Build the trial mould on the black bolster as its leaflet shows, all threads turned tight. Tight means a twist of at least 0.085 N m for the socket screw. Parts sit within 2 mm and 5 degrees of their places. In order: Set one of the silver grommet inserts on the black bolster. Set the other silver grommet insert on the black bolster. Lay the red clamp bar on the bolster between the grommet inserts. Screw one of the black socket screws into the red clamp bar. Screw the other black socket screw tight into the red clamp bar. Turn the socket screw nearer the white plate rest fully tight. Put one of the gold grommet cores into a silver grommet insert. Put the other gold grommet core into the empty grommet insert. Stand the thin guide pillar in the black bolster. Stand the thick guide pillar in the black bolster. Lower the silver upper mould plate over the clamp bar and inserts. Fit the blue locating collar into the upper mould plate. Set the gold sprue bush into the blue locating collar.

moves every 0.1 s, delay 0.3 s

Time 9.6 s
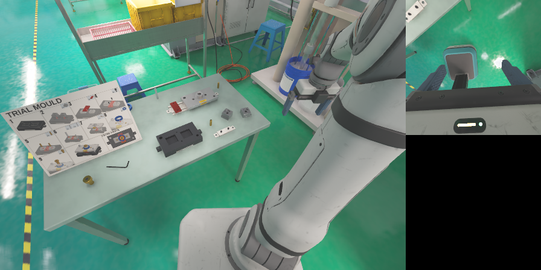C553 R588615364501600500600499503110e549516289 E499552

hold
B503500503
B510500512
B520500525
R499501502 B530501540
B539502553
R499500501 B545502565
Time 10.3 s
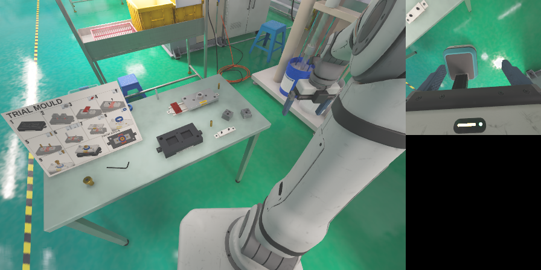C552 R588615364501600500600499503110e549516288 E499552

B548503571
B548504575
B546505575
R499500500 B541506567
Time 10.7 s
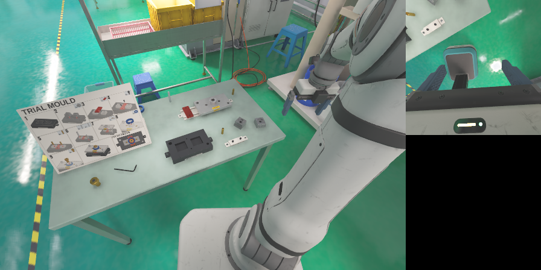C553 R588615364501600500600499503110e550516286 E499552

R499500500 B533507554
B523508536
B512511511
R501499498
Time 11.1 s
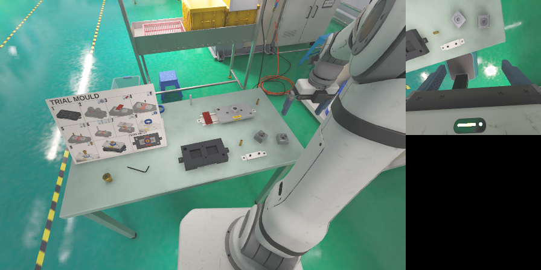C553 R588615364501600500600499503110e550516286 E499552

hold
hold
R500500500
hold
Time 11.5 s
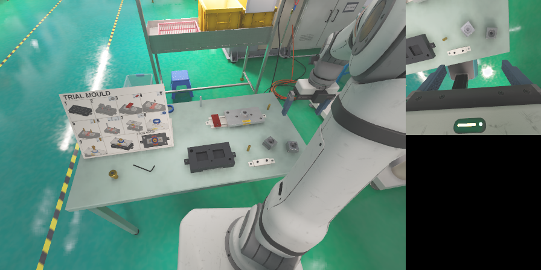C553 R588615364501600500600499503110e549516289 E499552

hold
hold
hold
R495503509500498500460 B500500500
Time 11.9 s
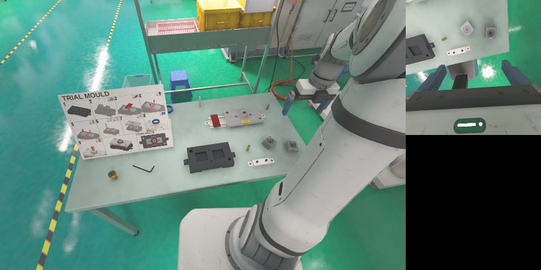C553 R588615364501600500600499503110e549516289 E499552

R491508518500495501460
R487522526500490501460
R488536526500485500460
R490552519500479500466
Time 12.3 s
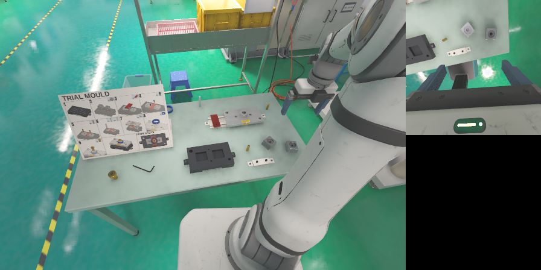C553 R587615366501600500600499505110e549516290 E499552

R492562514501475500500
R496568508501474500500
R498566503501476500500
R499561500500480500500
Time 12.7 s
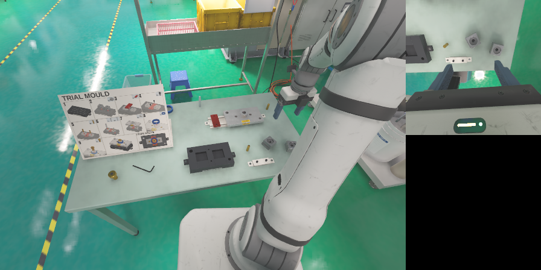C553 R582632375500600499596500528077e553521302 E499552

R500553499500486500500
R500539499501492500500
R500527499
R500514499
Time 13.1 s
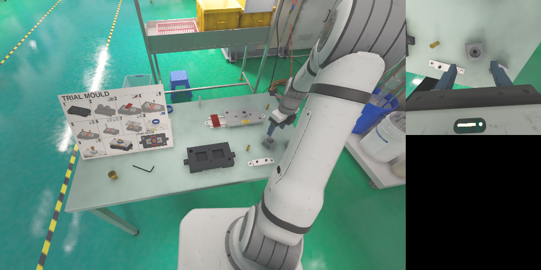C553 R581658377500600499582501557066e558529317 E499552

hold
hold
hold
hold
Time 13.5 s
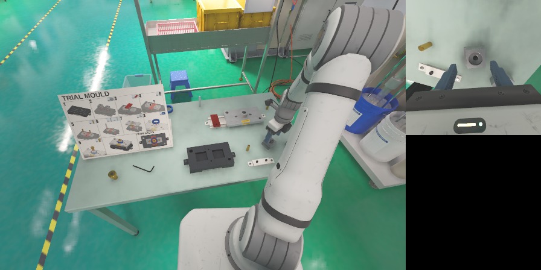C553 R581668376500600500580500561066e561535324 E499552

R501508502
R502516504500501500500
R502522505
R501522503
R500519501
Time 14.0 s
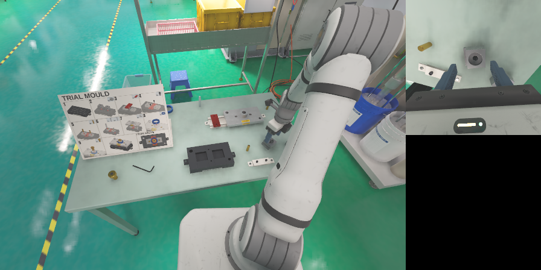C553 R581669377500600500580500560066e561536325 E499552

R500514500500500499500
R500508500
hold
hold
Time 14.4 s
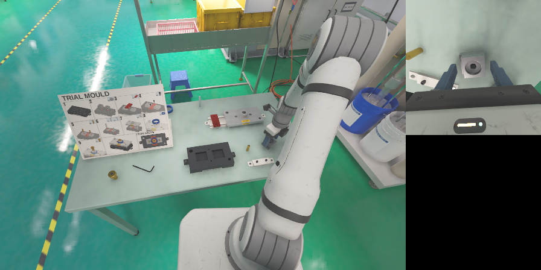C553 R582678378500600500580500560066e563541331 E499552

hold
R501500500500501500460
R500500500500501500460
R500500500500500500460
R500499500500499500460
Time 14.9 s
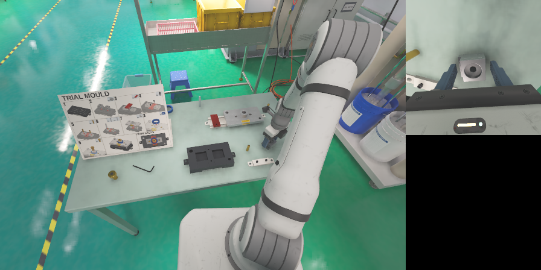C553 R582680378500600500580500560066e563543332 E499552

R500499500500500500460
R500500500500500500460
R500500500500500500490
R500500500500500500490
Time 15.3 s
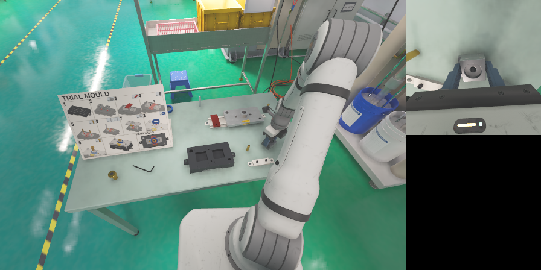C553 R582680378500600500580500560044e564543332 E499552

R500494500500500500490
R499485500500501500500
R494474498500502500500
R486466495500504500500
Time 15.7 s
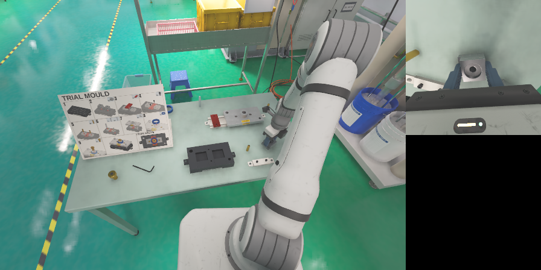C553 R582680378500600500580500559044e564543332 E499552

R473465491500507500500
R458470486500510501500
R447478483500512501500
R442486481500513500500
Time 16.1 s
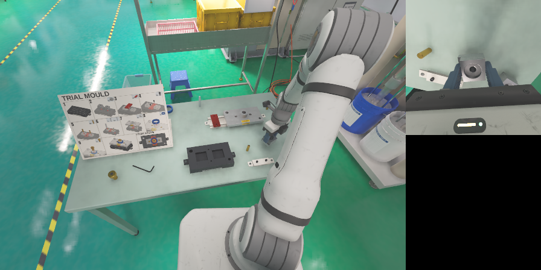C553 R578670377501600500583500556044e560537327 E499552

R441493480500514500500
R440497480500515500500
R441499480499514501500
R441501481499512501500
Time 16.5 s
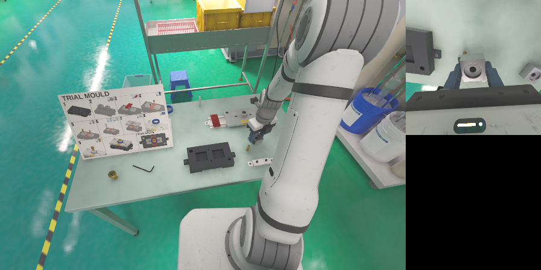C553 R557662370501600500591499541044e548528318 E499552

R446503482500510501500
R452505484500507500500
R463507487500504500500
R475510492
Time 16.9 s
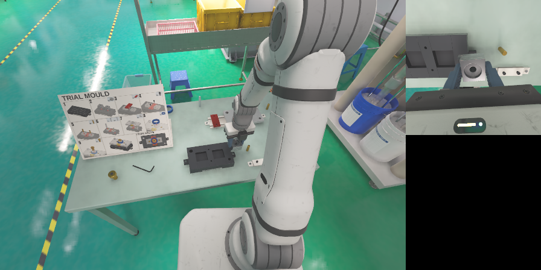C553 R533663362500600500597500524044e537525313 E499552

R487508496
R495504498
hold
hold
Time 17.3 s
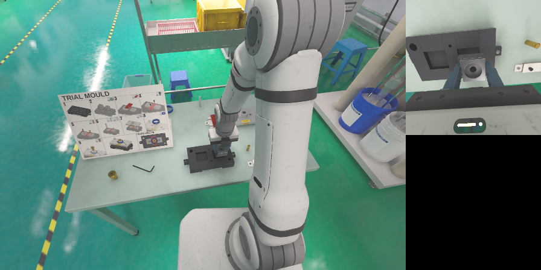C553 R519666357501600500598499519044e528525313 E499552

hold
R500499501
R499501502
R499503503
R499504503
R500503503
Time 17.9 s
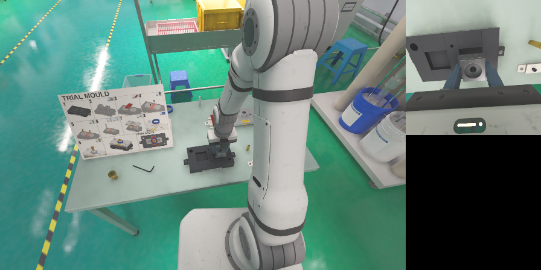C553 R519667357500600500598500519044e527526315 E499552

R500503502
R500504501
R500504500
R500504500
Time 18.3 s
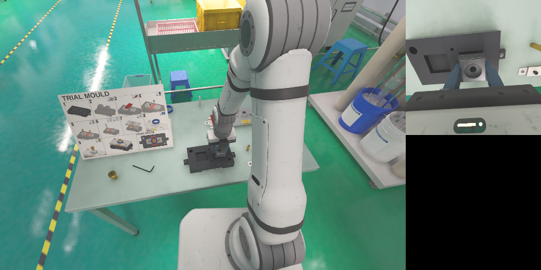C553 R518669359500600500598500519044e527528317 E499552

R500504500
R500504500
R500497500
hold
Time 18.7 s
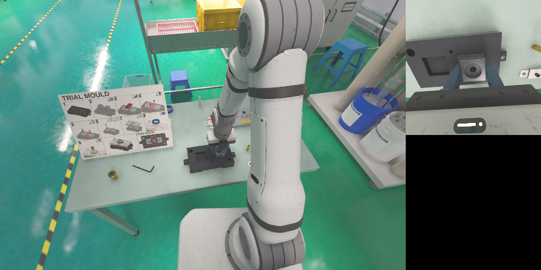C553 R518671359500600500598500519044e526529320 E499552

hold
hold
hold
hold
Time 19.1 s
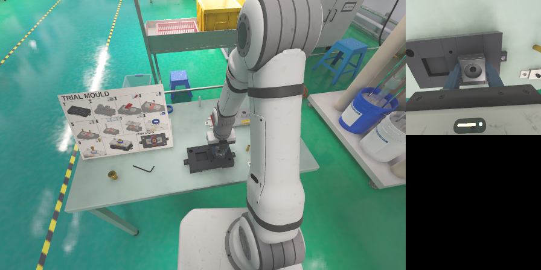C553 R518671359500600500598500519044e526529319 E499552

R500500500
R500500501
R499500500
hold
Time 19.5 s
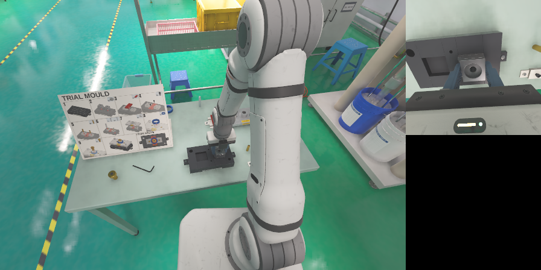C553 R518671359500600500598500519044e526529319 E499552

R500499499
R501498498
R502498499
R502498501
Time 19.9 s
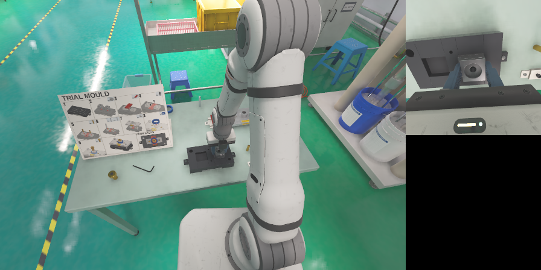C553 R518672359501600500598499519044e526529320 E499552

R501499501
R500499502500500500500
R500499501
R500498500
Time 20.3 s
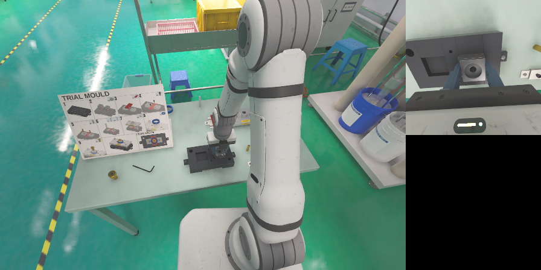C553 R518672359500600500598500519044e527529320 E499552

hold
hold
R500499500
R500502500
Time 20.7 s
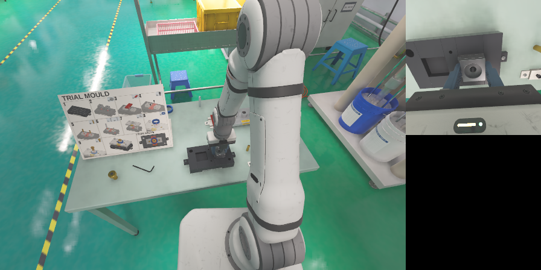C553 R518672359500600500598500519044e526529320 E499552

R500504500
R500505501
R500504500
R500504500
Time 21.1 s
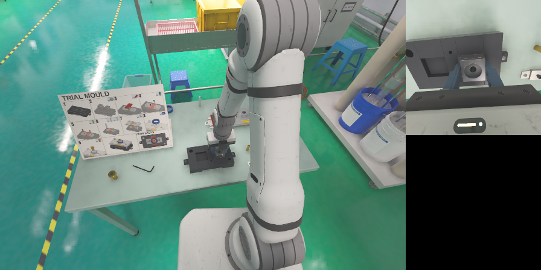C553 R518673359500600500598500519044e526530320 E499552

R500503500
R500498500
hold
hold
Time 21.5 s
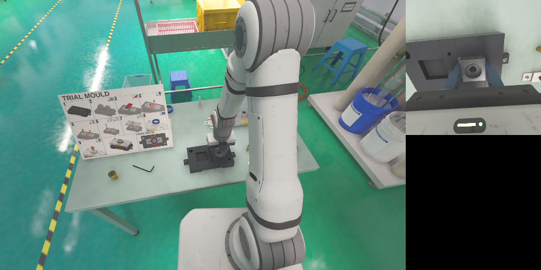C553 R518675359500600500598500519044e526531322 E499552

hold
hold
hold
R500500500500500500522
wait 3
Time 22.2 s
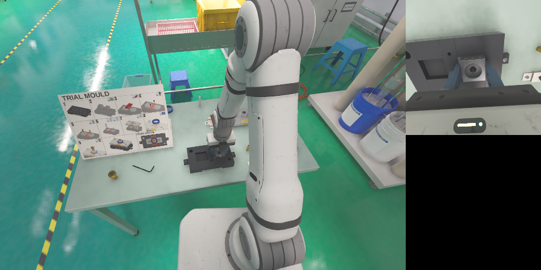C553 R518675359500600500598500519044e526531322 E499552

hold
hold
R500498500
R500489500
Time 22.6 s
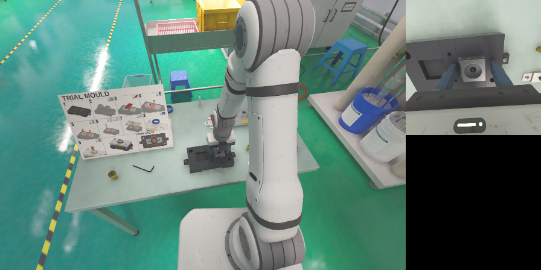C553 R518675359500600500598500519066e526531322 E499552

R502480500
R512476502500501500500
R526477504500502500500
R543483507500504500500
R556488508500505500500
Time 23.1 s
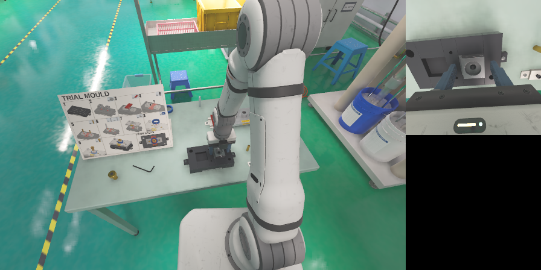C553 R518671359500600500598500519066e527529318 E499552

R565494510500506500500
R568497511500507500500
R569499510500508499500
R569500510500509499500
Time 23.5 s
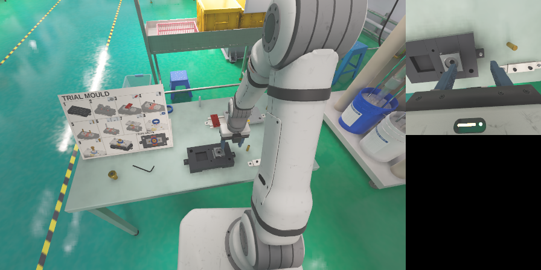C553 R534663362499600500599500514066e536525314 E499552

R569501510500509499500
R570502511500508499500
R569503511500507499500
R568506510500506499500
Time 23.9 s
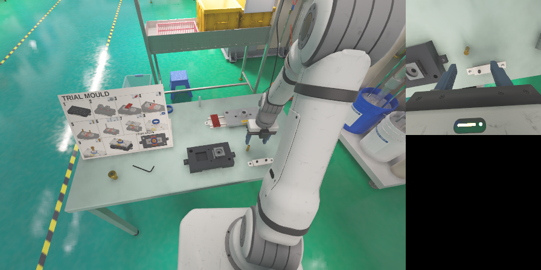C553 R562662366499600500600501504066e550527315 E499552

R561511509500505499500
R552516508500504499500
R535518506
R520518503
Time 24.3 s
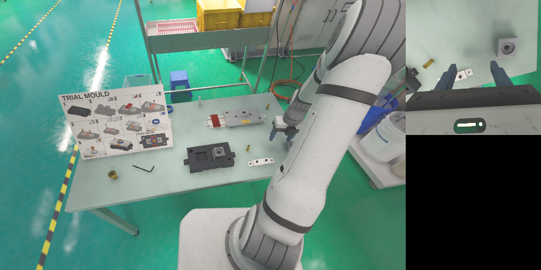C553 R593664371499600500600501493066e567534319 E499552

R508512501
hold
hold
hold
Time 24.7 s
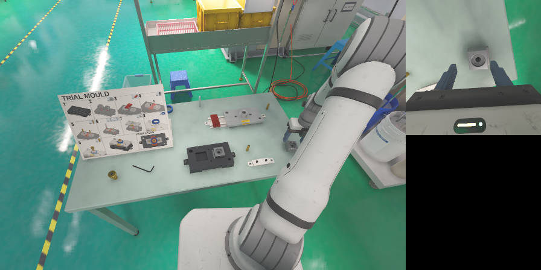C553 R605670373500600500599500490066e574539323 E499552

hold
R501505500500499500500
R503509500500498500500
R503512499
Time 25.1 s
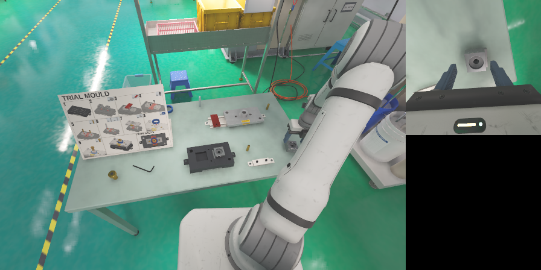C553 R606671373500600500599500490066e575540324 E499552

R503513499500498500500
R502514499
R501515500
R500510500
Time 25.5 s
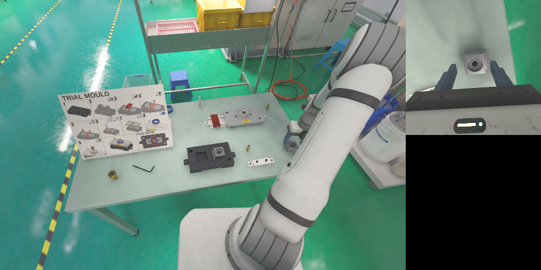C553 R607674373500600500600500492066e576542325 E499552

hold
hold
R500500500500500500460
R500500500500500500460
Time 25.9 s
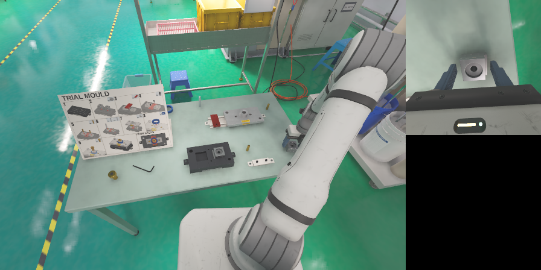C553 R607680372500600500600500493066e578545327 E499552

R500500500500500500460
R500500500500500500460
R500500500500500500460
R500500500500500500460
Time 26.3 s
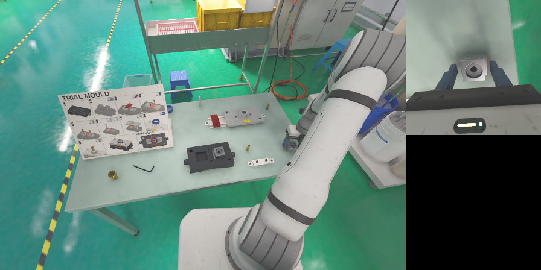C553 R607680373500600500600500493059e578545327 E499552

R500498500500500500490
R499490500500500500490
R497478500500500500490
R489465498500499500500
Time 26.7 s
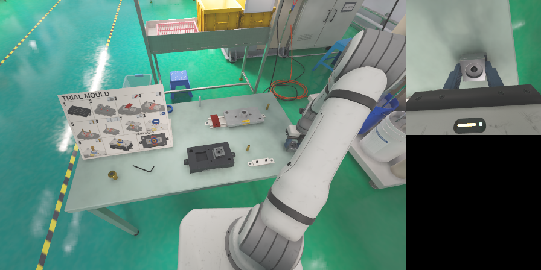C553 R607680373500600500600500493044e578545327 E499552

R478457496500498500500
R461461494500497500500
R447469492500496500500
R438481490500495501500
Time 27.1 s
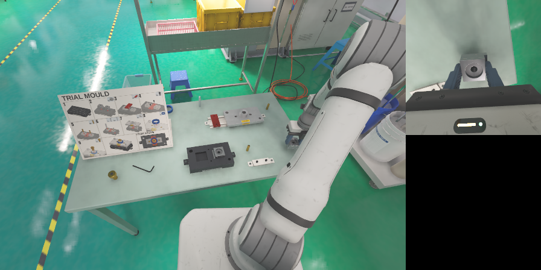C553 R604671372500600500600500494044e575541324 E499552

R435488490500495501500
R434494489500495500500
R434497489499495500500
R434498489500494501500
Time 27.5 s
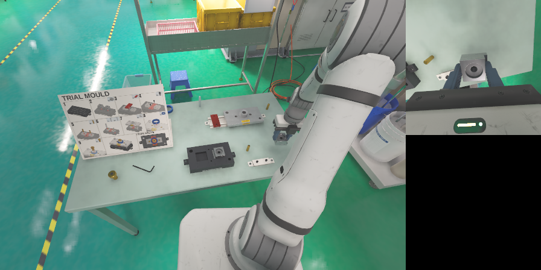C553 R583660369500600500600500500044e561529316 E499552

R434499489500494501500
R434498489500495500500
R433499489500495500500
R433499490500495501500
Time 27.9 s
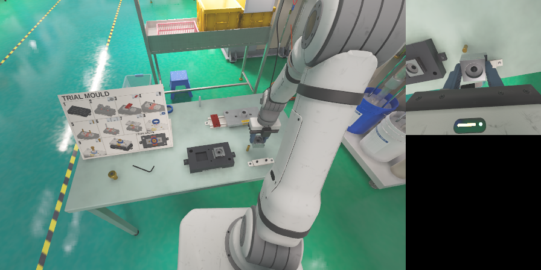C553 R556659364500600500600500507044e548525312 E499552

R434500490500495501500
R435502490500496501500
R436505490500496501500
R443509491
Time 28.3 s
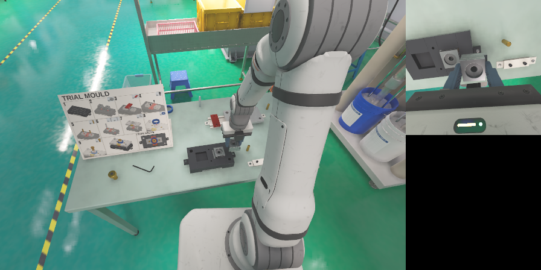C553 R529659360500600500599500514044e535523309 E499552

R452513493
R468516496
R482516497
R492510499
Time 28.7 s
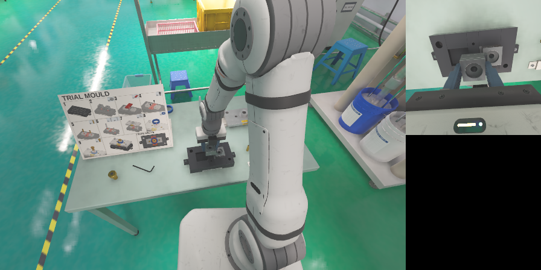C553 R505662356500600500598500519044e523524309 E499552

R497503500500499500500
R500499500
hold
hold
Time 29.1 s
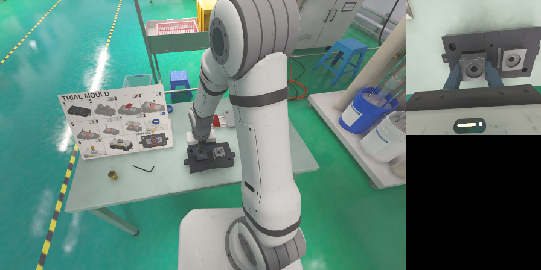C553 R498668355499600500598500519044e516527313 E499552

hold
R500499500
R500500500
R499502500
R499502500500501500500
R499502500
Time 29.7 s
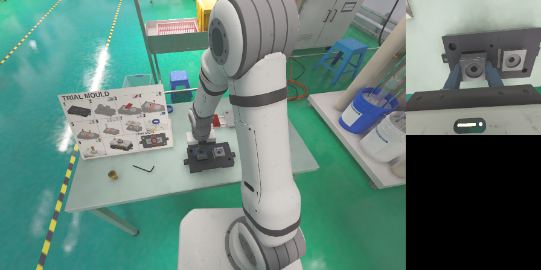C553 R498668355500600500598500519044e516528314 E499552

R500503500
R500504500
R501504500
R500504500
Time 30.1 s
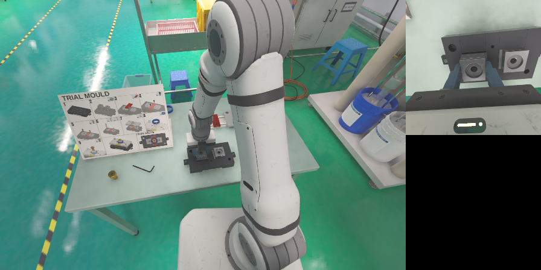C553 R497669355500600500598500519044e515528315 E499552

R500504499
R500498500
hold
hold
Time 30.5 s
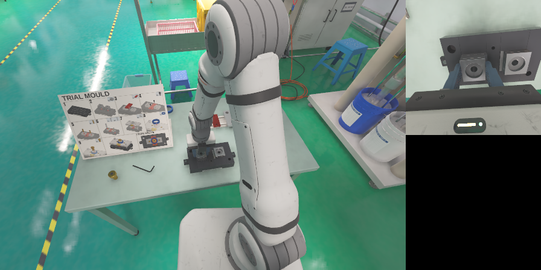C553 R497672355500600500598500519044e515530317 E499552

hold
hold
hold
R501499499
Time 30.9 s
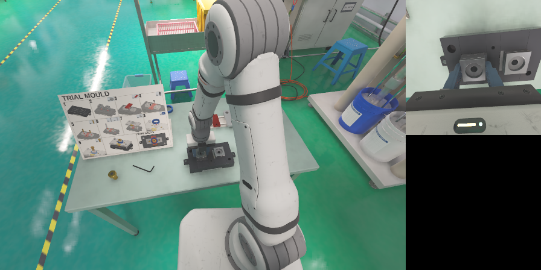C553 R497671355500600500598500519044e515530317 E499552

R501500499500499499500
R500500498
hold
R500499497
R501498497
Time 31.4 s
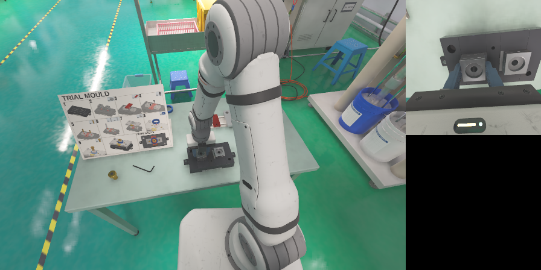C553 R497671355500600500598500519044e515530316 E499552

R502498498
hold
R502498499
R501499500
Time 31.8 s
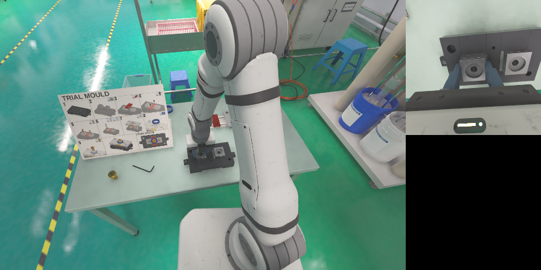C553 R497672355500600501598499519044e514530316 E499552

R501499499
hold
R501498498
hold
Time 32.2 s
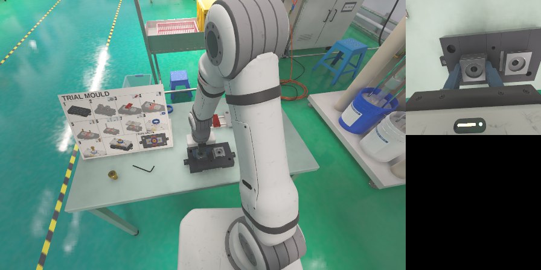C553 R498672355500600500598500519044e515530317 E499552

hold
hold
R501498499
hold
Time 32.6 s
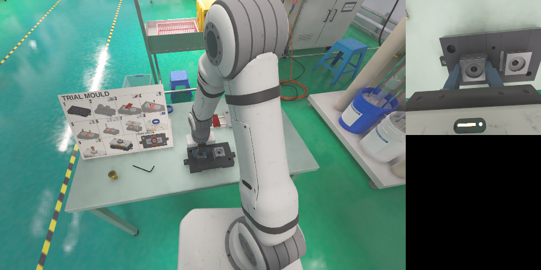C553 R497672355500600500598500519044e515530316 E499552

R500498499
R500499499
R500501499
R500503499
R500503499
R500503499
R501503499
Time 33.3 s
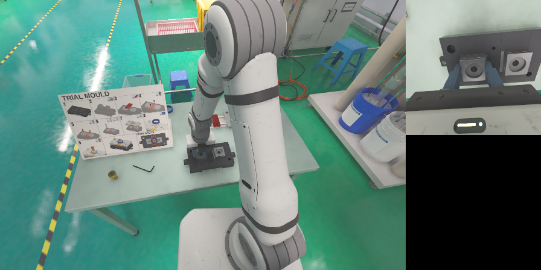C553 R497672355500600500598500519044e514530317 E499552

R501503499
R501503499
R500502499
R500498500500500500500
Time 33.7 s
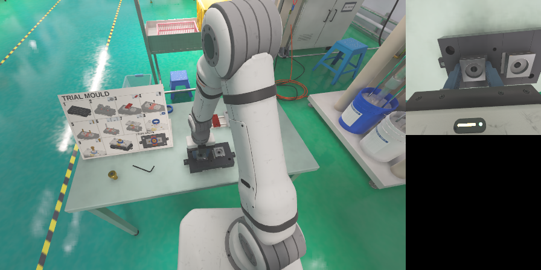C553 R497674355500600500598500519044e514531318 E499552

hold
hold
hold
hold
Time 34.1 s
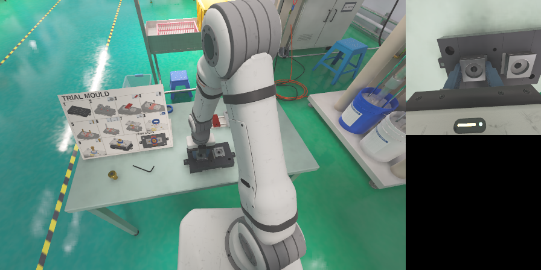C553 R497674355500600500598500519044e514531319 E499552

hold
R500500499500500500540
R500500499500500500540
R500499499500500500540
R500499500500500500540
R500500500500500500540
R501500500500500500532
hold
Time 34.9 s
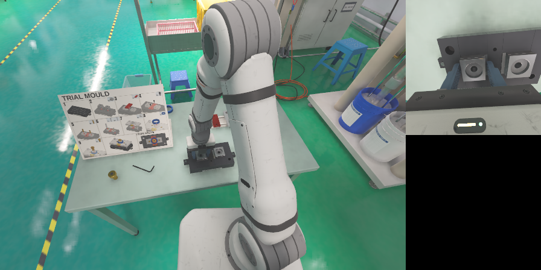C553 R497674355500600500598500519055e513531319 E499552

hold
hold
hold
hold
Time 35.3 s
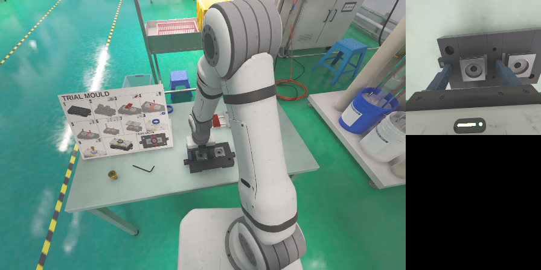C553 R498674355500600500598500519091e514531319 E499552

hold
R500499500
R499492500
R500484501
R502480507500496500500
R505483516500490500500
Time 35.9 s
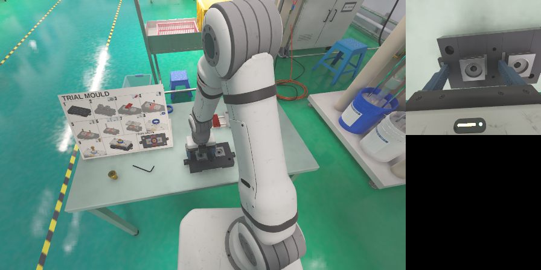C553 R498674355500600500598500519096e514531319 E499552

R509488528499482500500
R512493537499475500500
R514496543500467500500
R515498545501462500500
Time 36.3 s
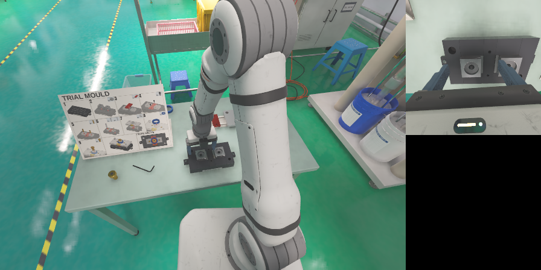C553 R499667359500600500596500528096e516528315 E499552

R514499545501459500500
R514500544500458500500
R514501545500458500500
R515501546501458500500
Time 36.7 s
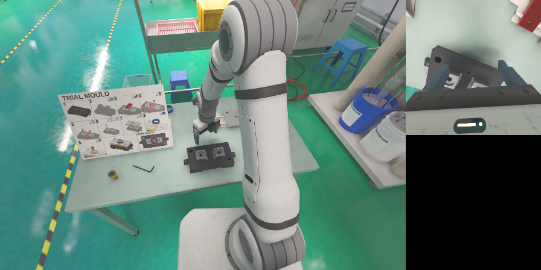C553 R504665377500600500573500569096e520532322 E499552

R515504546501460500500
R515507546501462500500
R514511543501470500500
R512514537501479500500
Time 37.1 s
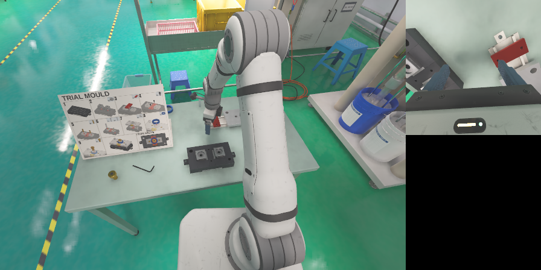C553 R510665395500600500522500598096e523539331 E499552

R508516525500489500500
R505517514500495500500
R502511505
R501504501501500500500
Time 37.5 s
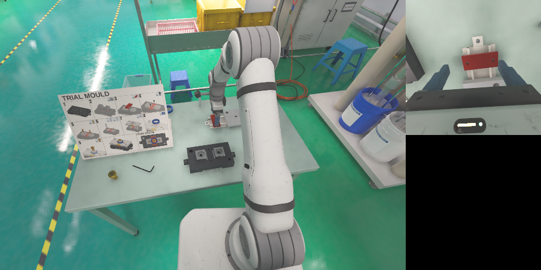C553 R516670411500600499484501599096e526549342 E499552

hold
hold
R500507501500500500510
R500514501
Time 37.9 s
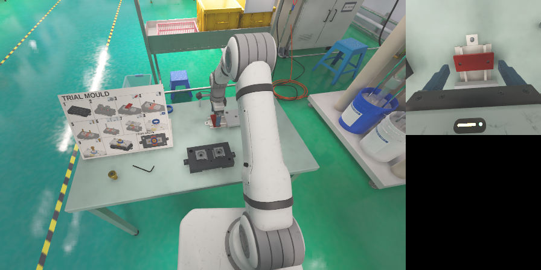C553 R516674414500600500481501598096e526553345 E499552

R500517500
R500514500501500500500
R500508500
R500503500
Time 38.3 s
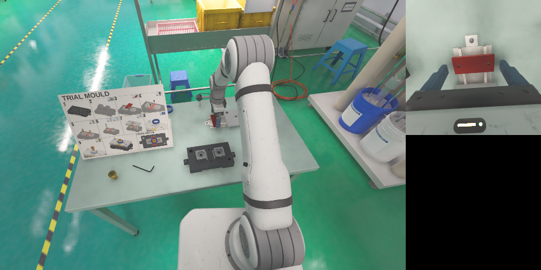C553 R516678414500600500481500598106e526555347 E499552

hold
hold
R500499500500500500460
R500499500500500500460
R500500500500500500460
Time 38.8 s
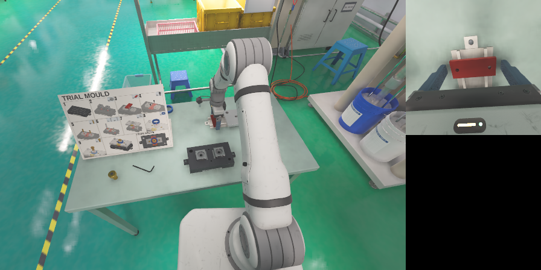C553 R516681414500600500481500598106e526557348 E499552

R500500499500500500460
R500500500500500500460
R500499500500500500460
R500498500500500500490
R500489499500500500490
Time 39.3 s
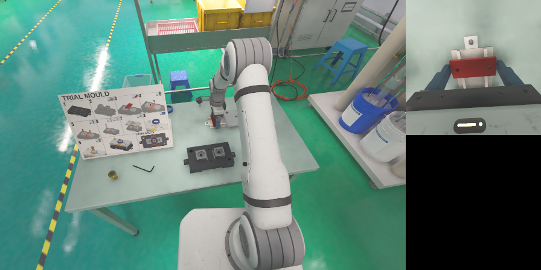C553 R516681414500600500481500598086e526557348 E499552

R499479497500500500490
R498468489
R496463477
R494466460
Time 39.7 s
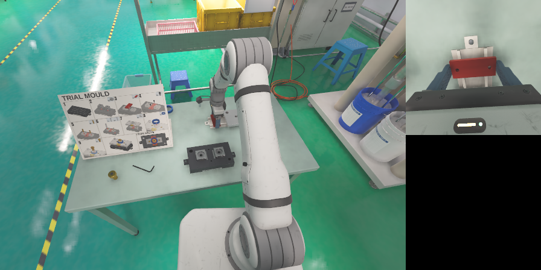C553 R516680414500600500481500598086e526556347 E499552

R492475446499499500500
R491486438
R490493435
R490498434
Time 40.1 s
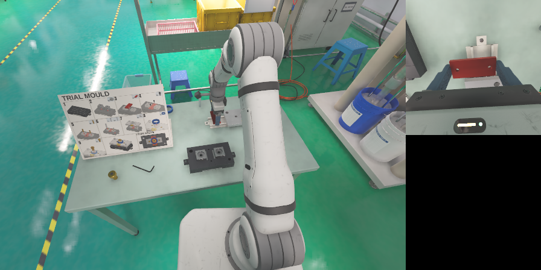C553 R515666405500600501481499598086e526544337 E499552

R490501436
R491504442
R493507451
R495510465
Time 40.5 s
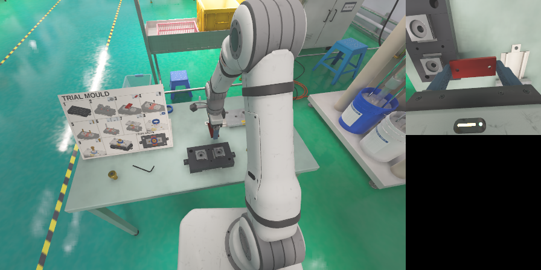C553 R511663380500600500481500598086e524531322 E499552

R497511478
R499507490
hold
R500500500
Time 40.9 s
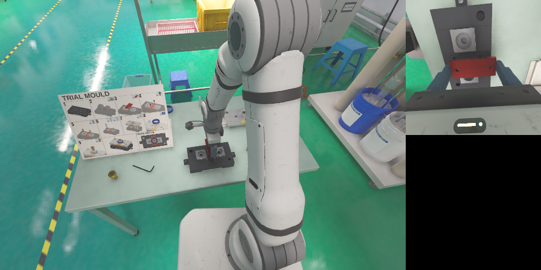C553 R508665360500600500480500598086e522527314 E499552

hold
hold
R500499500
R500500500
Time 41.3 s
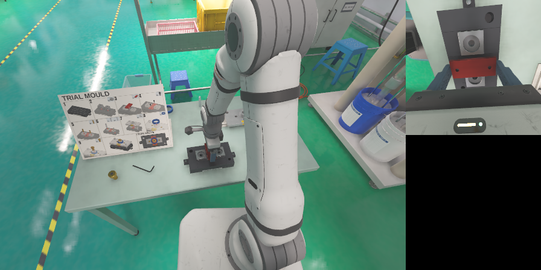C553 R508667357500600500480500598086e522527315 E499552

R500502500
R500504500
R501504499
R501504499
R500504500
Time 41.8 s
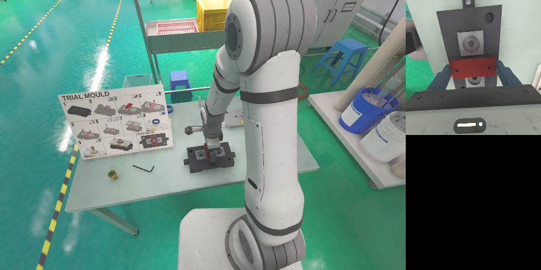C553 R508668357500600500480500598086e521527315 E499552

R500505500
R500505500
R500505500
R500505500
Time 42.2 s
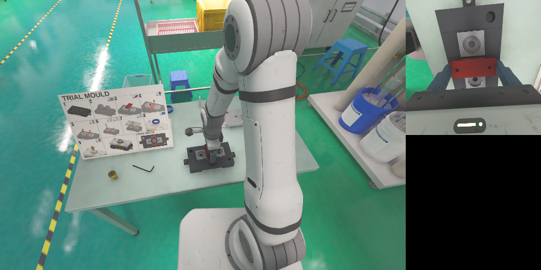C553 R508670357500600500480500598086e521528317 E499552

R500505500
R500504500
R500504500
R500505500
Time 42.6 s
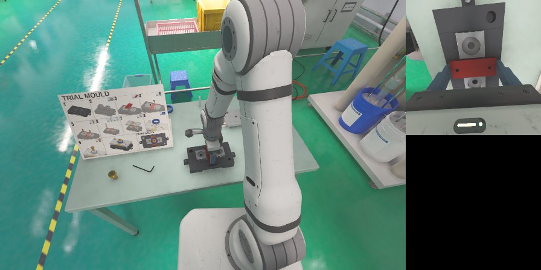C553 R508672357500600500480500598086e520529318 E499552

R500505500
R500505500
R500503499
R500500500
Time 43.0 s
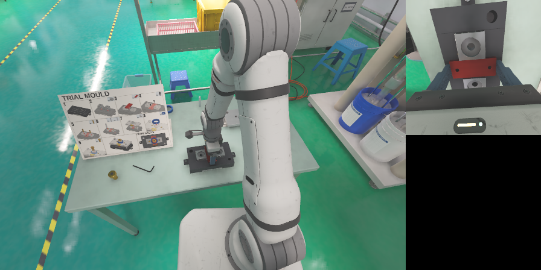C553 R508674357500600500480500598086e520531320 E499552

hold
hold
hold
hold
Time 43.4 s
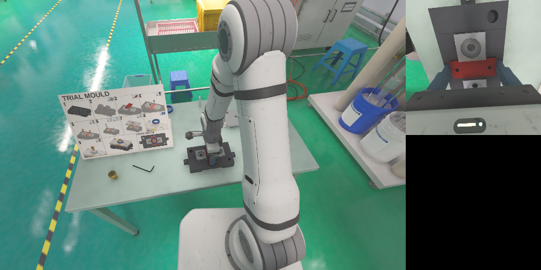C553 R508675357500600500480500598086e519531321 E499552

hold
R500500499500500500512
hold
hold
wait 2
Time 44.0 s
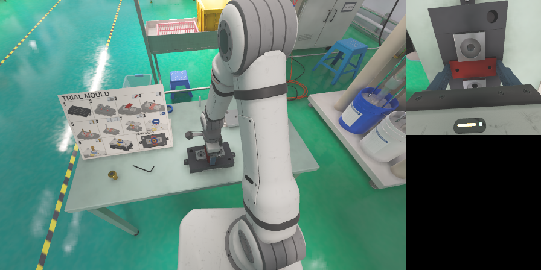C553 R508675357500600500480500598088e520531321 E499552

R501494500
R502485500
R511480499
R522481497
R537486496
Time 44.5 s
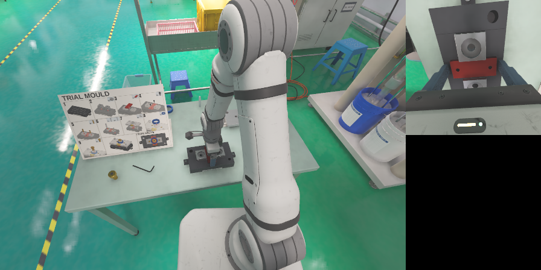C553 R508674357500600500480500598098e520531320 E499552

R549490494
R558495493
R561498493
R562502493
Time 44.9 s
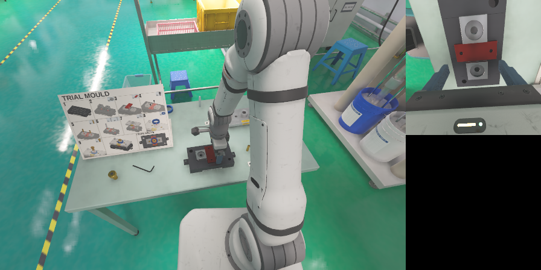C553 R516667356500600500480500598098e526526314 E499552

R561505493
R555510494
R546514495
R531517497
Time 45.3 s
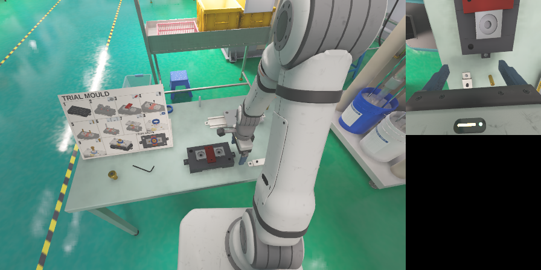C553 R540666354499600500480500598098e539524312 E499552

R518518498
R507513499
R502506500
hold
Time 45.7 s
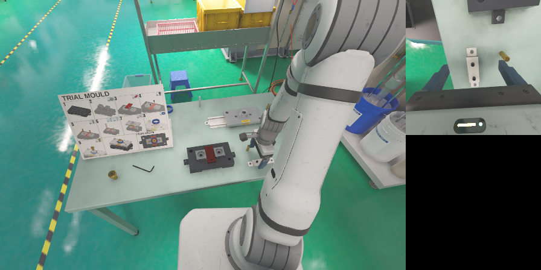C553 R559671352499600500480500598098e550527315 E499552

hold
R502507500500501500460
R504513500500501500460
R504516500500500500460
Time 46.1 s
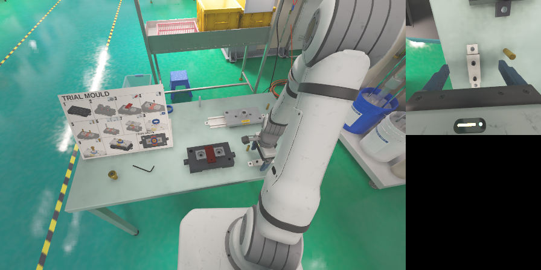C553 R561674351500600500480500598098e552529319 E499552

R501513500
R500507500500500500460
R500502500500500500460
R500500500500500500460
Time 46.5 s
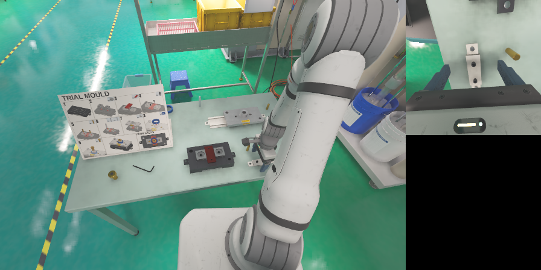C553 R562679351500600500481500598089e554532322 E499552

R500500500500500500468
hold
hold
hold
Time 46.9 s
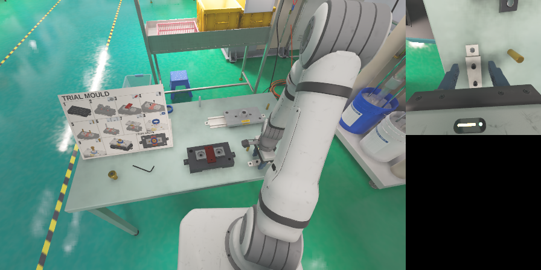C553 R562680351500600500481500598053e554533324 E499552

hold
R500500500500500500470
hold
hold
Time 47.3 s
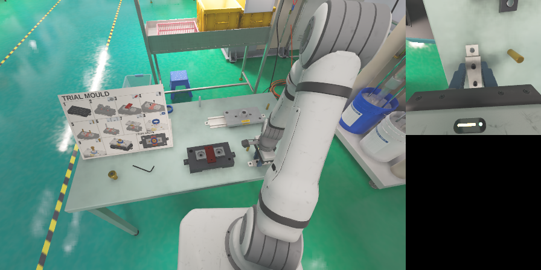C553 R562681352500600500481500598030e554533324 E499552

hold
hold
hold
R500494500
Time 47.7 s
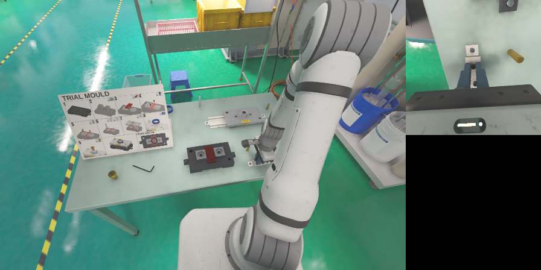C553 R562681352500600500481500598010e554533324 E499552

R500484500
R496472499501496500500
R489463499501488500500
R475463497500477500500
R459470496500468500500
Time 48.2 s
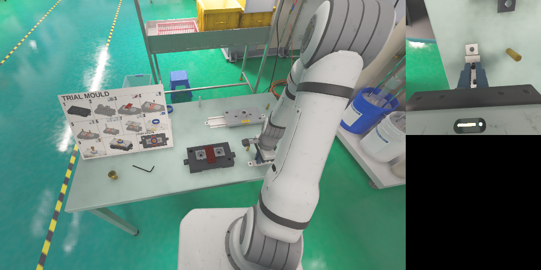C553 R562678351500600500481500598009e554532322 E499552

R448481495500461500500
R443490495500458500500
R441496496499456501500
R440499499499455501500
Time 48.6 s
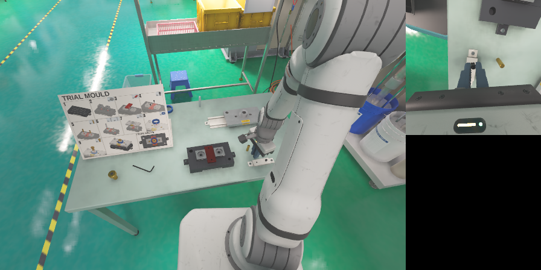C553 R553664351500600501454500589009e545523308 E499552

R442501507500456501500
R445501518500459501500
R453502528500466501500
R464505534500475501500
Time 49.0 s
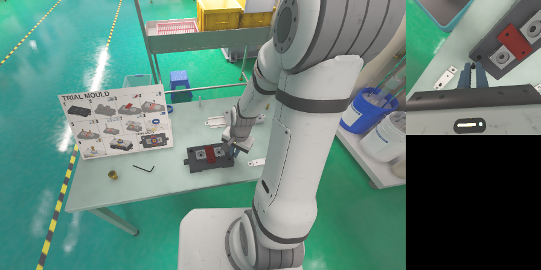C553 R529661349501600500411501546009e533521305 E499552

R477510532500485501500
R487514523500493501500
R494513512
R497507504
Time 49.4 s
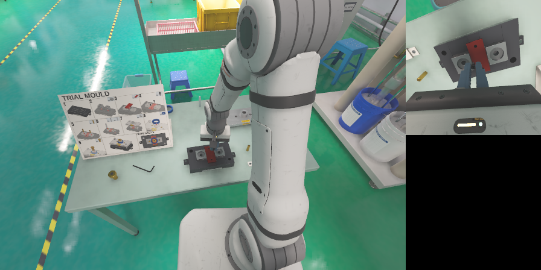C553 R510662358501600500400501500009e524524311 E499552

hold
hold
hold
R501501500
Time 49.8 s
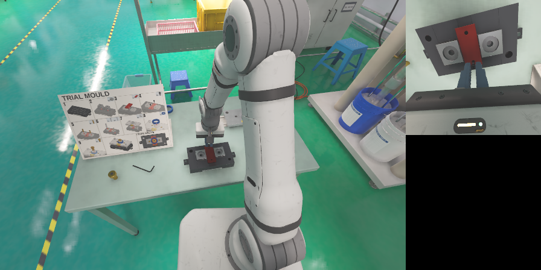C553 R506666365500600500400500493009e521529317 E499552

R501502500
R501504500
R500504500
R500505500
R500505500
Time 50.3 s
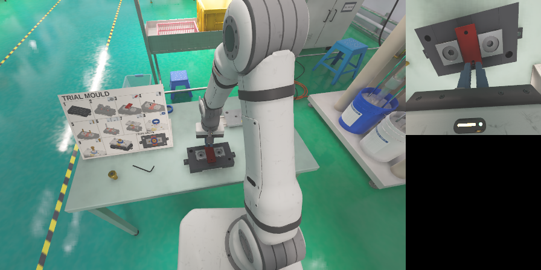C553 R506667365500600500400500494009e521529318 E499552

R500505500
R500504500
R500504500
R500505500
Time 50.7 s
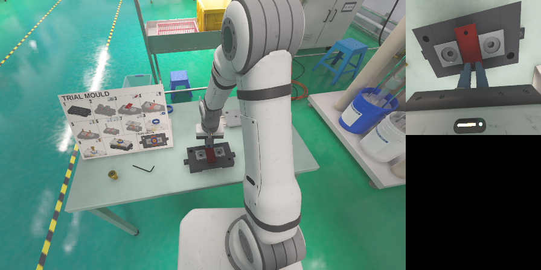C553 R507669365500600500400500494009e521530319 E499552

R500505500
R500505500
R500504500
R500500500
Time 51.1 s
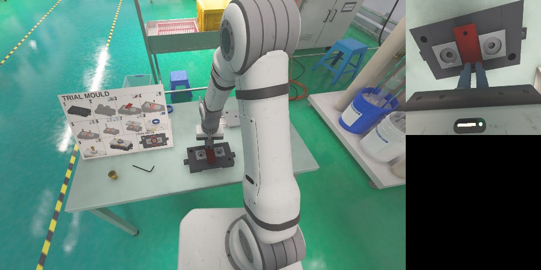C553 R506671365500600500400500494009e520531321 E499552

hold
hold
hold
hold
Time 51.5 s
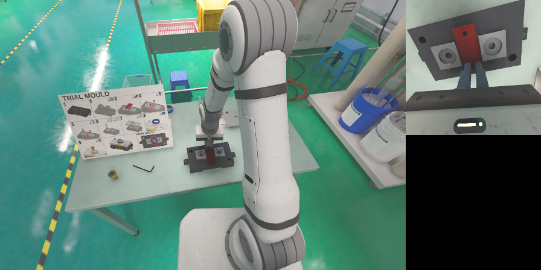C553 R506671365500600500400500494009e520532322 E499552

hold
R501500500500507500500
R501500500500516500500
R501500500500534500500
R501500500500551500500
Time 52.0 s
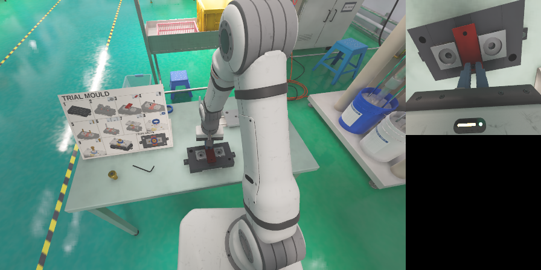C553 R506671365500600500400500494009e520532321 E499552

R501500500500560499500
R501500499500562499500
R501500499500562500500
R501500499500562500500
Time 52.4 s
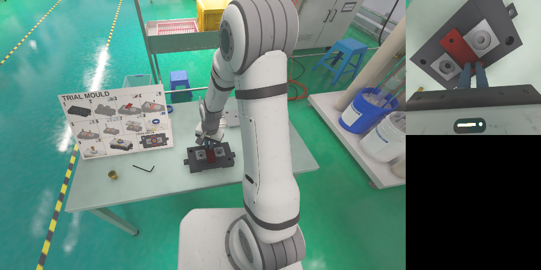C553 R507671365500600500412499547009e520531321 E499552

R500500499499562500500
R500500499499562500500
R500500499499563500500
R500500500500562500500
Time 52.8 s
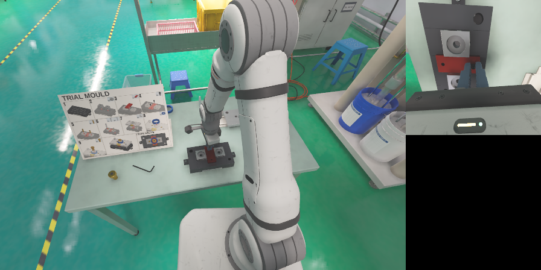C553 R507671365500600501479499598009e520531321 E499552

R500500500500562500500
R500500500500562500500
R500500500499562500500
R500500500499562500500
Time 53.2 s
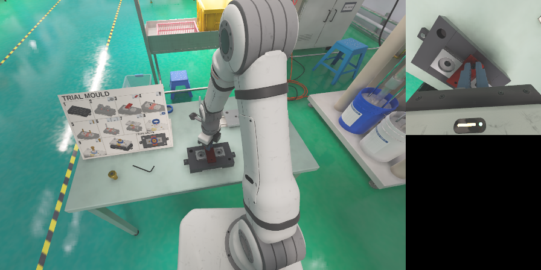C553 R507672364500600500561500579009e520531321 E499552

R500500500500562500500
R500500500500562500500
R500500500500562500500
R500500500500562500500
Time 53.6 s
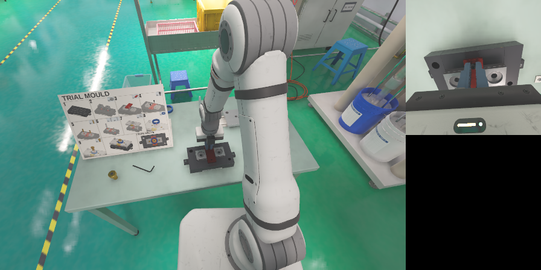C553 R506672364500600500600500504009e520532321 E499552

R500500501500562499500
R501500501500562500500
R501500501500562500500
R501500501500563500500
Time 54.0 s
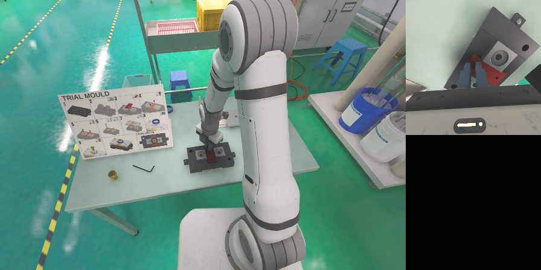C553 R506672364500600500567500426009e520531321 E499552

R501500500500563499500
R501500500500562499500
R501500500500562500500
R501500500500558500500
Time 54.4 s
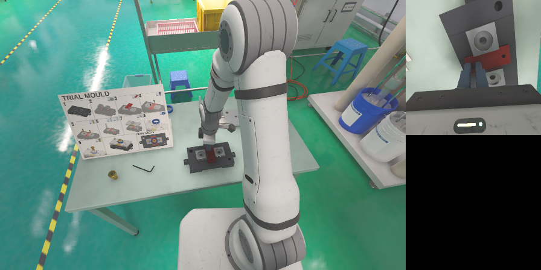C553 R506672365500600500486500401009e520532321 E499552

R501500500500538500500
hold
R501500500500503500500
hold
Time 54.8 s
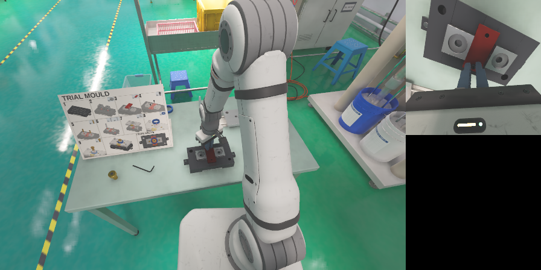C553 R506672365500600500418500443009e520532321 E499552

hold
R501500500500494499510
R501500500500485499507
R501500500500466500500
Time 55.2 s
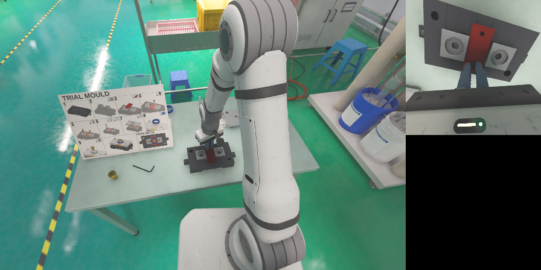C553 R506672365500600500414500449009e520532321 E499552

R501500500500449500500
R500499500500440500500
R499499500500438500500
R500499500500438500500
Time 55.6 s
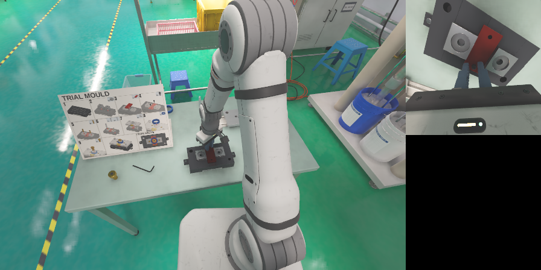C553 R506672365500600500435500424016e520532321 E499552

R500500500500437500500
R500500500500437500500
R500500500500438500500
R500500500500438500500
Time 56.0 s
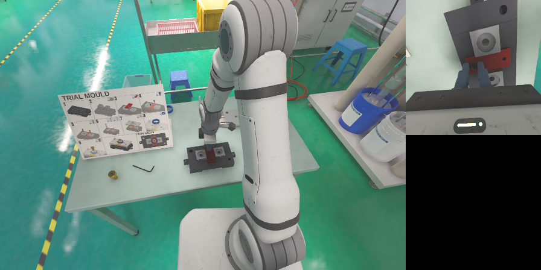C553 R507671365500600500516500401016e520532321 E499552

R500499499500438500500
R500499499500438500500
R500500500500438500500
R500500500500437500500
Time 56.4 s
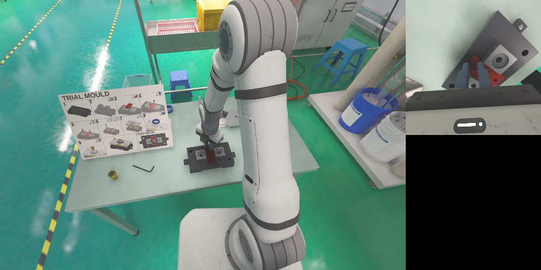C553 R506672365500600500586500449016e520532321 E499552

R500500500500437500500
R500499500500438500500
R500500500500438500500
R500500500500438500500
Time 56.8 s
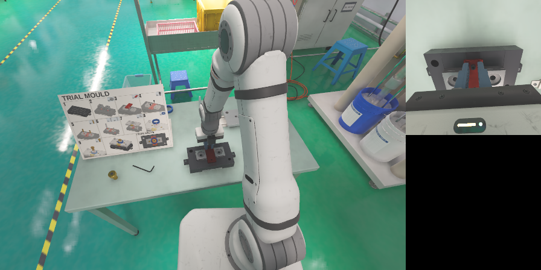C553 R506671365500600500594500534016e520532321 E499552

R500500500500438500500
R500499500500438500500
R500499500500437500500
R500500500500437500500
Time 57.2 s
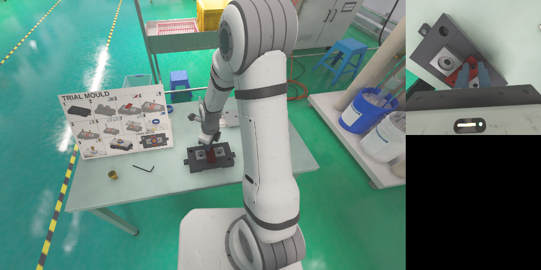C553 R506671365500600500535500594016e520532321 E499552

R500500499500438500500
R500500499500438500500
R500499500500438501500
R500500500500438501500
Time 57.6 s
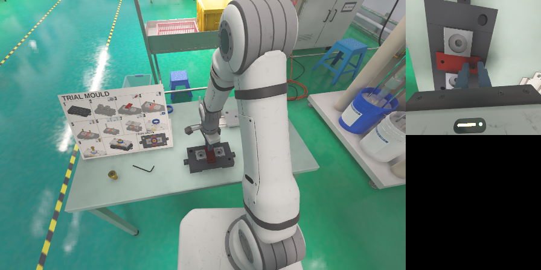C553 R506671365500600500450500586016e520531321 E499552

R501500500501442500500
R500500500501461500500
R500499500
hold
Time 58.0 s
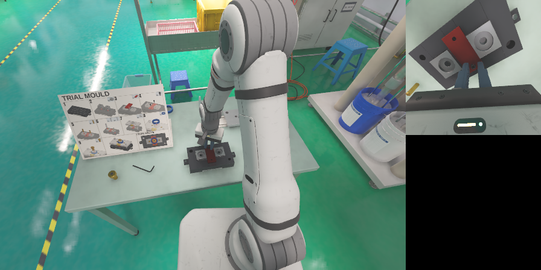C553 R506671365500600500402500518016e520531321 E499552

hold
R500500500500507500484
R500500500500516500500
R500500500500534500500
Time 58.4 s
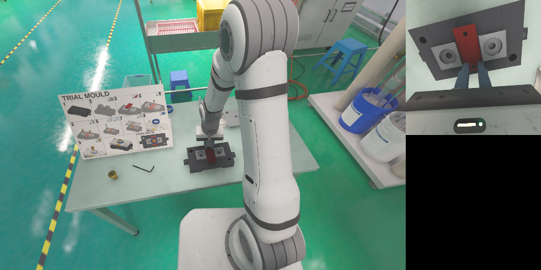C553 R506671365500600500400500494016e520531321 E499552

R500500500499551500500
R500500500499560500500
R500500500500562500500
R500500500500562499500
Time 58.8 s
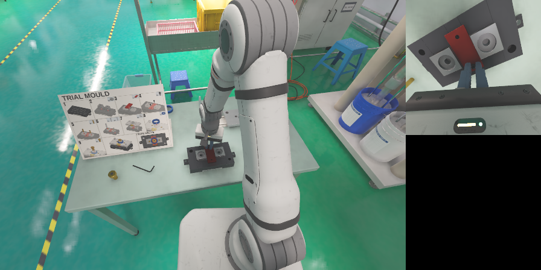C553 R506671365500600500404500527008e520531321 E499552

R500500500500562499500
R500500500500562500500
R500500500500562500500
R500500500500562500500
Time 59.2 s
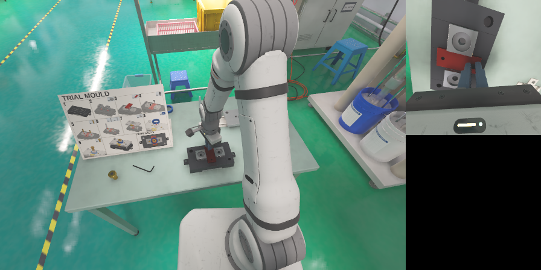C553 R506671365500600500458500591008e520531321 E499552

R500500500500562500500
R500500500500563500500
R500500500500563500500
R500500500500562500500
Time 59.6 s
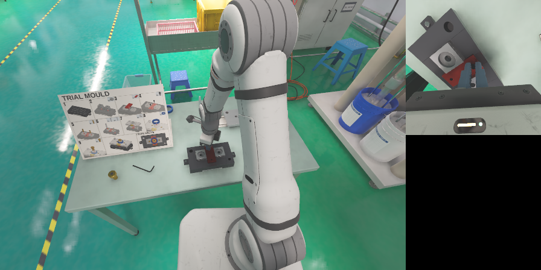C553 R506671365500600500543500591008e520531321 E499552

R500500501500562500500
R500500501500562500500
R500500501500562500500
R500500501500562500500
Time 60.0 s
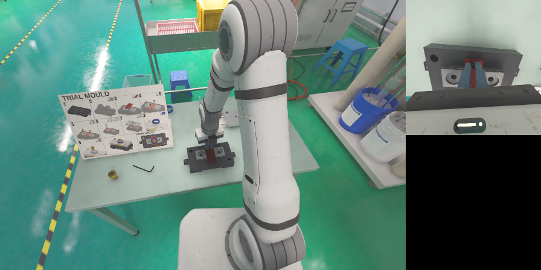C553 R506671364500600500599500514008e520531321 E499552

R501500501500562500500
R501500500500562500500
R501500500500562500500
R501500500500562500500
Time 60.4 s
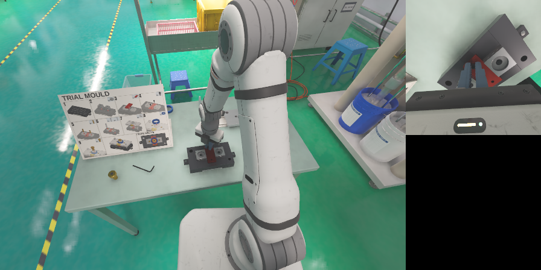C553 R506671365500600500581500442008e520531321 E499552

R501500500500562500500
R501500500500563499500
R501500500500563499500
R501500500500562500500
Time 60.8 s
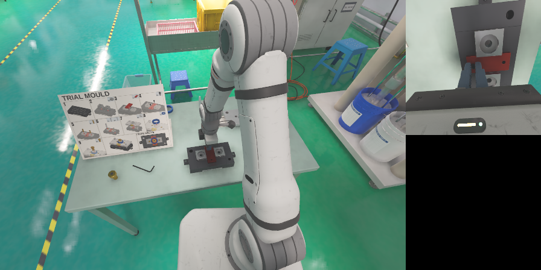C553 R506671365500600500508500400008e520531321 E499552

R501500500500558500500
R501500500500538500500
hold
hold
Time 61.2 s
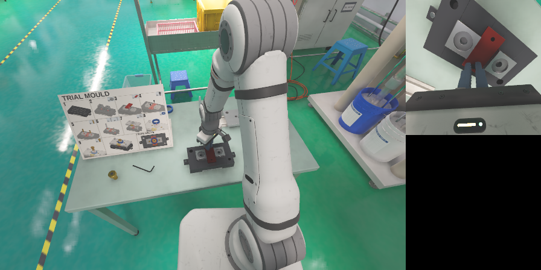C553 R506671365500600500429500430008e520531321 E499552

hold
R501500500500494499510
R501500500500486499508
R501500500500467500500
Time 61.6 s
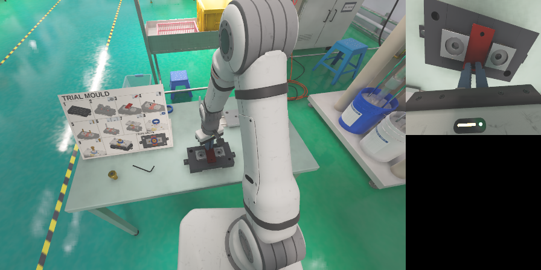C553 R506671365500600500414500448008e520531321 E499552

R500500500500449500500
R500500500500439500500
R500500500500438500500
R500500500500438500500
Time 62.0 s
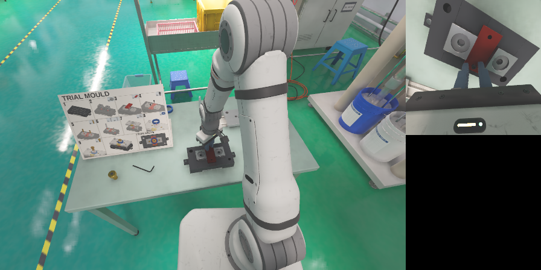C553 R507672365500600500434500425016e520531321 E499552

R500500500500438500500
R499499500500437500500
R500499500500437500500
R500500500500438500500
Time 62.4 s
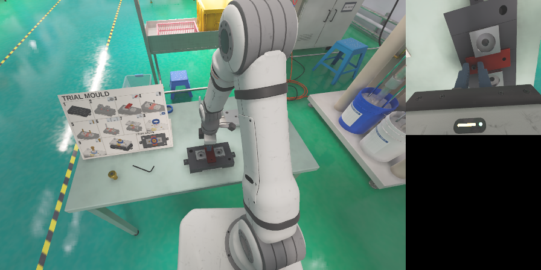C553 R506672365500600500516500401016e520532321 E499552

R500500499500438500500
R500500499500438500500
R500499500500438500500
R500500500500438500500
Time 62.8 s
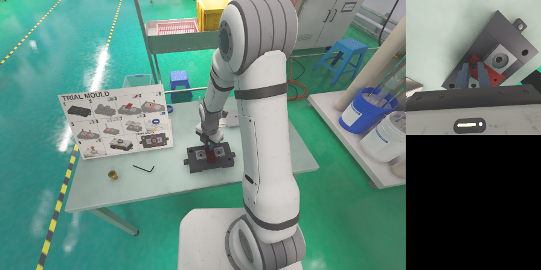C553 R506672365500600500586500449016e520531321 E499552

R500500500500437500500
R500500500500437500500
R500500500500438500500
R500500500500438500500
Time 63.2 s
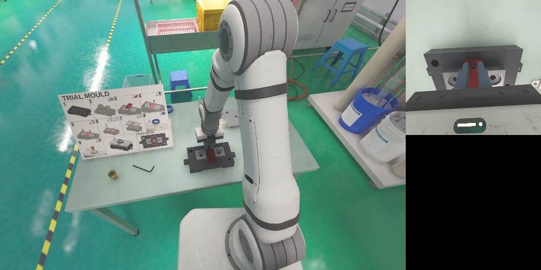C553 R506672365500600500594500533016e520531321 E499552

R500500500500438500500
R500499500500437500500
R500500500500437500500
R500500500500438500500
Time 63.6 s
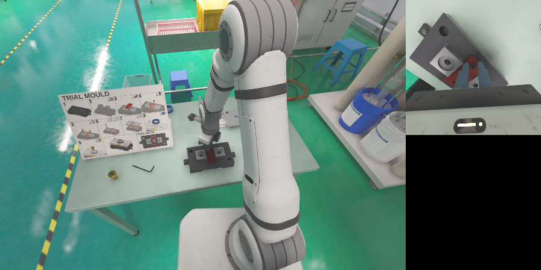C553 R506672365500600500524500597016e520532321 E499552

R500500500500438500500
R500499500500438500500
R500500499500438501500
R500500499500438501500
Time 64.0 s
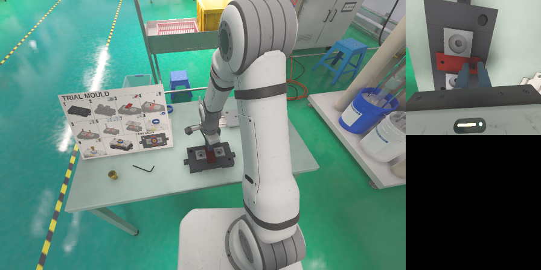C553 R506672365500600500450500587016e520532321 E499552

R501500500501441500500
R500499500501461500500
R500500500
R500500500
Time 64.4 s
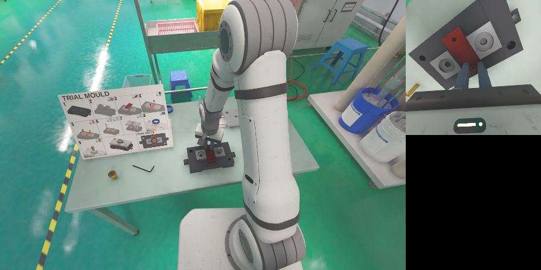C553 R506672364500600500402500518016e520532321 E499552

hold
R500500500500501500484
R500500500500507500500
R500500500500516500500
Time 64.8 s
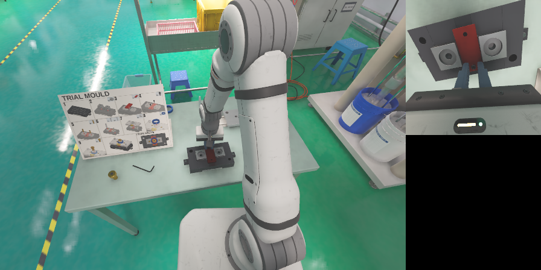C553 R506672364500600500400500494016e520532321 E499552

R500499500500534500500
R500499500500550500500
R500499500500560500500
R500499500500562500500
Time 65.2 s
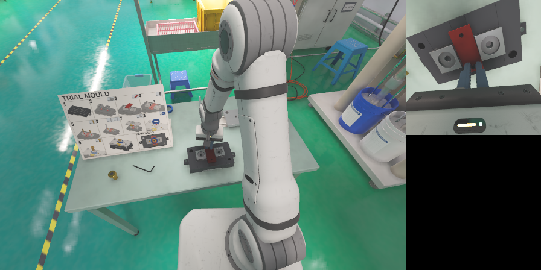C553 R506672365500600500400500509009e520532321 E499552

R500499500499562500500
R500499500499562500500
R500499500500562500500
R500499500500562499500
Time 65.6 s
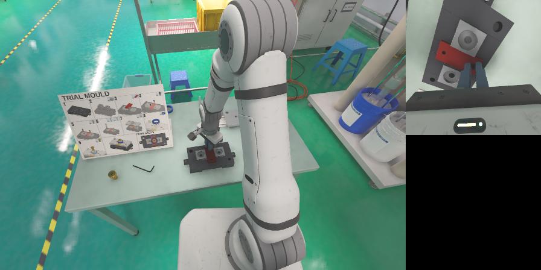C553 R506672364500600500440500580009e520532321 E499552

R500499500500562500500
R500499500500562500500
R500499500500563500500
R500499500499562500500
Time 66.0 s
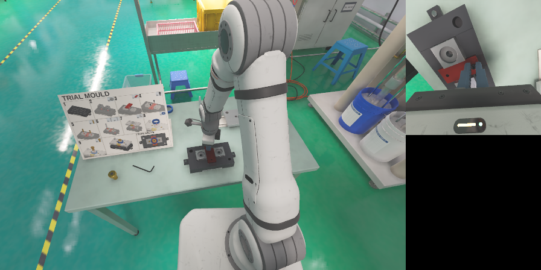C553 R506672364500600500522500598009e520532321 E499552

R500499500500562500500
R500499500500562500500
R500500500500562500500
R500500500500562500500
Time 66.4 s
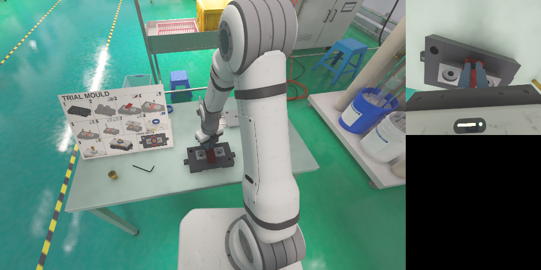C553 R506672364500600500589500546009e520532321 E499552

R500500500500562500500
R500499500500563500500
R500499500500563500500
R500500500500562500500
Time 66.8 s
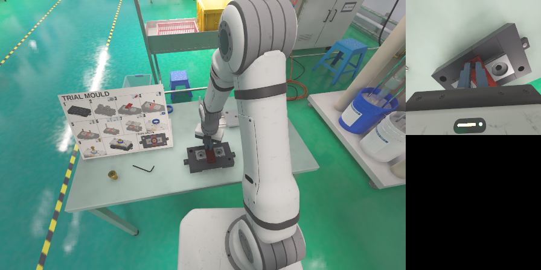C553 R506672365500600500592500461009e520532322 E499552

R500500500500562500500
R500500500500562500500
R500500500500562500500
R500500500500562500500
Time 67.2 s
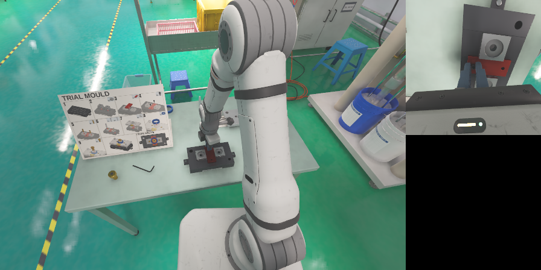C553 R506672365500600500529500404009e520532322 E499552

R500500500500562500500
R500500500500558500500
R500499500500538500500
hold
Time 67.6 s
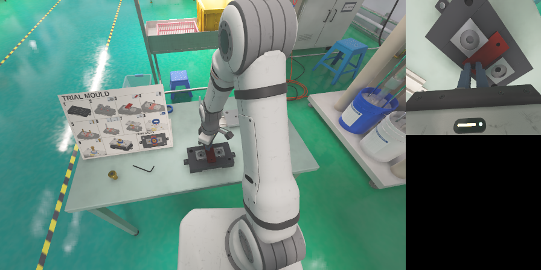C553 R506672365500600500445500416009e520532322 E499552

hold
R500499500500500500500
R500499500500499500510
R500499500500495500507
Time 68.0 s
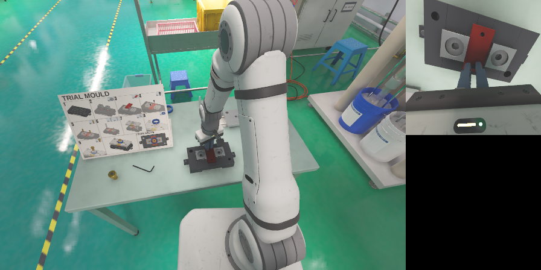C553 R506672364500600500415500448009e520532321 E499552

R500499500500486500500
R500500500500468500500
R500500500500450500500
R500500500500440500500
R500500500500438500500
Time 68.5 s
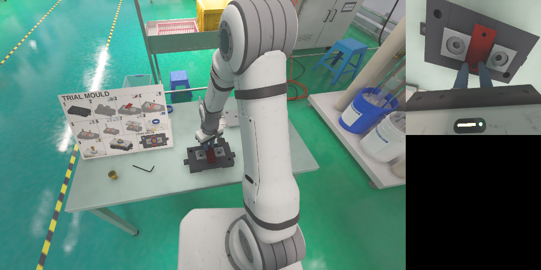C553 R506672365500600500419500441016e520532321 E499552

R500500500500437500500
R500500500500437500500
R500500499500438500500
R500500499500438500500
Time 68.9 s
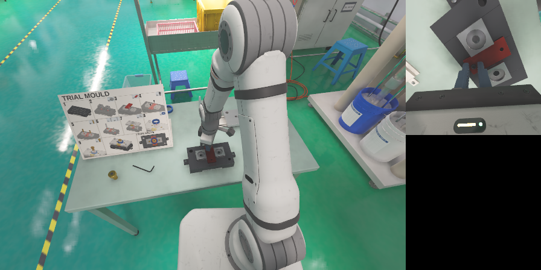C553 R506672365500600500483500401016e520532322 E499552

R500500500500438500500
R500499500500438500500
R500500500500438500500
R500500500500437500500
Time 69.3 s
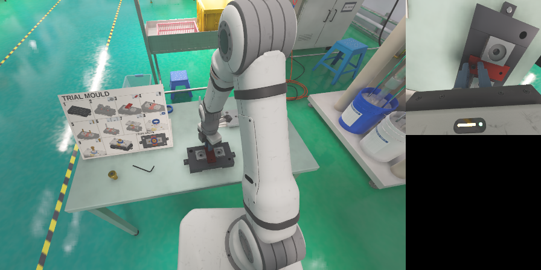C553 R506672364500600500565500424016e520532322 E499552

R500500500500437500500
R500499500500438500500
R501500500500438500500
R501500500500438500500
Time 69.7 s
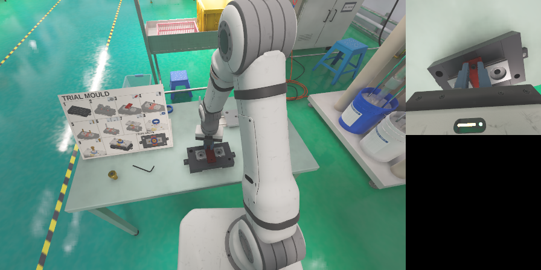C553 R506672365500600500600500501016e520532322 E499552

R500500500500438500500
R500499500500437500500
R500500500500437500500
R500500500500438500500
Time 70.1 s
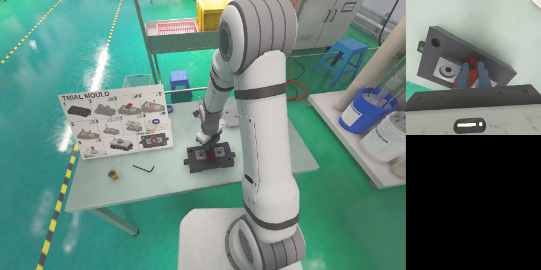C553 R507672365500600500563500578016e520532322 E499552

R500500500500438500500
R500499500500438500500
R500500500500437500500
R500500500500437500500
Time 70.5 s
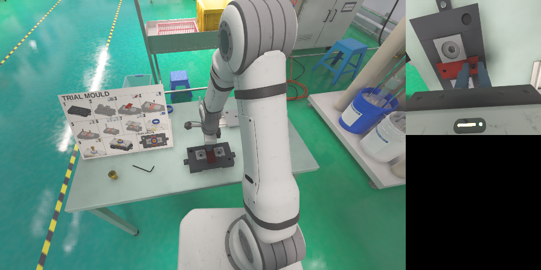C553 R506672365500600500481500598016e520532322 E499552

R500500500500438501500
R500499500500442501500
R500500500500462500500
R500500500500484500500
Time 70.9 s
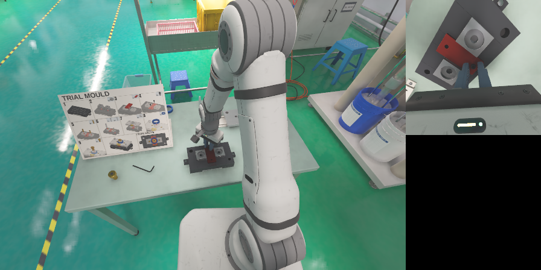C553 R506672365501600500412500547016e520532322 E499552

hold
hold
R500500499500507500484
R500500499500517500500
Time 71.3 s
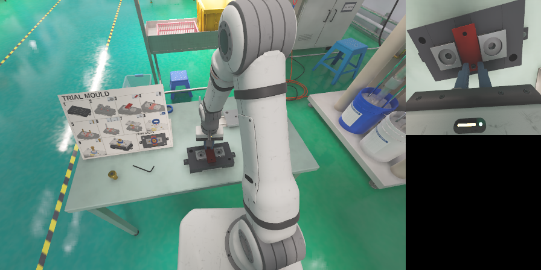C553 R506672365500600500400500494016e520532322 E499552

R500500500500535500500
R500499500500551500500
R500500500500560499500
R500500500500561499500
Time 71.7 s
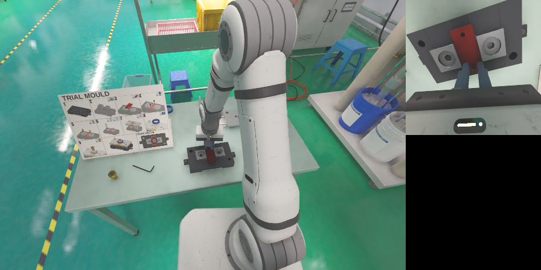C553 R506672364500600500400500504016e520532322 E499552

R500500500500562499500
R500500500500562500500
R500500500500562500500
R500500500500562500500
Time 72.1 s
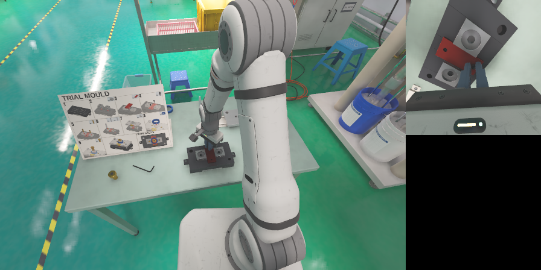C553 R506672365500600500431500573009e520532322 E499552

R500500500500562500500
R500500500500562500500
R500500500500562500500
R500500500500562500500
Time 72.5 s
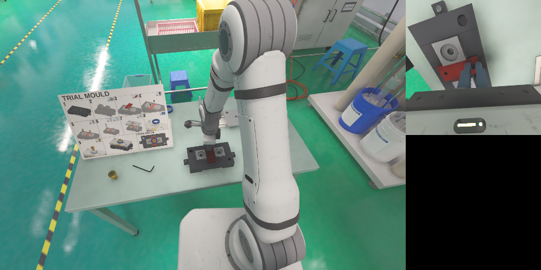C553 R506672365500600500511500599009e520532322 E499552

R500500500500563500500
R500500500500563500500
R500500500500562500500
R500500500500562500500
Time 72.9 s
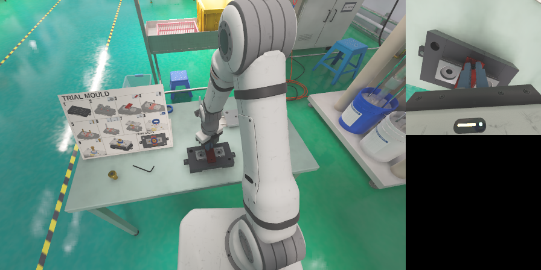C553 R506672365500600500583500555009e520532322 E499552

R500500500500562500500
R500500500500562500500
R500500500500562500500
R500500500500562500500
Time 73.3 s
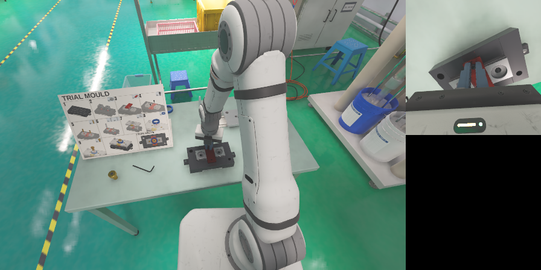C553 R506672365500600500596500471009e520532322 E499552

R500500500500562500500
R500500500500562500500
R500500500500562500500
R500500500500562500500
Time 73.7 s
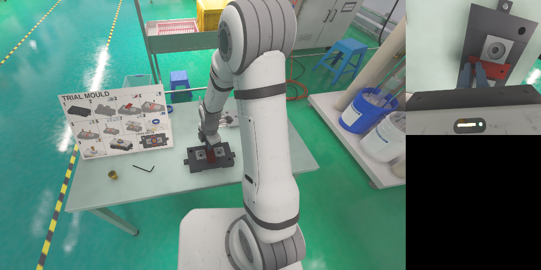C553 R506672365500600500539500408009e520532322 E499552

R500500500500562500500
R500500500500558500500
R500499500500538500500
R500499500500516500500
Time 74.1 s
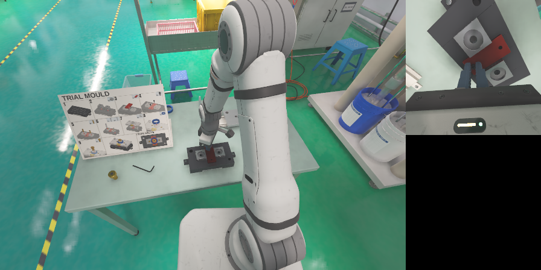C553 R506672365500600500455500411009e520532322 E499552

hold
hold
hold
hold
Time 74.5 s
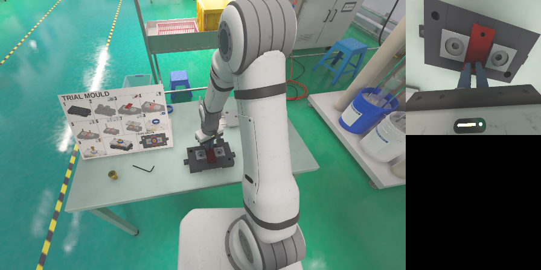C553 R506672364500600500415500448009e520532322 E499552

hold
hold
hold
R500498500500500500510
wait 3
R502497500500499500500
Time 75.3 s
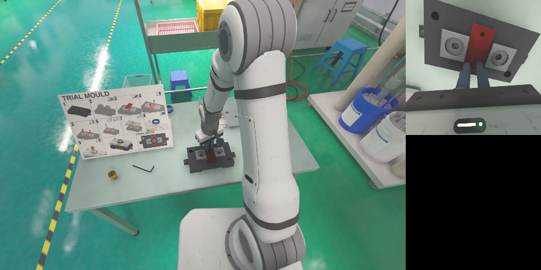C553 R506672365500600500414500448017e520532322 E499552

R505489499500496500500
R513485497500490500500
R523487495500482500500
R533492494500473500500
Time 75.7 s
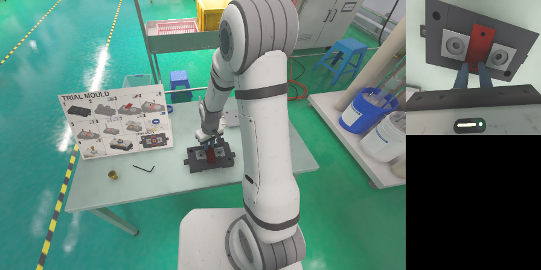C553 R507671365500600500415500447019e520531321 E499552

R539495493500465500500
R541496493500459500500
R539497493500457500500
R537499493500456500500
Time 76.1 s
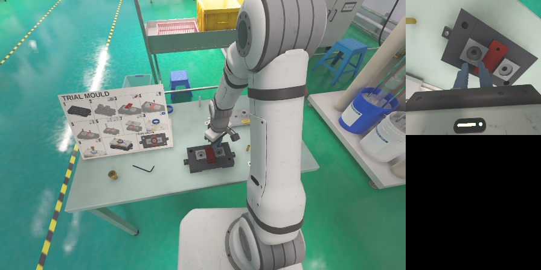C553 R517666363500600500434500425019e526528317 E499552

R536500493500456500500
R536500493500456499500
R535500493500456499500
R535500494500455500500
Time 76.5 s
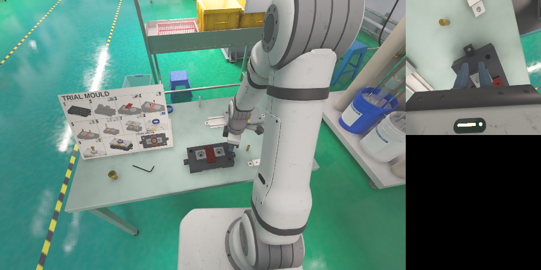C553 R533665360499600500488500401019e534526315 E499552

R537501494500455500500
R540503493501456500500
R542505492501457499500
R541507493500462499500
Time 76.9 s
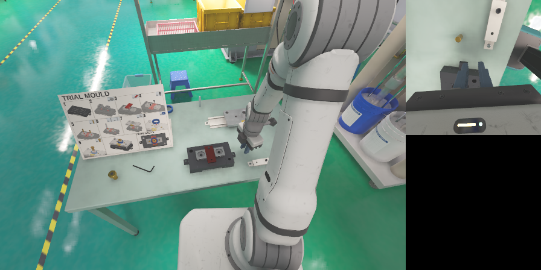C553 R548665358499600500548500412019e542525314 E499552

R538511493500470499500
R531515495500481499500
R521517496500491499500
R511514498
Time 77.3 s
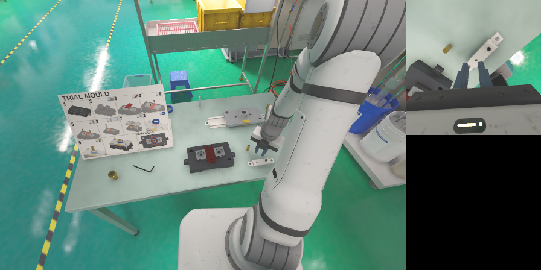C553 R564668355500600500588500452019e551526314 E499552

hold
R501501500500500500500
hold
hold
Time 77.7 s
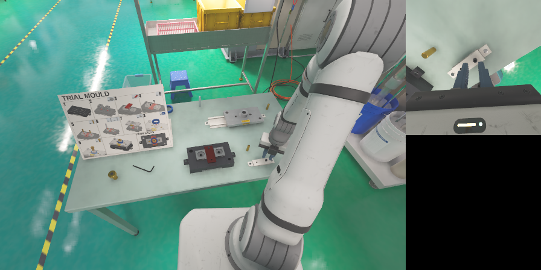C553 R572674353500600500593500463019e558530318 E499552

hold
hold
R501507499500500500511
R503514499
R503516500
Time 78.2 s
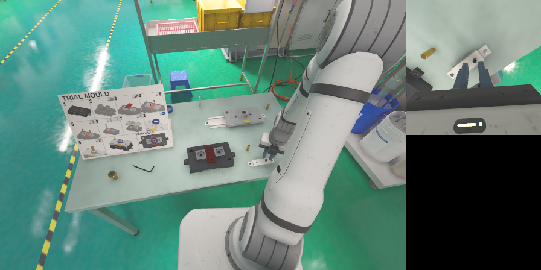C553 R572674353500600500593500463019e558530318 E499552

R501513501
R500507500
hold
hold
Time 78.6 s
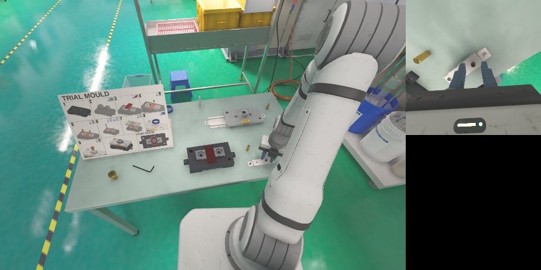C553 R573679353500600500593500463030e560533321 E499552

hold
R500500500500500500470
hold
hold
hold
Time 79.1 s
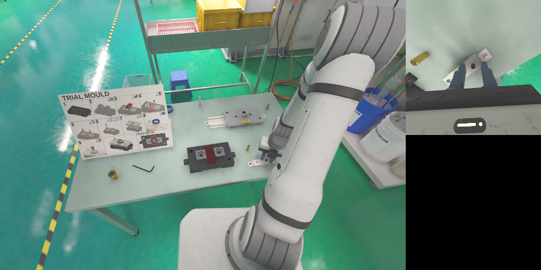C553 R573680353500600500593500463030e561534323 E499552

hold
hold
R500494500
R500484500
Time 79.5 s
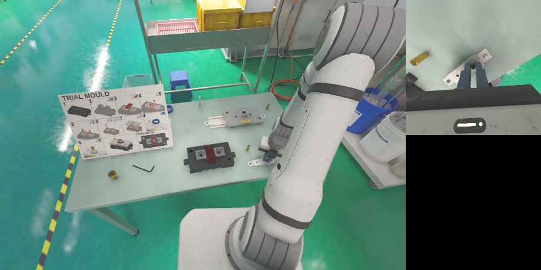C553 R573680353500600500593500463009e561534323 E499552

R498473499500493500500
R496465498500480500500
R492463497500468500500
R487464495500461500500
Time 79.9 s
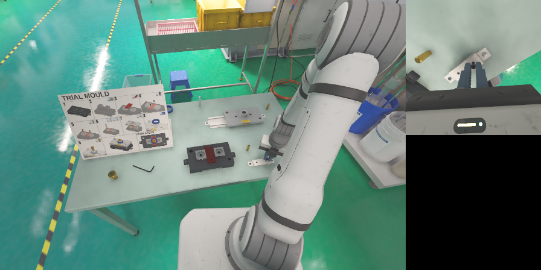C553 R573676353500600500593500463009e560532321 E499552

R481469493500457500500
R476475491500455500500
R474482490499454500500
R473487490500454500500
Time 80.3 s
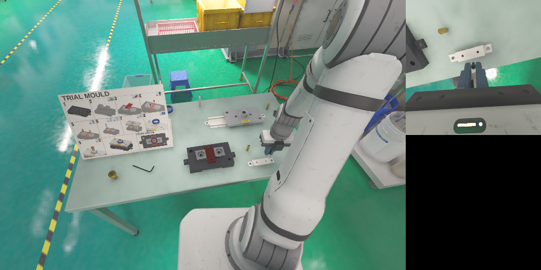C553 R569661352500600500600500509009e554524308 E499552

R472491490500455501500
R472494489500455501500
R472497489500455500500
R473499490500454500500
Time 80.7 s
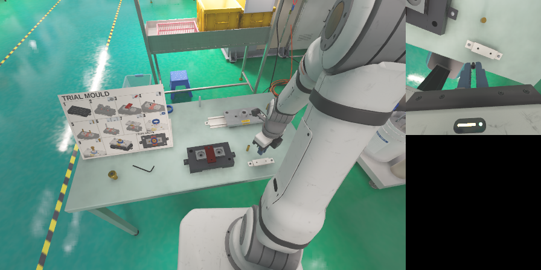C553 R558654348501600500574499567009e546519298 E499552

R473500490500454500500
R473500491500455501500
R472500492500455501500
R471500493500455501500
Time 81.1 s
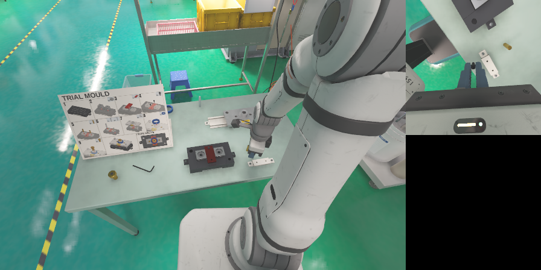C553 R547653344501600500519500598009e541517293 E499552

R471500494500454500500
R470499496500455500500
R468500500500455501500
R467500504500455501500
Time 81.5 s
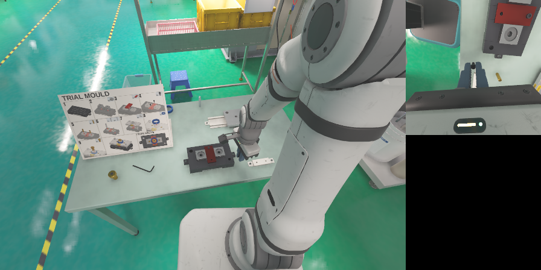C553 R535653340500600500457500590009e537516291 E499552

R467501510500455501500
R467503517500455501500
R470511521500460501500
R476522520500469500500
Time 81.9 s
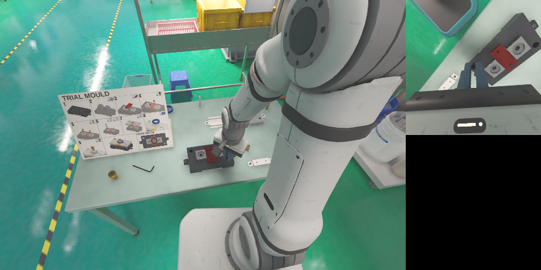C553 R522653340501600500411501546009e533516291 E499552

R484528514500480500500
R491527507
R497518503
R500508500
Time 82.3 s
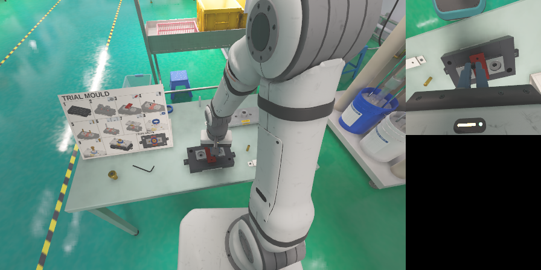C553 R511659348501600500400501496009e526520301 E499552

hold
hold
R500500500
hold
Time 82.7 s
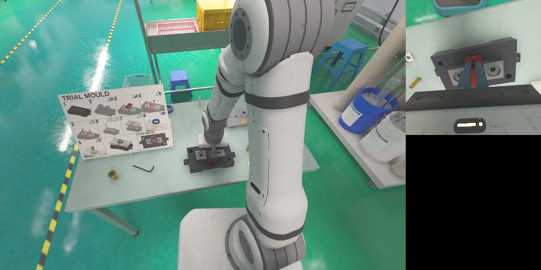C553 R509666349500600500400500492009e523524309 E499552

hold
R500500500
R500501500
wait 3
R500500500
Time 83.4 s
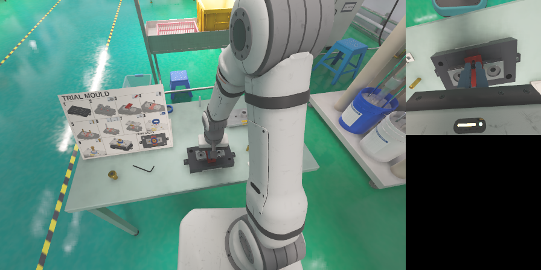C553 R509666349500600500400500492009e523524310 E499552

R500502501
R500504501
R500505500
R500504500
R500504500
R500505500
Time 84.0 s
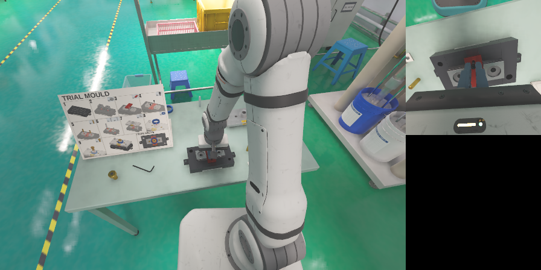C553 R509667349500600500400500492009e522525311 E499552

R500505500
R500505500
R500505500
R500505500
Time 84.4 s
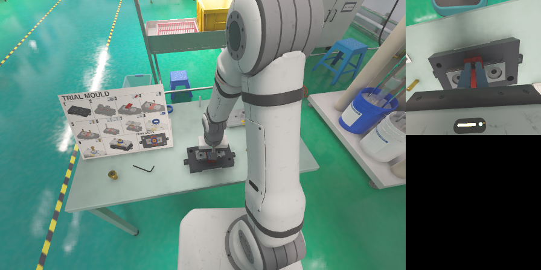C553 R509669349500600500400500492009e522526312 E499552

R500504500
R501503499
R500500500
hold
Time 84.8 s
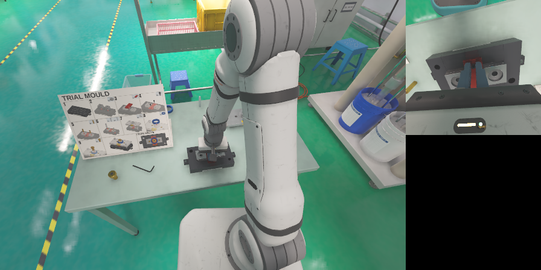C553 R509671350500600500400500492009e521527314 E499552

hold
hold
hold
hold
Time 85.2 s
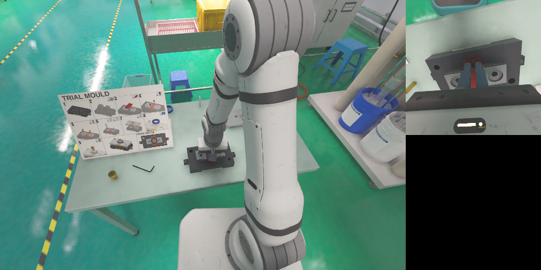C553 R509671350500600500400500492009e521527314 E499552

R501500499500506500500
R501500499500516500500
R501500499500534500500
R501500500500551500500
R501500500500560500500
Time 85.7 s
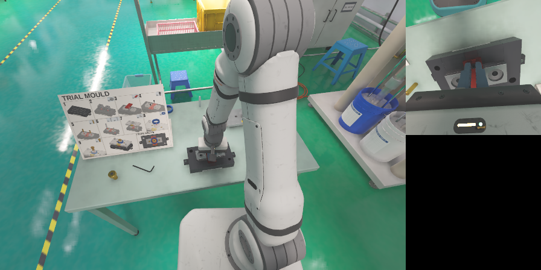C553 R509671349500600500400500498009e521527314 E499552

R501500500500562500500
R500500500500562500500
R500500500500562500500
R500500500500562500500
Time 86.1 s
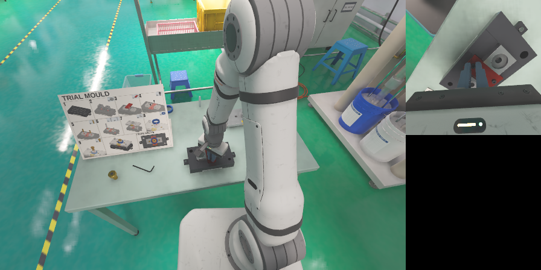C553 R509671350500600500422500563009e521527315 E499552

R500500500500562500500
R500500500499562500500
R500500500499562500500
R500500500500562500500
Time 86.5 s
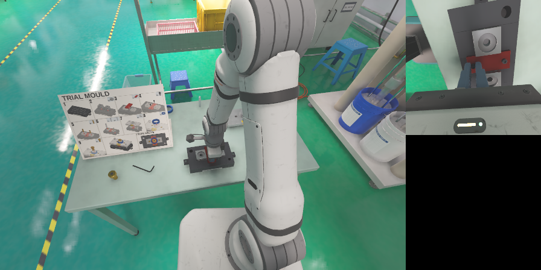C553 R509671349500600500498500600009e521527314 E499552

R500500501500562500500
R500500501500562500500
R500500501500563500500
R501500501500562500500
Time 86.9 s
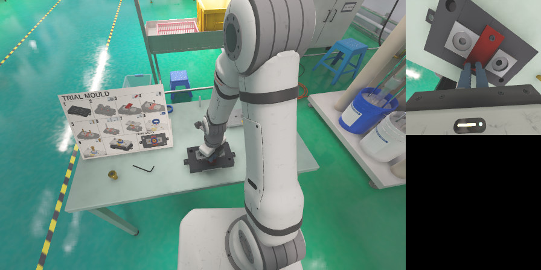C553 R509671349500600500575500566009e521527315 E499552

R501500501500562500500
R501500501500562499500
R501500501500560499500
R501500501500546500500
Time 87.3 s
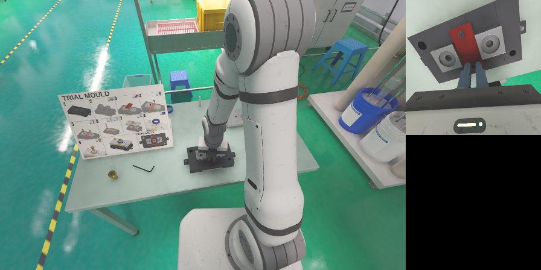C553 R509671349500600500599500484009e521527315 E499552

R501500501500531500500
R501500501500523500500
R501500501500521499500
R501500500500520499500
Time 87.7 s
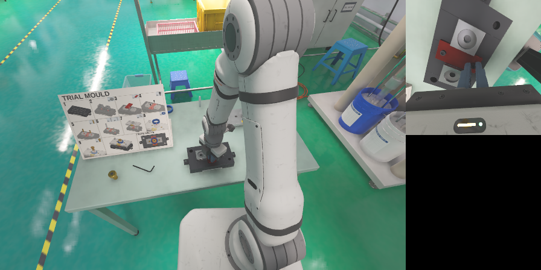C553 R509671349499600500563500422009e521527315 E499552

R501500500500523499500
R501500500500536500500
R501500501500551500500
R501500500500560500500
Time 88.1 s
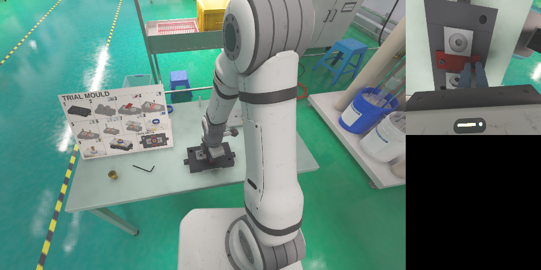C553 R509671349500600500537500407009e521527315 E499552

R501500500500562499500
R501500500500562499500
R501500500500558499500
R501500500500538500500
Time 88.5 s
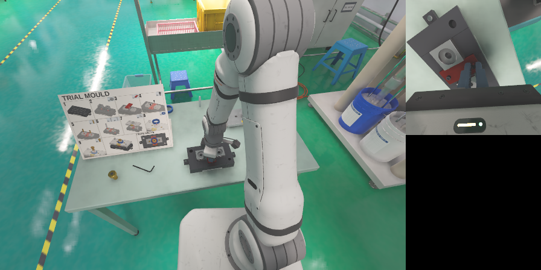C553 R509671349499600500467500406009e521527315 E499552

R501500500500516500500
hold
hold
R501500500500494500510
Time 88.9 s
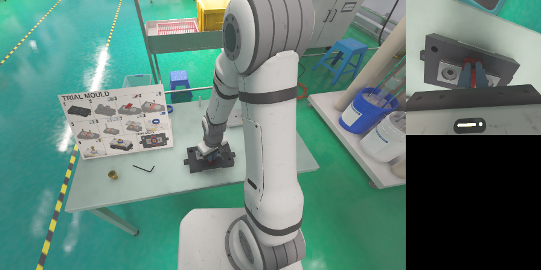C553 R509671349500600500416500446009e521527315 E499552

R501500500500485500507
R501500500500467500500
R500500499500449500500
R500500499500440500500
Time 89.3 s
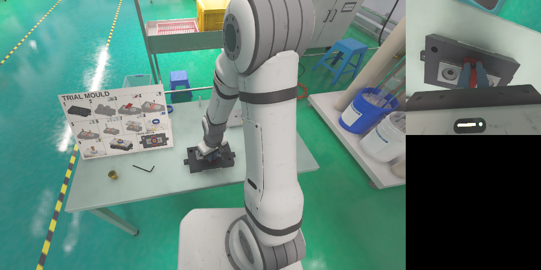C553 R509671350500600500418500443016e521527315 E499552

R500499500500438500500
R500499500500438500500
R500500500500437500500
R500500500500437500500
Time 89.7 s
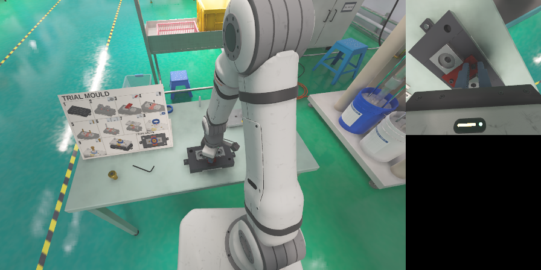C553 R509671349500600500474500403016e521527315 E499552

R500500500500438500500
R500500500500438500500
R500500500500438500500
R500500500500438500500
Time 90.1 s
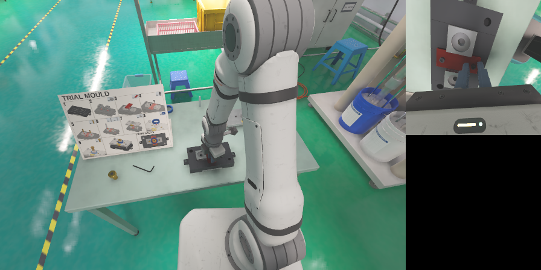C553 R509671349500600500558500419016e521527315 E499552

R500500500500438500500
R500500500500437500500
R500500500500437500500
R500500500500438500500
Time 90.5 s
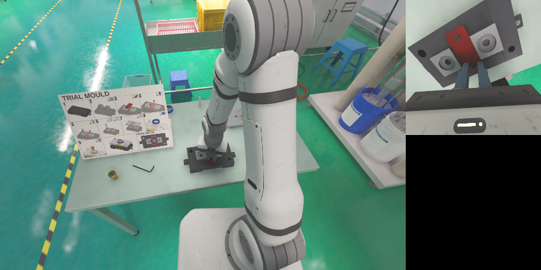C553 R509671349500600500600500492016e521527315 E499552

R500500499500438500500
R500499500500438500500
R500499500500437500500
R500500500500437500500
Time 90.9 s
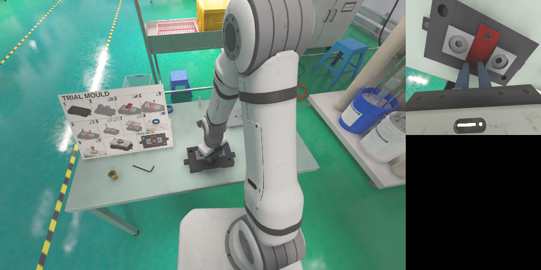C553 R509671349500600500570500572016e521527315 E499552

R500500500500438500500
R500500500500438500500
R500500500500438500500
R500500500500438500500
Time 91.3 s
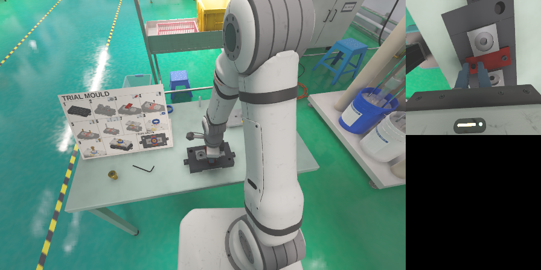C553 R509671349500600500489500599016e521527315 E499552

R500500500500438500500
R500500500500437500500
R500500499500441501500
R500500500500462501500
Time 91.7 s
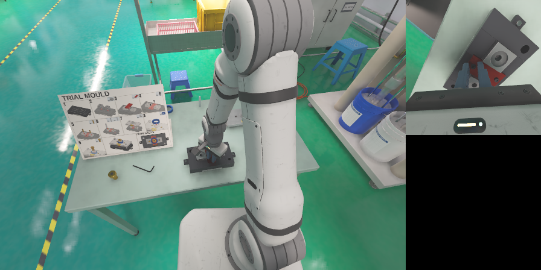C553 R509671349500600500417500555016e521527315 E499552

R500499500500485500500
hold
hold
R500500500500507500484
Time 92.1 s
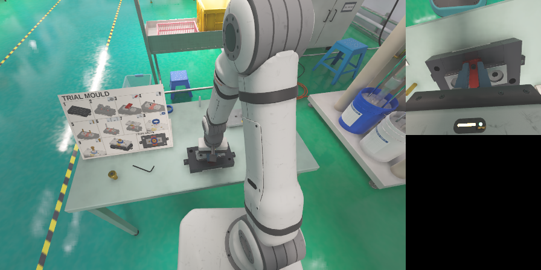C553 R509671349500600500400500492016e521527315 E499552

R500500500500516500500
R500500500500534500500
R500500499500551500500
R500500499500560500500
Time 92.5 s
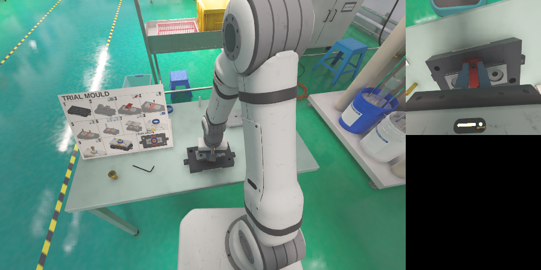C553 R509671349500600500400500498012e521527315 E499552

R500500499500562500500
R500500500500562500500
R500500500500562500500
R499500500500562500500
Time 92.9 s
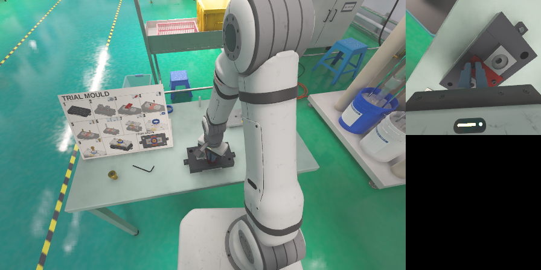C553 R509671349500600500422500563008e521527315 E499552

R499500500500562500500
R499500500499562500500
R499500500499562500500
R499500500500563500500
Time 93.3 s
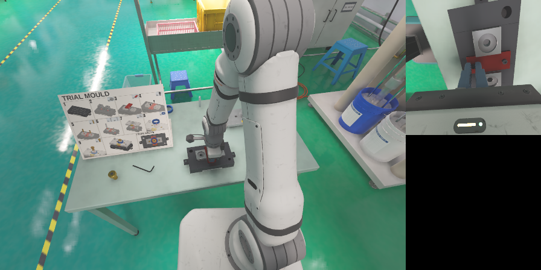C553 R509671349500600500498500600008e521527315 E499552

R499500500500562500500
R500500500500562500500
R500500500500562500500
R500500501500562500500
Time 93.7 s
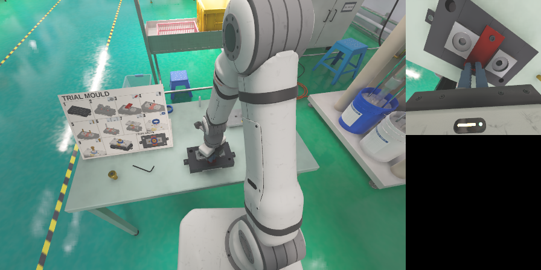C553 R509671349500600500576500565008e521527315 E499552

R500500501500562500500
R500500501500562500500
R500500501500562500500
R500500500500562500500
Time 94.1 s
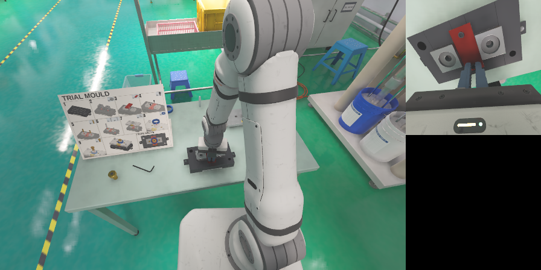C553 R509671349500600500599500484008e521527315 E499552

R500500500500562500500
R500500500500562499500
R500500500500562499500
R501500500500562500500
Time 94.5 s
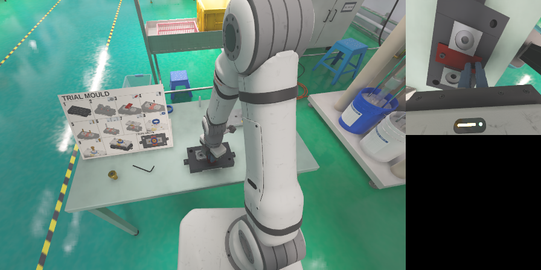C553 R509671349500600500551500414008e521527315 E499552

R501500500500563500500
R501500500500563500500
R500500500500558500500
R500500500500538500500
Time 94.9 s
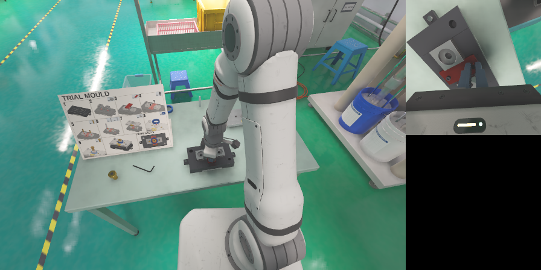C553 R509672349500600500467500406008e521527315 E499552

hold
hold
hold
R500500500500495500510
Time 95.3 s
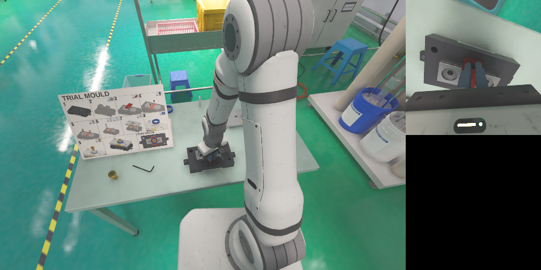C553 R509672349500600500416500446008e521527315 E499552

R500500500500486500508
R500500500500467500500
R500500500500449500500
R500500499500440500500
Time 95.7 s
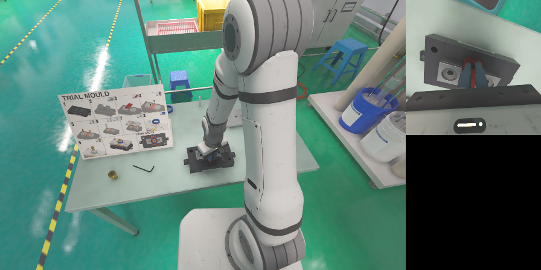C553 R509672349500600500418500442008e521527315 E499552

R500500499500438500500
R500500500500438500500
R500500500500438500500
R500500500500438500500
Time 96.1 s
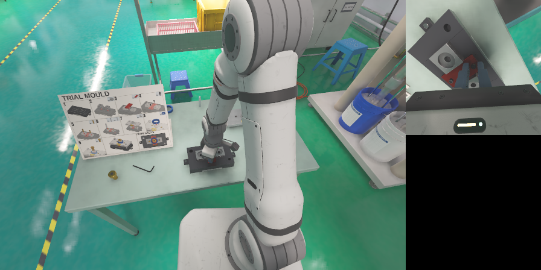C553 R509672349500600500475500403016e521527315 E499552

R500500500500437500500
R500499500500437500500
R500500500500438500500
R500500500500438500500
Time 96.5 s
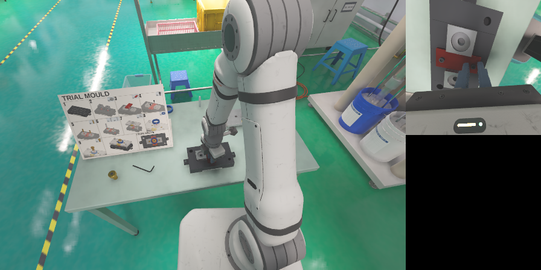C553 R509672349500600500558500419016e521527315 E499552

R500500500500438500500
R500499500500438500500
R500500500500438500500
R500500500500437500500
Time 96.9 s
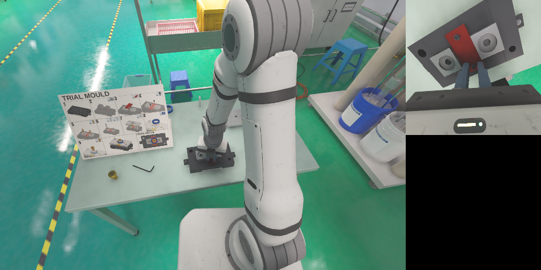C553 R509672349500600500600500493016e521527315 E499552

R500500500500437500500
R501500500500438500500
R501500500500438500500
R500500500500437500500
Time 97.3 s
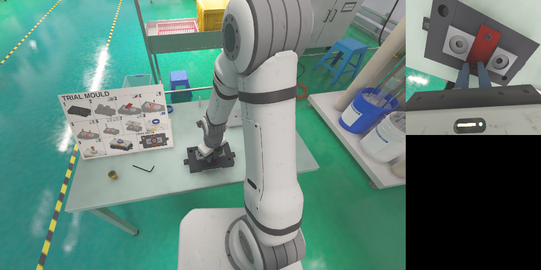C553 R509672349500600500569500572016e521527315 E499552

R500499500500437500500
R500500499500438500500
R500500500500438500500
R500500500500438500500
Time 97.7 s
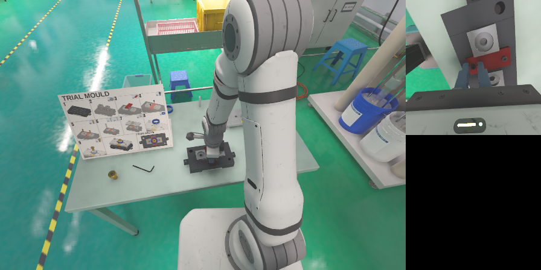C553 R509672349500600500489500599016e521527315 E499552

R500499500500438500500
R500500499500438501500
R500500500500441501500
R500500500500462500500
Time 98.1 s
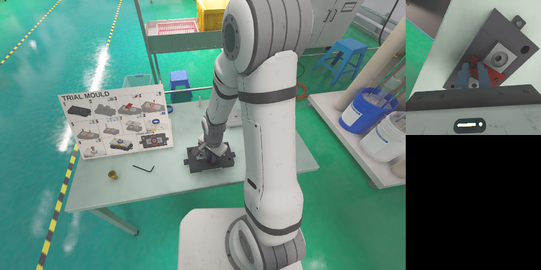C553 R509672349500600500417500555016e521527315 E499552

R500500500501484500500
hold
hold
R500499500500507500484
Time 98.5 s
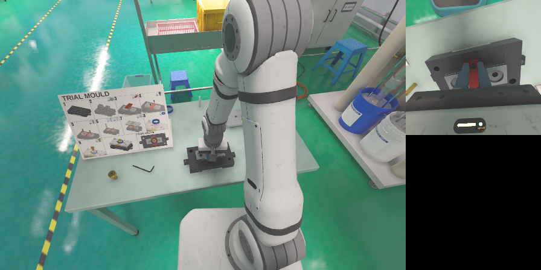C553 R509672349500600500400500492016e521527315 E499552

R500499500499517500500
R500500500499535500500
R500500500500551500500
R500500500500560499500
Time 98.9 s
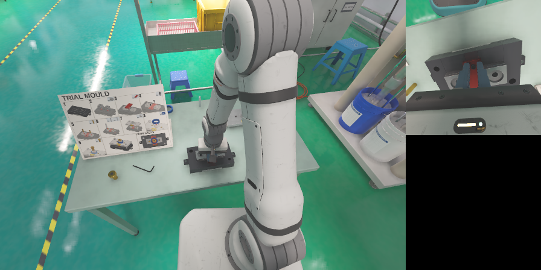C553 R509672349500600500400500497010e521527315 E499552

R500500500500562499500
R500500500500562500500
R500500500500559500500
R500500500500546500500
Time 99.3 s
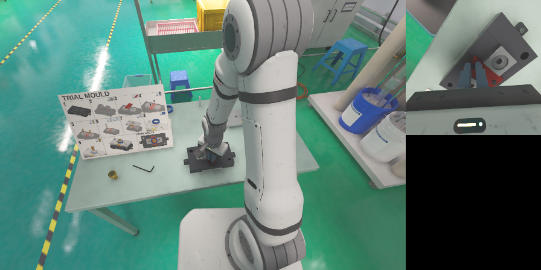C553 R509672349500600500422500563009e521527315 E499552

R500500500500531500500
R500500500500523500500
R500500500500521500500
R500500500500520500500
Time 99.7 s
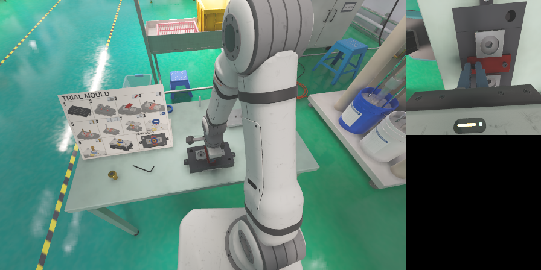C553 R509672349500600500484500599009e521527315 E499552

R500500500500523500500
R500500500500536500500
R500500500499551500500
R500500500499560500500
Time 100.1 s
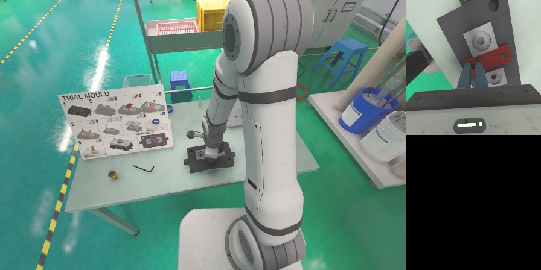C553 R509672349500600500519500598009e521527315 E499552

R500500500500562500500
R500500500500562499500
R500500500500559500500
R500500500500546500500
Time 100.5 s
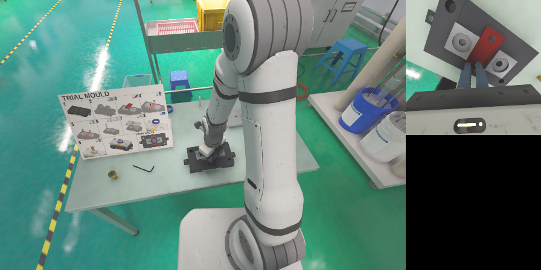C553 R509672349500600500582500557009e521527315 E499552

R500500500500532500500
R500500500500523500500
R500500500500521500500
R500500499500520500500
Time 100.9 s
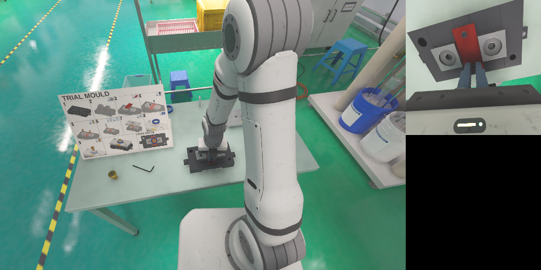C553 R509672349500600500600500498009e521527315 E499552

R500500499500523500500
R500500500500536500500
R500500500500551500500
R500500500500560500500
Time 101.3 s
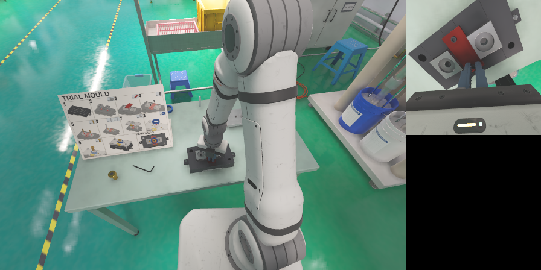C553 R509672349500600500595500469008e521527315 E499552

R500500500500562500500
R500500500500562500500
R499500500500562500500
R499500500500562500500
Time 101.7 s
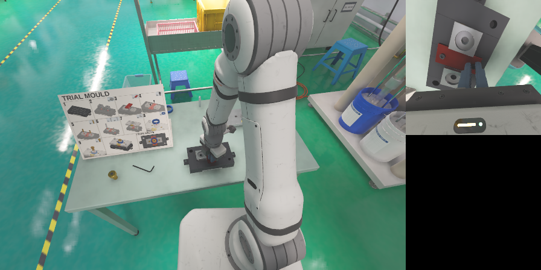C553 R509672349500600500551500414008e521527315 E499552

R499500500500562500500
R499500500500562500500
R500500500500558500500
R500500500500538500500
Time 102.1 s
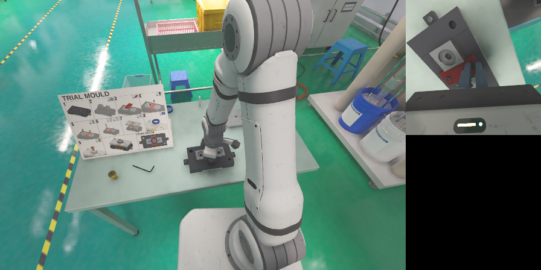C553 R509672349500600500467500406008e521527315 E499552

R500500500500516500500
hold
hold
R500500500500494500510
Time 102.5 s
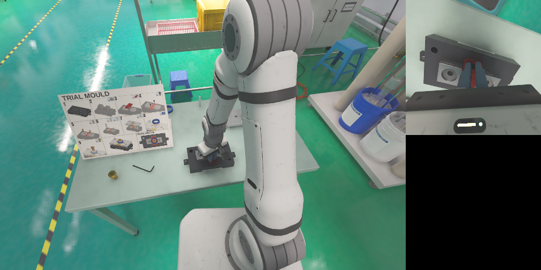C553 R509672349500600500416500446008e521527315 E499552

R500500500500486500508
R500500500500467500500
R500500500500449500500
R500500500500440500500
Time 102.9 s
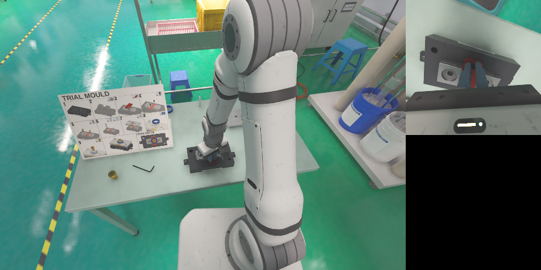C553 R509672349500600500418500442013e521527315 E499552

R500500500500438500500
R500500500500438501500
R500500500500438501500
R500500500500438500500
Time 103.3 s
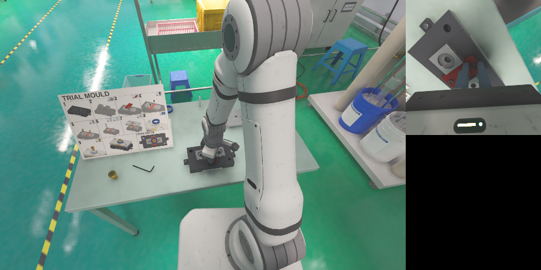C553 R509672349500600500475500403016e521527315 E499552

R500500500500437500500
R500500500500437500500
R500499500500438500500
R500499500500438500500
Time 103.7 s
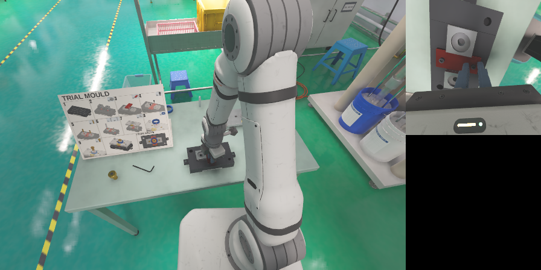C553 R509672349500600500558500419016e521527315 E499552

R500500500500438500500
R500500500500438500500
R500500500500437500500
R500500499500437500500
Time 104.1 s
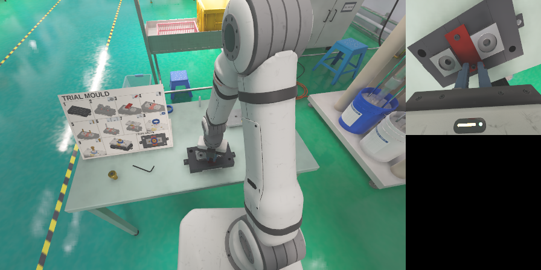C553 R509672349500600500600500493016e521527315 E499552

R500500500500438500500
R500500500500438500500
R500499500500438500500
R500500500500438500500
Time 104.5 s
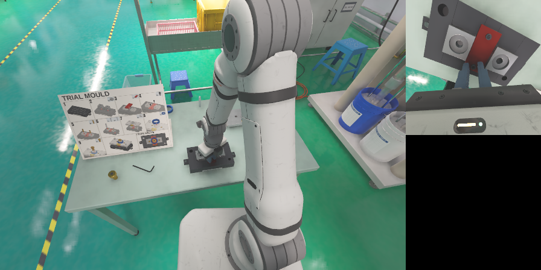C553 R509672349500600500569500572016e521527315 E499552

R500500500500437500500
R500500500500437500500
R500499500500438501500
R500500500500438501500
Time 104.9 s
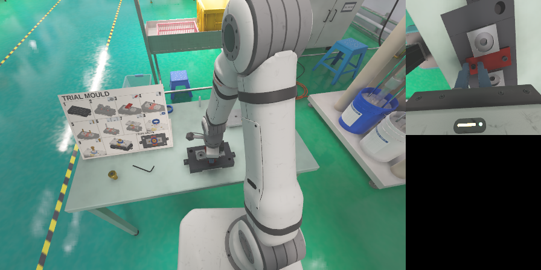C553 R509672349500600500489500599016e521527315 E499552

R501500500500438500500
R500500500500437500500
R500499500500441500500
R500500500500462500500
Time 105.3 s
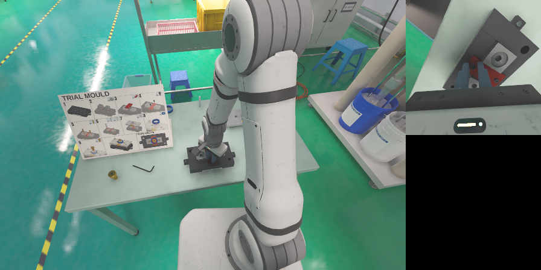C553 R509672349500600500417500555016e521527315 E499552

R500500500500485500500
hold
hold
R500500500500507500484
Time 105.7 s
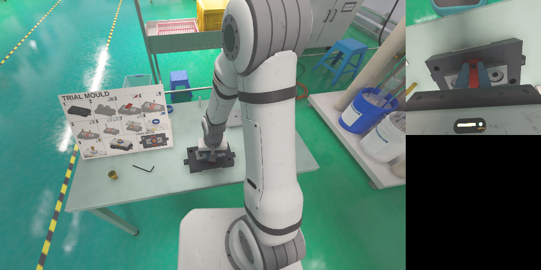C553 R509672349501600500400500492016e521527315 E499552

R500500500500516500500
R500500500500535500500
R501500499500551500500
R500500499500560500500
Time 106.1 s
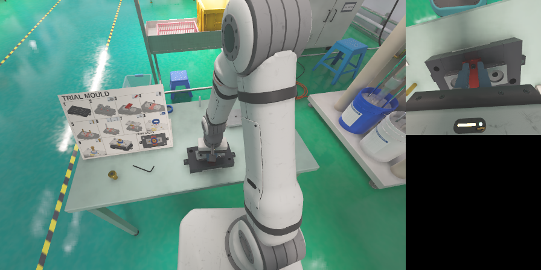C553 R509672349500600500400500501012e521528315 E499552

R500500499500562500500
R500500499500562500500
R500500500500562500500
R499500500500562500500
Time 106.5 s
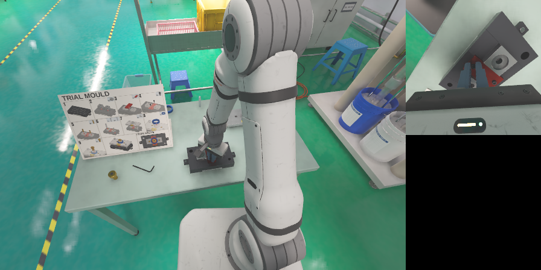C553 R509672349500600500422500563009e521527315 E499552

R499500500499562500500
R499500500499562500500
R499500500500562500500
R499500500500562500500
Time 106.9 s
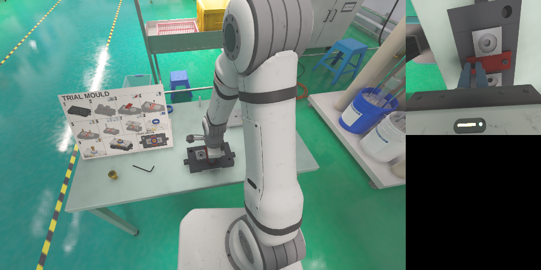C553 R509672349500600500498500600009e521527315 E499552

R500500500500562500500
R500500501500562500500
R500500501500562500500
R500500501500562500500
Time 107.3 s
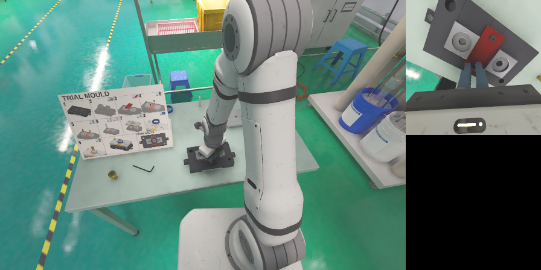C553 R509672349500600500575500566009e521527315 E499552

R500500501500562500500
R500500501500562500500
R500500500500562500500
R500500500500562500500
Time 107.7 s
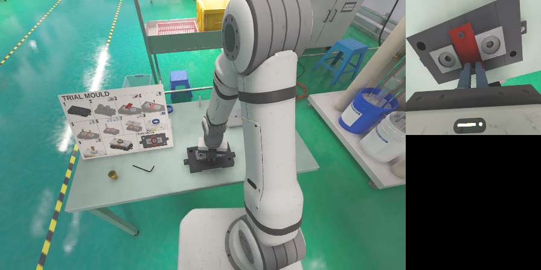C553 R509672349500600500599500484009e521527315 E499552

R500500500500562500500
R500500500500563500500
R500500500500563500500
R500500500500562500500
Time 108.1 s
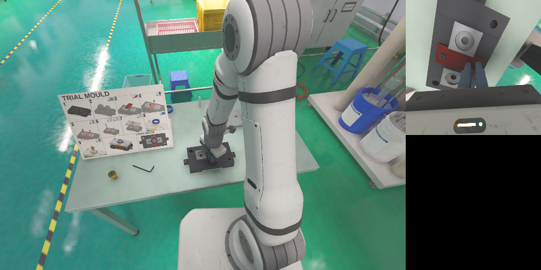C553 R509672349500600500551500414008e521527315 E499552

R500500500500562500500
R500500500500562500500
R500500500500558500500
R500500500499538500500
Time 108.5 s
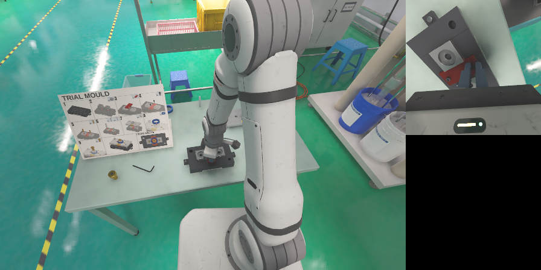C553 R509672349500600500467500406008e521527315 E499552

hold
R500500500500503500500
hold
hold
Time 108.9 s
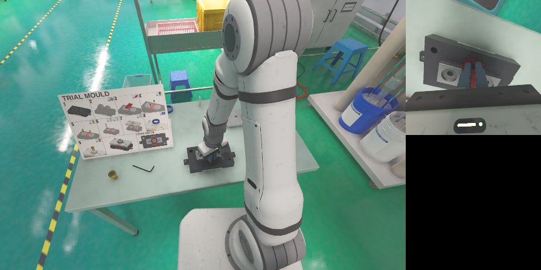C553 R509672349500600500416500446008e521527315 E499552

R500500500500494500510
R500500500500485500508
R500500500500467500500
R500500500500450500500
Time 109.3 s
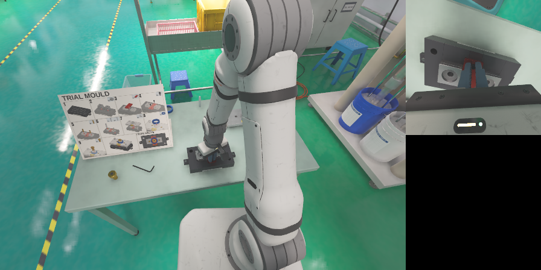C553 R509672349500600500416500446008e521527315 E499552

R500500500500440500500
R500500500500438500500
R500500500500437500500
R500500500500437500500
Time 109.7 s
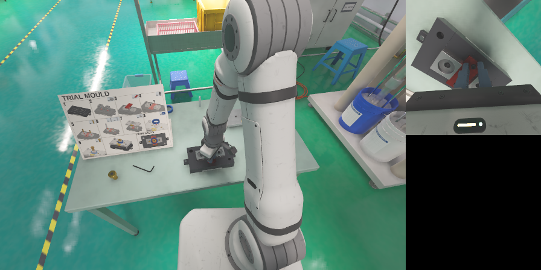C553 R509672349500600500454500411016e521528315 E499552

R500500500500438500500
R500500500500438500500
R500499500500438501500
R500499500500438501500
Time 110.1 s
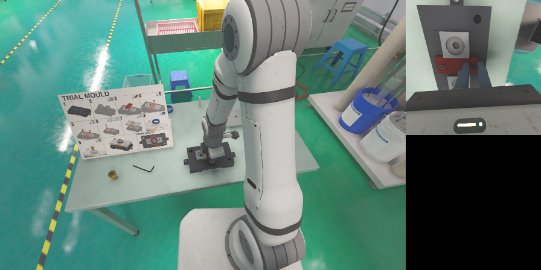C553 R509672349500600500539500408016e520528315 E499552

R500500500500438500500
R500500499500437500500
R500500500500437500500
R501500500500438500500
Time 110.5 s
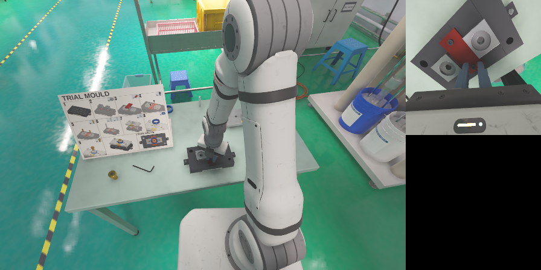C553 R509672349500600500596500471016e521527315 E499552

R500500500500438500500
R500500500500438500500
R500499500500437500500
R500500500500437500500
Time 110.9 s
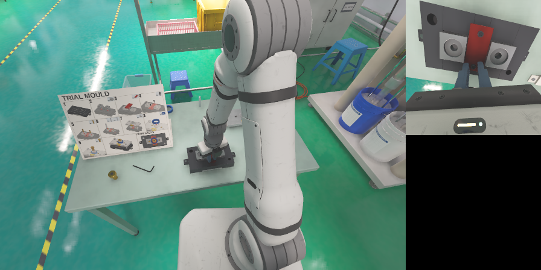C553 R509672349500600500583500555016e521528315 E499552

R500500500500438500500
R500500500500438501500
R500499500500438501500
R500500500500438500500
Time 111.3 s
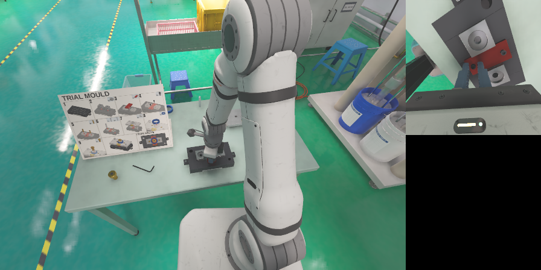C553 R509672349500600500510500599016e520528315 E499552

R500500500501437500500
R500500500501437500500
R500499499500438501500
R500500499500442500500
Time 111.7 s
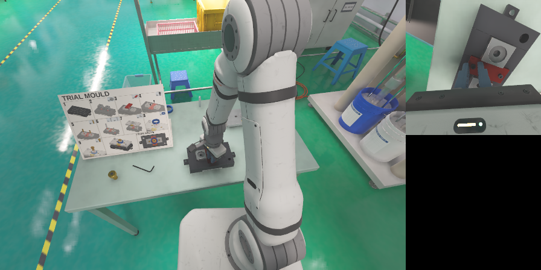C553 R509672349500600500431501572016e521528315 E499552

R500500500500462500500
R500500500500484500500
hold
hold
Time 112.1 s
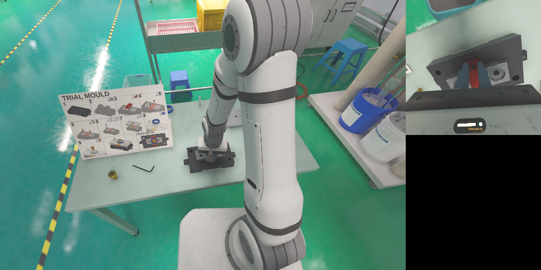C553 R509672349500600500400500497016e521527315 E499552

R500500500500507500484
R500500500500517500500
R500500500500535500500
R500500500500551500500
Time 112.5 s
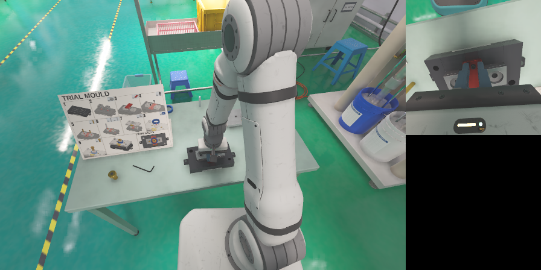C553 R509672349500600500400500492016e521528315 E499552

R500500500500560500500
R500500500500562500500
R500500500500562500500
R500500500500562500500
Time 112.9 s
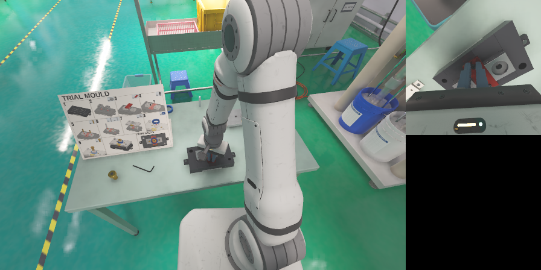C553 R509672349500600500410500545009e521528315 E499552

R500500500500562500500
R500500500499562500500
R500500500499562500500
R500500500500562500500
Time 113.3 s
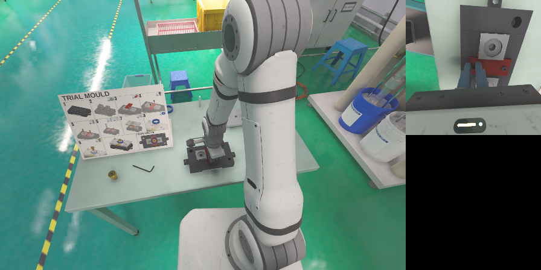C553 R509672349500600500477500597009e521527315 E499552

R500500500500562500500
R500500500500562500500
R500500500499562500500
R500500500499562500500
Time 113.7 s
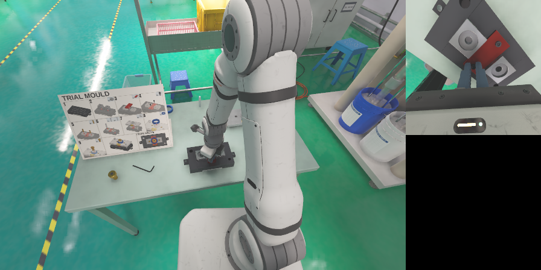C553 R509672349500600500559500580009e521528315 E499552

R500499500500563500500
R500499500500563500500
R500500500500562500500
R500500500500562500500
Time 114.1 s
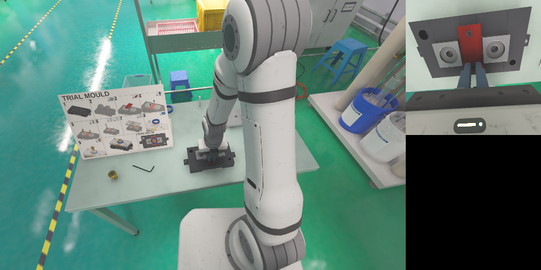C553 R509672349500600500600500506009e521528315 E499552

R500500500500562500500
R500500500500562500500
R500500500500562500500
R500500500500560500500
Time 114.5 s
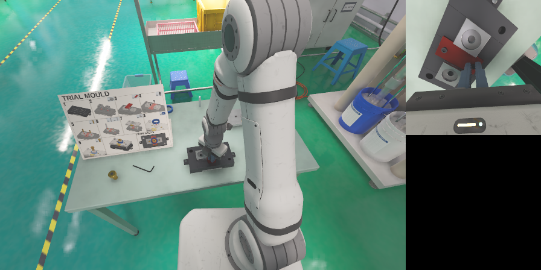C553 R509672349500600500569500427008e521528315 E499552

R500500500500547500500
R500500500500532500500
R500500500500493500500
hold
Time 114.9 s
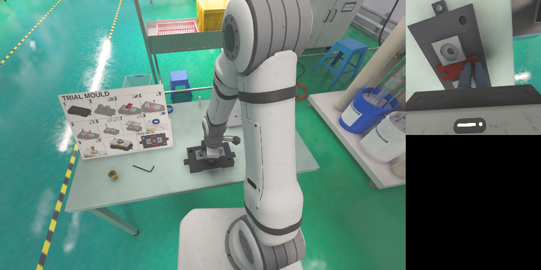C553 R509672349500600500492500400008e521528315 E499552

hold
hold
hold
R500500500500495500510
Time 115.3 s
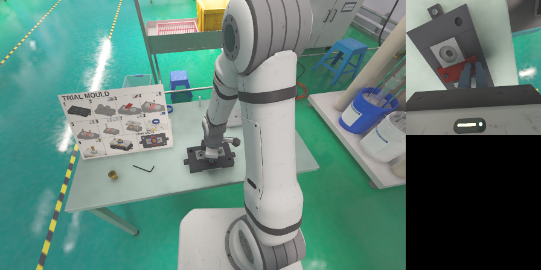C553 R509672349500600500492500400008e521528315 E499552

R500500500500487500508
R500500500500470500500
R500500500500454500500
R500499500500446500500
R500499500500444500500
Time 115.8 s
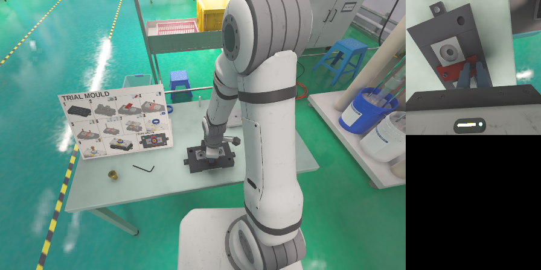C553 R509672349500600500500500400016e521528315 E499552

R500499500500444500500
R500500500500448500500
R500500500500466500500
R500500500500486500500
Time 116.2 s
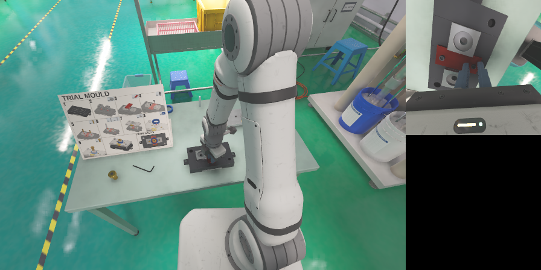C553 R509672349500600500564500423016e521527315 E499552

hold
hold
R500500500500516500484
R500500500500531500500
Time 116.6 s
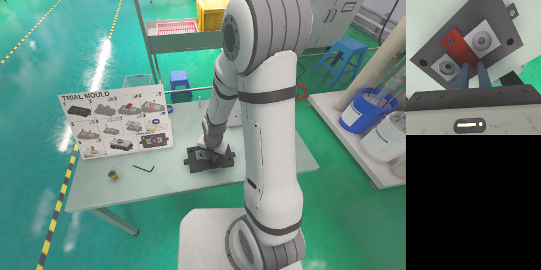C553 R509672349500600500593500464016e521528315 E499552

R500500500500539500500
R500500500500540500500
R500500500500540500500
R500500500500540500500
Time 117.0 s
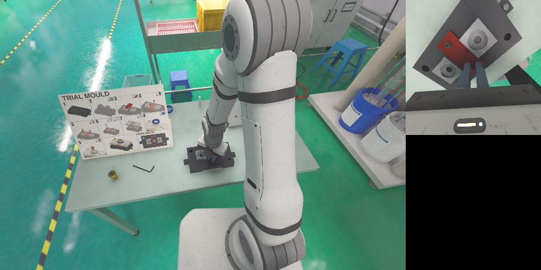C553 R509672349500600500584500445009e521528315 E499552

R500500500500540500500
R500500500500540500500
R500500500500540500500
R500500500500537500500
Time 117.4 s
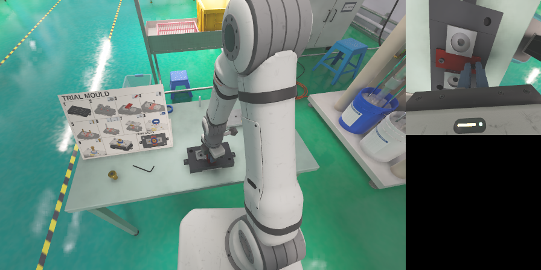C553 R509672349500600500542500409009e521528315 E499552

R500500500500524500500
hold
hold
hold
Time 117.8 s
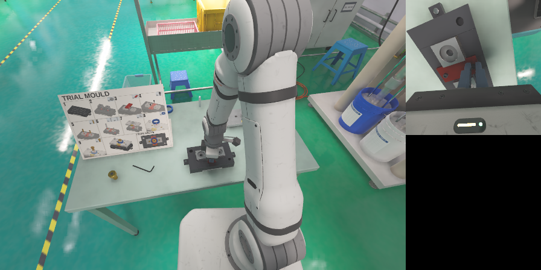C553 R509672349500600500484500401008e521528315 E499552

R500500500500500500510
R500500500500500500508
hold
hold
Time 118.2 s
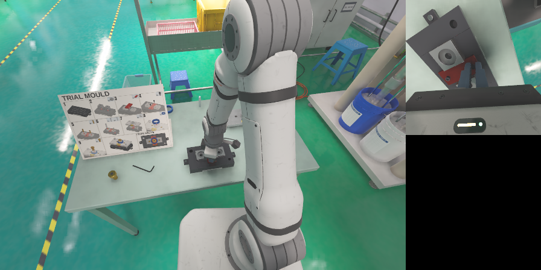C553 R509672349500600500480500402008e521528315 E499552

R500497500500497500500
R500492500500492500500
R500489500500482500500
R500490501500470500500
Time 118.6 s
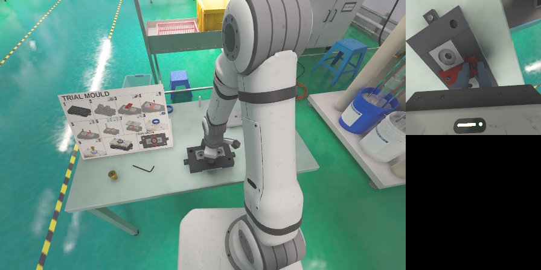C553 R509672349500600500480500402016e521528315 E499552

R499493503500458500500
R499496505500451500500
R499497506500447500500
R499498507500445500500
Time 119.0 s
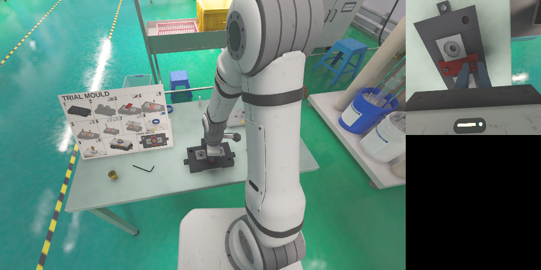C553 R509668350500600500512500401016e522526312 E499552

R498499507500445500500
R498500507500445500500
R499500506500445500500
R499499506500445500500
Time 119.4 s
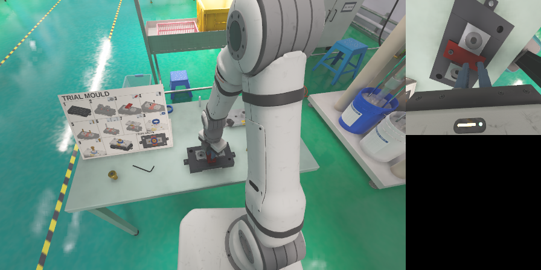C553 R509667352500600500576500435016e522525312 E499552

R499499506500445500500
R499500506500445500500
R499500506500445500500
R499500506500445500500
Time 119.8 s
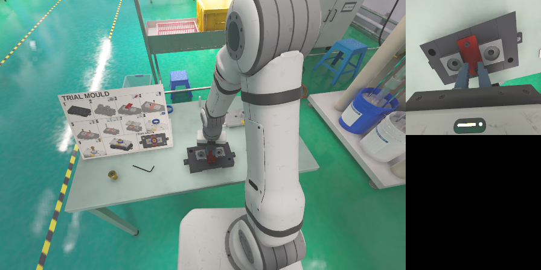C553 R508667355500600500600500507016e522526313 E499552

R499500506500445501500
R499500505500445501500
R499500505500445500500
R499500506500445500500
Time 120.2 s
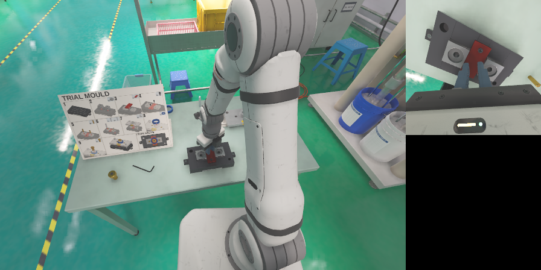C553 R508667357500600500566500575016e521527314 E499552

R499500506500445500500
R499500507500445500500
R499500506501445500500
R498501507501445501500
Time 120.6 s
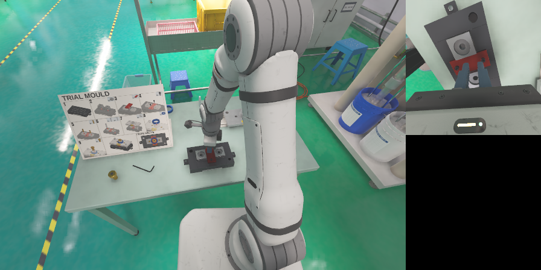C553 R507667360500600499486501599016e521528316 E499552

R499501507500446501500
R499501508500446500500
R499503506500449500500
R499505504500455500500
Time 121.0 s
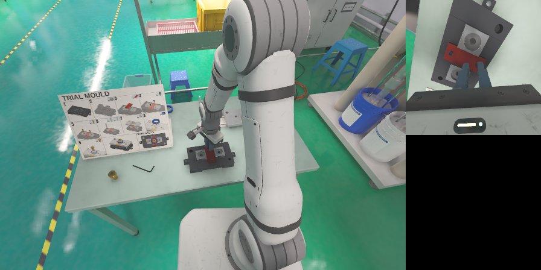C553 R507667362500600500427500568016e521528317 E499552

R499508502500467500500
R500510501500479500500
R500510499500489500500
hold
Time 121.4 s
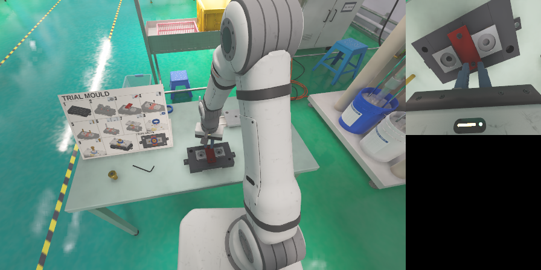C553 R506669365500600500400500508016e520530319 E499552

hold
R500499500
hold
R500500501500504500484
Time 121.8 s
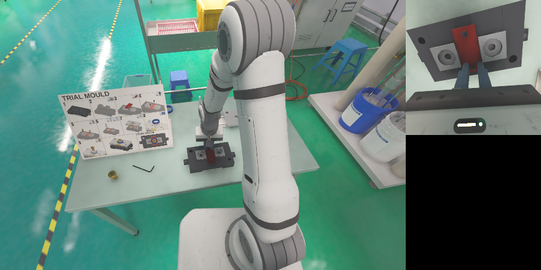C553 R506672364501600500400501493016e519532322 E499552

R500500500500510501500
R500500500500525500500
R500499500500543500500
R499499500500556500500
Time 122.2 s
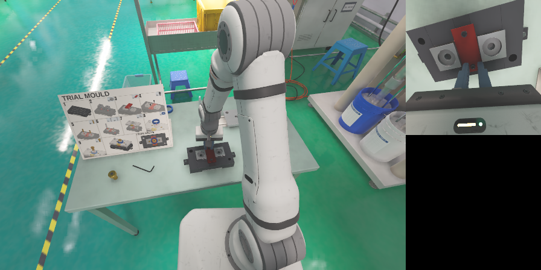C553 R506672365500600500400500497016e519532322 E499552

R499499500500562500500
R499499500500563500500
R499499500500562500500
R499499500500562500500
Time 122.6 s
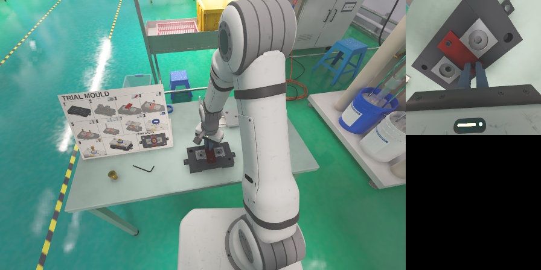C553 R506672364500600500417500556009e520532322 E499552

R499499500500562500500
R499499500500563500500
R499499500500562500500
R499499500500562500500
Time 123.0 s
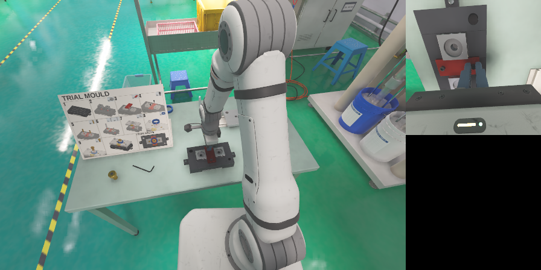C553 R506672364500600500490500599009e520532322 E499552

R500499500500562500500
R500499500500563500500
R500499500499563500500
R499499500499554500500
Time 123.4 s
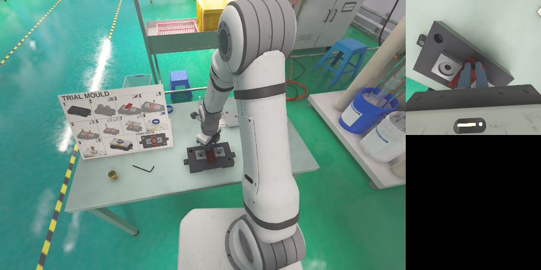C553 R506672365500600500569500572009e520532322 E499552

R499499499500538500500
R499499499500526500500
R499499499500521501500
R499499499500521501500
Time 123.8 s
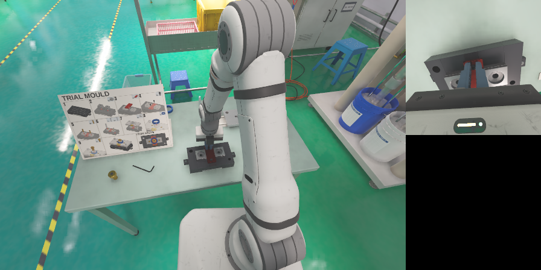C553 R506672365501600500600499501009e519532322 E499552

R499499500500521500500
R499499500500520500500
R499499500500520500500
R499499500500520500500
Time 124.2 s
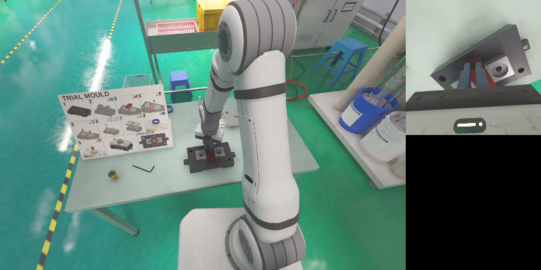C553 R506672364500600500595500470009e520532322 E499552

R499499500500521500500
R499499500500521501500
R499500500501520501500
R499500500501528500500
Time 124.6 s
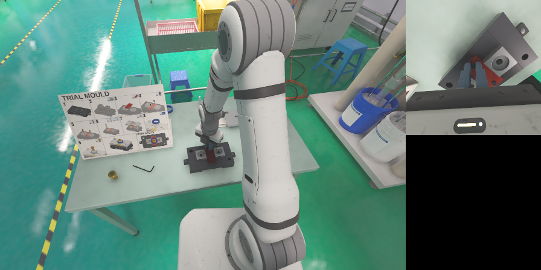C553 R506672364501600500583499444009e519532322 E499552

R499500500500544500500
R499500500500557500500
R500500500500562500500
R500500500500485500500
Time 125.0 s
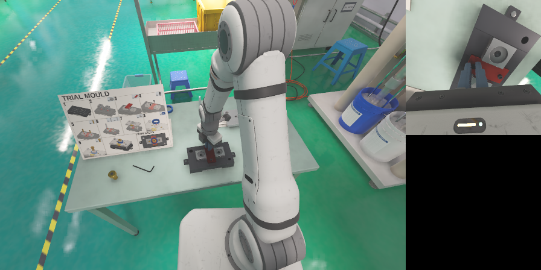C553 R506672365500600500558500418008e520532322 E499552

hold
hold
hold
hold
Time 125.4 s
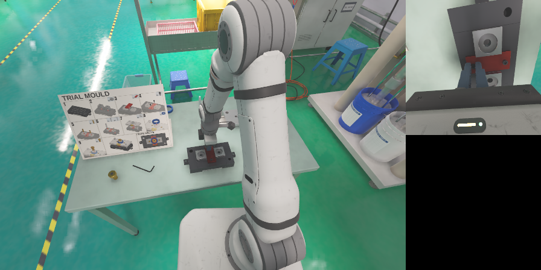C553 R506672364500600500527500404008e520532322 E499552

R500500500500516500500
R500500500500533500500
R500500500500541500500
R500500500500542500500
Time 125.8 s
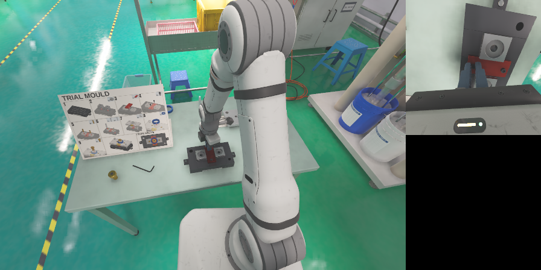C553 R506672364500600500541500409008e520532322 E499552

R500500500500542500500
R500500500500542500500
R500500500500541500500
R500500499500541500500
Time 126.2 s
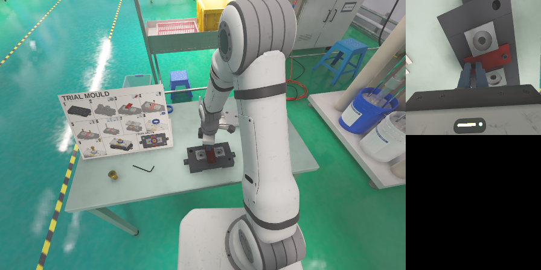C553 R506672365500600500486500401009e520532322 E499552

R500500499499541500500
R500500499499538500500
R500500499500525500500
R500500499500511500500
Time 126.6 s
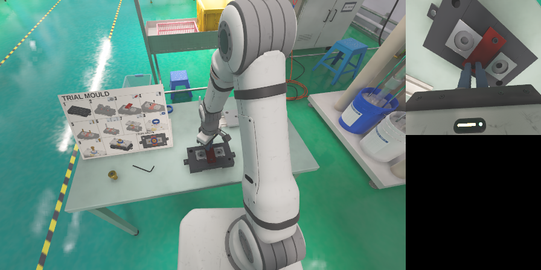C553 R506672365500600501434500425008e520532322 E499552

hold
hold
R500500499500500500511
hold
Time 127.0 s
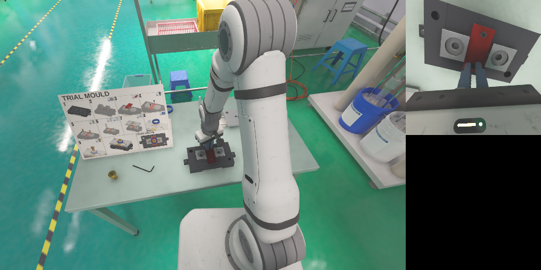C553 R506672365500600500415500448008e520532322 E499552

hold
hold
R500498501
R502491501
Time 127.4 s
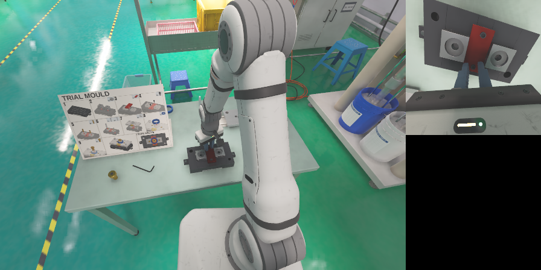C553 R506672364500600500415500448020e520532322 E499552

R507483501
R520481501
R534484503
R549489504
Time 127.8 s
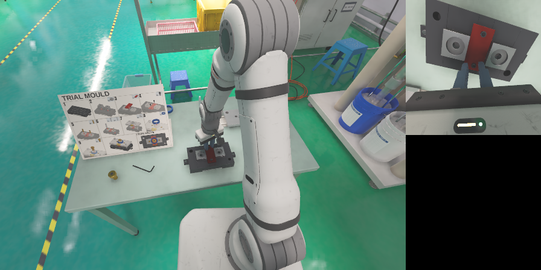C553 R507670365500600500415500448019e520531321 E499552

R557494505
R562498505
R562501505
R556505505
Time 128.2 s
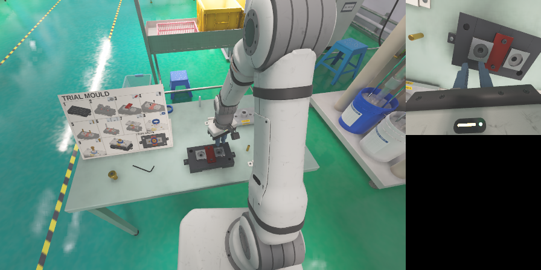C553 R522664366500600500415500448019e528527316 E499552

R547508504
R533511503
R521511502
R509508501
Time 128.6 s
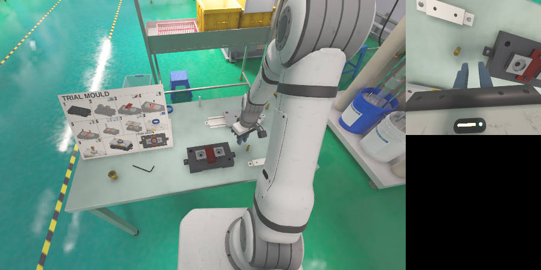C553 R546665368499600500415499448019e541527318 E499552

hold
hold
hold
R501505500500500500513
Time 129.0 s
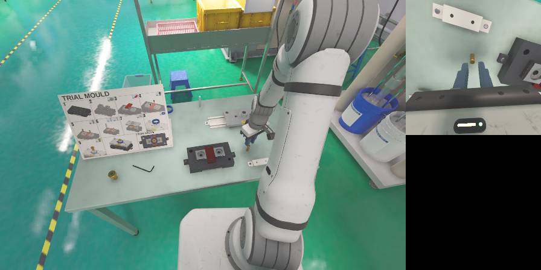C553 R553669369500600500415500448019e546530321 E499552

R502510499
R502513499
R501513500
R501514500
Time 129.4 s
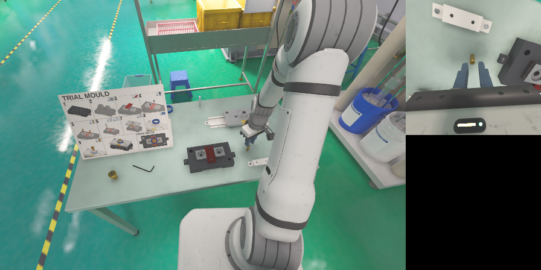C553 R554670369500600500415500448020e546531322 E499552

R500514500
R500509500
hold
R500500500
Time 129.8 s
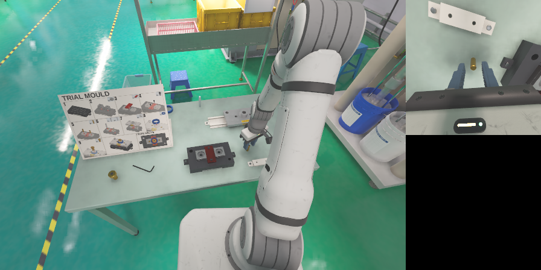C553 R554676369500600500415500448032e547534326 E499552

hold
R500500499500500500468
hold
hold
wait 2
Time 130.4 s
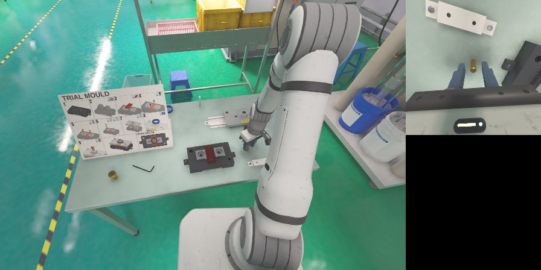C553 R554677369500600500415500448032e547535328 E499552

R500500500
hold
hold
R500498500
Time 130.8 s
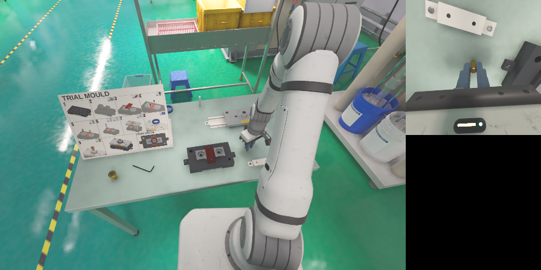C553 R554677369500600500415500448011e547535328 E499552

R500490500
R499480500500499500500
R494468499500498500500
R487461497500496500500
R473462493500495500500
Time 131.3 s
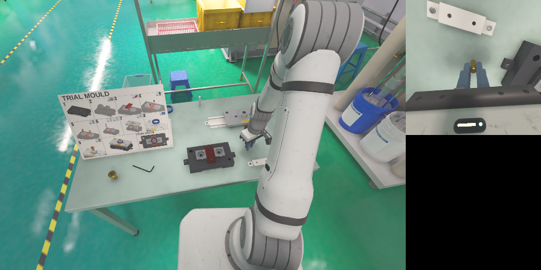C553 R554675369500600500415500448011e547534327 E499552

R459469489500493500500
R448481486499493500500
R443492484499493501500
R447502485499494501500
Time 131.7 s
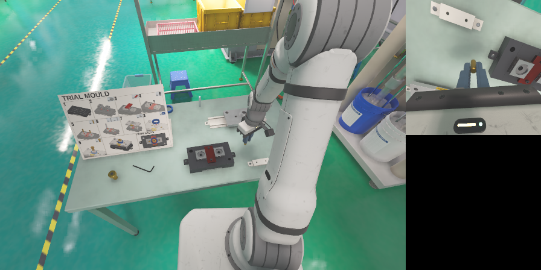C553 R546660367500600500418501443011e543526315 E499552

R456508488500496501500
R469512492500498501500
R481513495
R491509497
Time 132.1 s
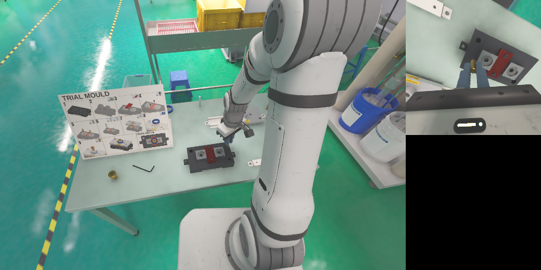C553 R525657361501600500424500435011e533522308 E499552

hold
hold
hold
hold
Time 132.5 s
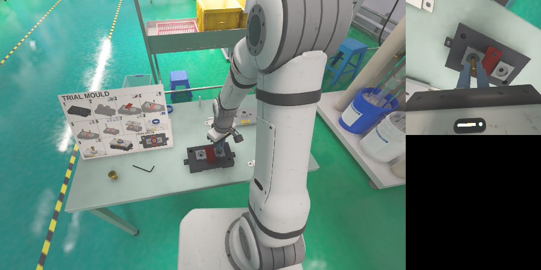C553 R518662359500600500424500435011e528524311 E499552

R501502500
R501504500
R501506500
R501506500
R501506499
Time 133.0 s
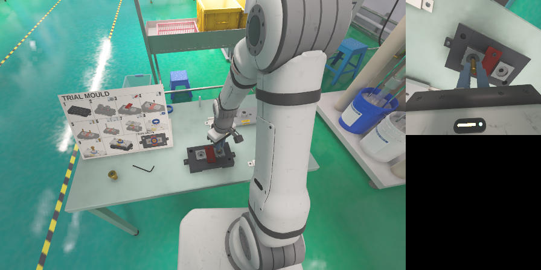C553 R518662359500600500424500435011e528524311 E499552

R501505500
R500504500
R500504500
R500505499
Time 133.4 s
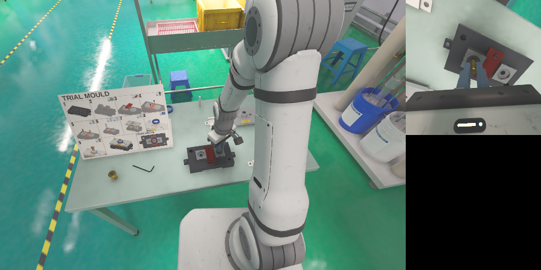C553 R518665359500600500424499435011e528525313 E499552

R500505500
R500505500
R500505500
R500505500
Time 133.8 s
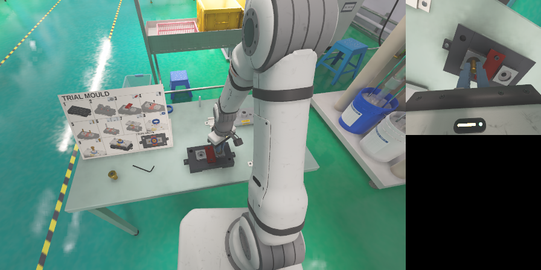C553 R518667359500600500424499435011e527526315 E499552

R500504500
R500504500
R500505500
R500504500
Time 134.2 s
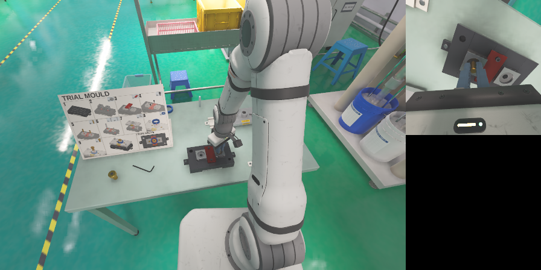C553 R518669359500600500424499435011e527527317 E499552

R500500500
hold
hold
hold
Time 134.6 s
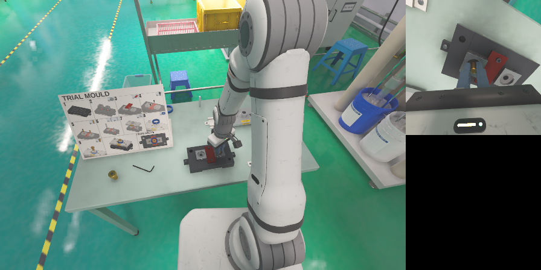C553 R518670359500600500424500435011e527528318 E499552

hold
hold
R500500500500500500521
hold
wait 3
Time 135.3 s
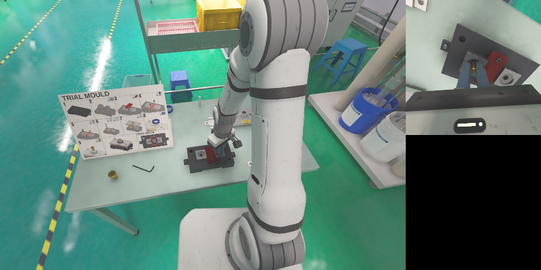C553 R518670359500600500424500435011e527528318 E499552

hold
R500498500
R500491500
R501482501
R508479508
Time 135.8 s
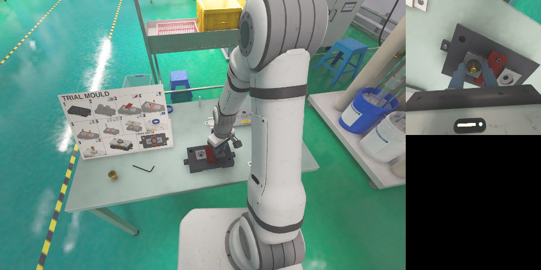C553 R518670359500600500424499435032e527528318 E499552

R517482518
R528488531
R536492540
R541496546
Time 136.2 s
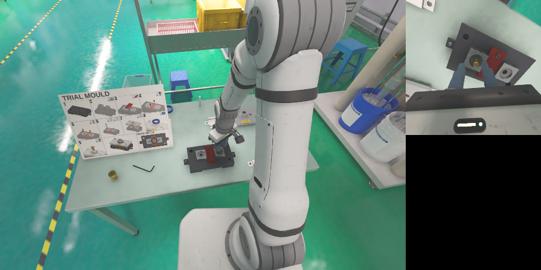C553 R520663361500600500424500435032e528525314 E499552

R543498548
R544499549
R545500549
R545501549
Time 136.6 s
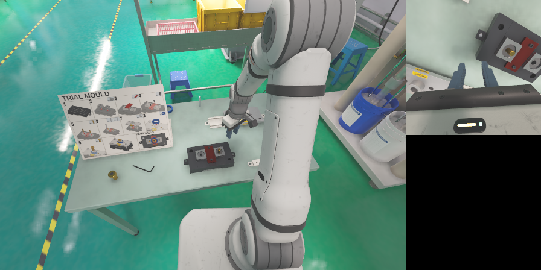C553 R535660377499600499424499435032e535528318 E499552

R544501549
R544500549
R544500549
R545501550
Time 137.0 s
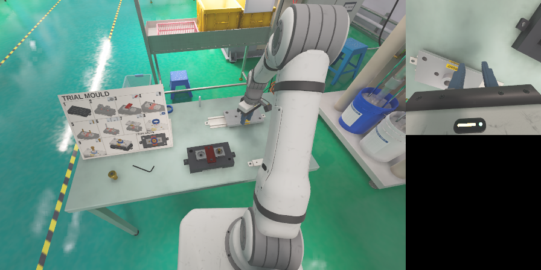C553 R553660397499600499424499435032e544536329 E499552

R544502549
R544504549501499500500
R543507547
R538512542
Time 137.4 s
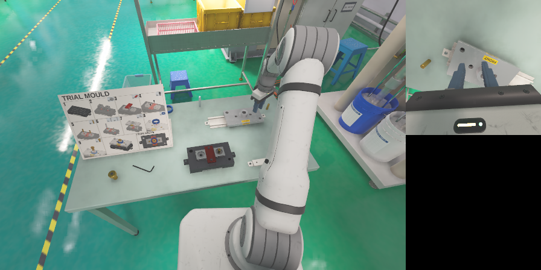C553 R571660417500600499424499435032e553548340 E499552

R531516535
R520517524
R511516514
R504510506
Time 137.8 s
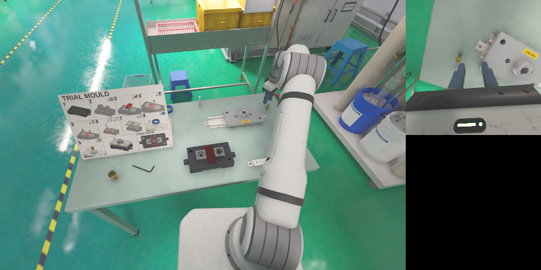C553 R588663435499600499425499434032e562568351 E499552

R501504501
hold
hold
R500500500
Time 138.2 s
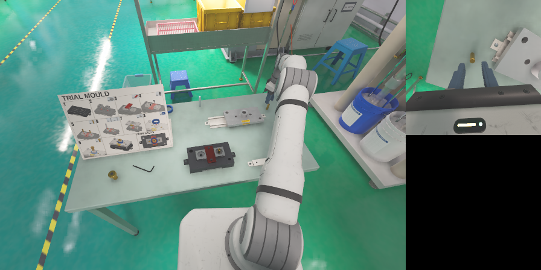C553 R592669440500600499425499434032e566581356 E499552

hold
R501502500
R502507499
R503511498
R503512497
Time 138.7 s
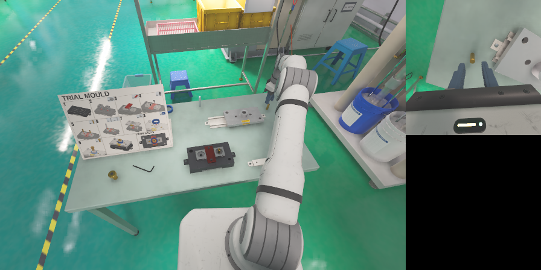C553 R592669440500600500425500434032e566581356 E499552

R502513498
R501515499
R501513500
R500507500
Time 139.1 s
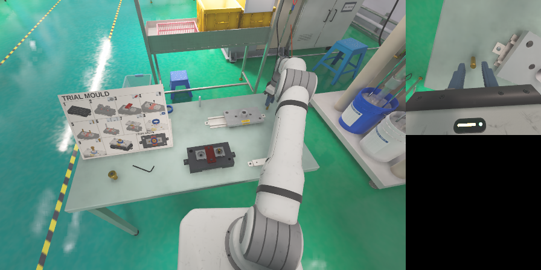C553 R593673439500600500425500434032e566582357 E499552

hold
hold
hold
hold
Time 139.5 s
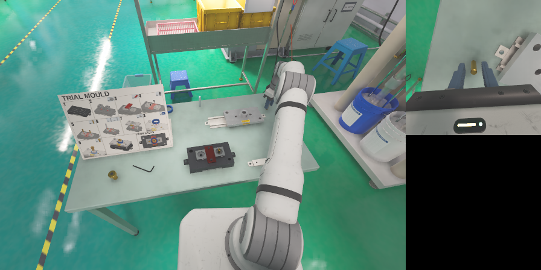C553 R593678440500600500425500434032e567585357 E499552

hold
R500499499
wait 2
R500499500
hold
R500499500500500500468
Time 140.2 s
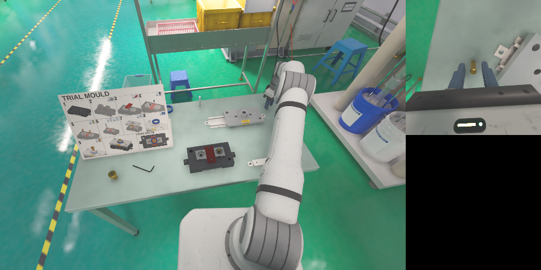C553 R593677439500600500425500434032e567584357 E499552

hold
hold
hold
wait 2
R500498500
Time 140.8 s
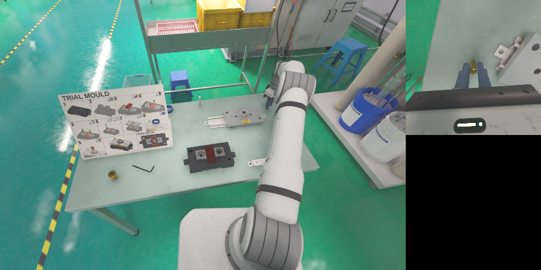C553 R593677439500600500425500434012e567584357 E499552

R500490499
R498478498
R491466492
R482460484
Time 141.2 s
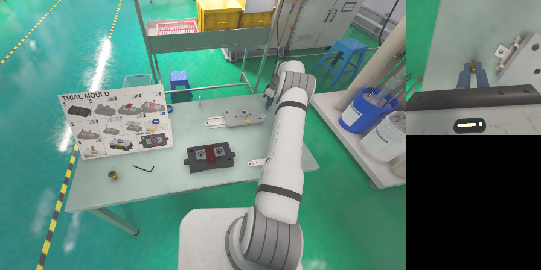C553 R593677439500600500425500434011e567584357 E499552

R469463473
R459472463
R452482457
R451489456
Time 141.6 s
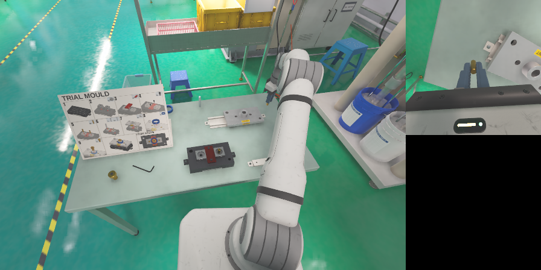C553 R588663435500600500425500434011e564573353 E499552

R450495455
R449498455
R449500455
R449500455
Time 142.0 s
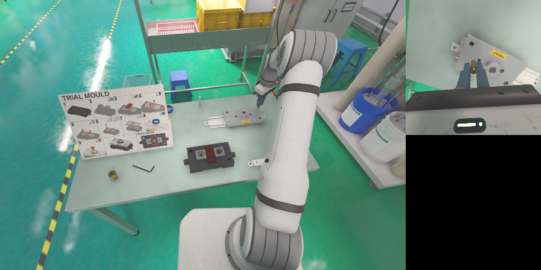C553 R570657418500600500425500434011e555551342 E499552

R450500455
R450499455
R450499455
R450499456
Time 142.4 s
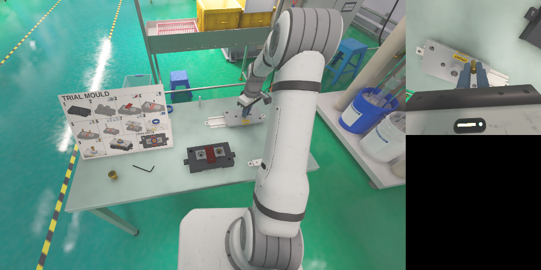C553 R549657400500600500425500434011e544538332 E499552

R450500456
R450500456
R450501456500500500500
R451502457
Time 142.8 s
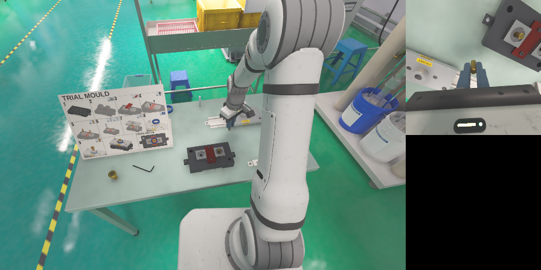C553 R529657382500600500425500434011e534529321 E499552

R456505461
R462507467
R473510476
R482510485499501500500
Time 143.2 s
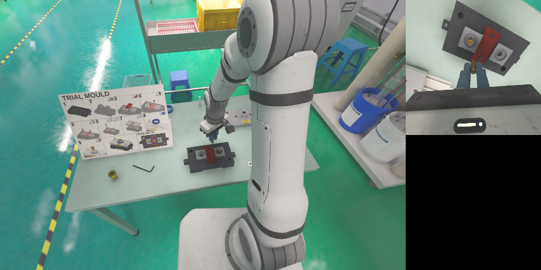C553 R509658364500600501425501434011e525525311 E499552

R491507494
hold
R500500500
hold
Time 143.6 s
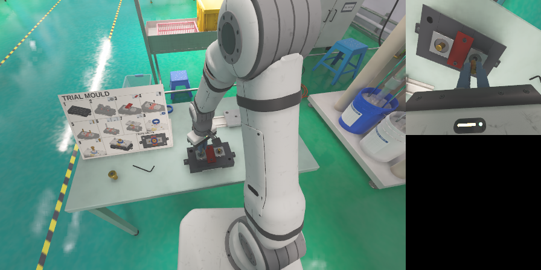C553 R498661355501600500424500434011e519524308 E499552

R500500500
R500502500
R500505500
R500506500
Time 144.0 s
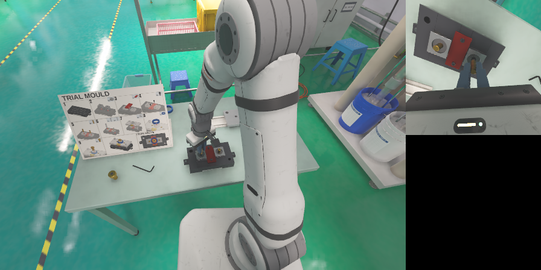C553 R498662355500600500424500435011e518525309 E499552

R499506501
R500505500
R500505500
R500505500
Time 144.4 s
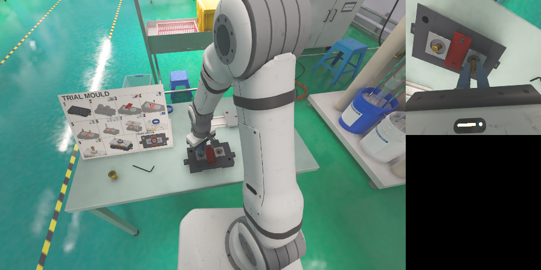C553 R498664355500600500424500435011e518525310 E499552

R500505500
R500504500
R500504500
R500505500
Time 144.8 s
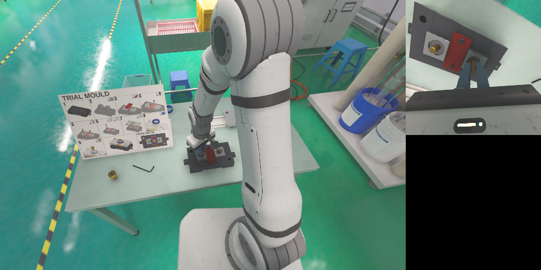C553 R498666355500600500424500435011e517527312 E499552

R500505500
R500505500
R500505500
R500505500
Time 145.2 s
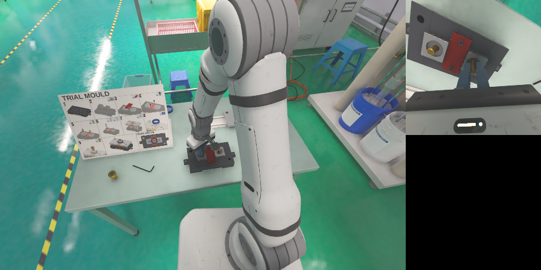C553 R498668355500600500424500435011e516528314 E499552

R500505500
hold
R500500500
hold
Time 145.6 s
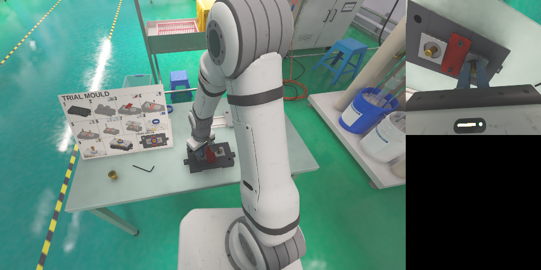C553 R498670355500600500424500435011e515529315 E499552

hold
hold
hold
hold
R500500500500500500521
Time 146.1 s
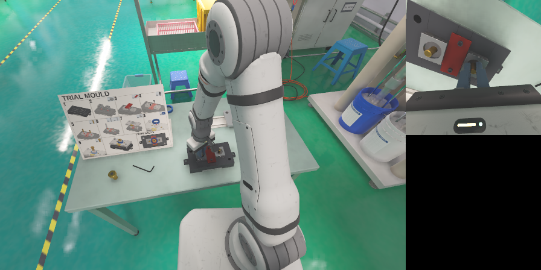C553 R498670355500600500424500435011e515529316 E499552

hold
hold
hold
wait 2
R500499500
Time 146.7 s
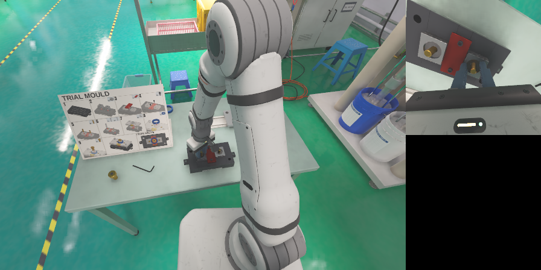C553 R498670355500600500424500435029e515529316 E499552

R500490500
R500479502
R500472511
R499471524
R498476543
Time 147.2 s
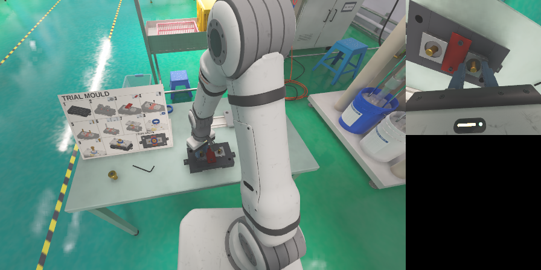C553 R498668355500600500424500435032e516528314 E499552

R498483558
R498491567
R498496570
R498498570
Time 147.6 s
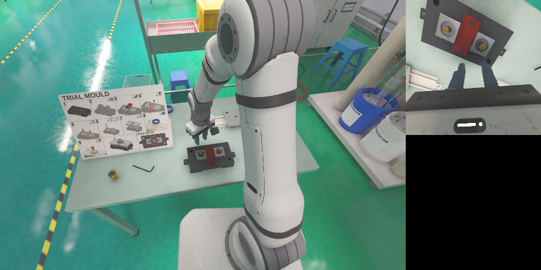C553 R497657367500600500424500435032e519526311 E499552

R498500570501499501500
R498501570
R498501570
R498501571
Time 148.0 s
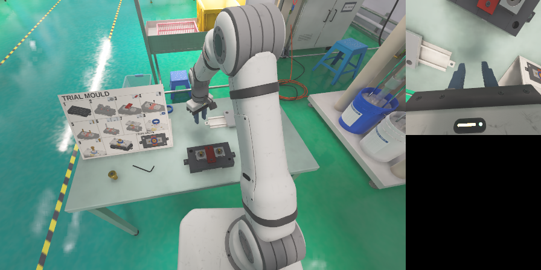C553 R497655395501600499424500435032e518535325 E499552

R498503570
R499506564
R499508556
R498510541
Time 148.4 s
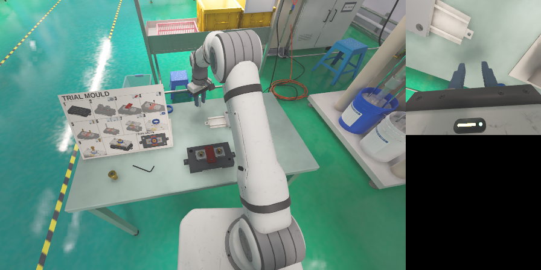C553 R496655424500600499425500434032e517551342 E499552

R499512526
R499509512
R500503505
hold
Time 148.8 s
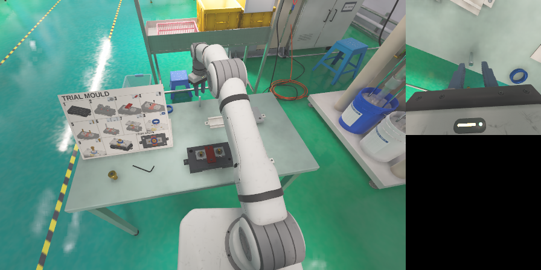C553 R495658443500600499425500434032e516574355 E499552

hold
R501508497
R501516495
R501521496
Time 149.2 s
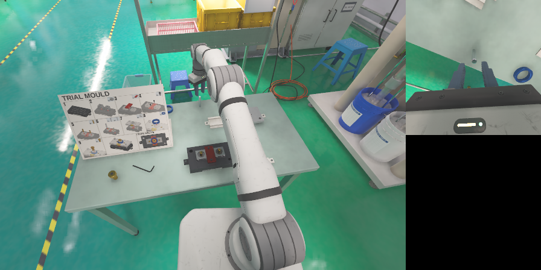C553 R495660446500600500425500434032e516580358 E499552

R500520499
R500518500
R500514500
R500507500
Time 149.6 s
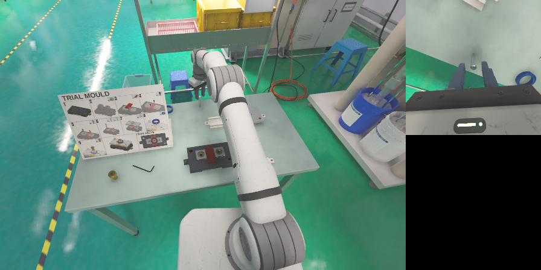C553 R495666445500600500425500434032e516580358 E499552

R500502500
hold
hold
R500500500500500500468
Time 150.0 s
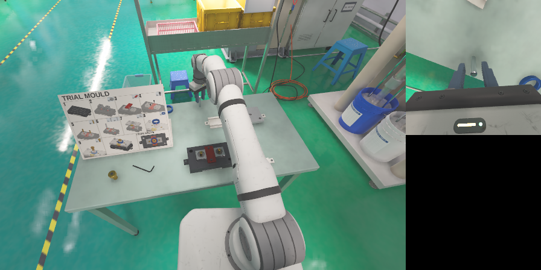C553 R495671445500600500425500434032e516583359 E499552

hold
hold
hold
hold
hold
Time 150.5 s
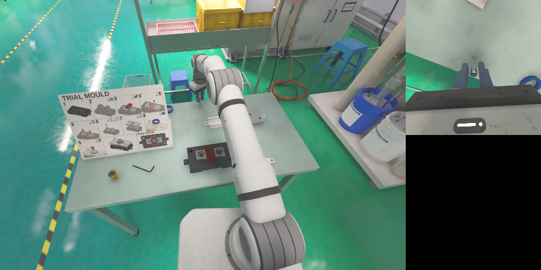C553 R495671445500600500425500434015e516583359 E499552

R500494499
R500484499
R502471493
R506461484
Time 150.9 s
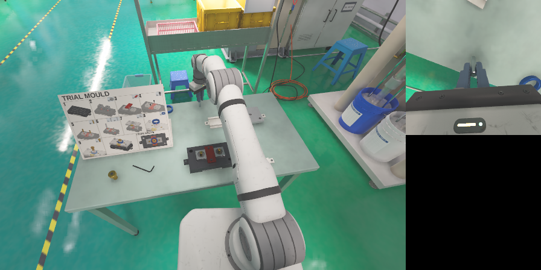C553 R495671445500600500425500434011e516583359 E499552

R511460469
R517466454
R521476442
R523485437
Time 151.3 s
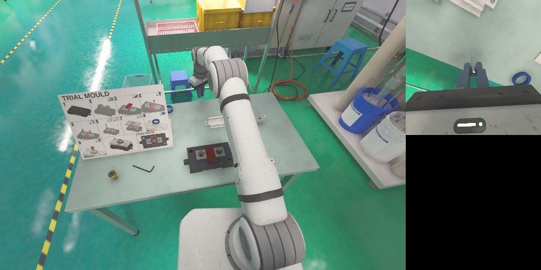C553 R497659441500600501425500434011e517574355 E499552

R523492436
R523497436
R523498436
R523499435
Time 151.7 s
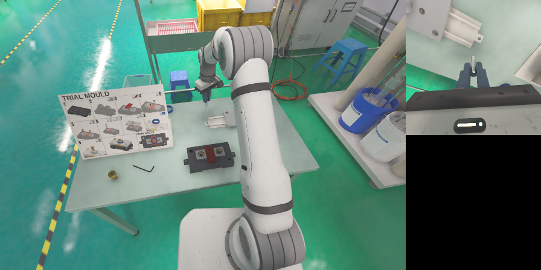C553 R505651418500600501425500434011e521548341 E499552

R523500435
R523500436
R523501436
R523504437499501499500
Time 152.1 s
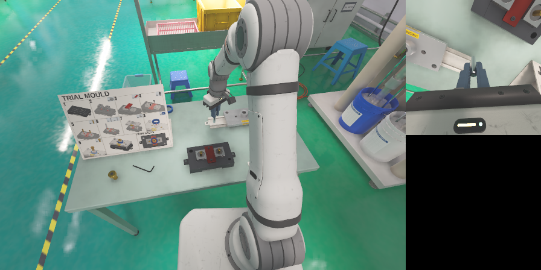C553 R515650392499600501425500434011e527532324 E499552

R521508441
R518512449
R514515461
R509517476
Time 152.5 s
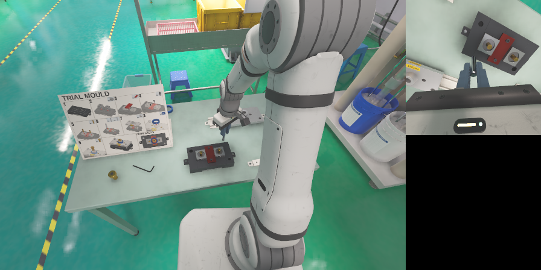C553 R524652367500600501424500435011e532523309 E499552

R504514489
R501508496
hold
R500499500
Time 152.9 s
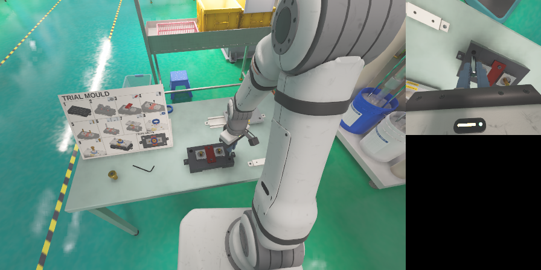C553 R529658353500600500424500435011e534520303 E499552

hold
hold
hold
R500501500
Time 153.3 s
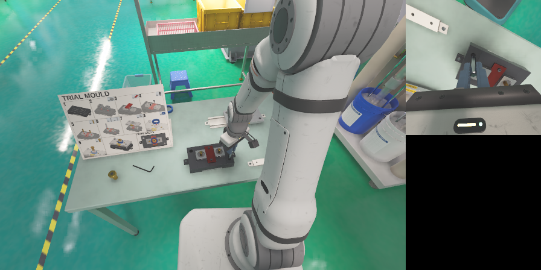C553 R530659352500600500424500435011e534521305 E499552

R501503500
R501504499
R501504499
R500505500
R500505500
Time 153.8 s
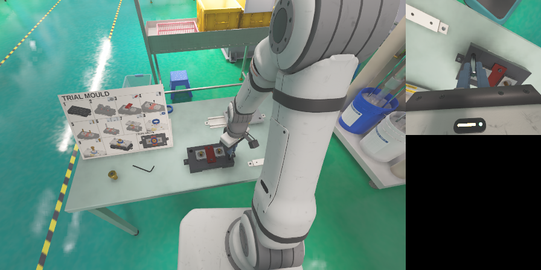C553 R530660352500600500424500435011e534521305 E499552

R500506500
R500505499
R500505500
R500505500
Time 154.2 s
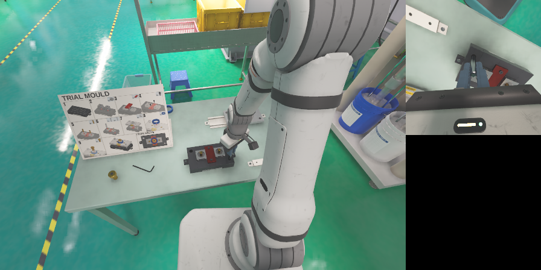C553 R530662352500600500424500435011e534522307 E499552

R500506501
R500506501
R500505501
R500505500
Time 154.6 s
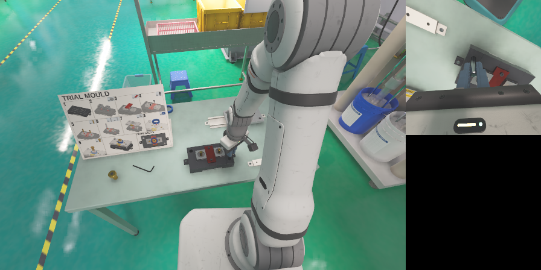C553 R530664352500600500424500435011e533523309 E499552

R500505500
R500506500
R500506501
R500505501
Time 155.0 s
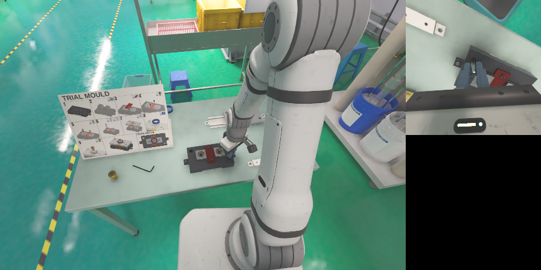C553 R530667352500600500424500435011e533524312 E499552

hold
R500501501
hold
hold
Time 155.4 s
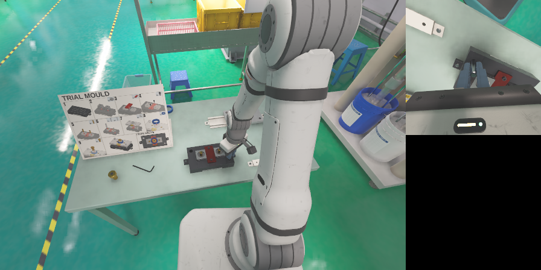C553 R530669352500600499424500435011e533525314 E499552

R500500500500500500500
hold
hold
hold
R500500500500500500525
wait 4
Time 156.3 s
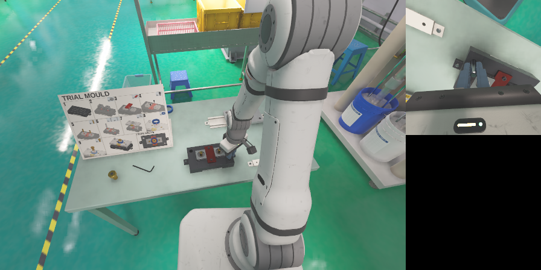C553 R530669352500600499424500435014e533525314 E499552

hold
R500496500
R500487500501500500500
R502479501
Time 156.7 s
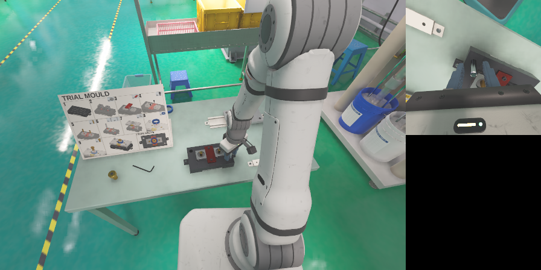C553 R530669352500600499424500435036e533525314 E499552

R506476501
R516478505
R532485509
R548491512
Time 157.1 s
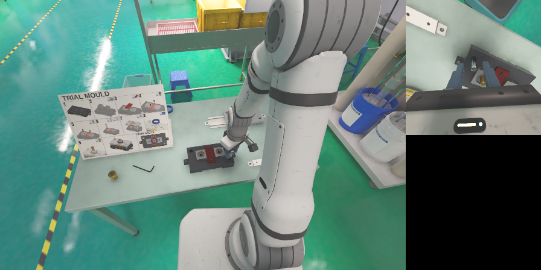C553 R530663352500600500424500435036e534523310 E499552

R558496514500499500500
R564498516
R566499517
R567500517
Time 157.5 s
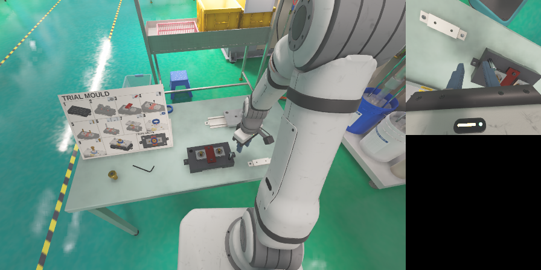C553 R545657356500600500424500435036e539521305 E499552

R566500517
R567500517
R567501517500499499500
R567501517
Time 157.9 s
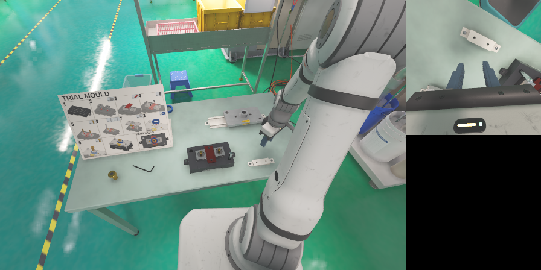C553 R572657363499600500425500434036e551524309 E499552

R567501517
R567500517
R567501517
R567501517
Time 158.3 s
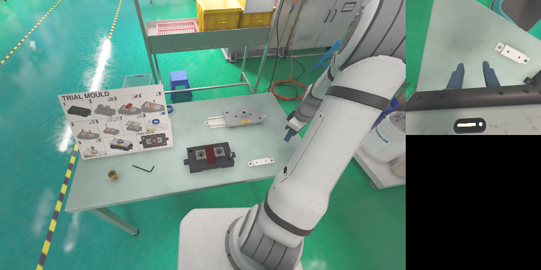C553 R598657369499600500425500433036e565529314 E499552

R567501517500499500500
R567501517
R566502517
R566505517
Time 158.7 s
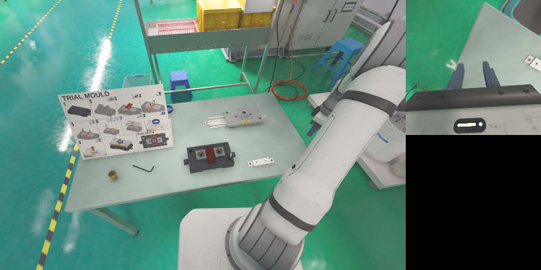C553 R626657376500600500425500433036e579539319 E499552

R565510517
R561517516501499499500
R550524513
R536528510
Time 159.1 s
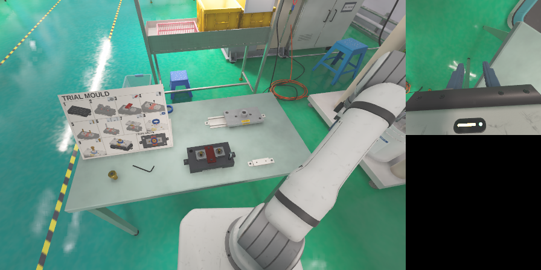C553 R653658383499600499426499433036e594554324 E499552

R520527506
R509521503
R502511501
hold
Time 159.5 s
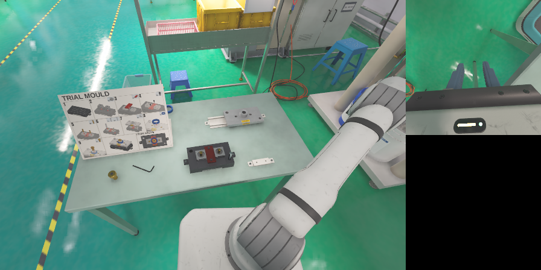C553 R671667388499600500426499432036e606575328 E499552

hold
hold
R500498500
R500493500e500493500
R500484500e500484500
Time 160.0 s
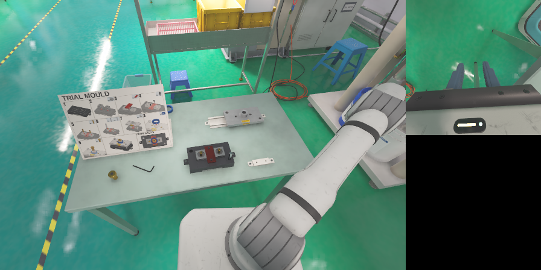C553 R672671388500600500426500432036e608581329 E499552

R500476500e500477500
R500473500e499475500
R500472500e499475500
R500475500e500477500
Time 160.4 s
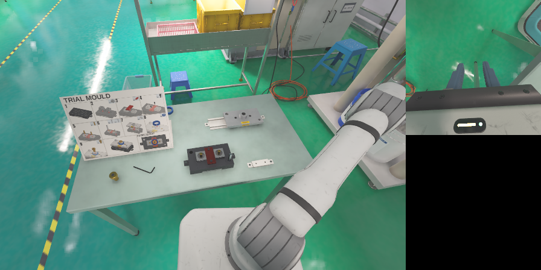C553 R672671388500600500426500432036e608582329 E499552

R500481499e500480500
R500490500e501486501
hold
R500500500
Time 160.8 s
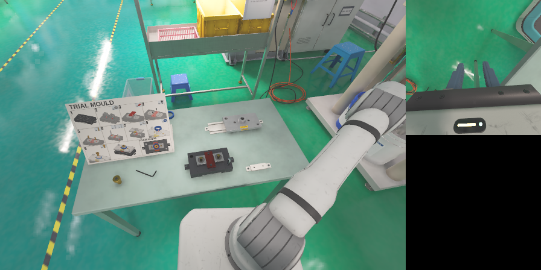C553 R672670388500600500426500432036e608581329 E499552

hold
hold
hold
B500500502
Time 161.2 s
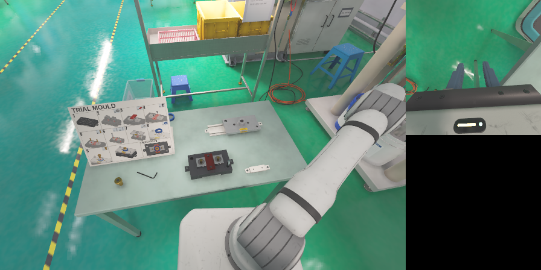C553 R672672388500600500426500432036e608581329 E499552

B502500508
B503500517
B505500528
R499500501 B506501539
R499500501 B507501548
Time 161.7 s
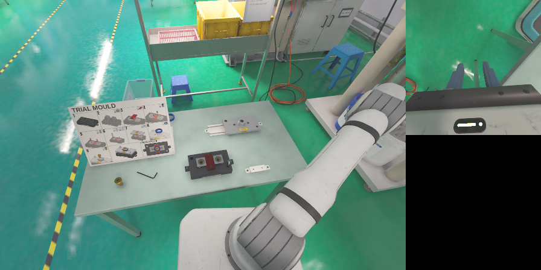C553 R672672388500600500426500432036e608581329 E499552

B508502558
R499500501 B510503568
B512504576
R499500502 B512505586
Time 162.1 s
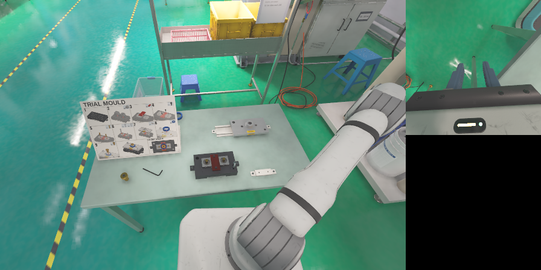C553 R672672388500600500426500432036e609581328 E499552

B513506592
R499500500 B515508598
B515510600
R499500501 B515511604
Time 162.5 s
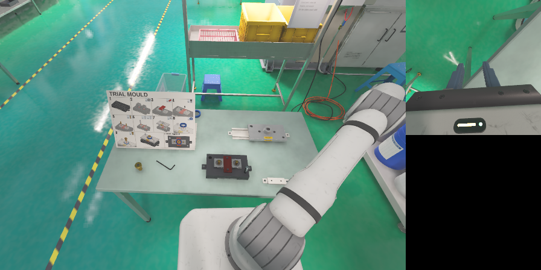C553 R672672389500600500426500432036e609581327 E499552

B515514606
B518518600
B520521599
B520522602
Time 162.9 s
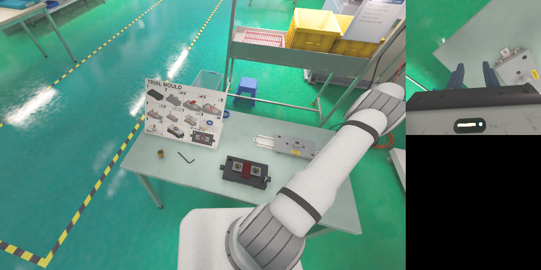C553 R671672389500600500426500432036e609581327 E499552

R500500499 B522525598
B523528593
B521529596
B520531595
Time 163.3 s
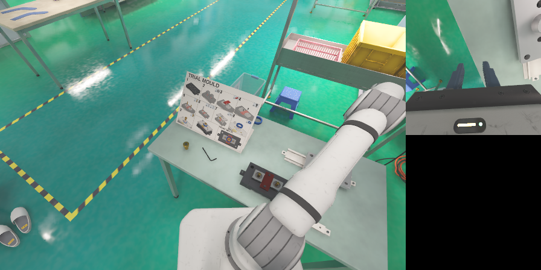C553 R671672389500600500426500432036e609581327 E499552

B521535587
B519537585
B516538584
B516542574
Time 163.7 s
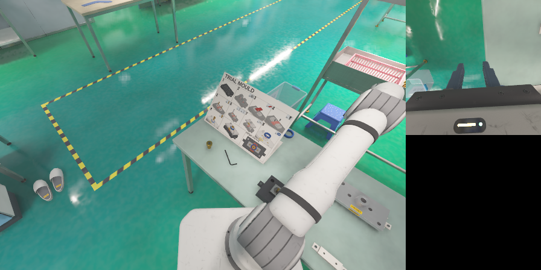C553 R671672389500600500426500432036e609581327 E499552

R500499499 B515544565
R500500499 B512545561
B511547553
B509550541
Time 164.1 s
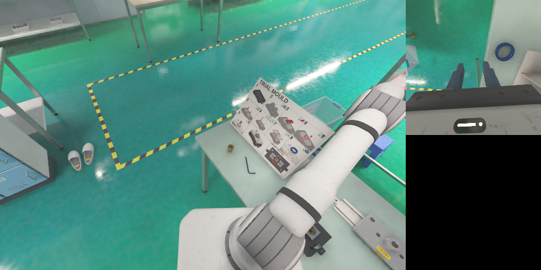C553 R672672389500600500426500432036e609581327 E499552

B507552533
R501500499 B505553527
R501499498 B504554517
B502555510
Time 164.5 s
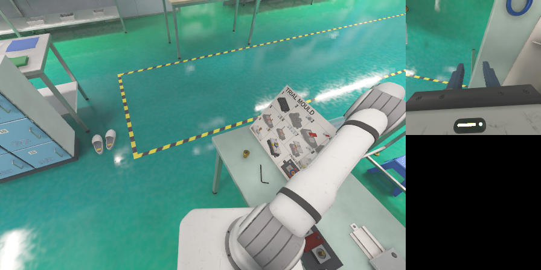C553 R672672388500600500426500432036e609580328 E499552

B499556501
R501500499
hold
hold
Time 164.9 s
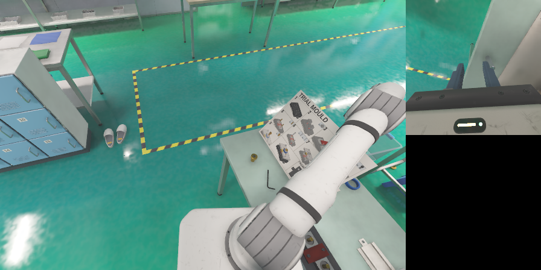C553 R672672388500600500426500432036e608580329 E499552

hold
hold
hold
hold
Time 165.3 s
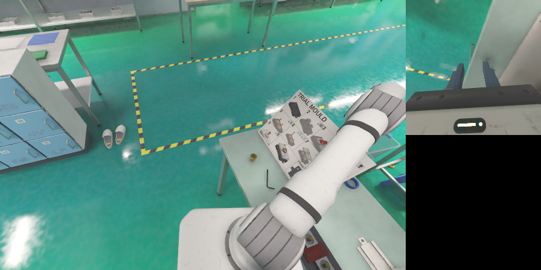C553 R672672388500600500426500432036e608580329 E499552

B500500500
E492501
E472502
R498500503 E441505
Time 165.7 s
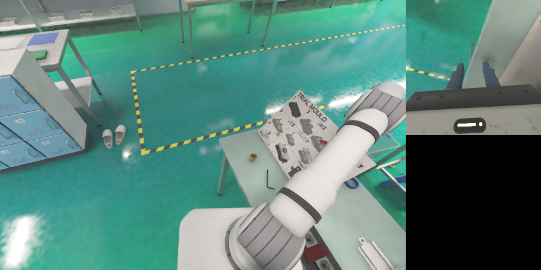C553 R672672388500600500426500432036e608580329 E499552

R497499502500499500500 E408507
R496500503 E377510
E354512
E340513
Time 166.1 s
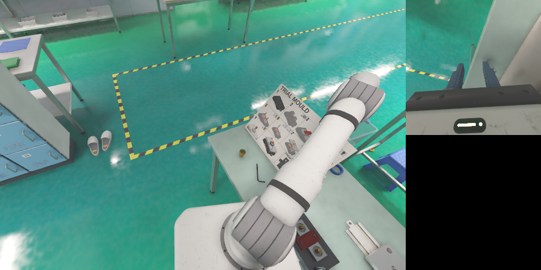C553 R649671410500600500436500423036e594580343 E491553

E336513
R501499499 E343512
E360511
E387509
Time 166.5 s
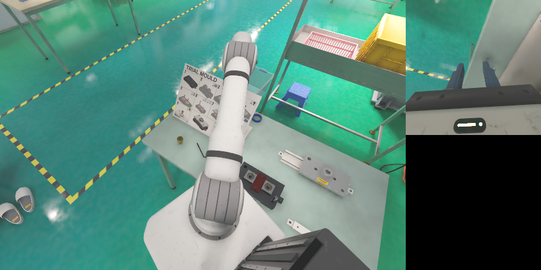C556 R524671463500600500490500400036e515579376 E458556

R501500500 E420507
hold
hold
hold
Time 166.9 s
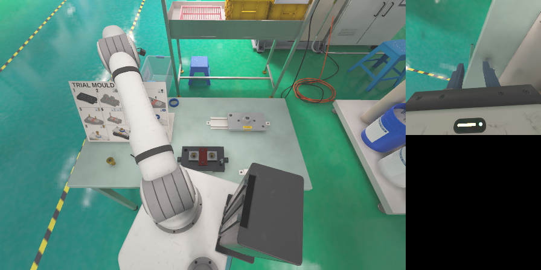C558 R395670439500600500545500411036e434578361 E425558

hold
hold
hold
hold
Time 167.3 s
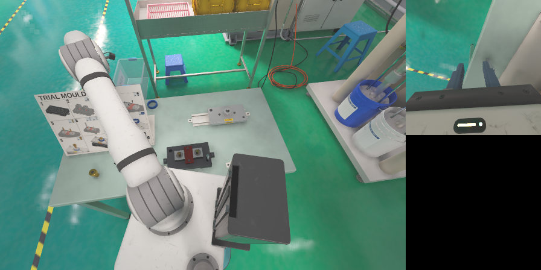C559 R373670426500600500555500416036e421578354 E419559

R499500496499494502500
R498500492498487503500
R498499488496479505500
R497499486494473507500
R498500484491468507500
R498501484490466506500
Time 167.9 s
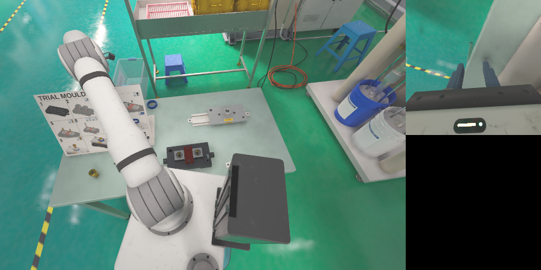C559 R373670425498600498562500421036e421577353 E419559

R498502484489465505500
R499502484489465505500
R500504485489467503500
R500505486491471502500
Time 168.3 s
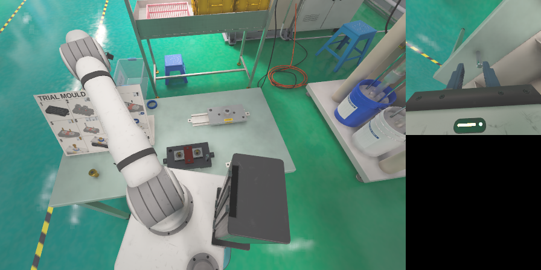C559 R372670419493599485589499454036e422578354 E419559

R500508489493479501500
R500509492495487500500
R501506496498494499500
hold
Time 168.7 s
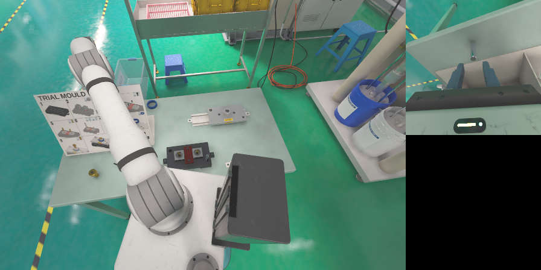C559 R372671413499595469600500498036e420588356 E419559

R500499500
hold
R500502500
R500508500
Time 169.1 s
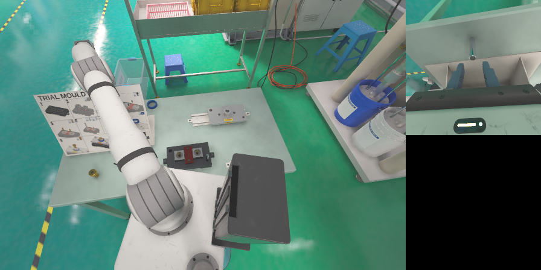C559 R372674411504594465599500511036e418592357 E419559

R500516499500499501500
R500521500
R500521500500500500500
R500517500
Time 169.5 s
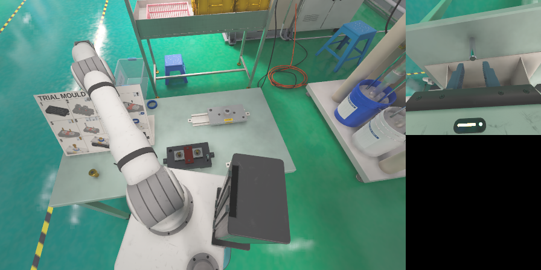C559 R372675411504594465599500510036e418593357 E419559

R500514500
R500508500
hold
hold
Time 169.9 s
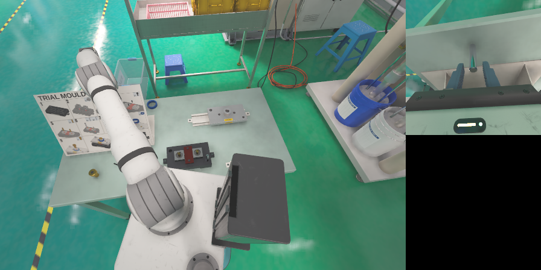C559 R372683410504594465599500511036e418598357 E419559

hold
R500500500500500500464
hold
hold
hold
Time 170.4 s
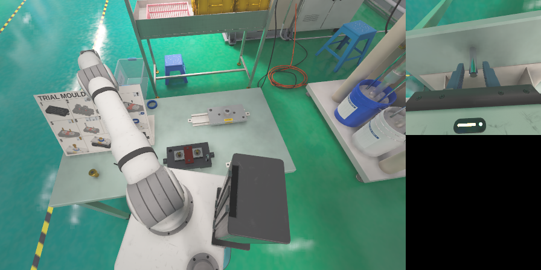C559 R372685411504594465599500511036e418600358 E419559

hold
hold
hold
hold
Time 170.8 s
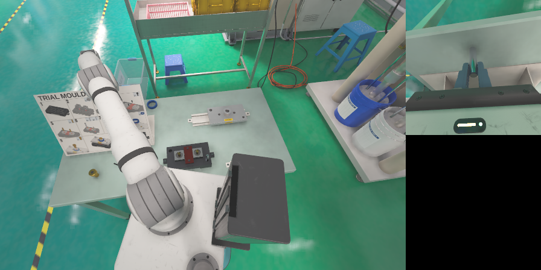C559 R371685411504594465599500511016e418600358 E419559

R501494500
R501484500
R509473501
R522465503
R539466506
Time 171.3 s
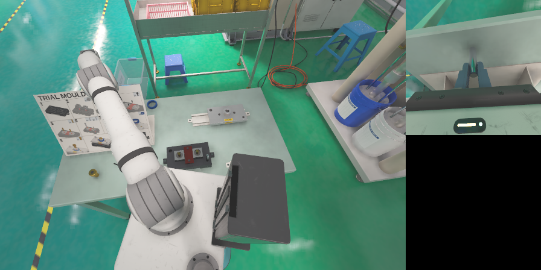C559 R372684410504594465599500511015e418599357 E419559

R554474508
R563484508499499500500
R566491509
R567495509
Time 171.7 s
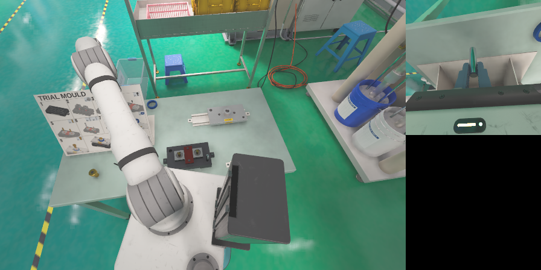C559 R383672412503594465599500511015e423585357 E419559

R567498509500499499500
R568499508
R568499507500499500500
R567499502500499500500
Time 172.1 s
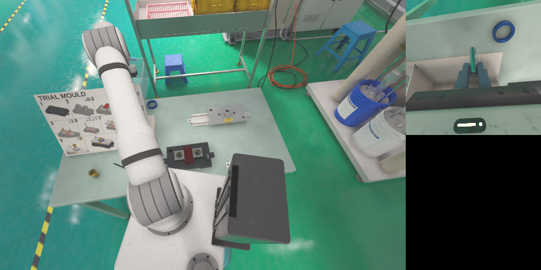C559 R409668416503593465599501512015e436573359 E419559

R567499495
R563499484500499499500
R559499472
R548499458500499500500
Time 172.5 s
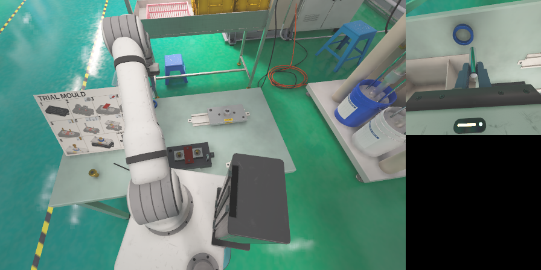C559 R437668418504594465599501513015e451566361 E419559

R536499446500499500500
R523498437500499499500
R515498433500499499500
R509498432
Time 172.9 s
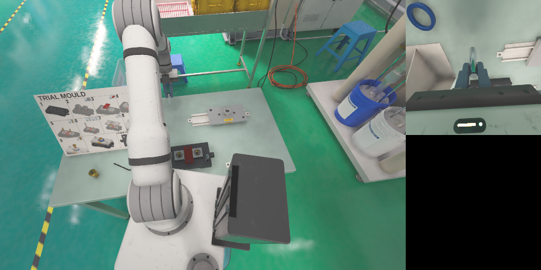C559 R459669405504594465599501514015e463555357 E419559

R505498432499499500500
R499498432
R494499433
R492501437
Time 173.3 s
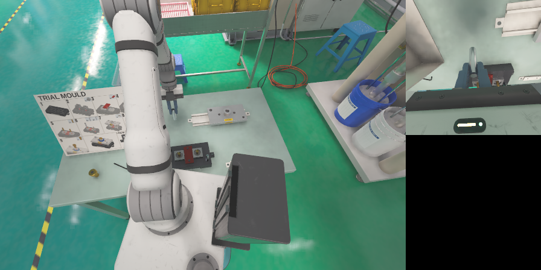C559 R466668375505594466599500516015e467537342 E419559

R492504444
R493508457
R495511472
R498510485
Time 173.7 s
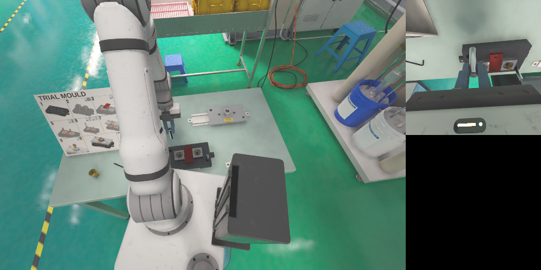C559 R464669353505594465599500516015e466531334 E419559

R499506494500500500500
R500501499
hold
hold
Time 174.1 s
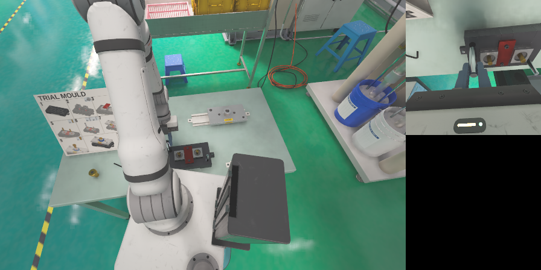C559 R462673342505593465599501516015e464530333 E419559

hold
R500500500
R500501500
R500503501
R500504501
R500504501
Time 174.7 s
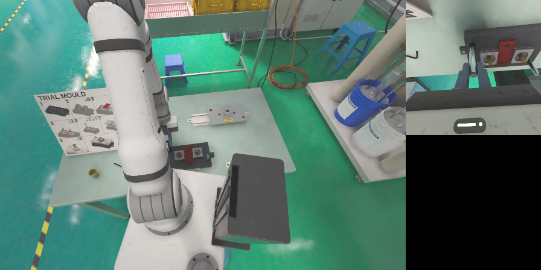C559 R462673342505594465599500516015e463530333 E419559

R500504500
R500505500
R500505500
R500505500
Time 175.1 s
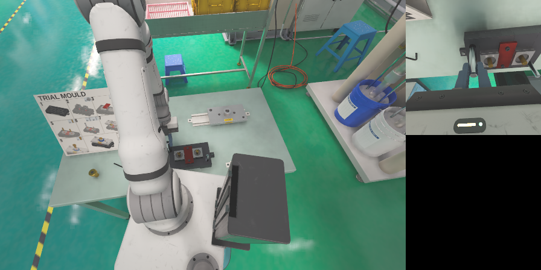C559 R462675342505594465599500516015e463532335 E419559

R500505500
R500506500
R500506500
R500505500
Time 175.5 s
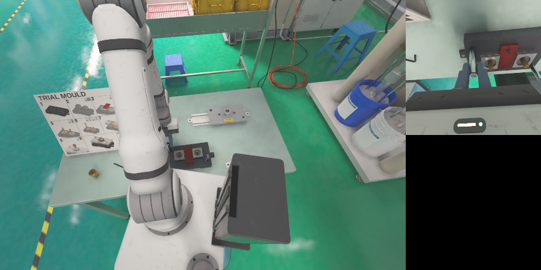C559 R462677342505594465599500516015e463533336 E419559

R500505500
R500505500
R500505500
R500505500
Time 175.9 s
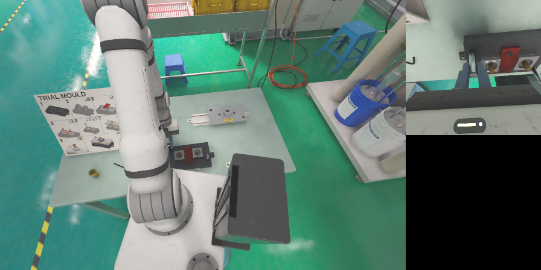C559 R462680342505594465599501516015e463535339 E419559

R500505500
R500505500
R500503500
hold
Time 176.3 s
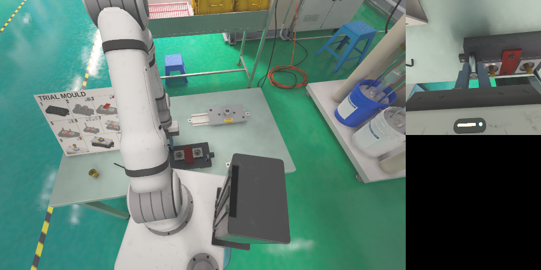C559 R462682342505594465599501516015e462536341 E419559

R500500500 B500500500
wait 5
R500500500500500500540
R500500500500500500540
R500500500500500500540
R500499500500500500538
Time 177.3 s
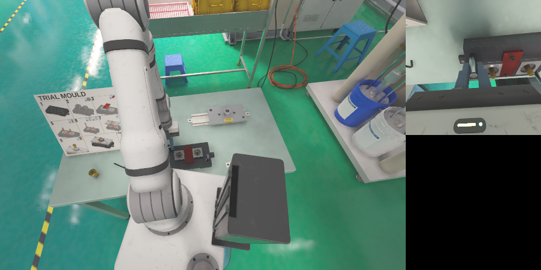C559 R462683342505594465599501516015e462537342 E419559

hold
hold
hold
hold
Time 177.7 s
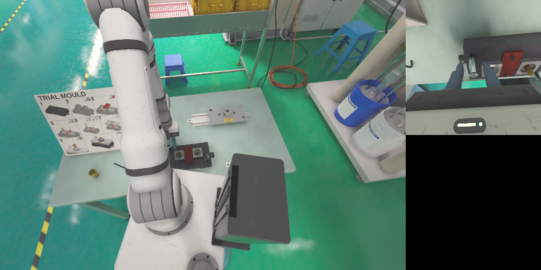C559 R462683342505594465599501516043e462537342 E419559

hold
hold
R500495500
R500486500
R501477503
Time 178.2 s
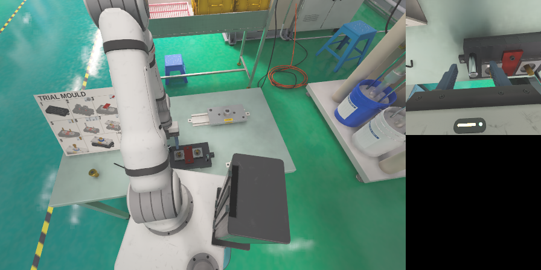C559 R462683342505594465599501516063e462537342 E419559

R502475510501499500500
R505478524503498500500
R508486541505497501500
R512493556508495502500
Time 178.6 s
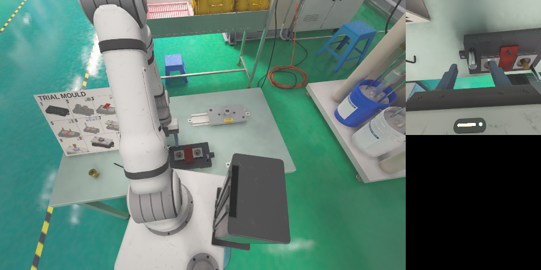C559 R462676343505594465599500516063e463534337 E419559

R514498566510494502500
R513500570512493502500
R509500572513493503500
R502501572513492503500
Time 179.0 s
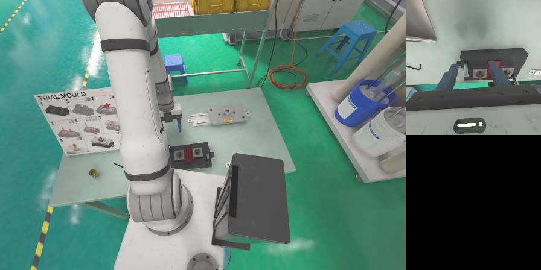C559 R466671361505596474598501522063e466531334 E419559

R493501570512493503500
R481502562510494503500
R471504550507496503500
R470509535505497502500
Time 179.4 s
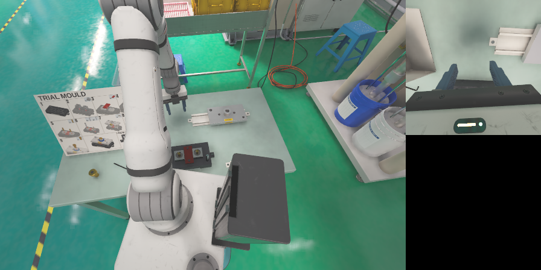C559 R468671390503599490595500532063e469536341 E419559

R477514521
R487514511
hold
hold
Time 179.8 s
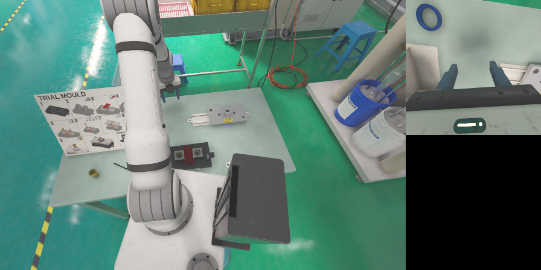C559 R458673408500600499593500537063e465543348 E419559

hold
hold
B498500499
B491500494
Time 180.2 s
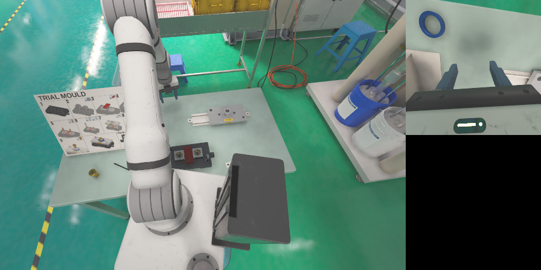C559 R456676410500600500593500537063e463546350 E419559

B481500486
B471501476
R503500500 B462501467
B455501461
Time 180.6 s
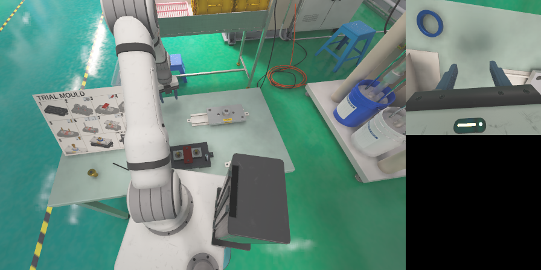C559 R456676410500600500593500537063e463546350 E419559

B451501455
R501499500 B450501451
B451502450
R500500500 B454502452
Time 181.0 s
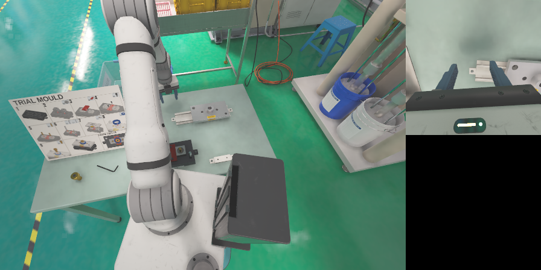C559 R456676410500600500593500537063e460546350 E419559

B461502457
B470502464
B480503474
B491504487
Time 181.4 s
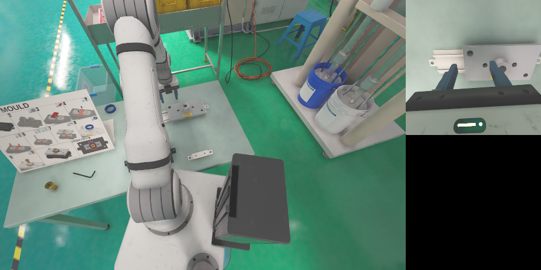C559 R456676410500600500593501537063e460546350 E419559

R498500499
hold
hold
hold
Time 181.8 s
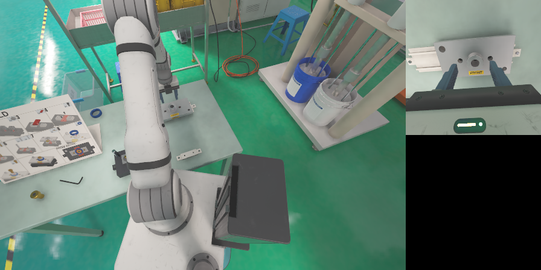C559 R456676410499600500593501537063e463546351 E419559

hold
hold
B500500500 E508499
E532497
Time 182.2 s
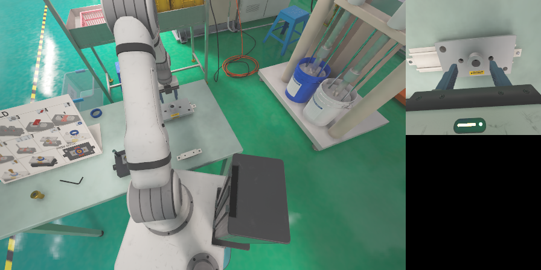C559 R456676410500600500593500537063e463546350 E419559

E566495
E598493
E617491
E616491
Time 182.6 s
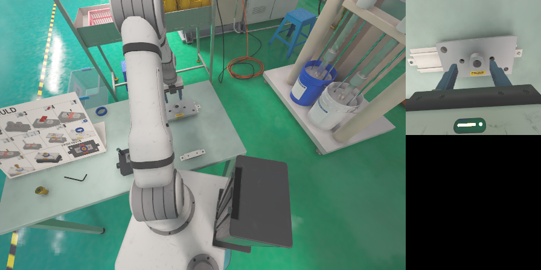C559 R467676412500600500595500531063e470546352 E422559

E595493
E560496
hold
hold
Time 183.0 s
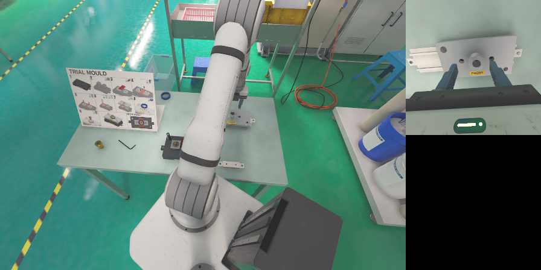C557 R549677408500600500599500487063e526547353 E448557

hold
hold
hold
hold
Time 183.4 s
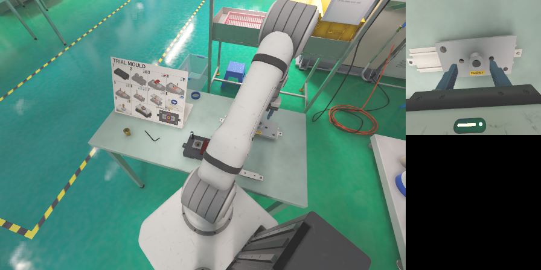C556 R575677399500600500596500472063e544547348 E457556

R500503494
R499507489
R499511490
R500512495
R500509498
hold
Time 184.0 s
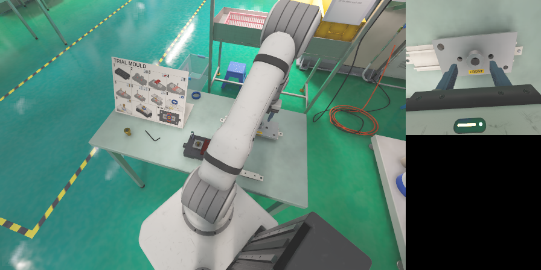C556 R575679396500600500596500472063e545547347 E457556

hold
hold
R501507501500500499500
R503513501
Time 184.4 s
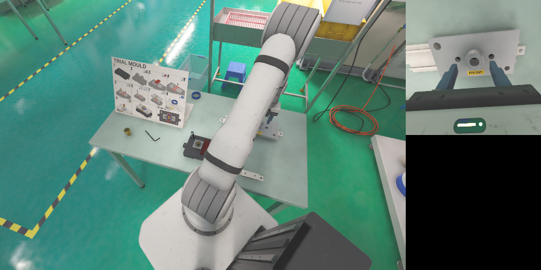C556 R575682395500600500596500472063e546549348 E457556

R502517500
R501516500
R500514500
R500511500
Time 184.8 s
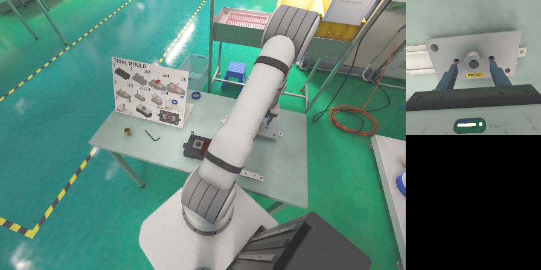C556 R576685395500600500596500472063e546550349 E457556

R500506500
hold
R500500500
hold
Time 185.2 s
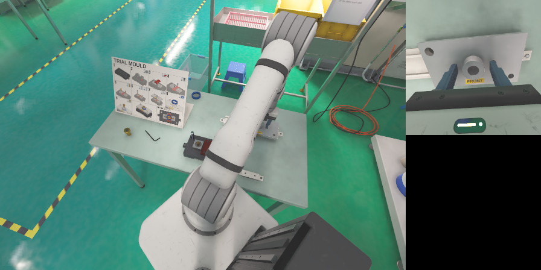C556 R576691395500600500596500472063e548554352 E457556

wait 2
R500500500500499500460
R500500500500499500460
R500500500500500500460
R500500500500500500460
R500500500500500500460
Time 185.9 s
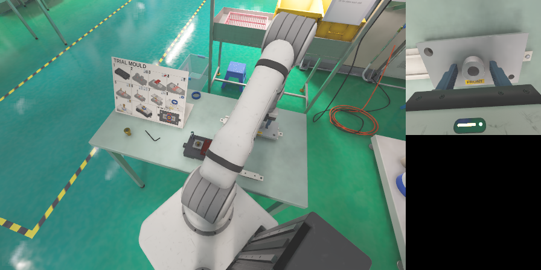C556 R576691396500600500596500472060e548555352 E457556

R500500500500500500490
R500500500500500500490
R500500500500500500490
R500495500
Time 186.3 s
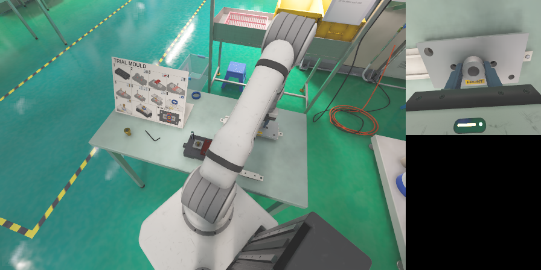C556 R576691396500600500596500472041e548555352 E457556

R499485500
R497472499
R494459497
R486452492
R475453488
R463460482
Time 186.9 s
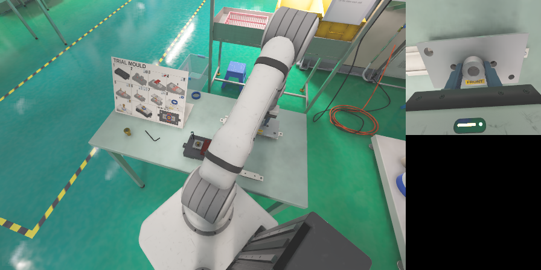C556 R575685395500600500596500472041e547551350 E457556

R456470478
R452479476
R450487475
R449492474
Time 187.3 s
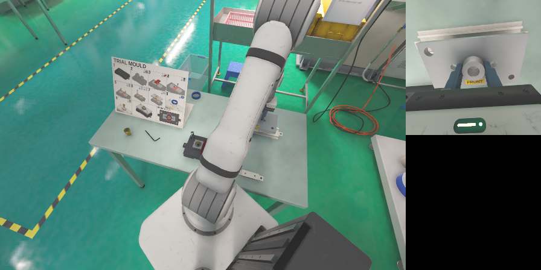C556 R563668389501600500596499472041e537537341 E457556

R449495473
R449496473
R449498474
R449499474
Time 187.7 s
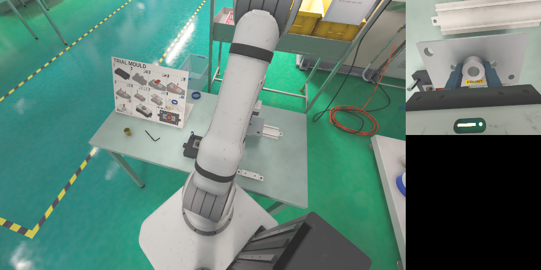C556 R543664379501600500596499472041e526528333 E457556

R449500474
R453501475
R458503478
R468506483
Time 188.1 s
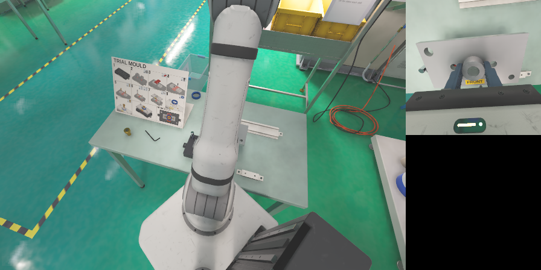C556 R523664369501600500596500472041e515523328 E457556

R478508489
R488507494
R495503497
hold
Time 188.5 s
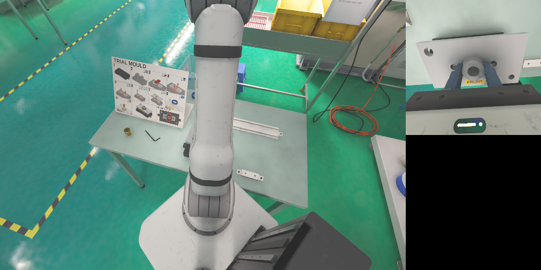C556 R507667361500600500596500472041e506522326 E457556

hold
R500497500
hold
R499498500
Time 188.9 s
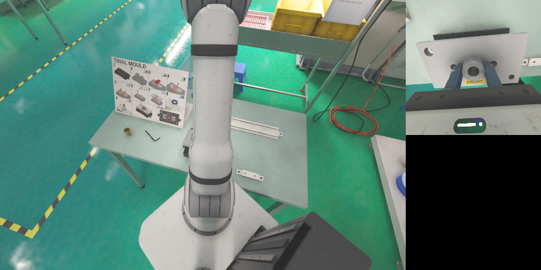C556 R505669359500600500596500472041e505523328 E457556

R499499500
R498500500
R499501499
R499502499
R500502499
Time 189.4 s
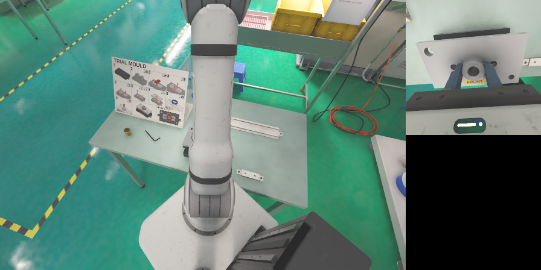C556 R504670360500600500596500472041e504523329 E457556

R500502500
R500503500
R500503500
R500503500
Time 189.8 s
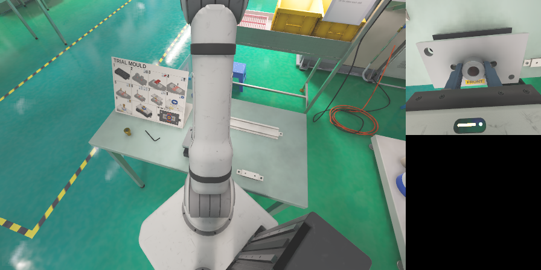C556 R504672359500600500596500472041e504524331 E457556

R500502500
R500502499
R500502499
R500503499
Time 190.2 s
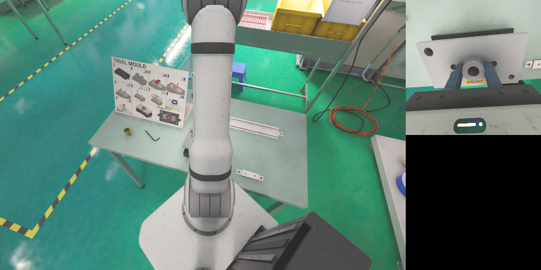C556 R504674360500600500596500472041e504526333 E457556

R500503500
R501503500
R501502499
R500502499
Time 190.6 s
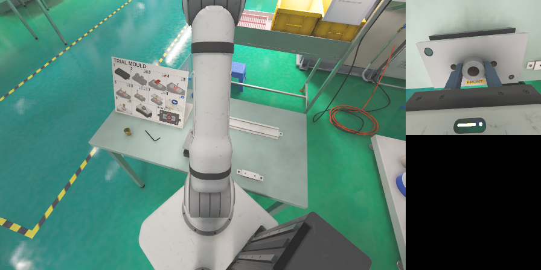C556 R504677359500600500596500472041e504527336 E457556

R500502499
R500503500
R500503500
R500503500
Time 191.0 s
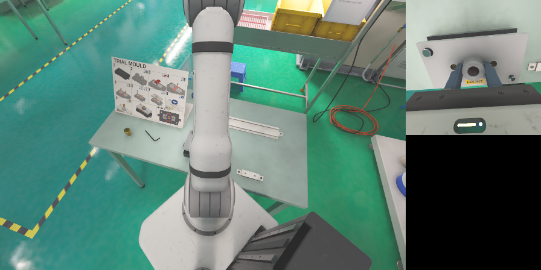C556 R504679359500600500596500472041e504529339 E457556

R500502499
R500501499
hold
R500497500
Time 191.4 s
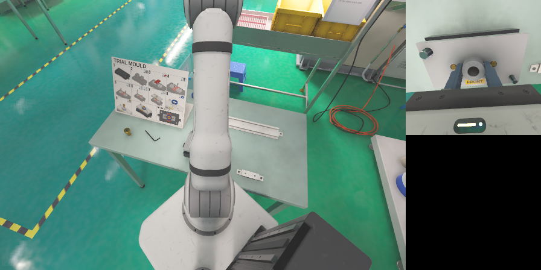C556 R504681360500600500596500472041e504531341 E457556

hold
hold
hold
hold
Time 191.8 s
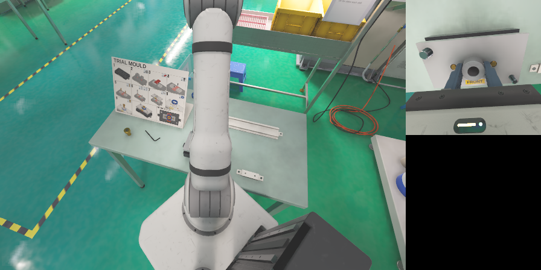C556 R504681360500600500596500472041e504531341 E457556

hold
R500500499500500500538
hold
hold
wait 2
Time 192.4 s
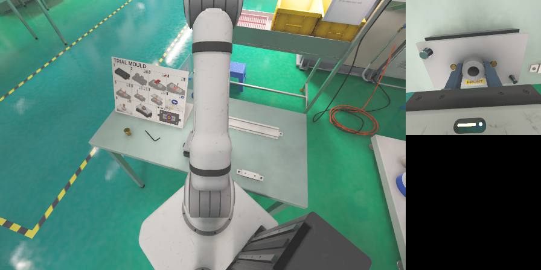C556 R504681360500600500596500472041e504531341 E457556

hold
hold
hold
hold
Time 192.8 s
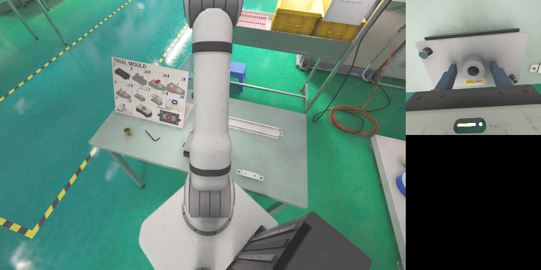C556 R504681360500600500596500472070e504531341 E457556

R500499500
R500498500
R500491500
R500483500
R502483506499501500500
R504489515499502500500
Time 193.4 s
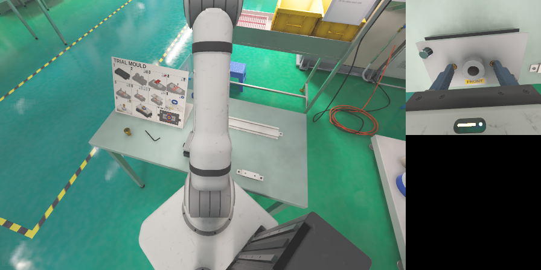C556 R504681360500600500596500472079e504531341 E457556

R508496531498504501500
R510499543497505501500
R513500553496507502500
R514500560495510502500
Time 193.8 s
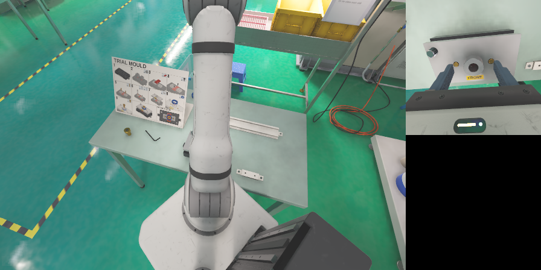C556 R505675362500600499596500471079e505527336 E457556

R516501564495512503500
R515501564495512503500
R515500564494513503500
R513500564494514504500
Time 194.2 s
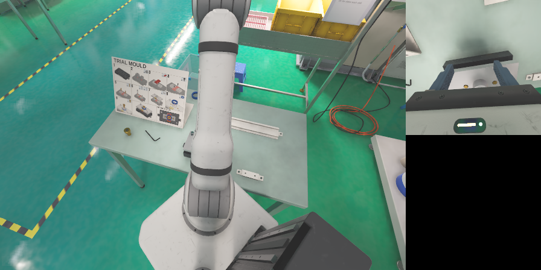C556 R510674382498600494592500461079e508533344 E457556

R510500565494514504500
R505500566495514504500
R496500566495514505500
R487500565496513505500
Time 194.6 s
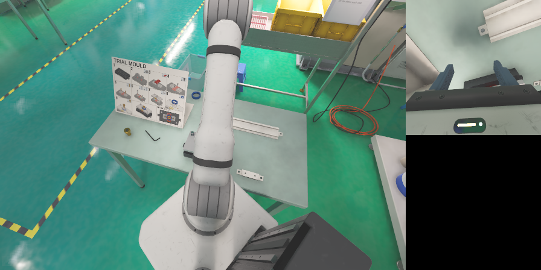C556 R516674408491599486583500445079e513546357 E457556

R473501559496512505500
R460501552497512505500
R451507544497511504500
R449514537498509504500
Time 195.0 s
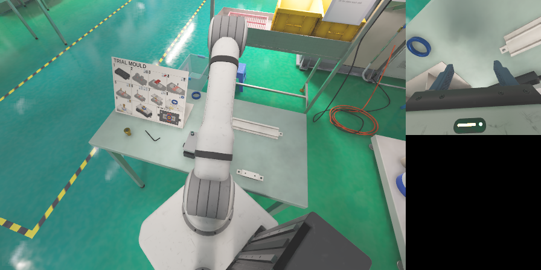C556 R514674435482596481571499430079e515565370 E457556

R457526527499506503500
R470533518500504502500
R484533510
R493526505
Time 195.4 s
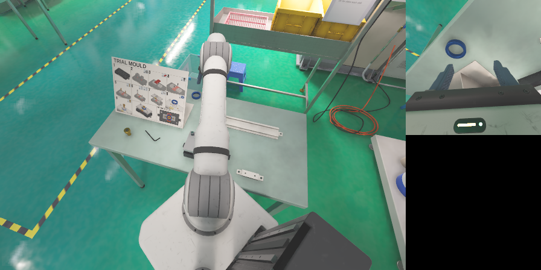C556 R497677453474594479560499420079e509587379 E457556

R498514502
R499505500
hold
R500500500
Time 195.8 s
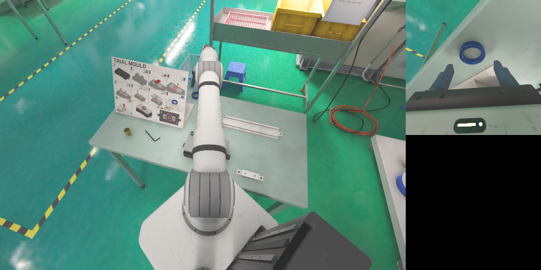C556 R489689458471594479557499418079e505604382 E457556

hold
R500501500
R500508499
R499516499
R499519499
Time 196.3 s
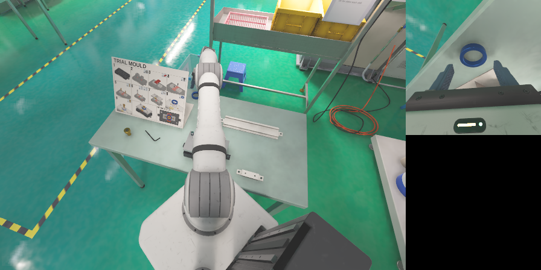C556 R488691458471594480557500418079e505604382 E457556

R500516500
R500510499
hold
hold
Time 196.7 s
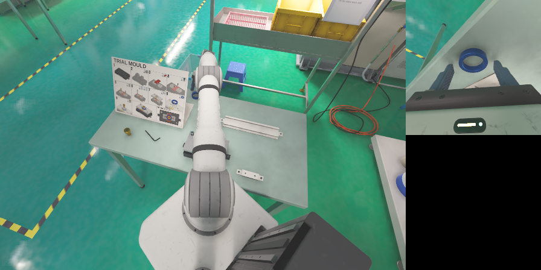C556 R488696457471594480557500418079e505608382 E457556

R500501500500500500460
R500501500500500500460
R500501500500500500460
hold
R500501500500500500460
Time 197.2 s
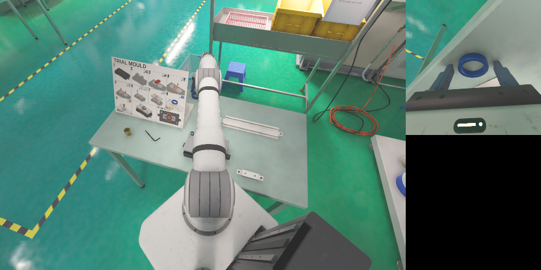C556 R488698457471594480557500418079e505610382 E457556

R500501499500500500460
R500501500500500500490
R500501500500500500490
R500496500500500500490
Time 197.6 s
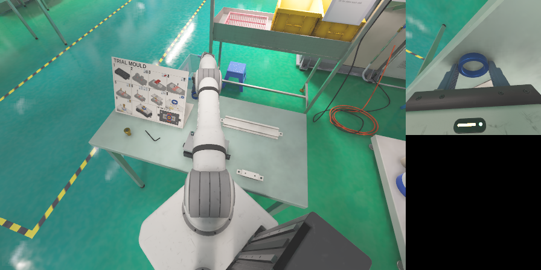C556 R488698458471594480557500418057e505610382 E457556

R500486500
R501470499
R503454497500499500500
R507445493500498500500
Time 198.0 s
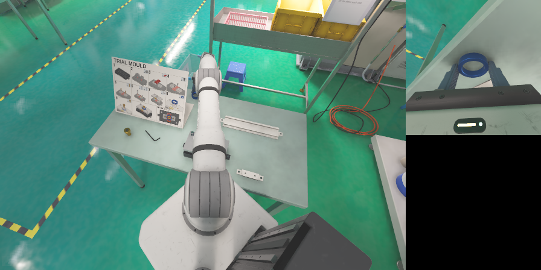C556 R488698457471594480557500418057e505610382 E457556

R512442486500498500500
R519450475500498500500
R527466464500497500500
R530483452499497500500
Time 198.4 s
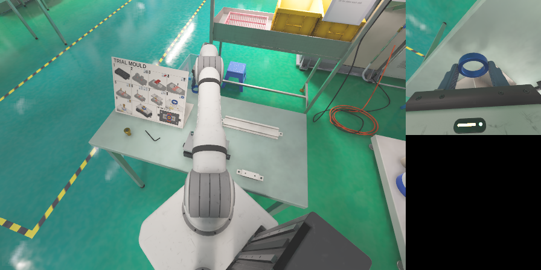C556 R489682456472594480558500419057e505595381 E457556

R528494442499497500500
R520498435499497500500
R513499431499496500500
R506499430499496499500
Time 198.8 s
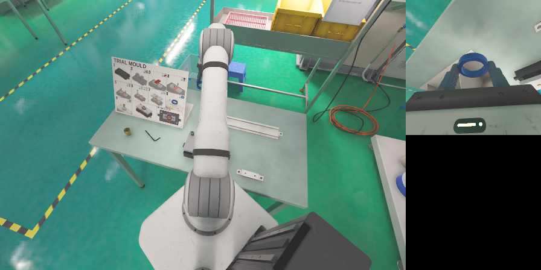C556 R499667443472594479561501421057e510570373 E457556

R502499430499496499500
R499499430
R498500430500497500500
R497501430500497500500
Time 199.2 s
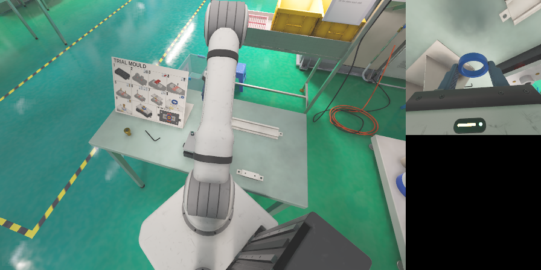C556 R505667416473594478565501424057e513550360 E457556

R497501430499497500500
R497503434
R497505441499499500500
R497508452
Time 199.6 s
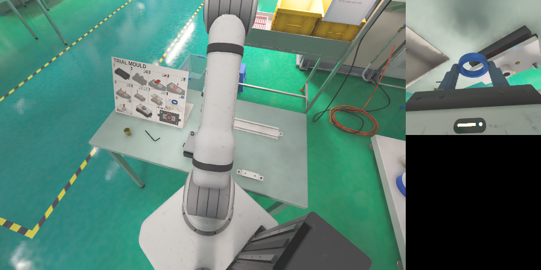C556 R505667388474594477568501426057e513536348 E457556

R498510467
R499510481
hold
hold
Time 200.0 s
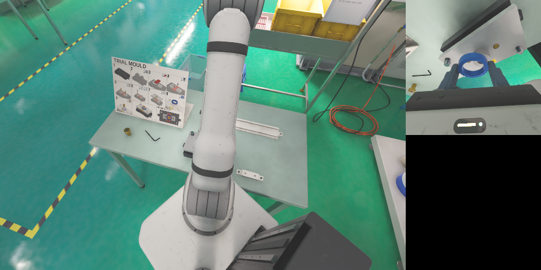C556 R504669364474594476569500428057e513530340 E457556

R500499500
hold
R500501500
R500502500
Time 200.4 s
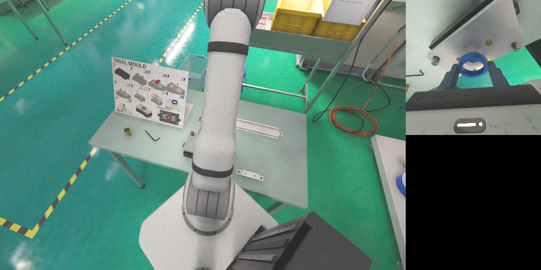C556 R503672359474593476569500428057e513530340 E457556

R500503500
R500504500
R501504500
R501505500
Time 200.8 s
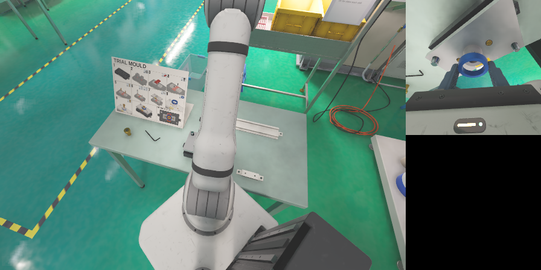C556 R503673359474593475569500428057e513531340 E457556

R500505500
R500505499
R500505500
R500506500
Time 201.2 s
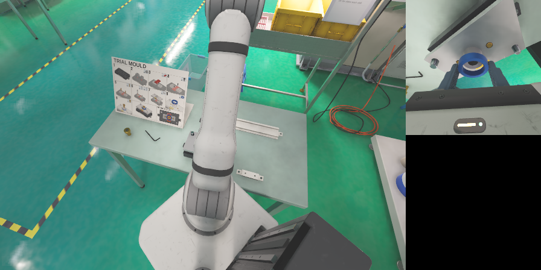C556 R504675359474593476569500428057e514532342 E457556

R500506500
R500505500
R500505500
R500505500
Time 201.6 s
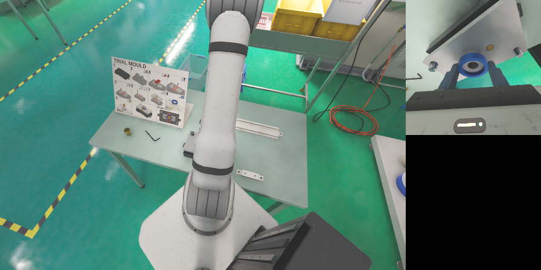C556 R503677359474593475569500428057e514533344 E457556

R500505500
R500505500
R500506500
R500506500
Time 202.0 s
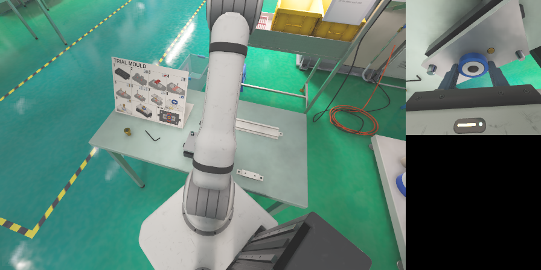C556 R503679359474593476569500428057e514535346 E457556

R500504500
hold
R500502500500500499500
hold
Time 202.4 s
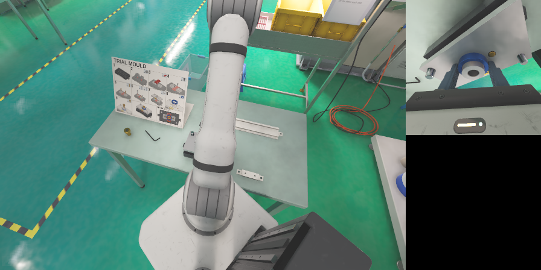C556 R503681359474593476569500428057e515537348 E457556

R500500500500500500500
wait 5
R500500500500500500513
hold
hold
hold
hold
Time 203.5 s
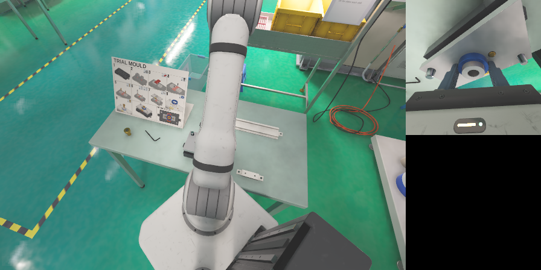C556 R503681359474593476569500428057e515537348 E457556

hold
R500499499
R500491499
R499482500500499499500
R490477503501498499500
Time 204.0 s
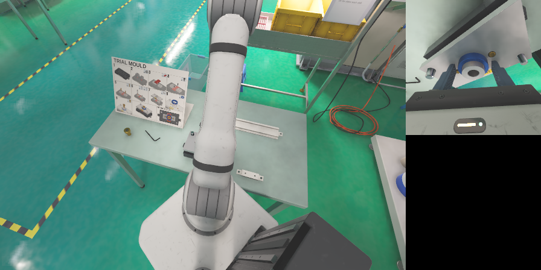C556 R503681359474593476569500428070e515537348 E457556

R478477505501497499500
R462482510502495498500
R450488513503493497500
R442493515504492496500
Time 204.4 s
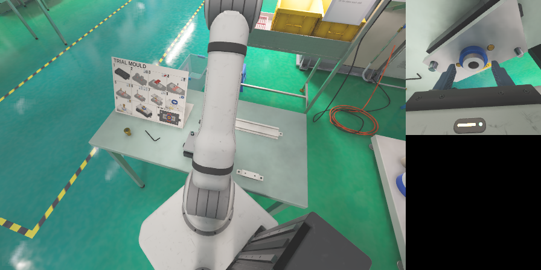C556 R502675359475594476570500429070e512532343 E457556

R439496516505491496500
R438498516506489496500
R438500517506488496500
R438501517507488497500
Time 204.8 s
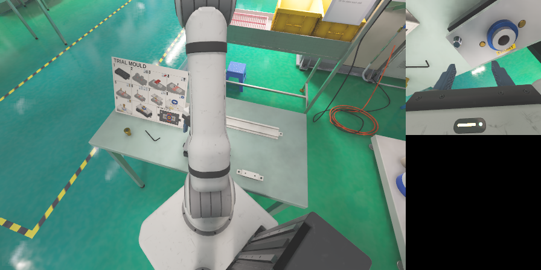C556 R484670364482596478576499435070e499529338 E457556

R437501517507488497500
R437501517507488497500
R437501518507489497500
R437503518507489498500
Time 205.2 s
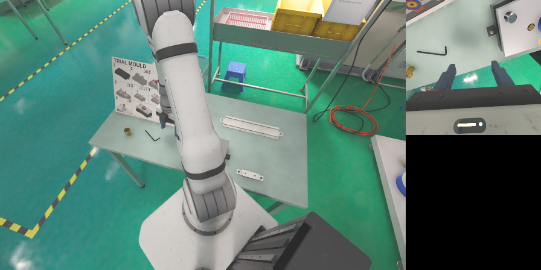C556 R458669370491598484585499448070e482531337 E457556

R437504517506490498500
R438509516506491499500
R440514516505492499500
R450522513504494500500
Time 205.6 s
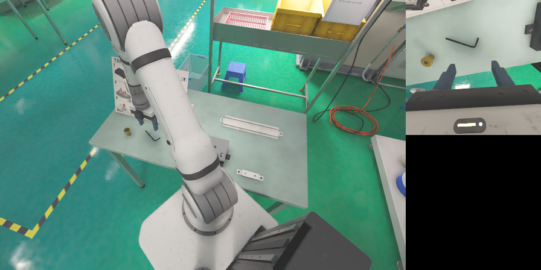C556 R433670377497600492593499462070e466536336 E457556

R462528510502497500500
R477527506
R489522503
R497513501
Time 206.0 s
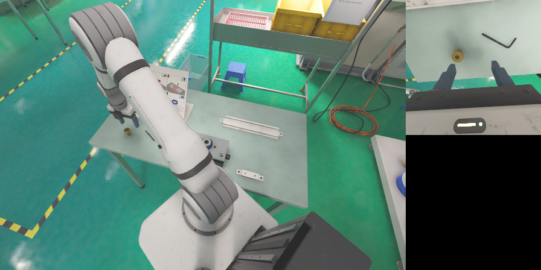C556 R409675383500600499596499473070e452547338 E457556

hold
hold
hold
R497508501500499500482
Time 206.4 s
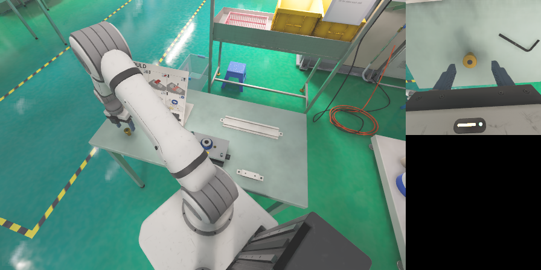C556 R402684384500600500596500474070e445556341 E457556

R494516502
R495520502
R498516501
R500509500
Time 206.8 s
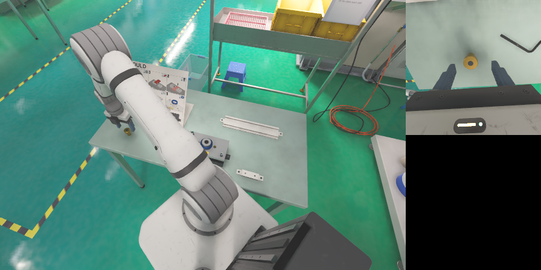C556 R401686385500600500597500474070e445556341 E457556

hold
hold
R501500499
hold
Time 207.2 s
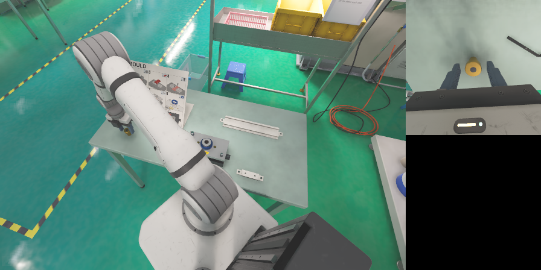C556 R400692385500600500597500474052e443562343 E457556

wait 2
R500500500501500500460
R500500500501500500460
R500500500500500500460
R500499500500500500460
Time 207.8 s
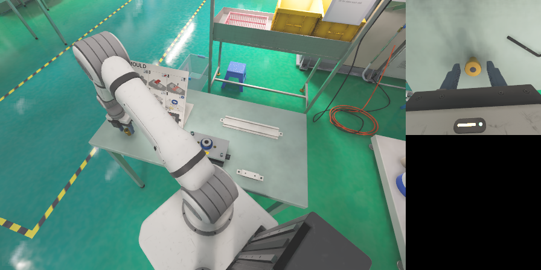C556 R400692385500600500597500474052e443562343 E457556

R500500500500500500461
hold
hold
hold
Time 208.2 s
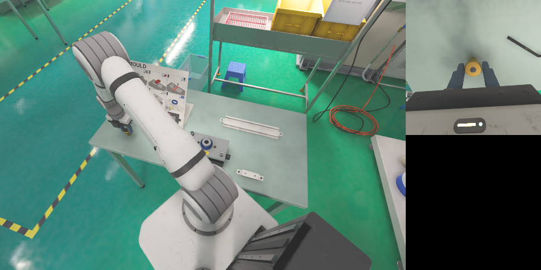C556 R400692385500600500597500474032e443561343 E457556

R500494500
R500484500
R503469499
R508456498
R517449496500501500500
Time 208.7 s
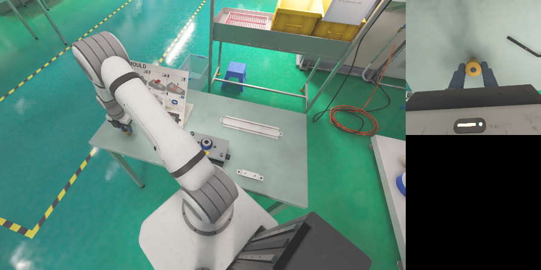C556 R401691385500600500597500475031e443561343 E457556

R530448492
R544455489
R555466486
R561479484
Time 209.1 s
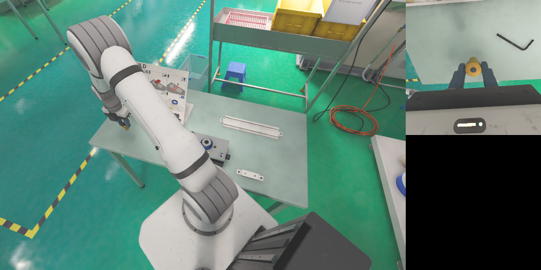C556 R404676384500600501597500474031e449550338 E457556

R564489483
R566495483
R567498483
R567499483500501500500
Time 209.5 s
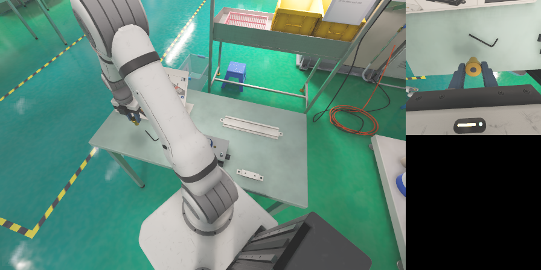C556 R424661379500600501596501474031e464534331 E457556

R566500483
R566500483
R566500483
R566501483
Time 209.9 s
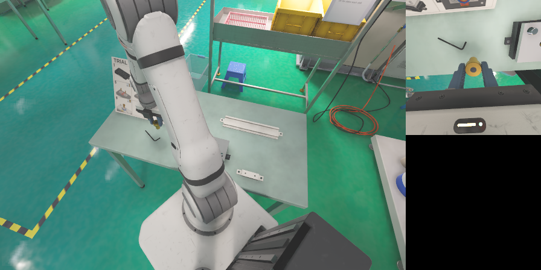C556 R451660372499600500596501473031e478525326 E457556

R566502483
R562504484500501499500
R555506486
R543508489
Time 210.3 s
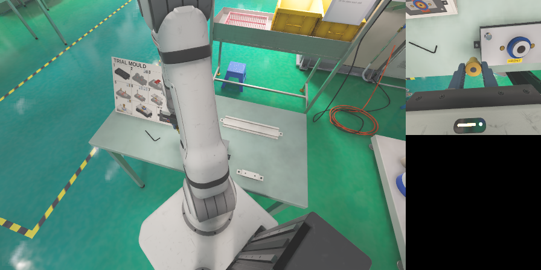C556 R477660366499600500596501473031e492521322 E457556

R530511492
R517510496
hold
hold
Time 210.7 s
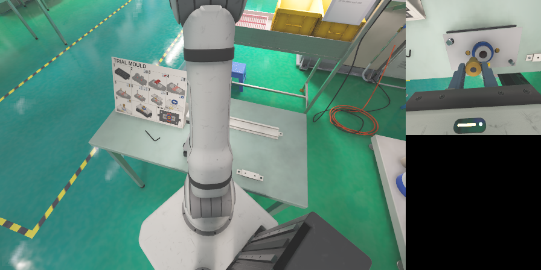C556 R500663360499600500596501472031e502519321 E457556

hold
hold
hold
hold
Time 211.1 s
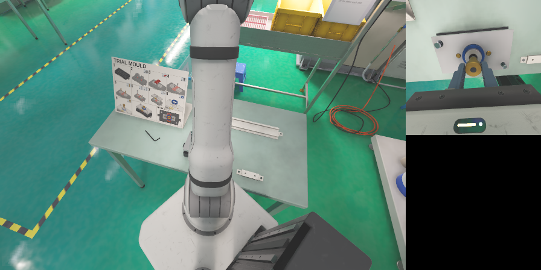C556 R504665359500600500596500472031e504521324 E457556

R500500500
hold
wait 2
R500501500
R500502500
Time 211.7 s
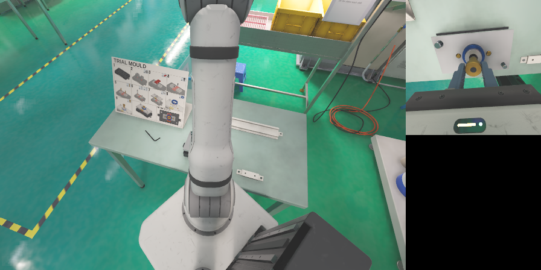C556 R504666359500600500596500472031e504521324 E457556

R501503501
R501503500
R500504500
R500505500
R500505500
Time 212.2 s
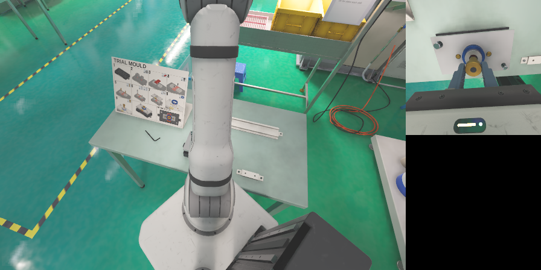C556 R504667360500600500596500472031e504521325 E457556

R500505500
R500505500
R500506500
R500506500
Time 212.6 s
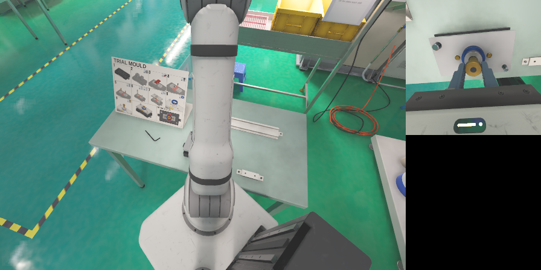C556 R504669359500600500596500472031e504522327 E457556

R500505500
R500505500
R500505500
R500505499
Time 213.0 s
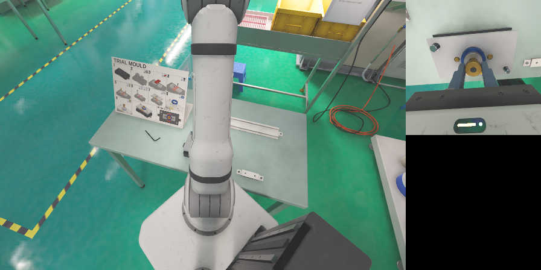C556 R504671359500600500596501472031e504524330 E457556

R500505500
R500505500
R500506500
R500506499
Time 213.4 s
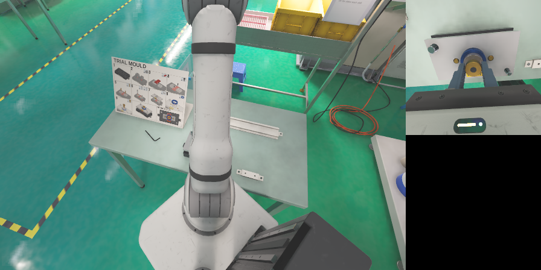C556 R504674359499600500596501472031e504525333 E457556

R500505499
R501503500
R500499500
hold
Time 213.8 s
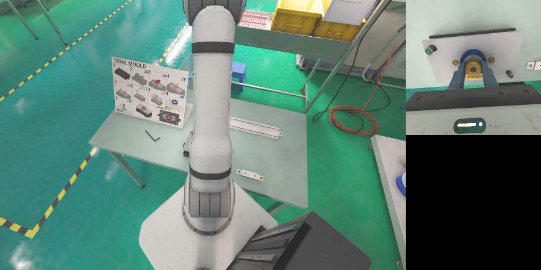C556 R504676360500600500596501472031e504527336 E457556

hold
hold
hold
hold
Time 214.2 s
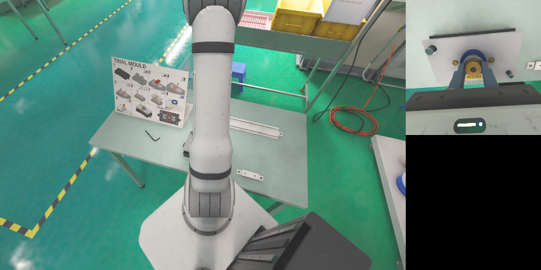C556 R504676360499600500596501472031e504527336 E457556

R500500500500500499539
hold
hold
hold
hold
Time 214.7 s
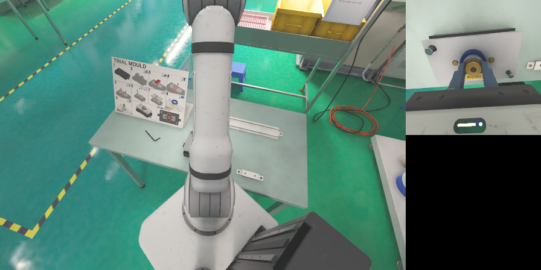C556 R504676360500600500596500472031e504527336 E457556

hold
hold
hold
hold
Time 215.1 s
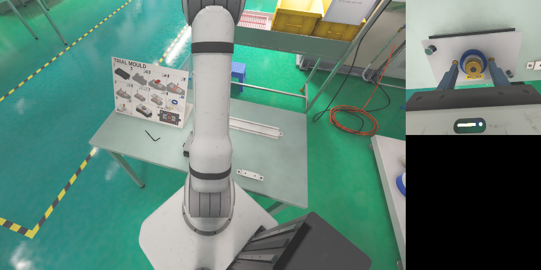C556 R504676360500600500596500472065e504527336 E457556

R501499500
R501497500
R500489499
R499478499
R499464500
R500454500
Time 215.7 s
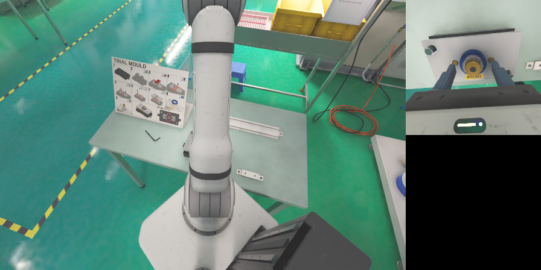C556 R504676360500600500596500472070e504527336 E457556

R500450500500500501500
R500454500
R500464500
R500476501
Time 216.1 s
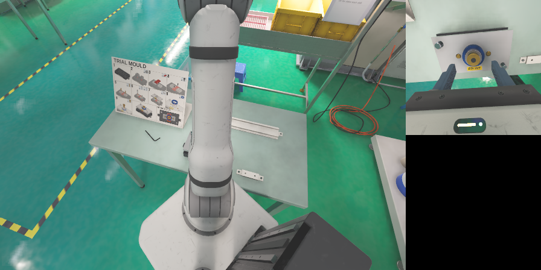C556 R504663359501600501596500472070e504519320 E457556

R500488501
hold
hold
hold
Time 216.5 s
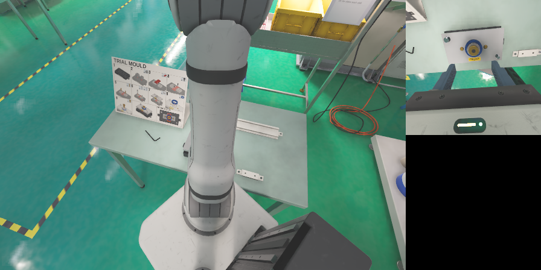C556 R504647359500600501596500472070e504514304 E457556

hold
hold
hold
hold
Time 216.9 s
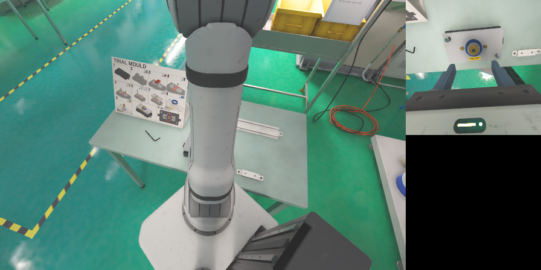C556 R504646359500600500596500472070e504514303 E457556

hold
hold
hold
hold
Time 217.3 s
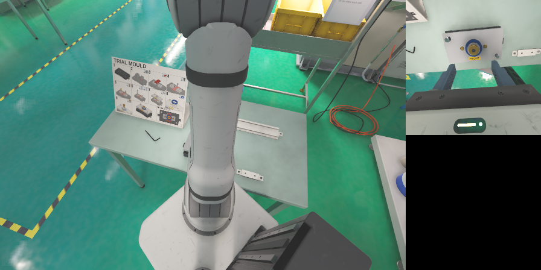C556 R504646359500600500596500472070e504514303 E457556

hold
hold
hold
hold
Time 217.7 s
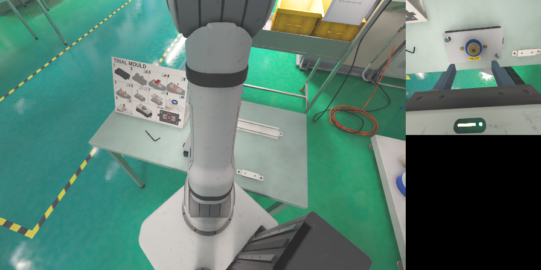C556 R504646359500600500596500472070e504514303 E457556

done
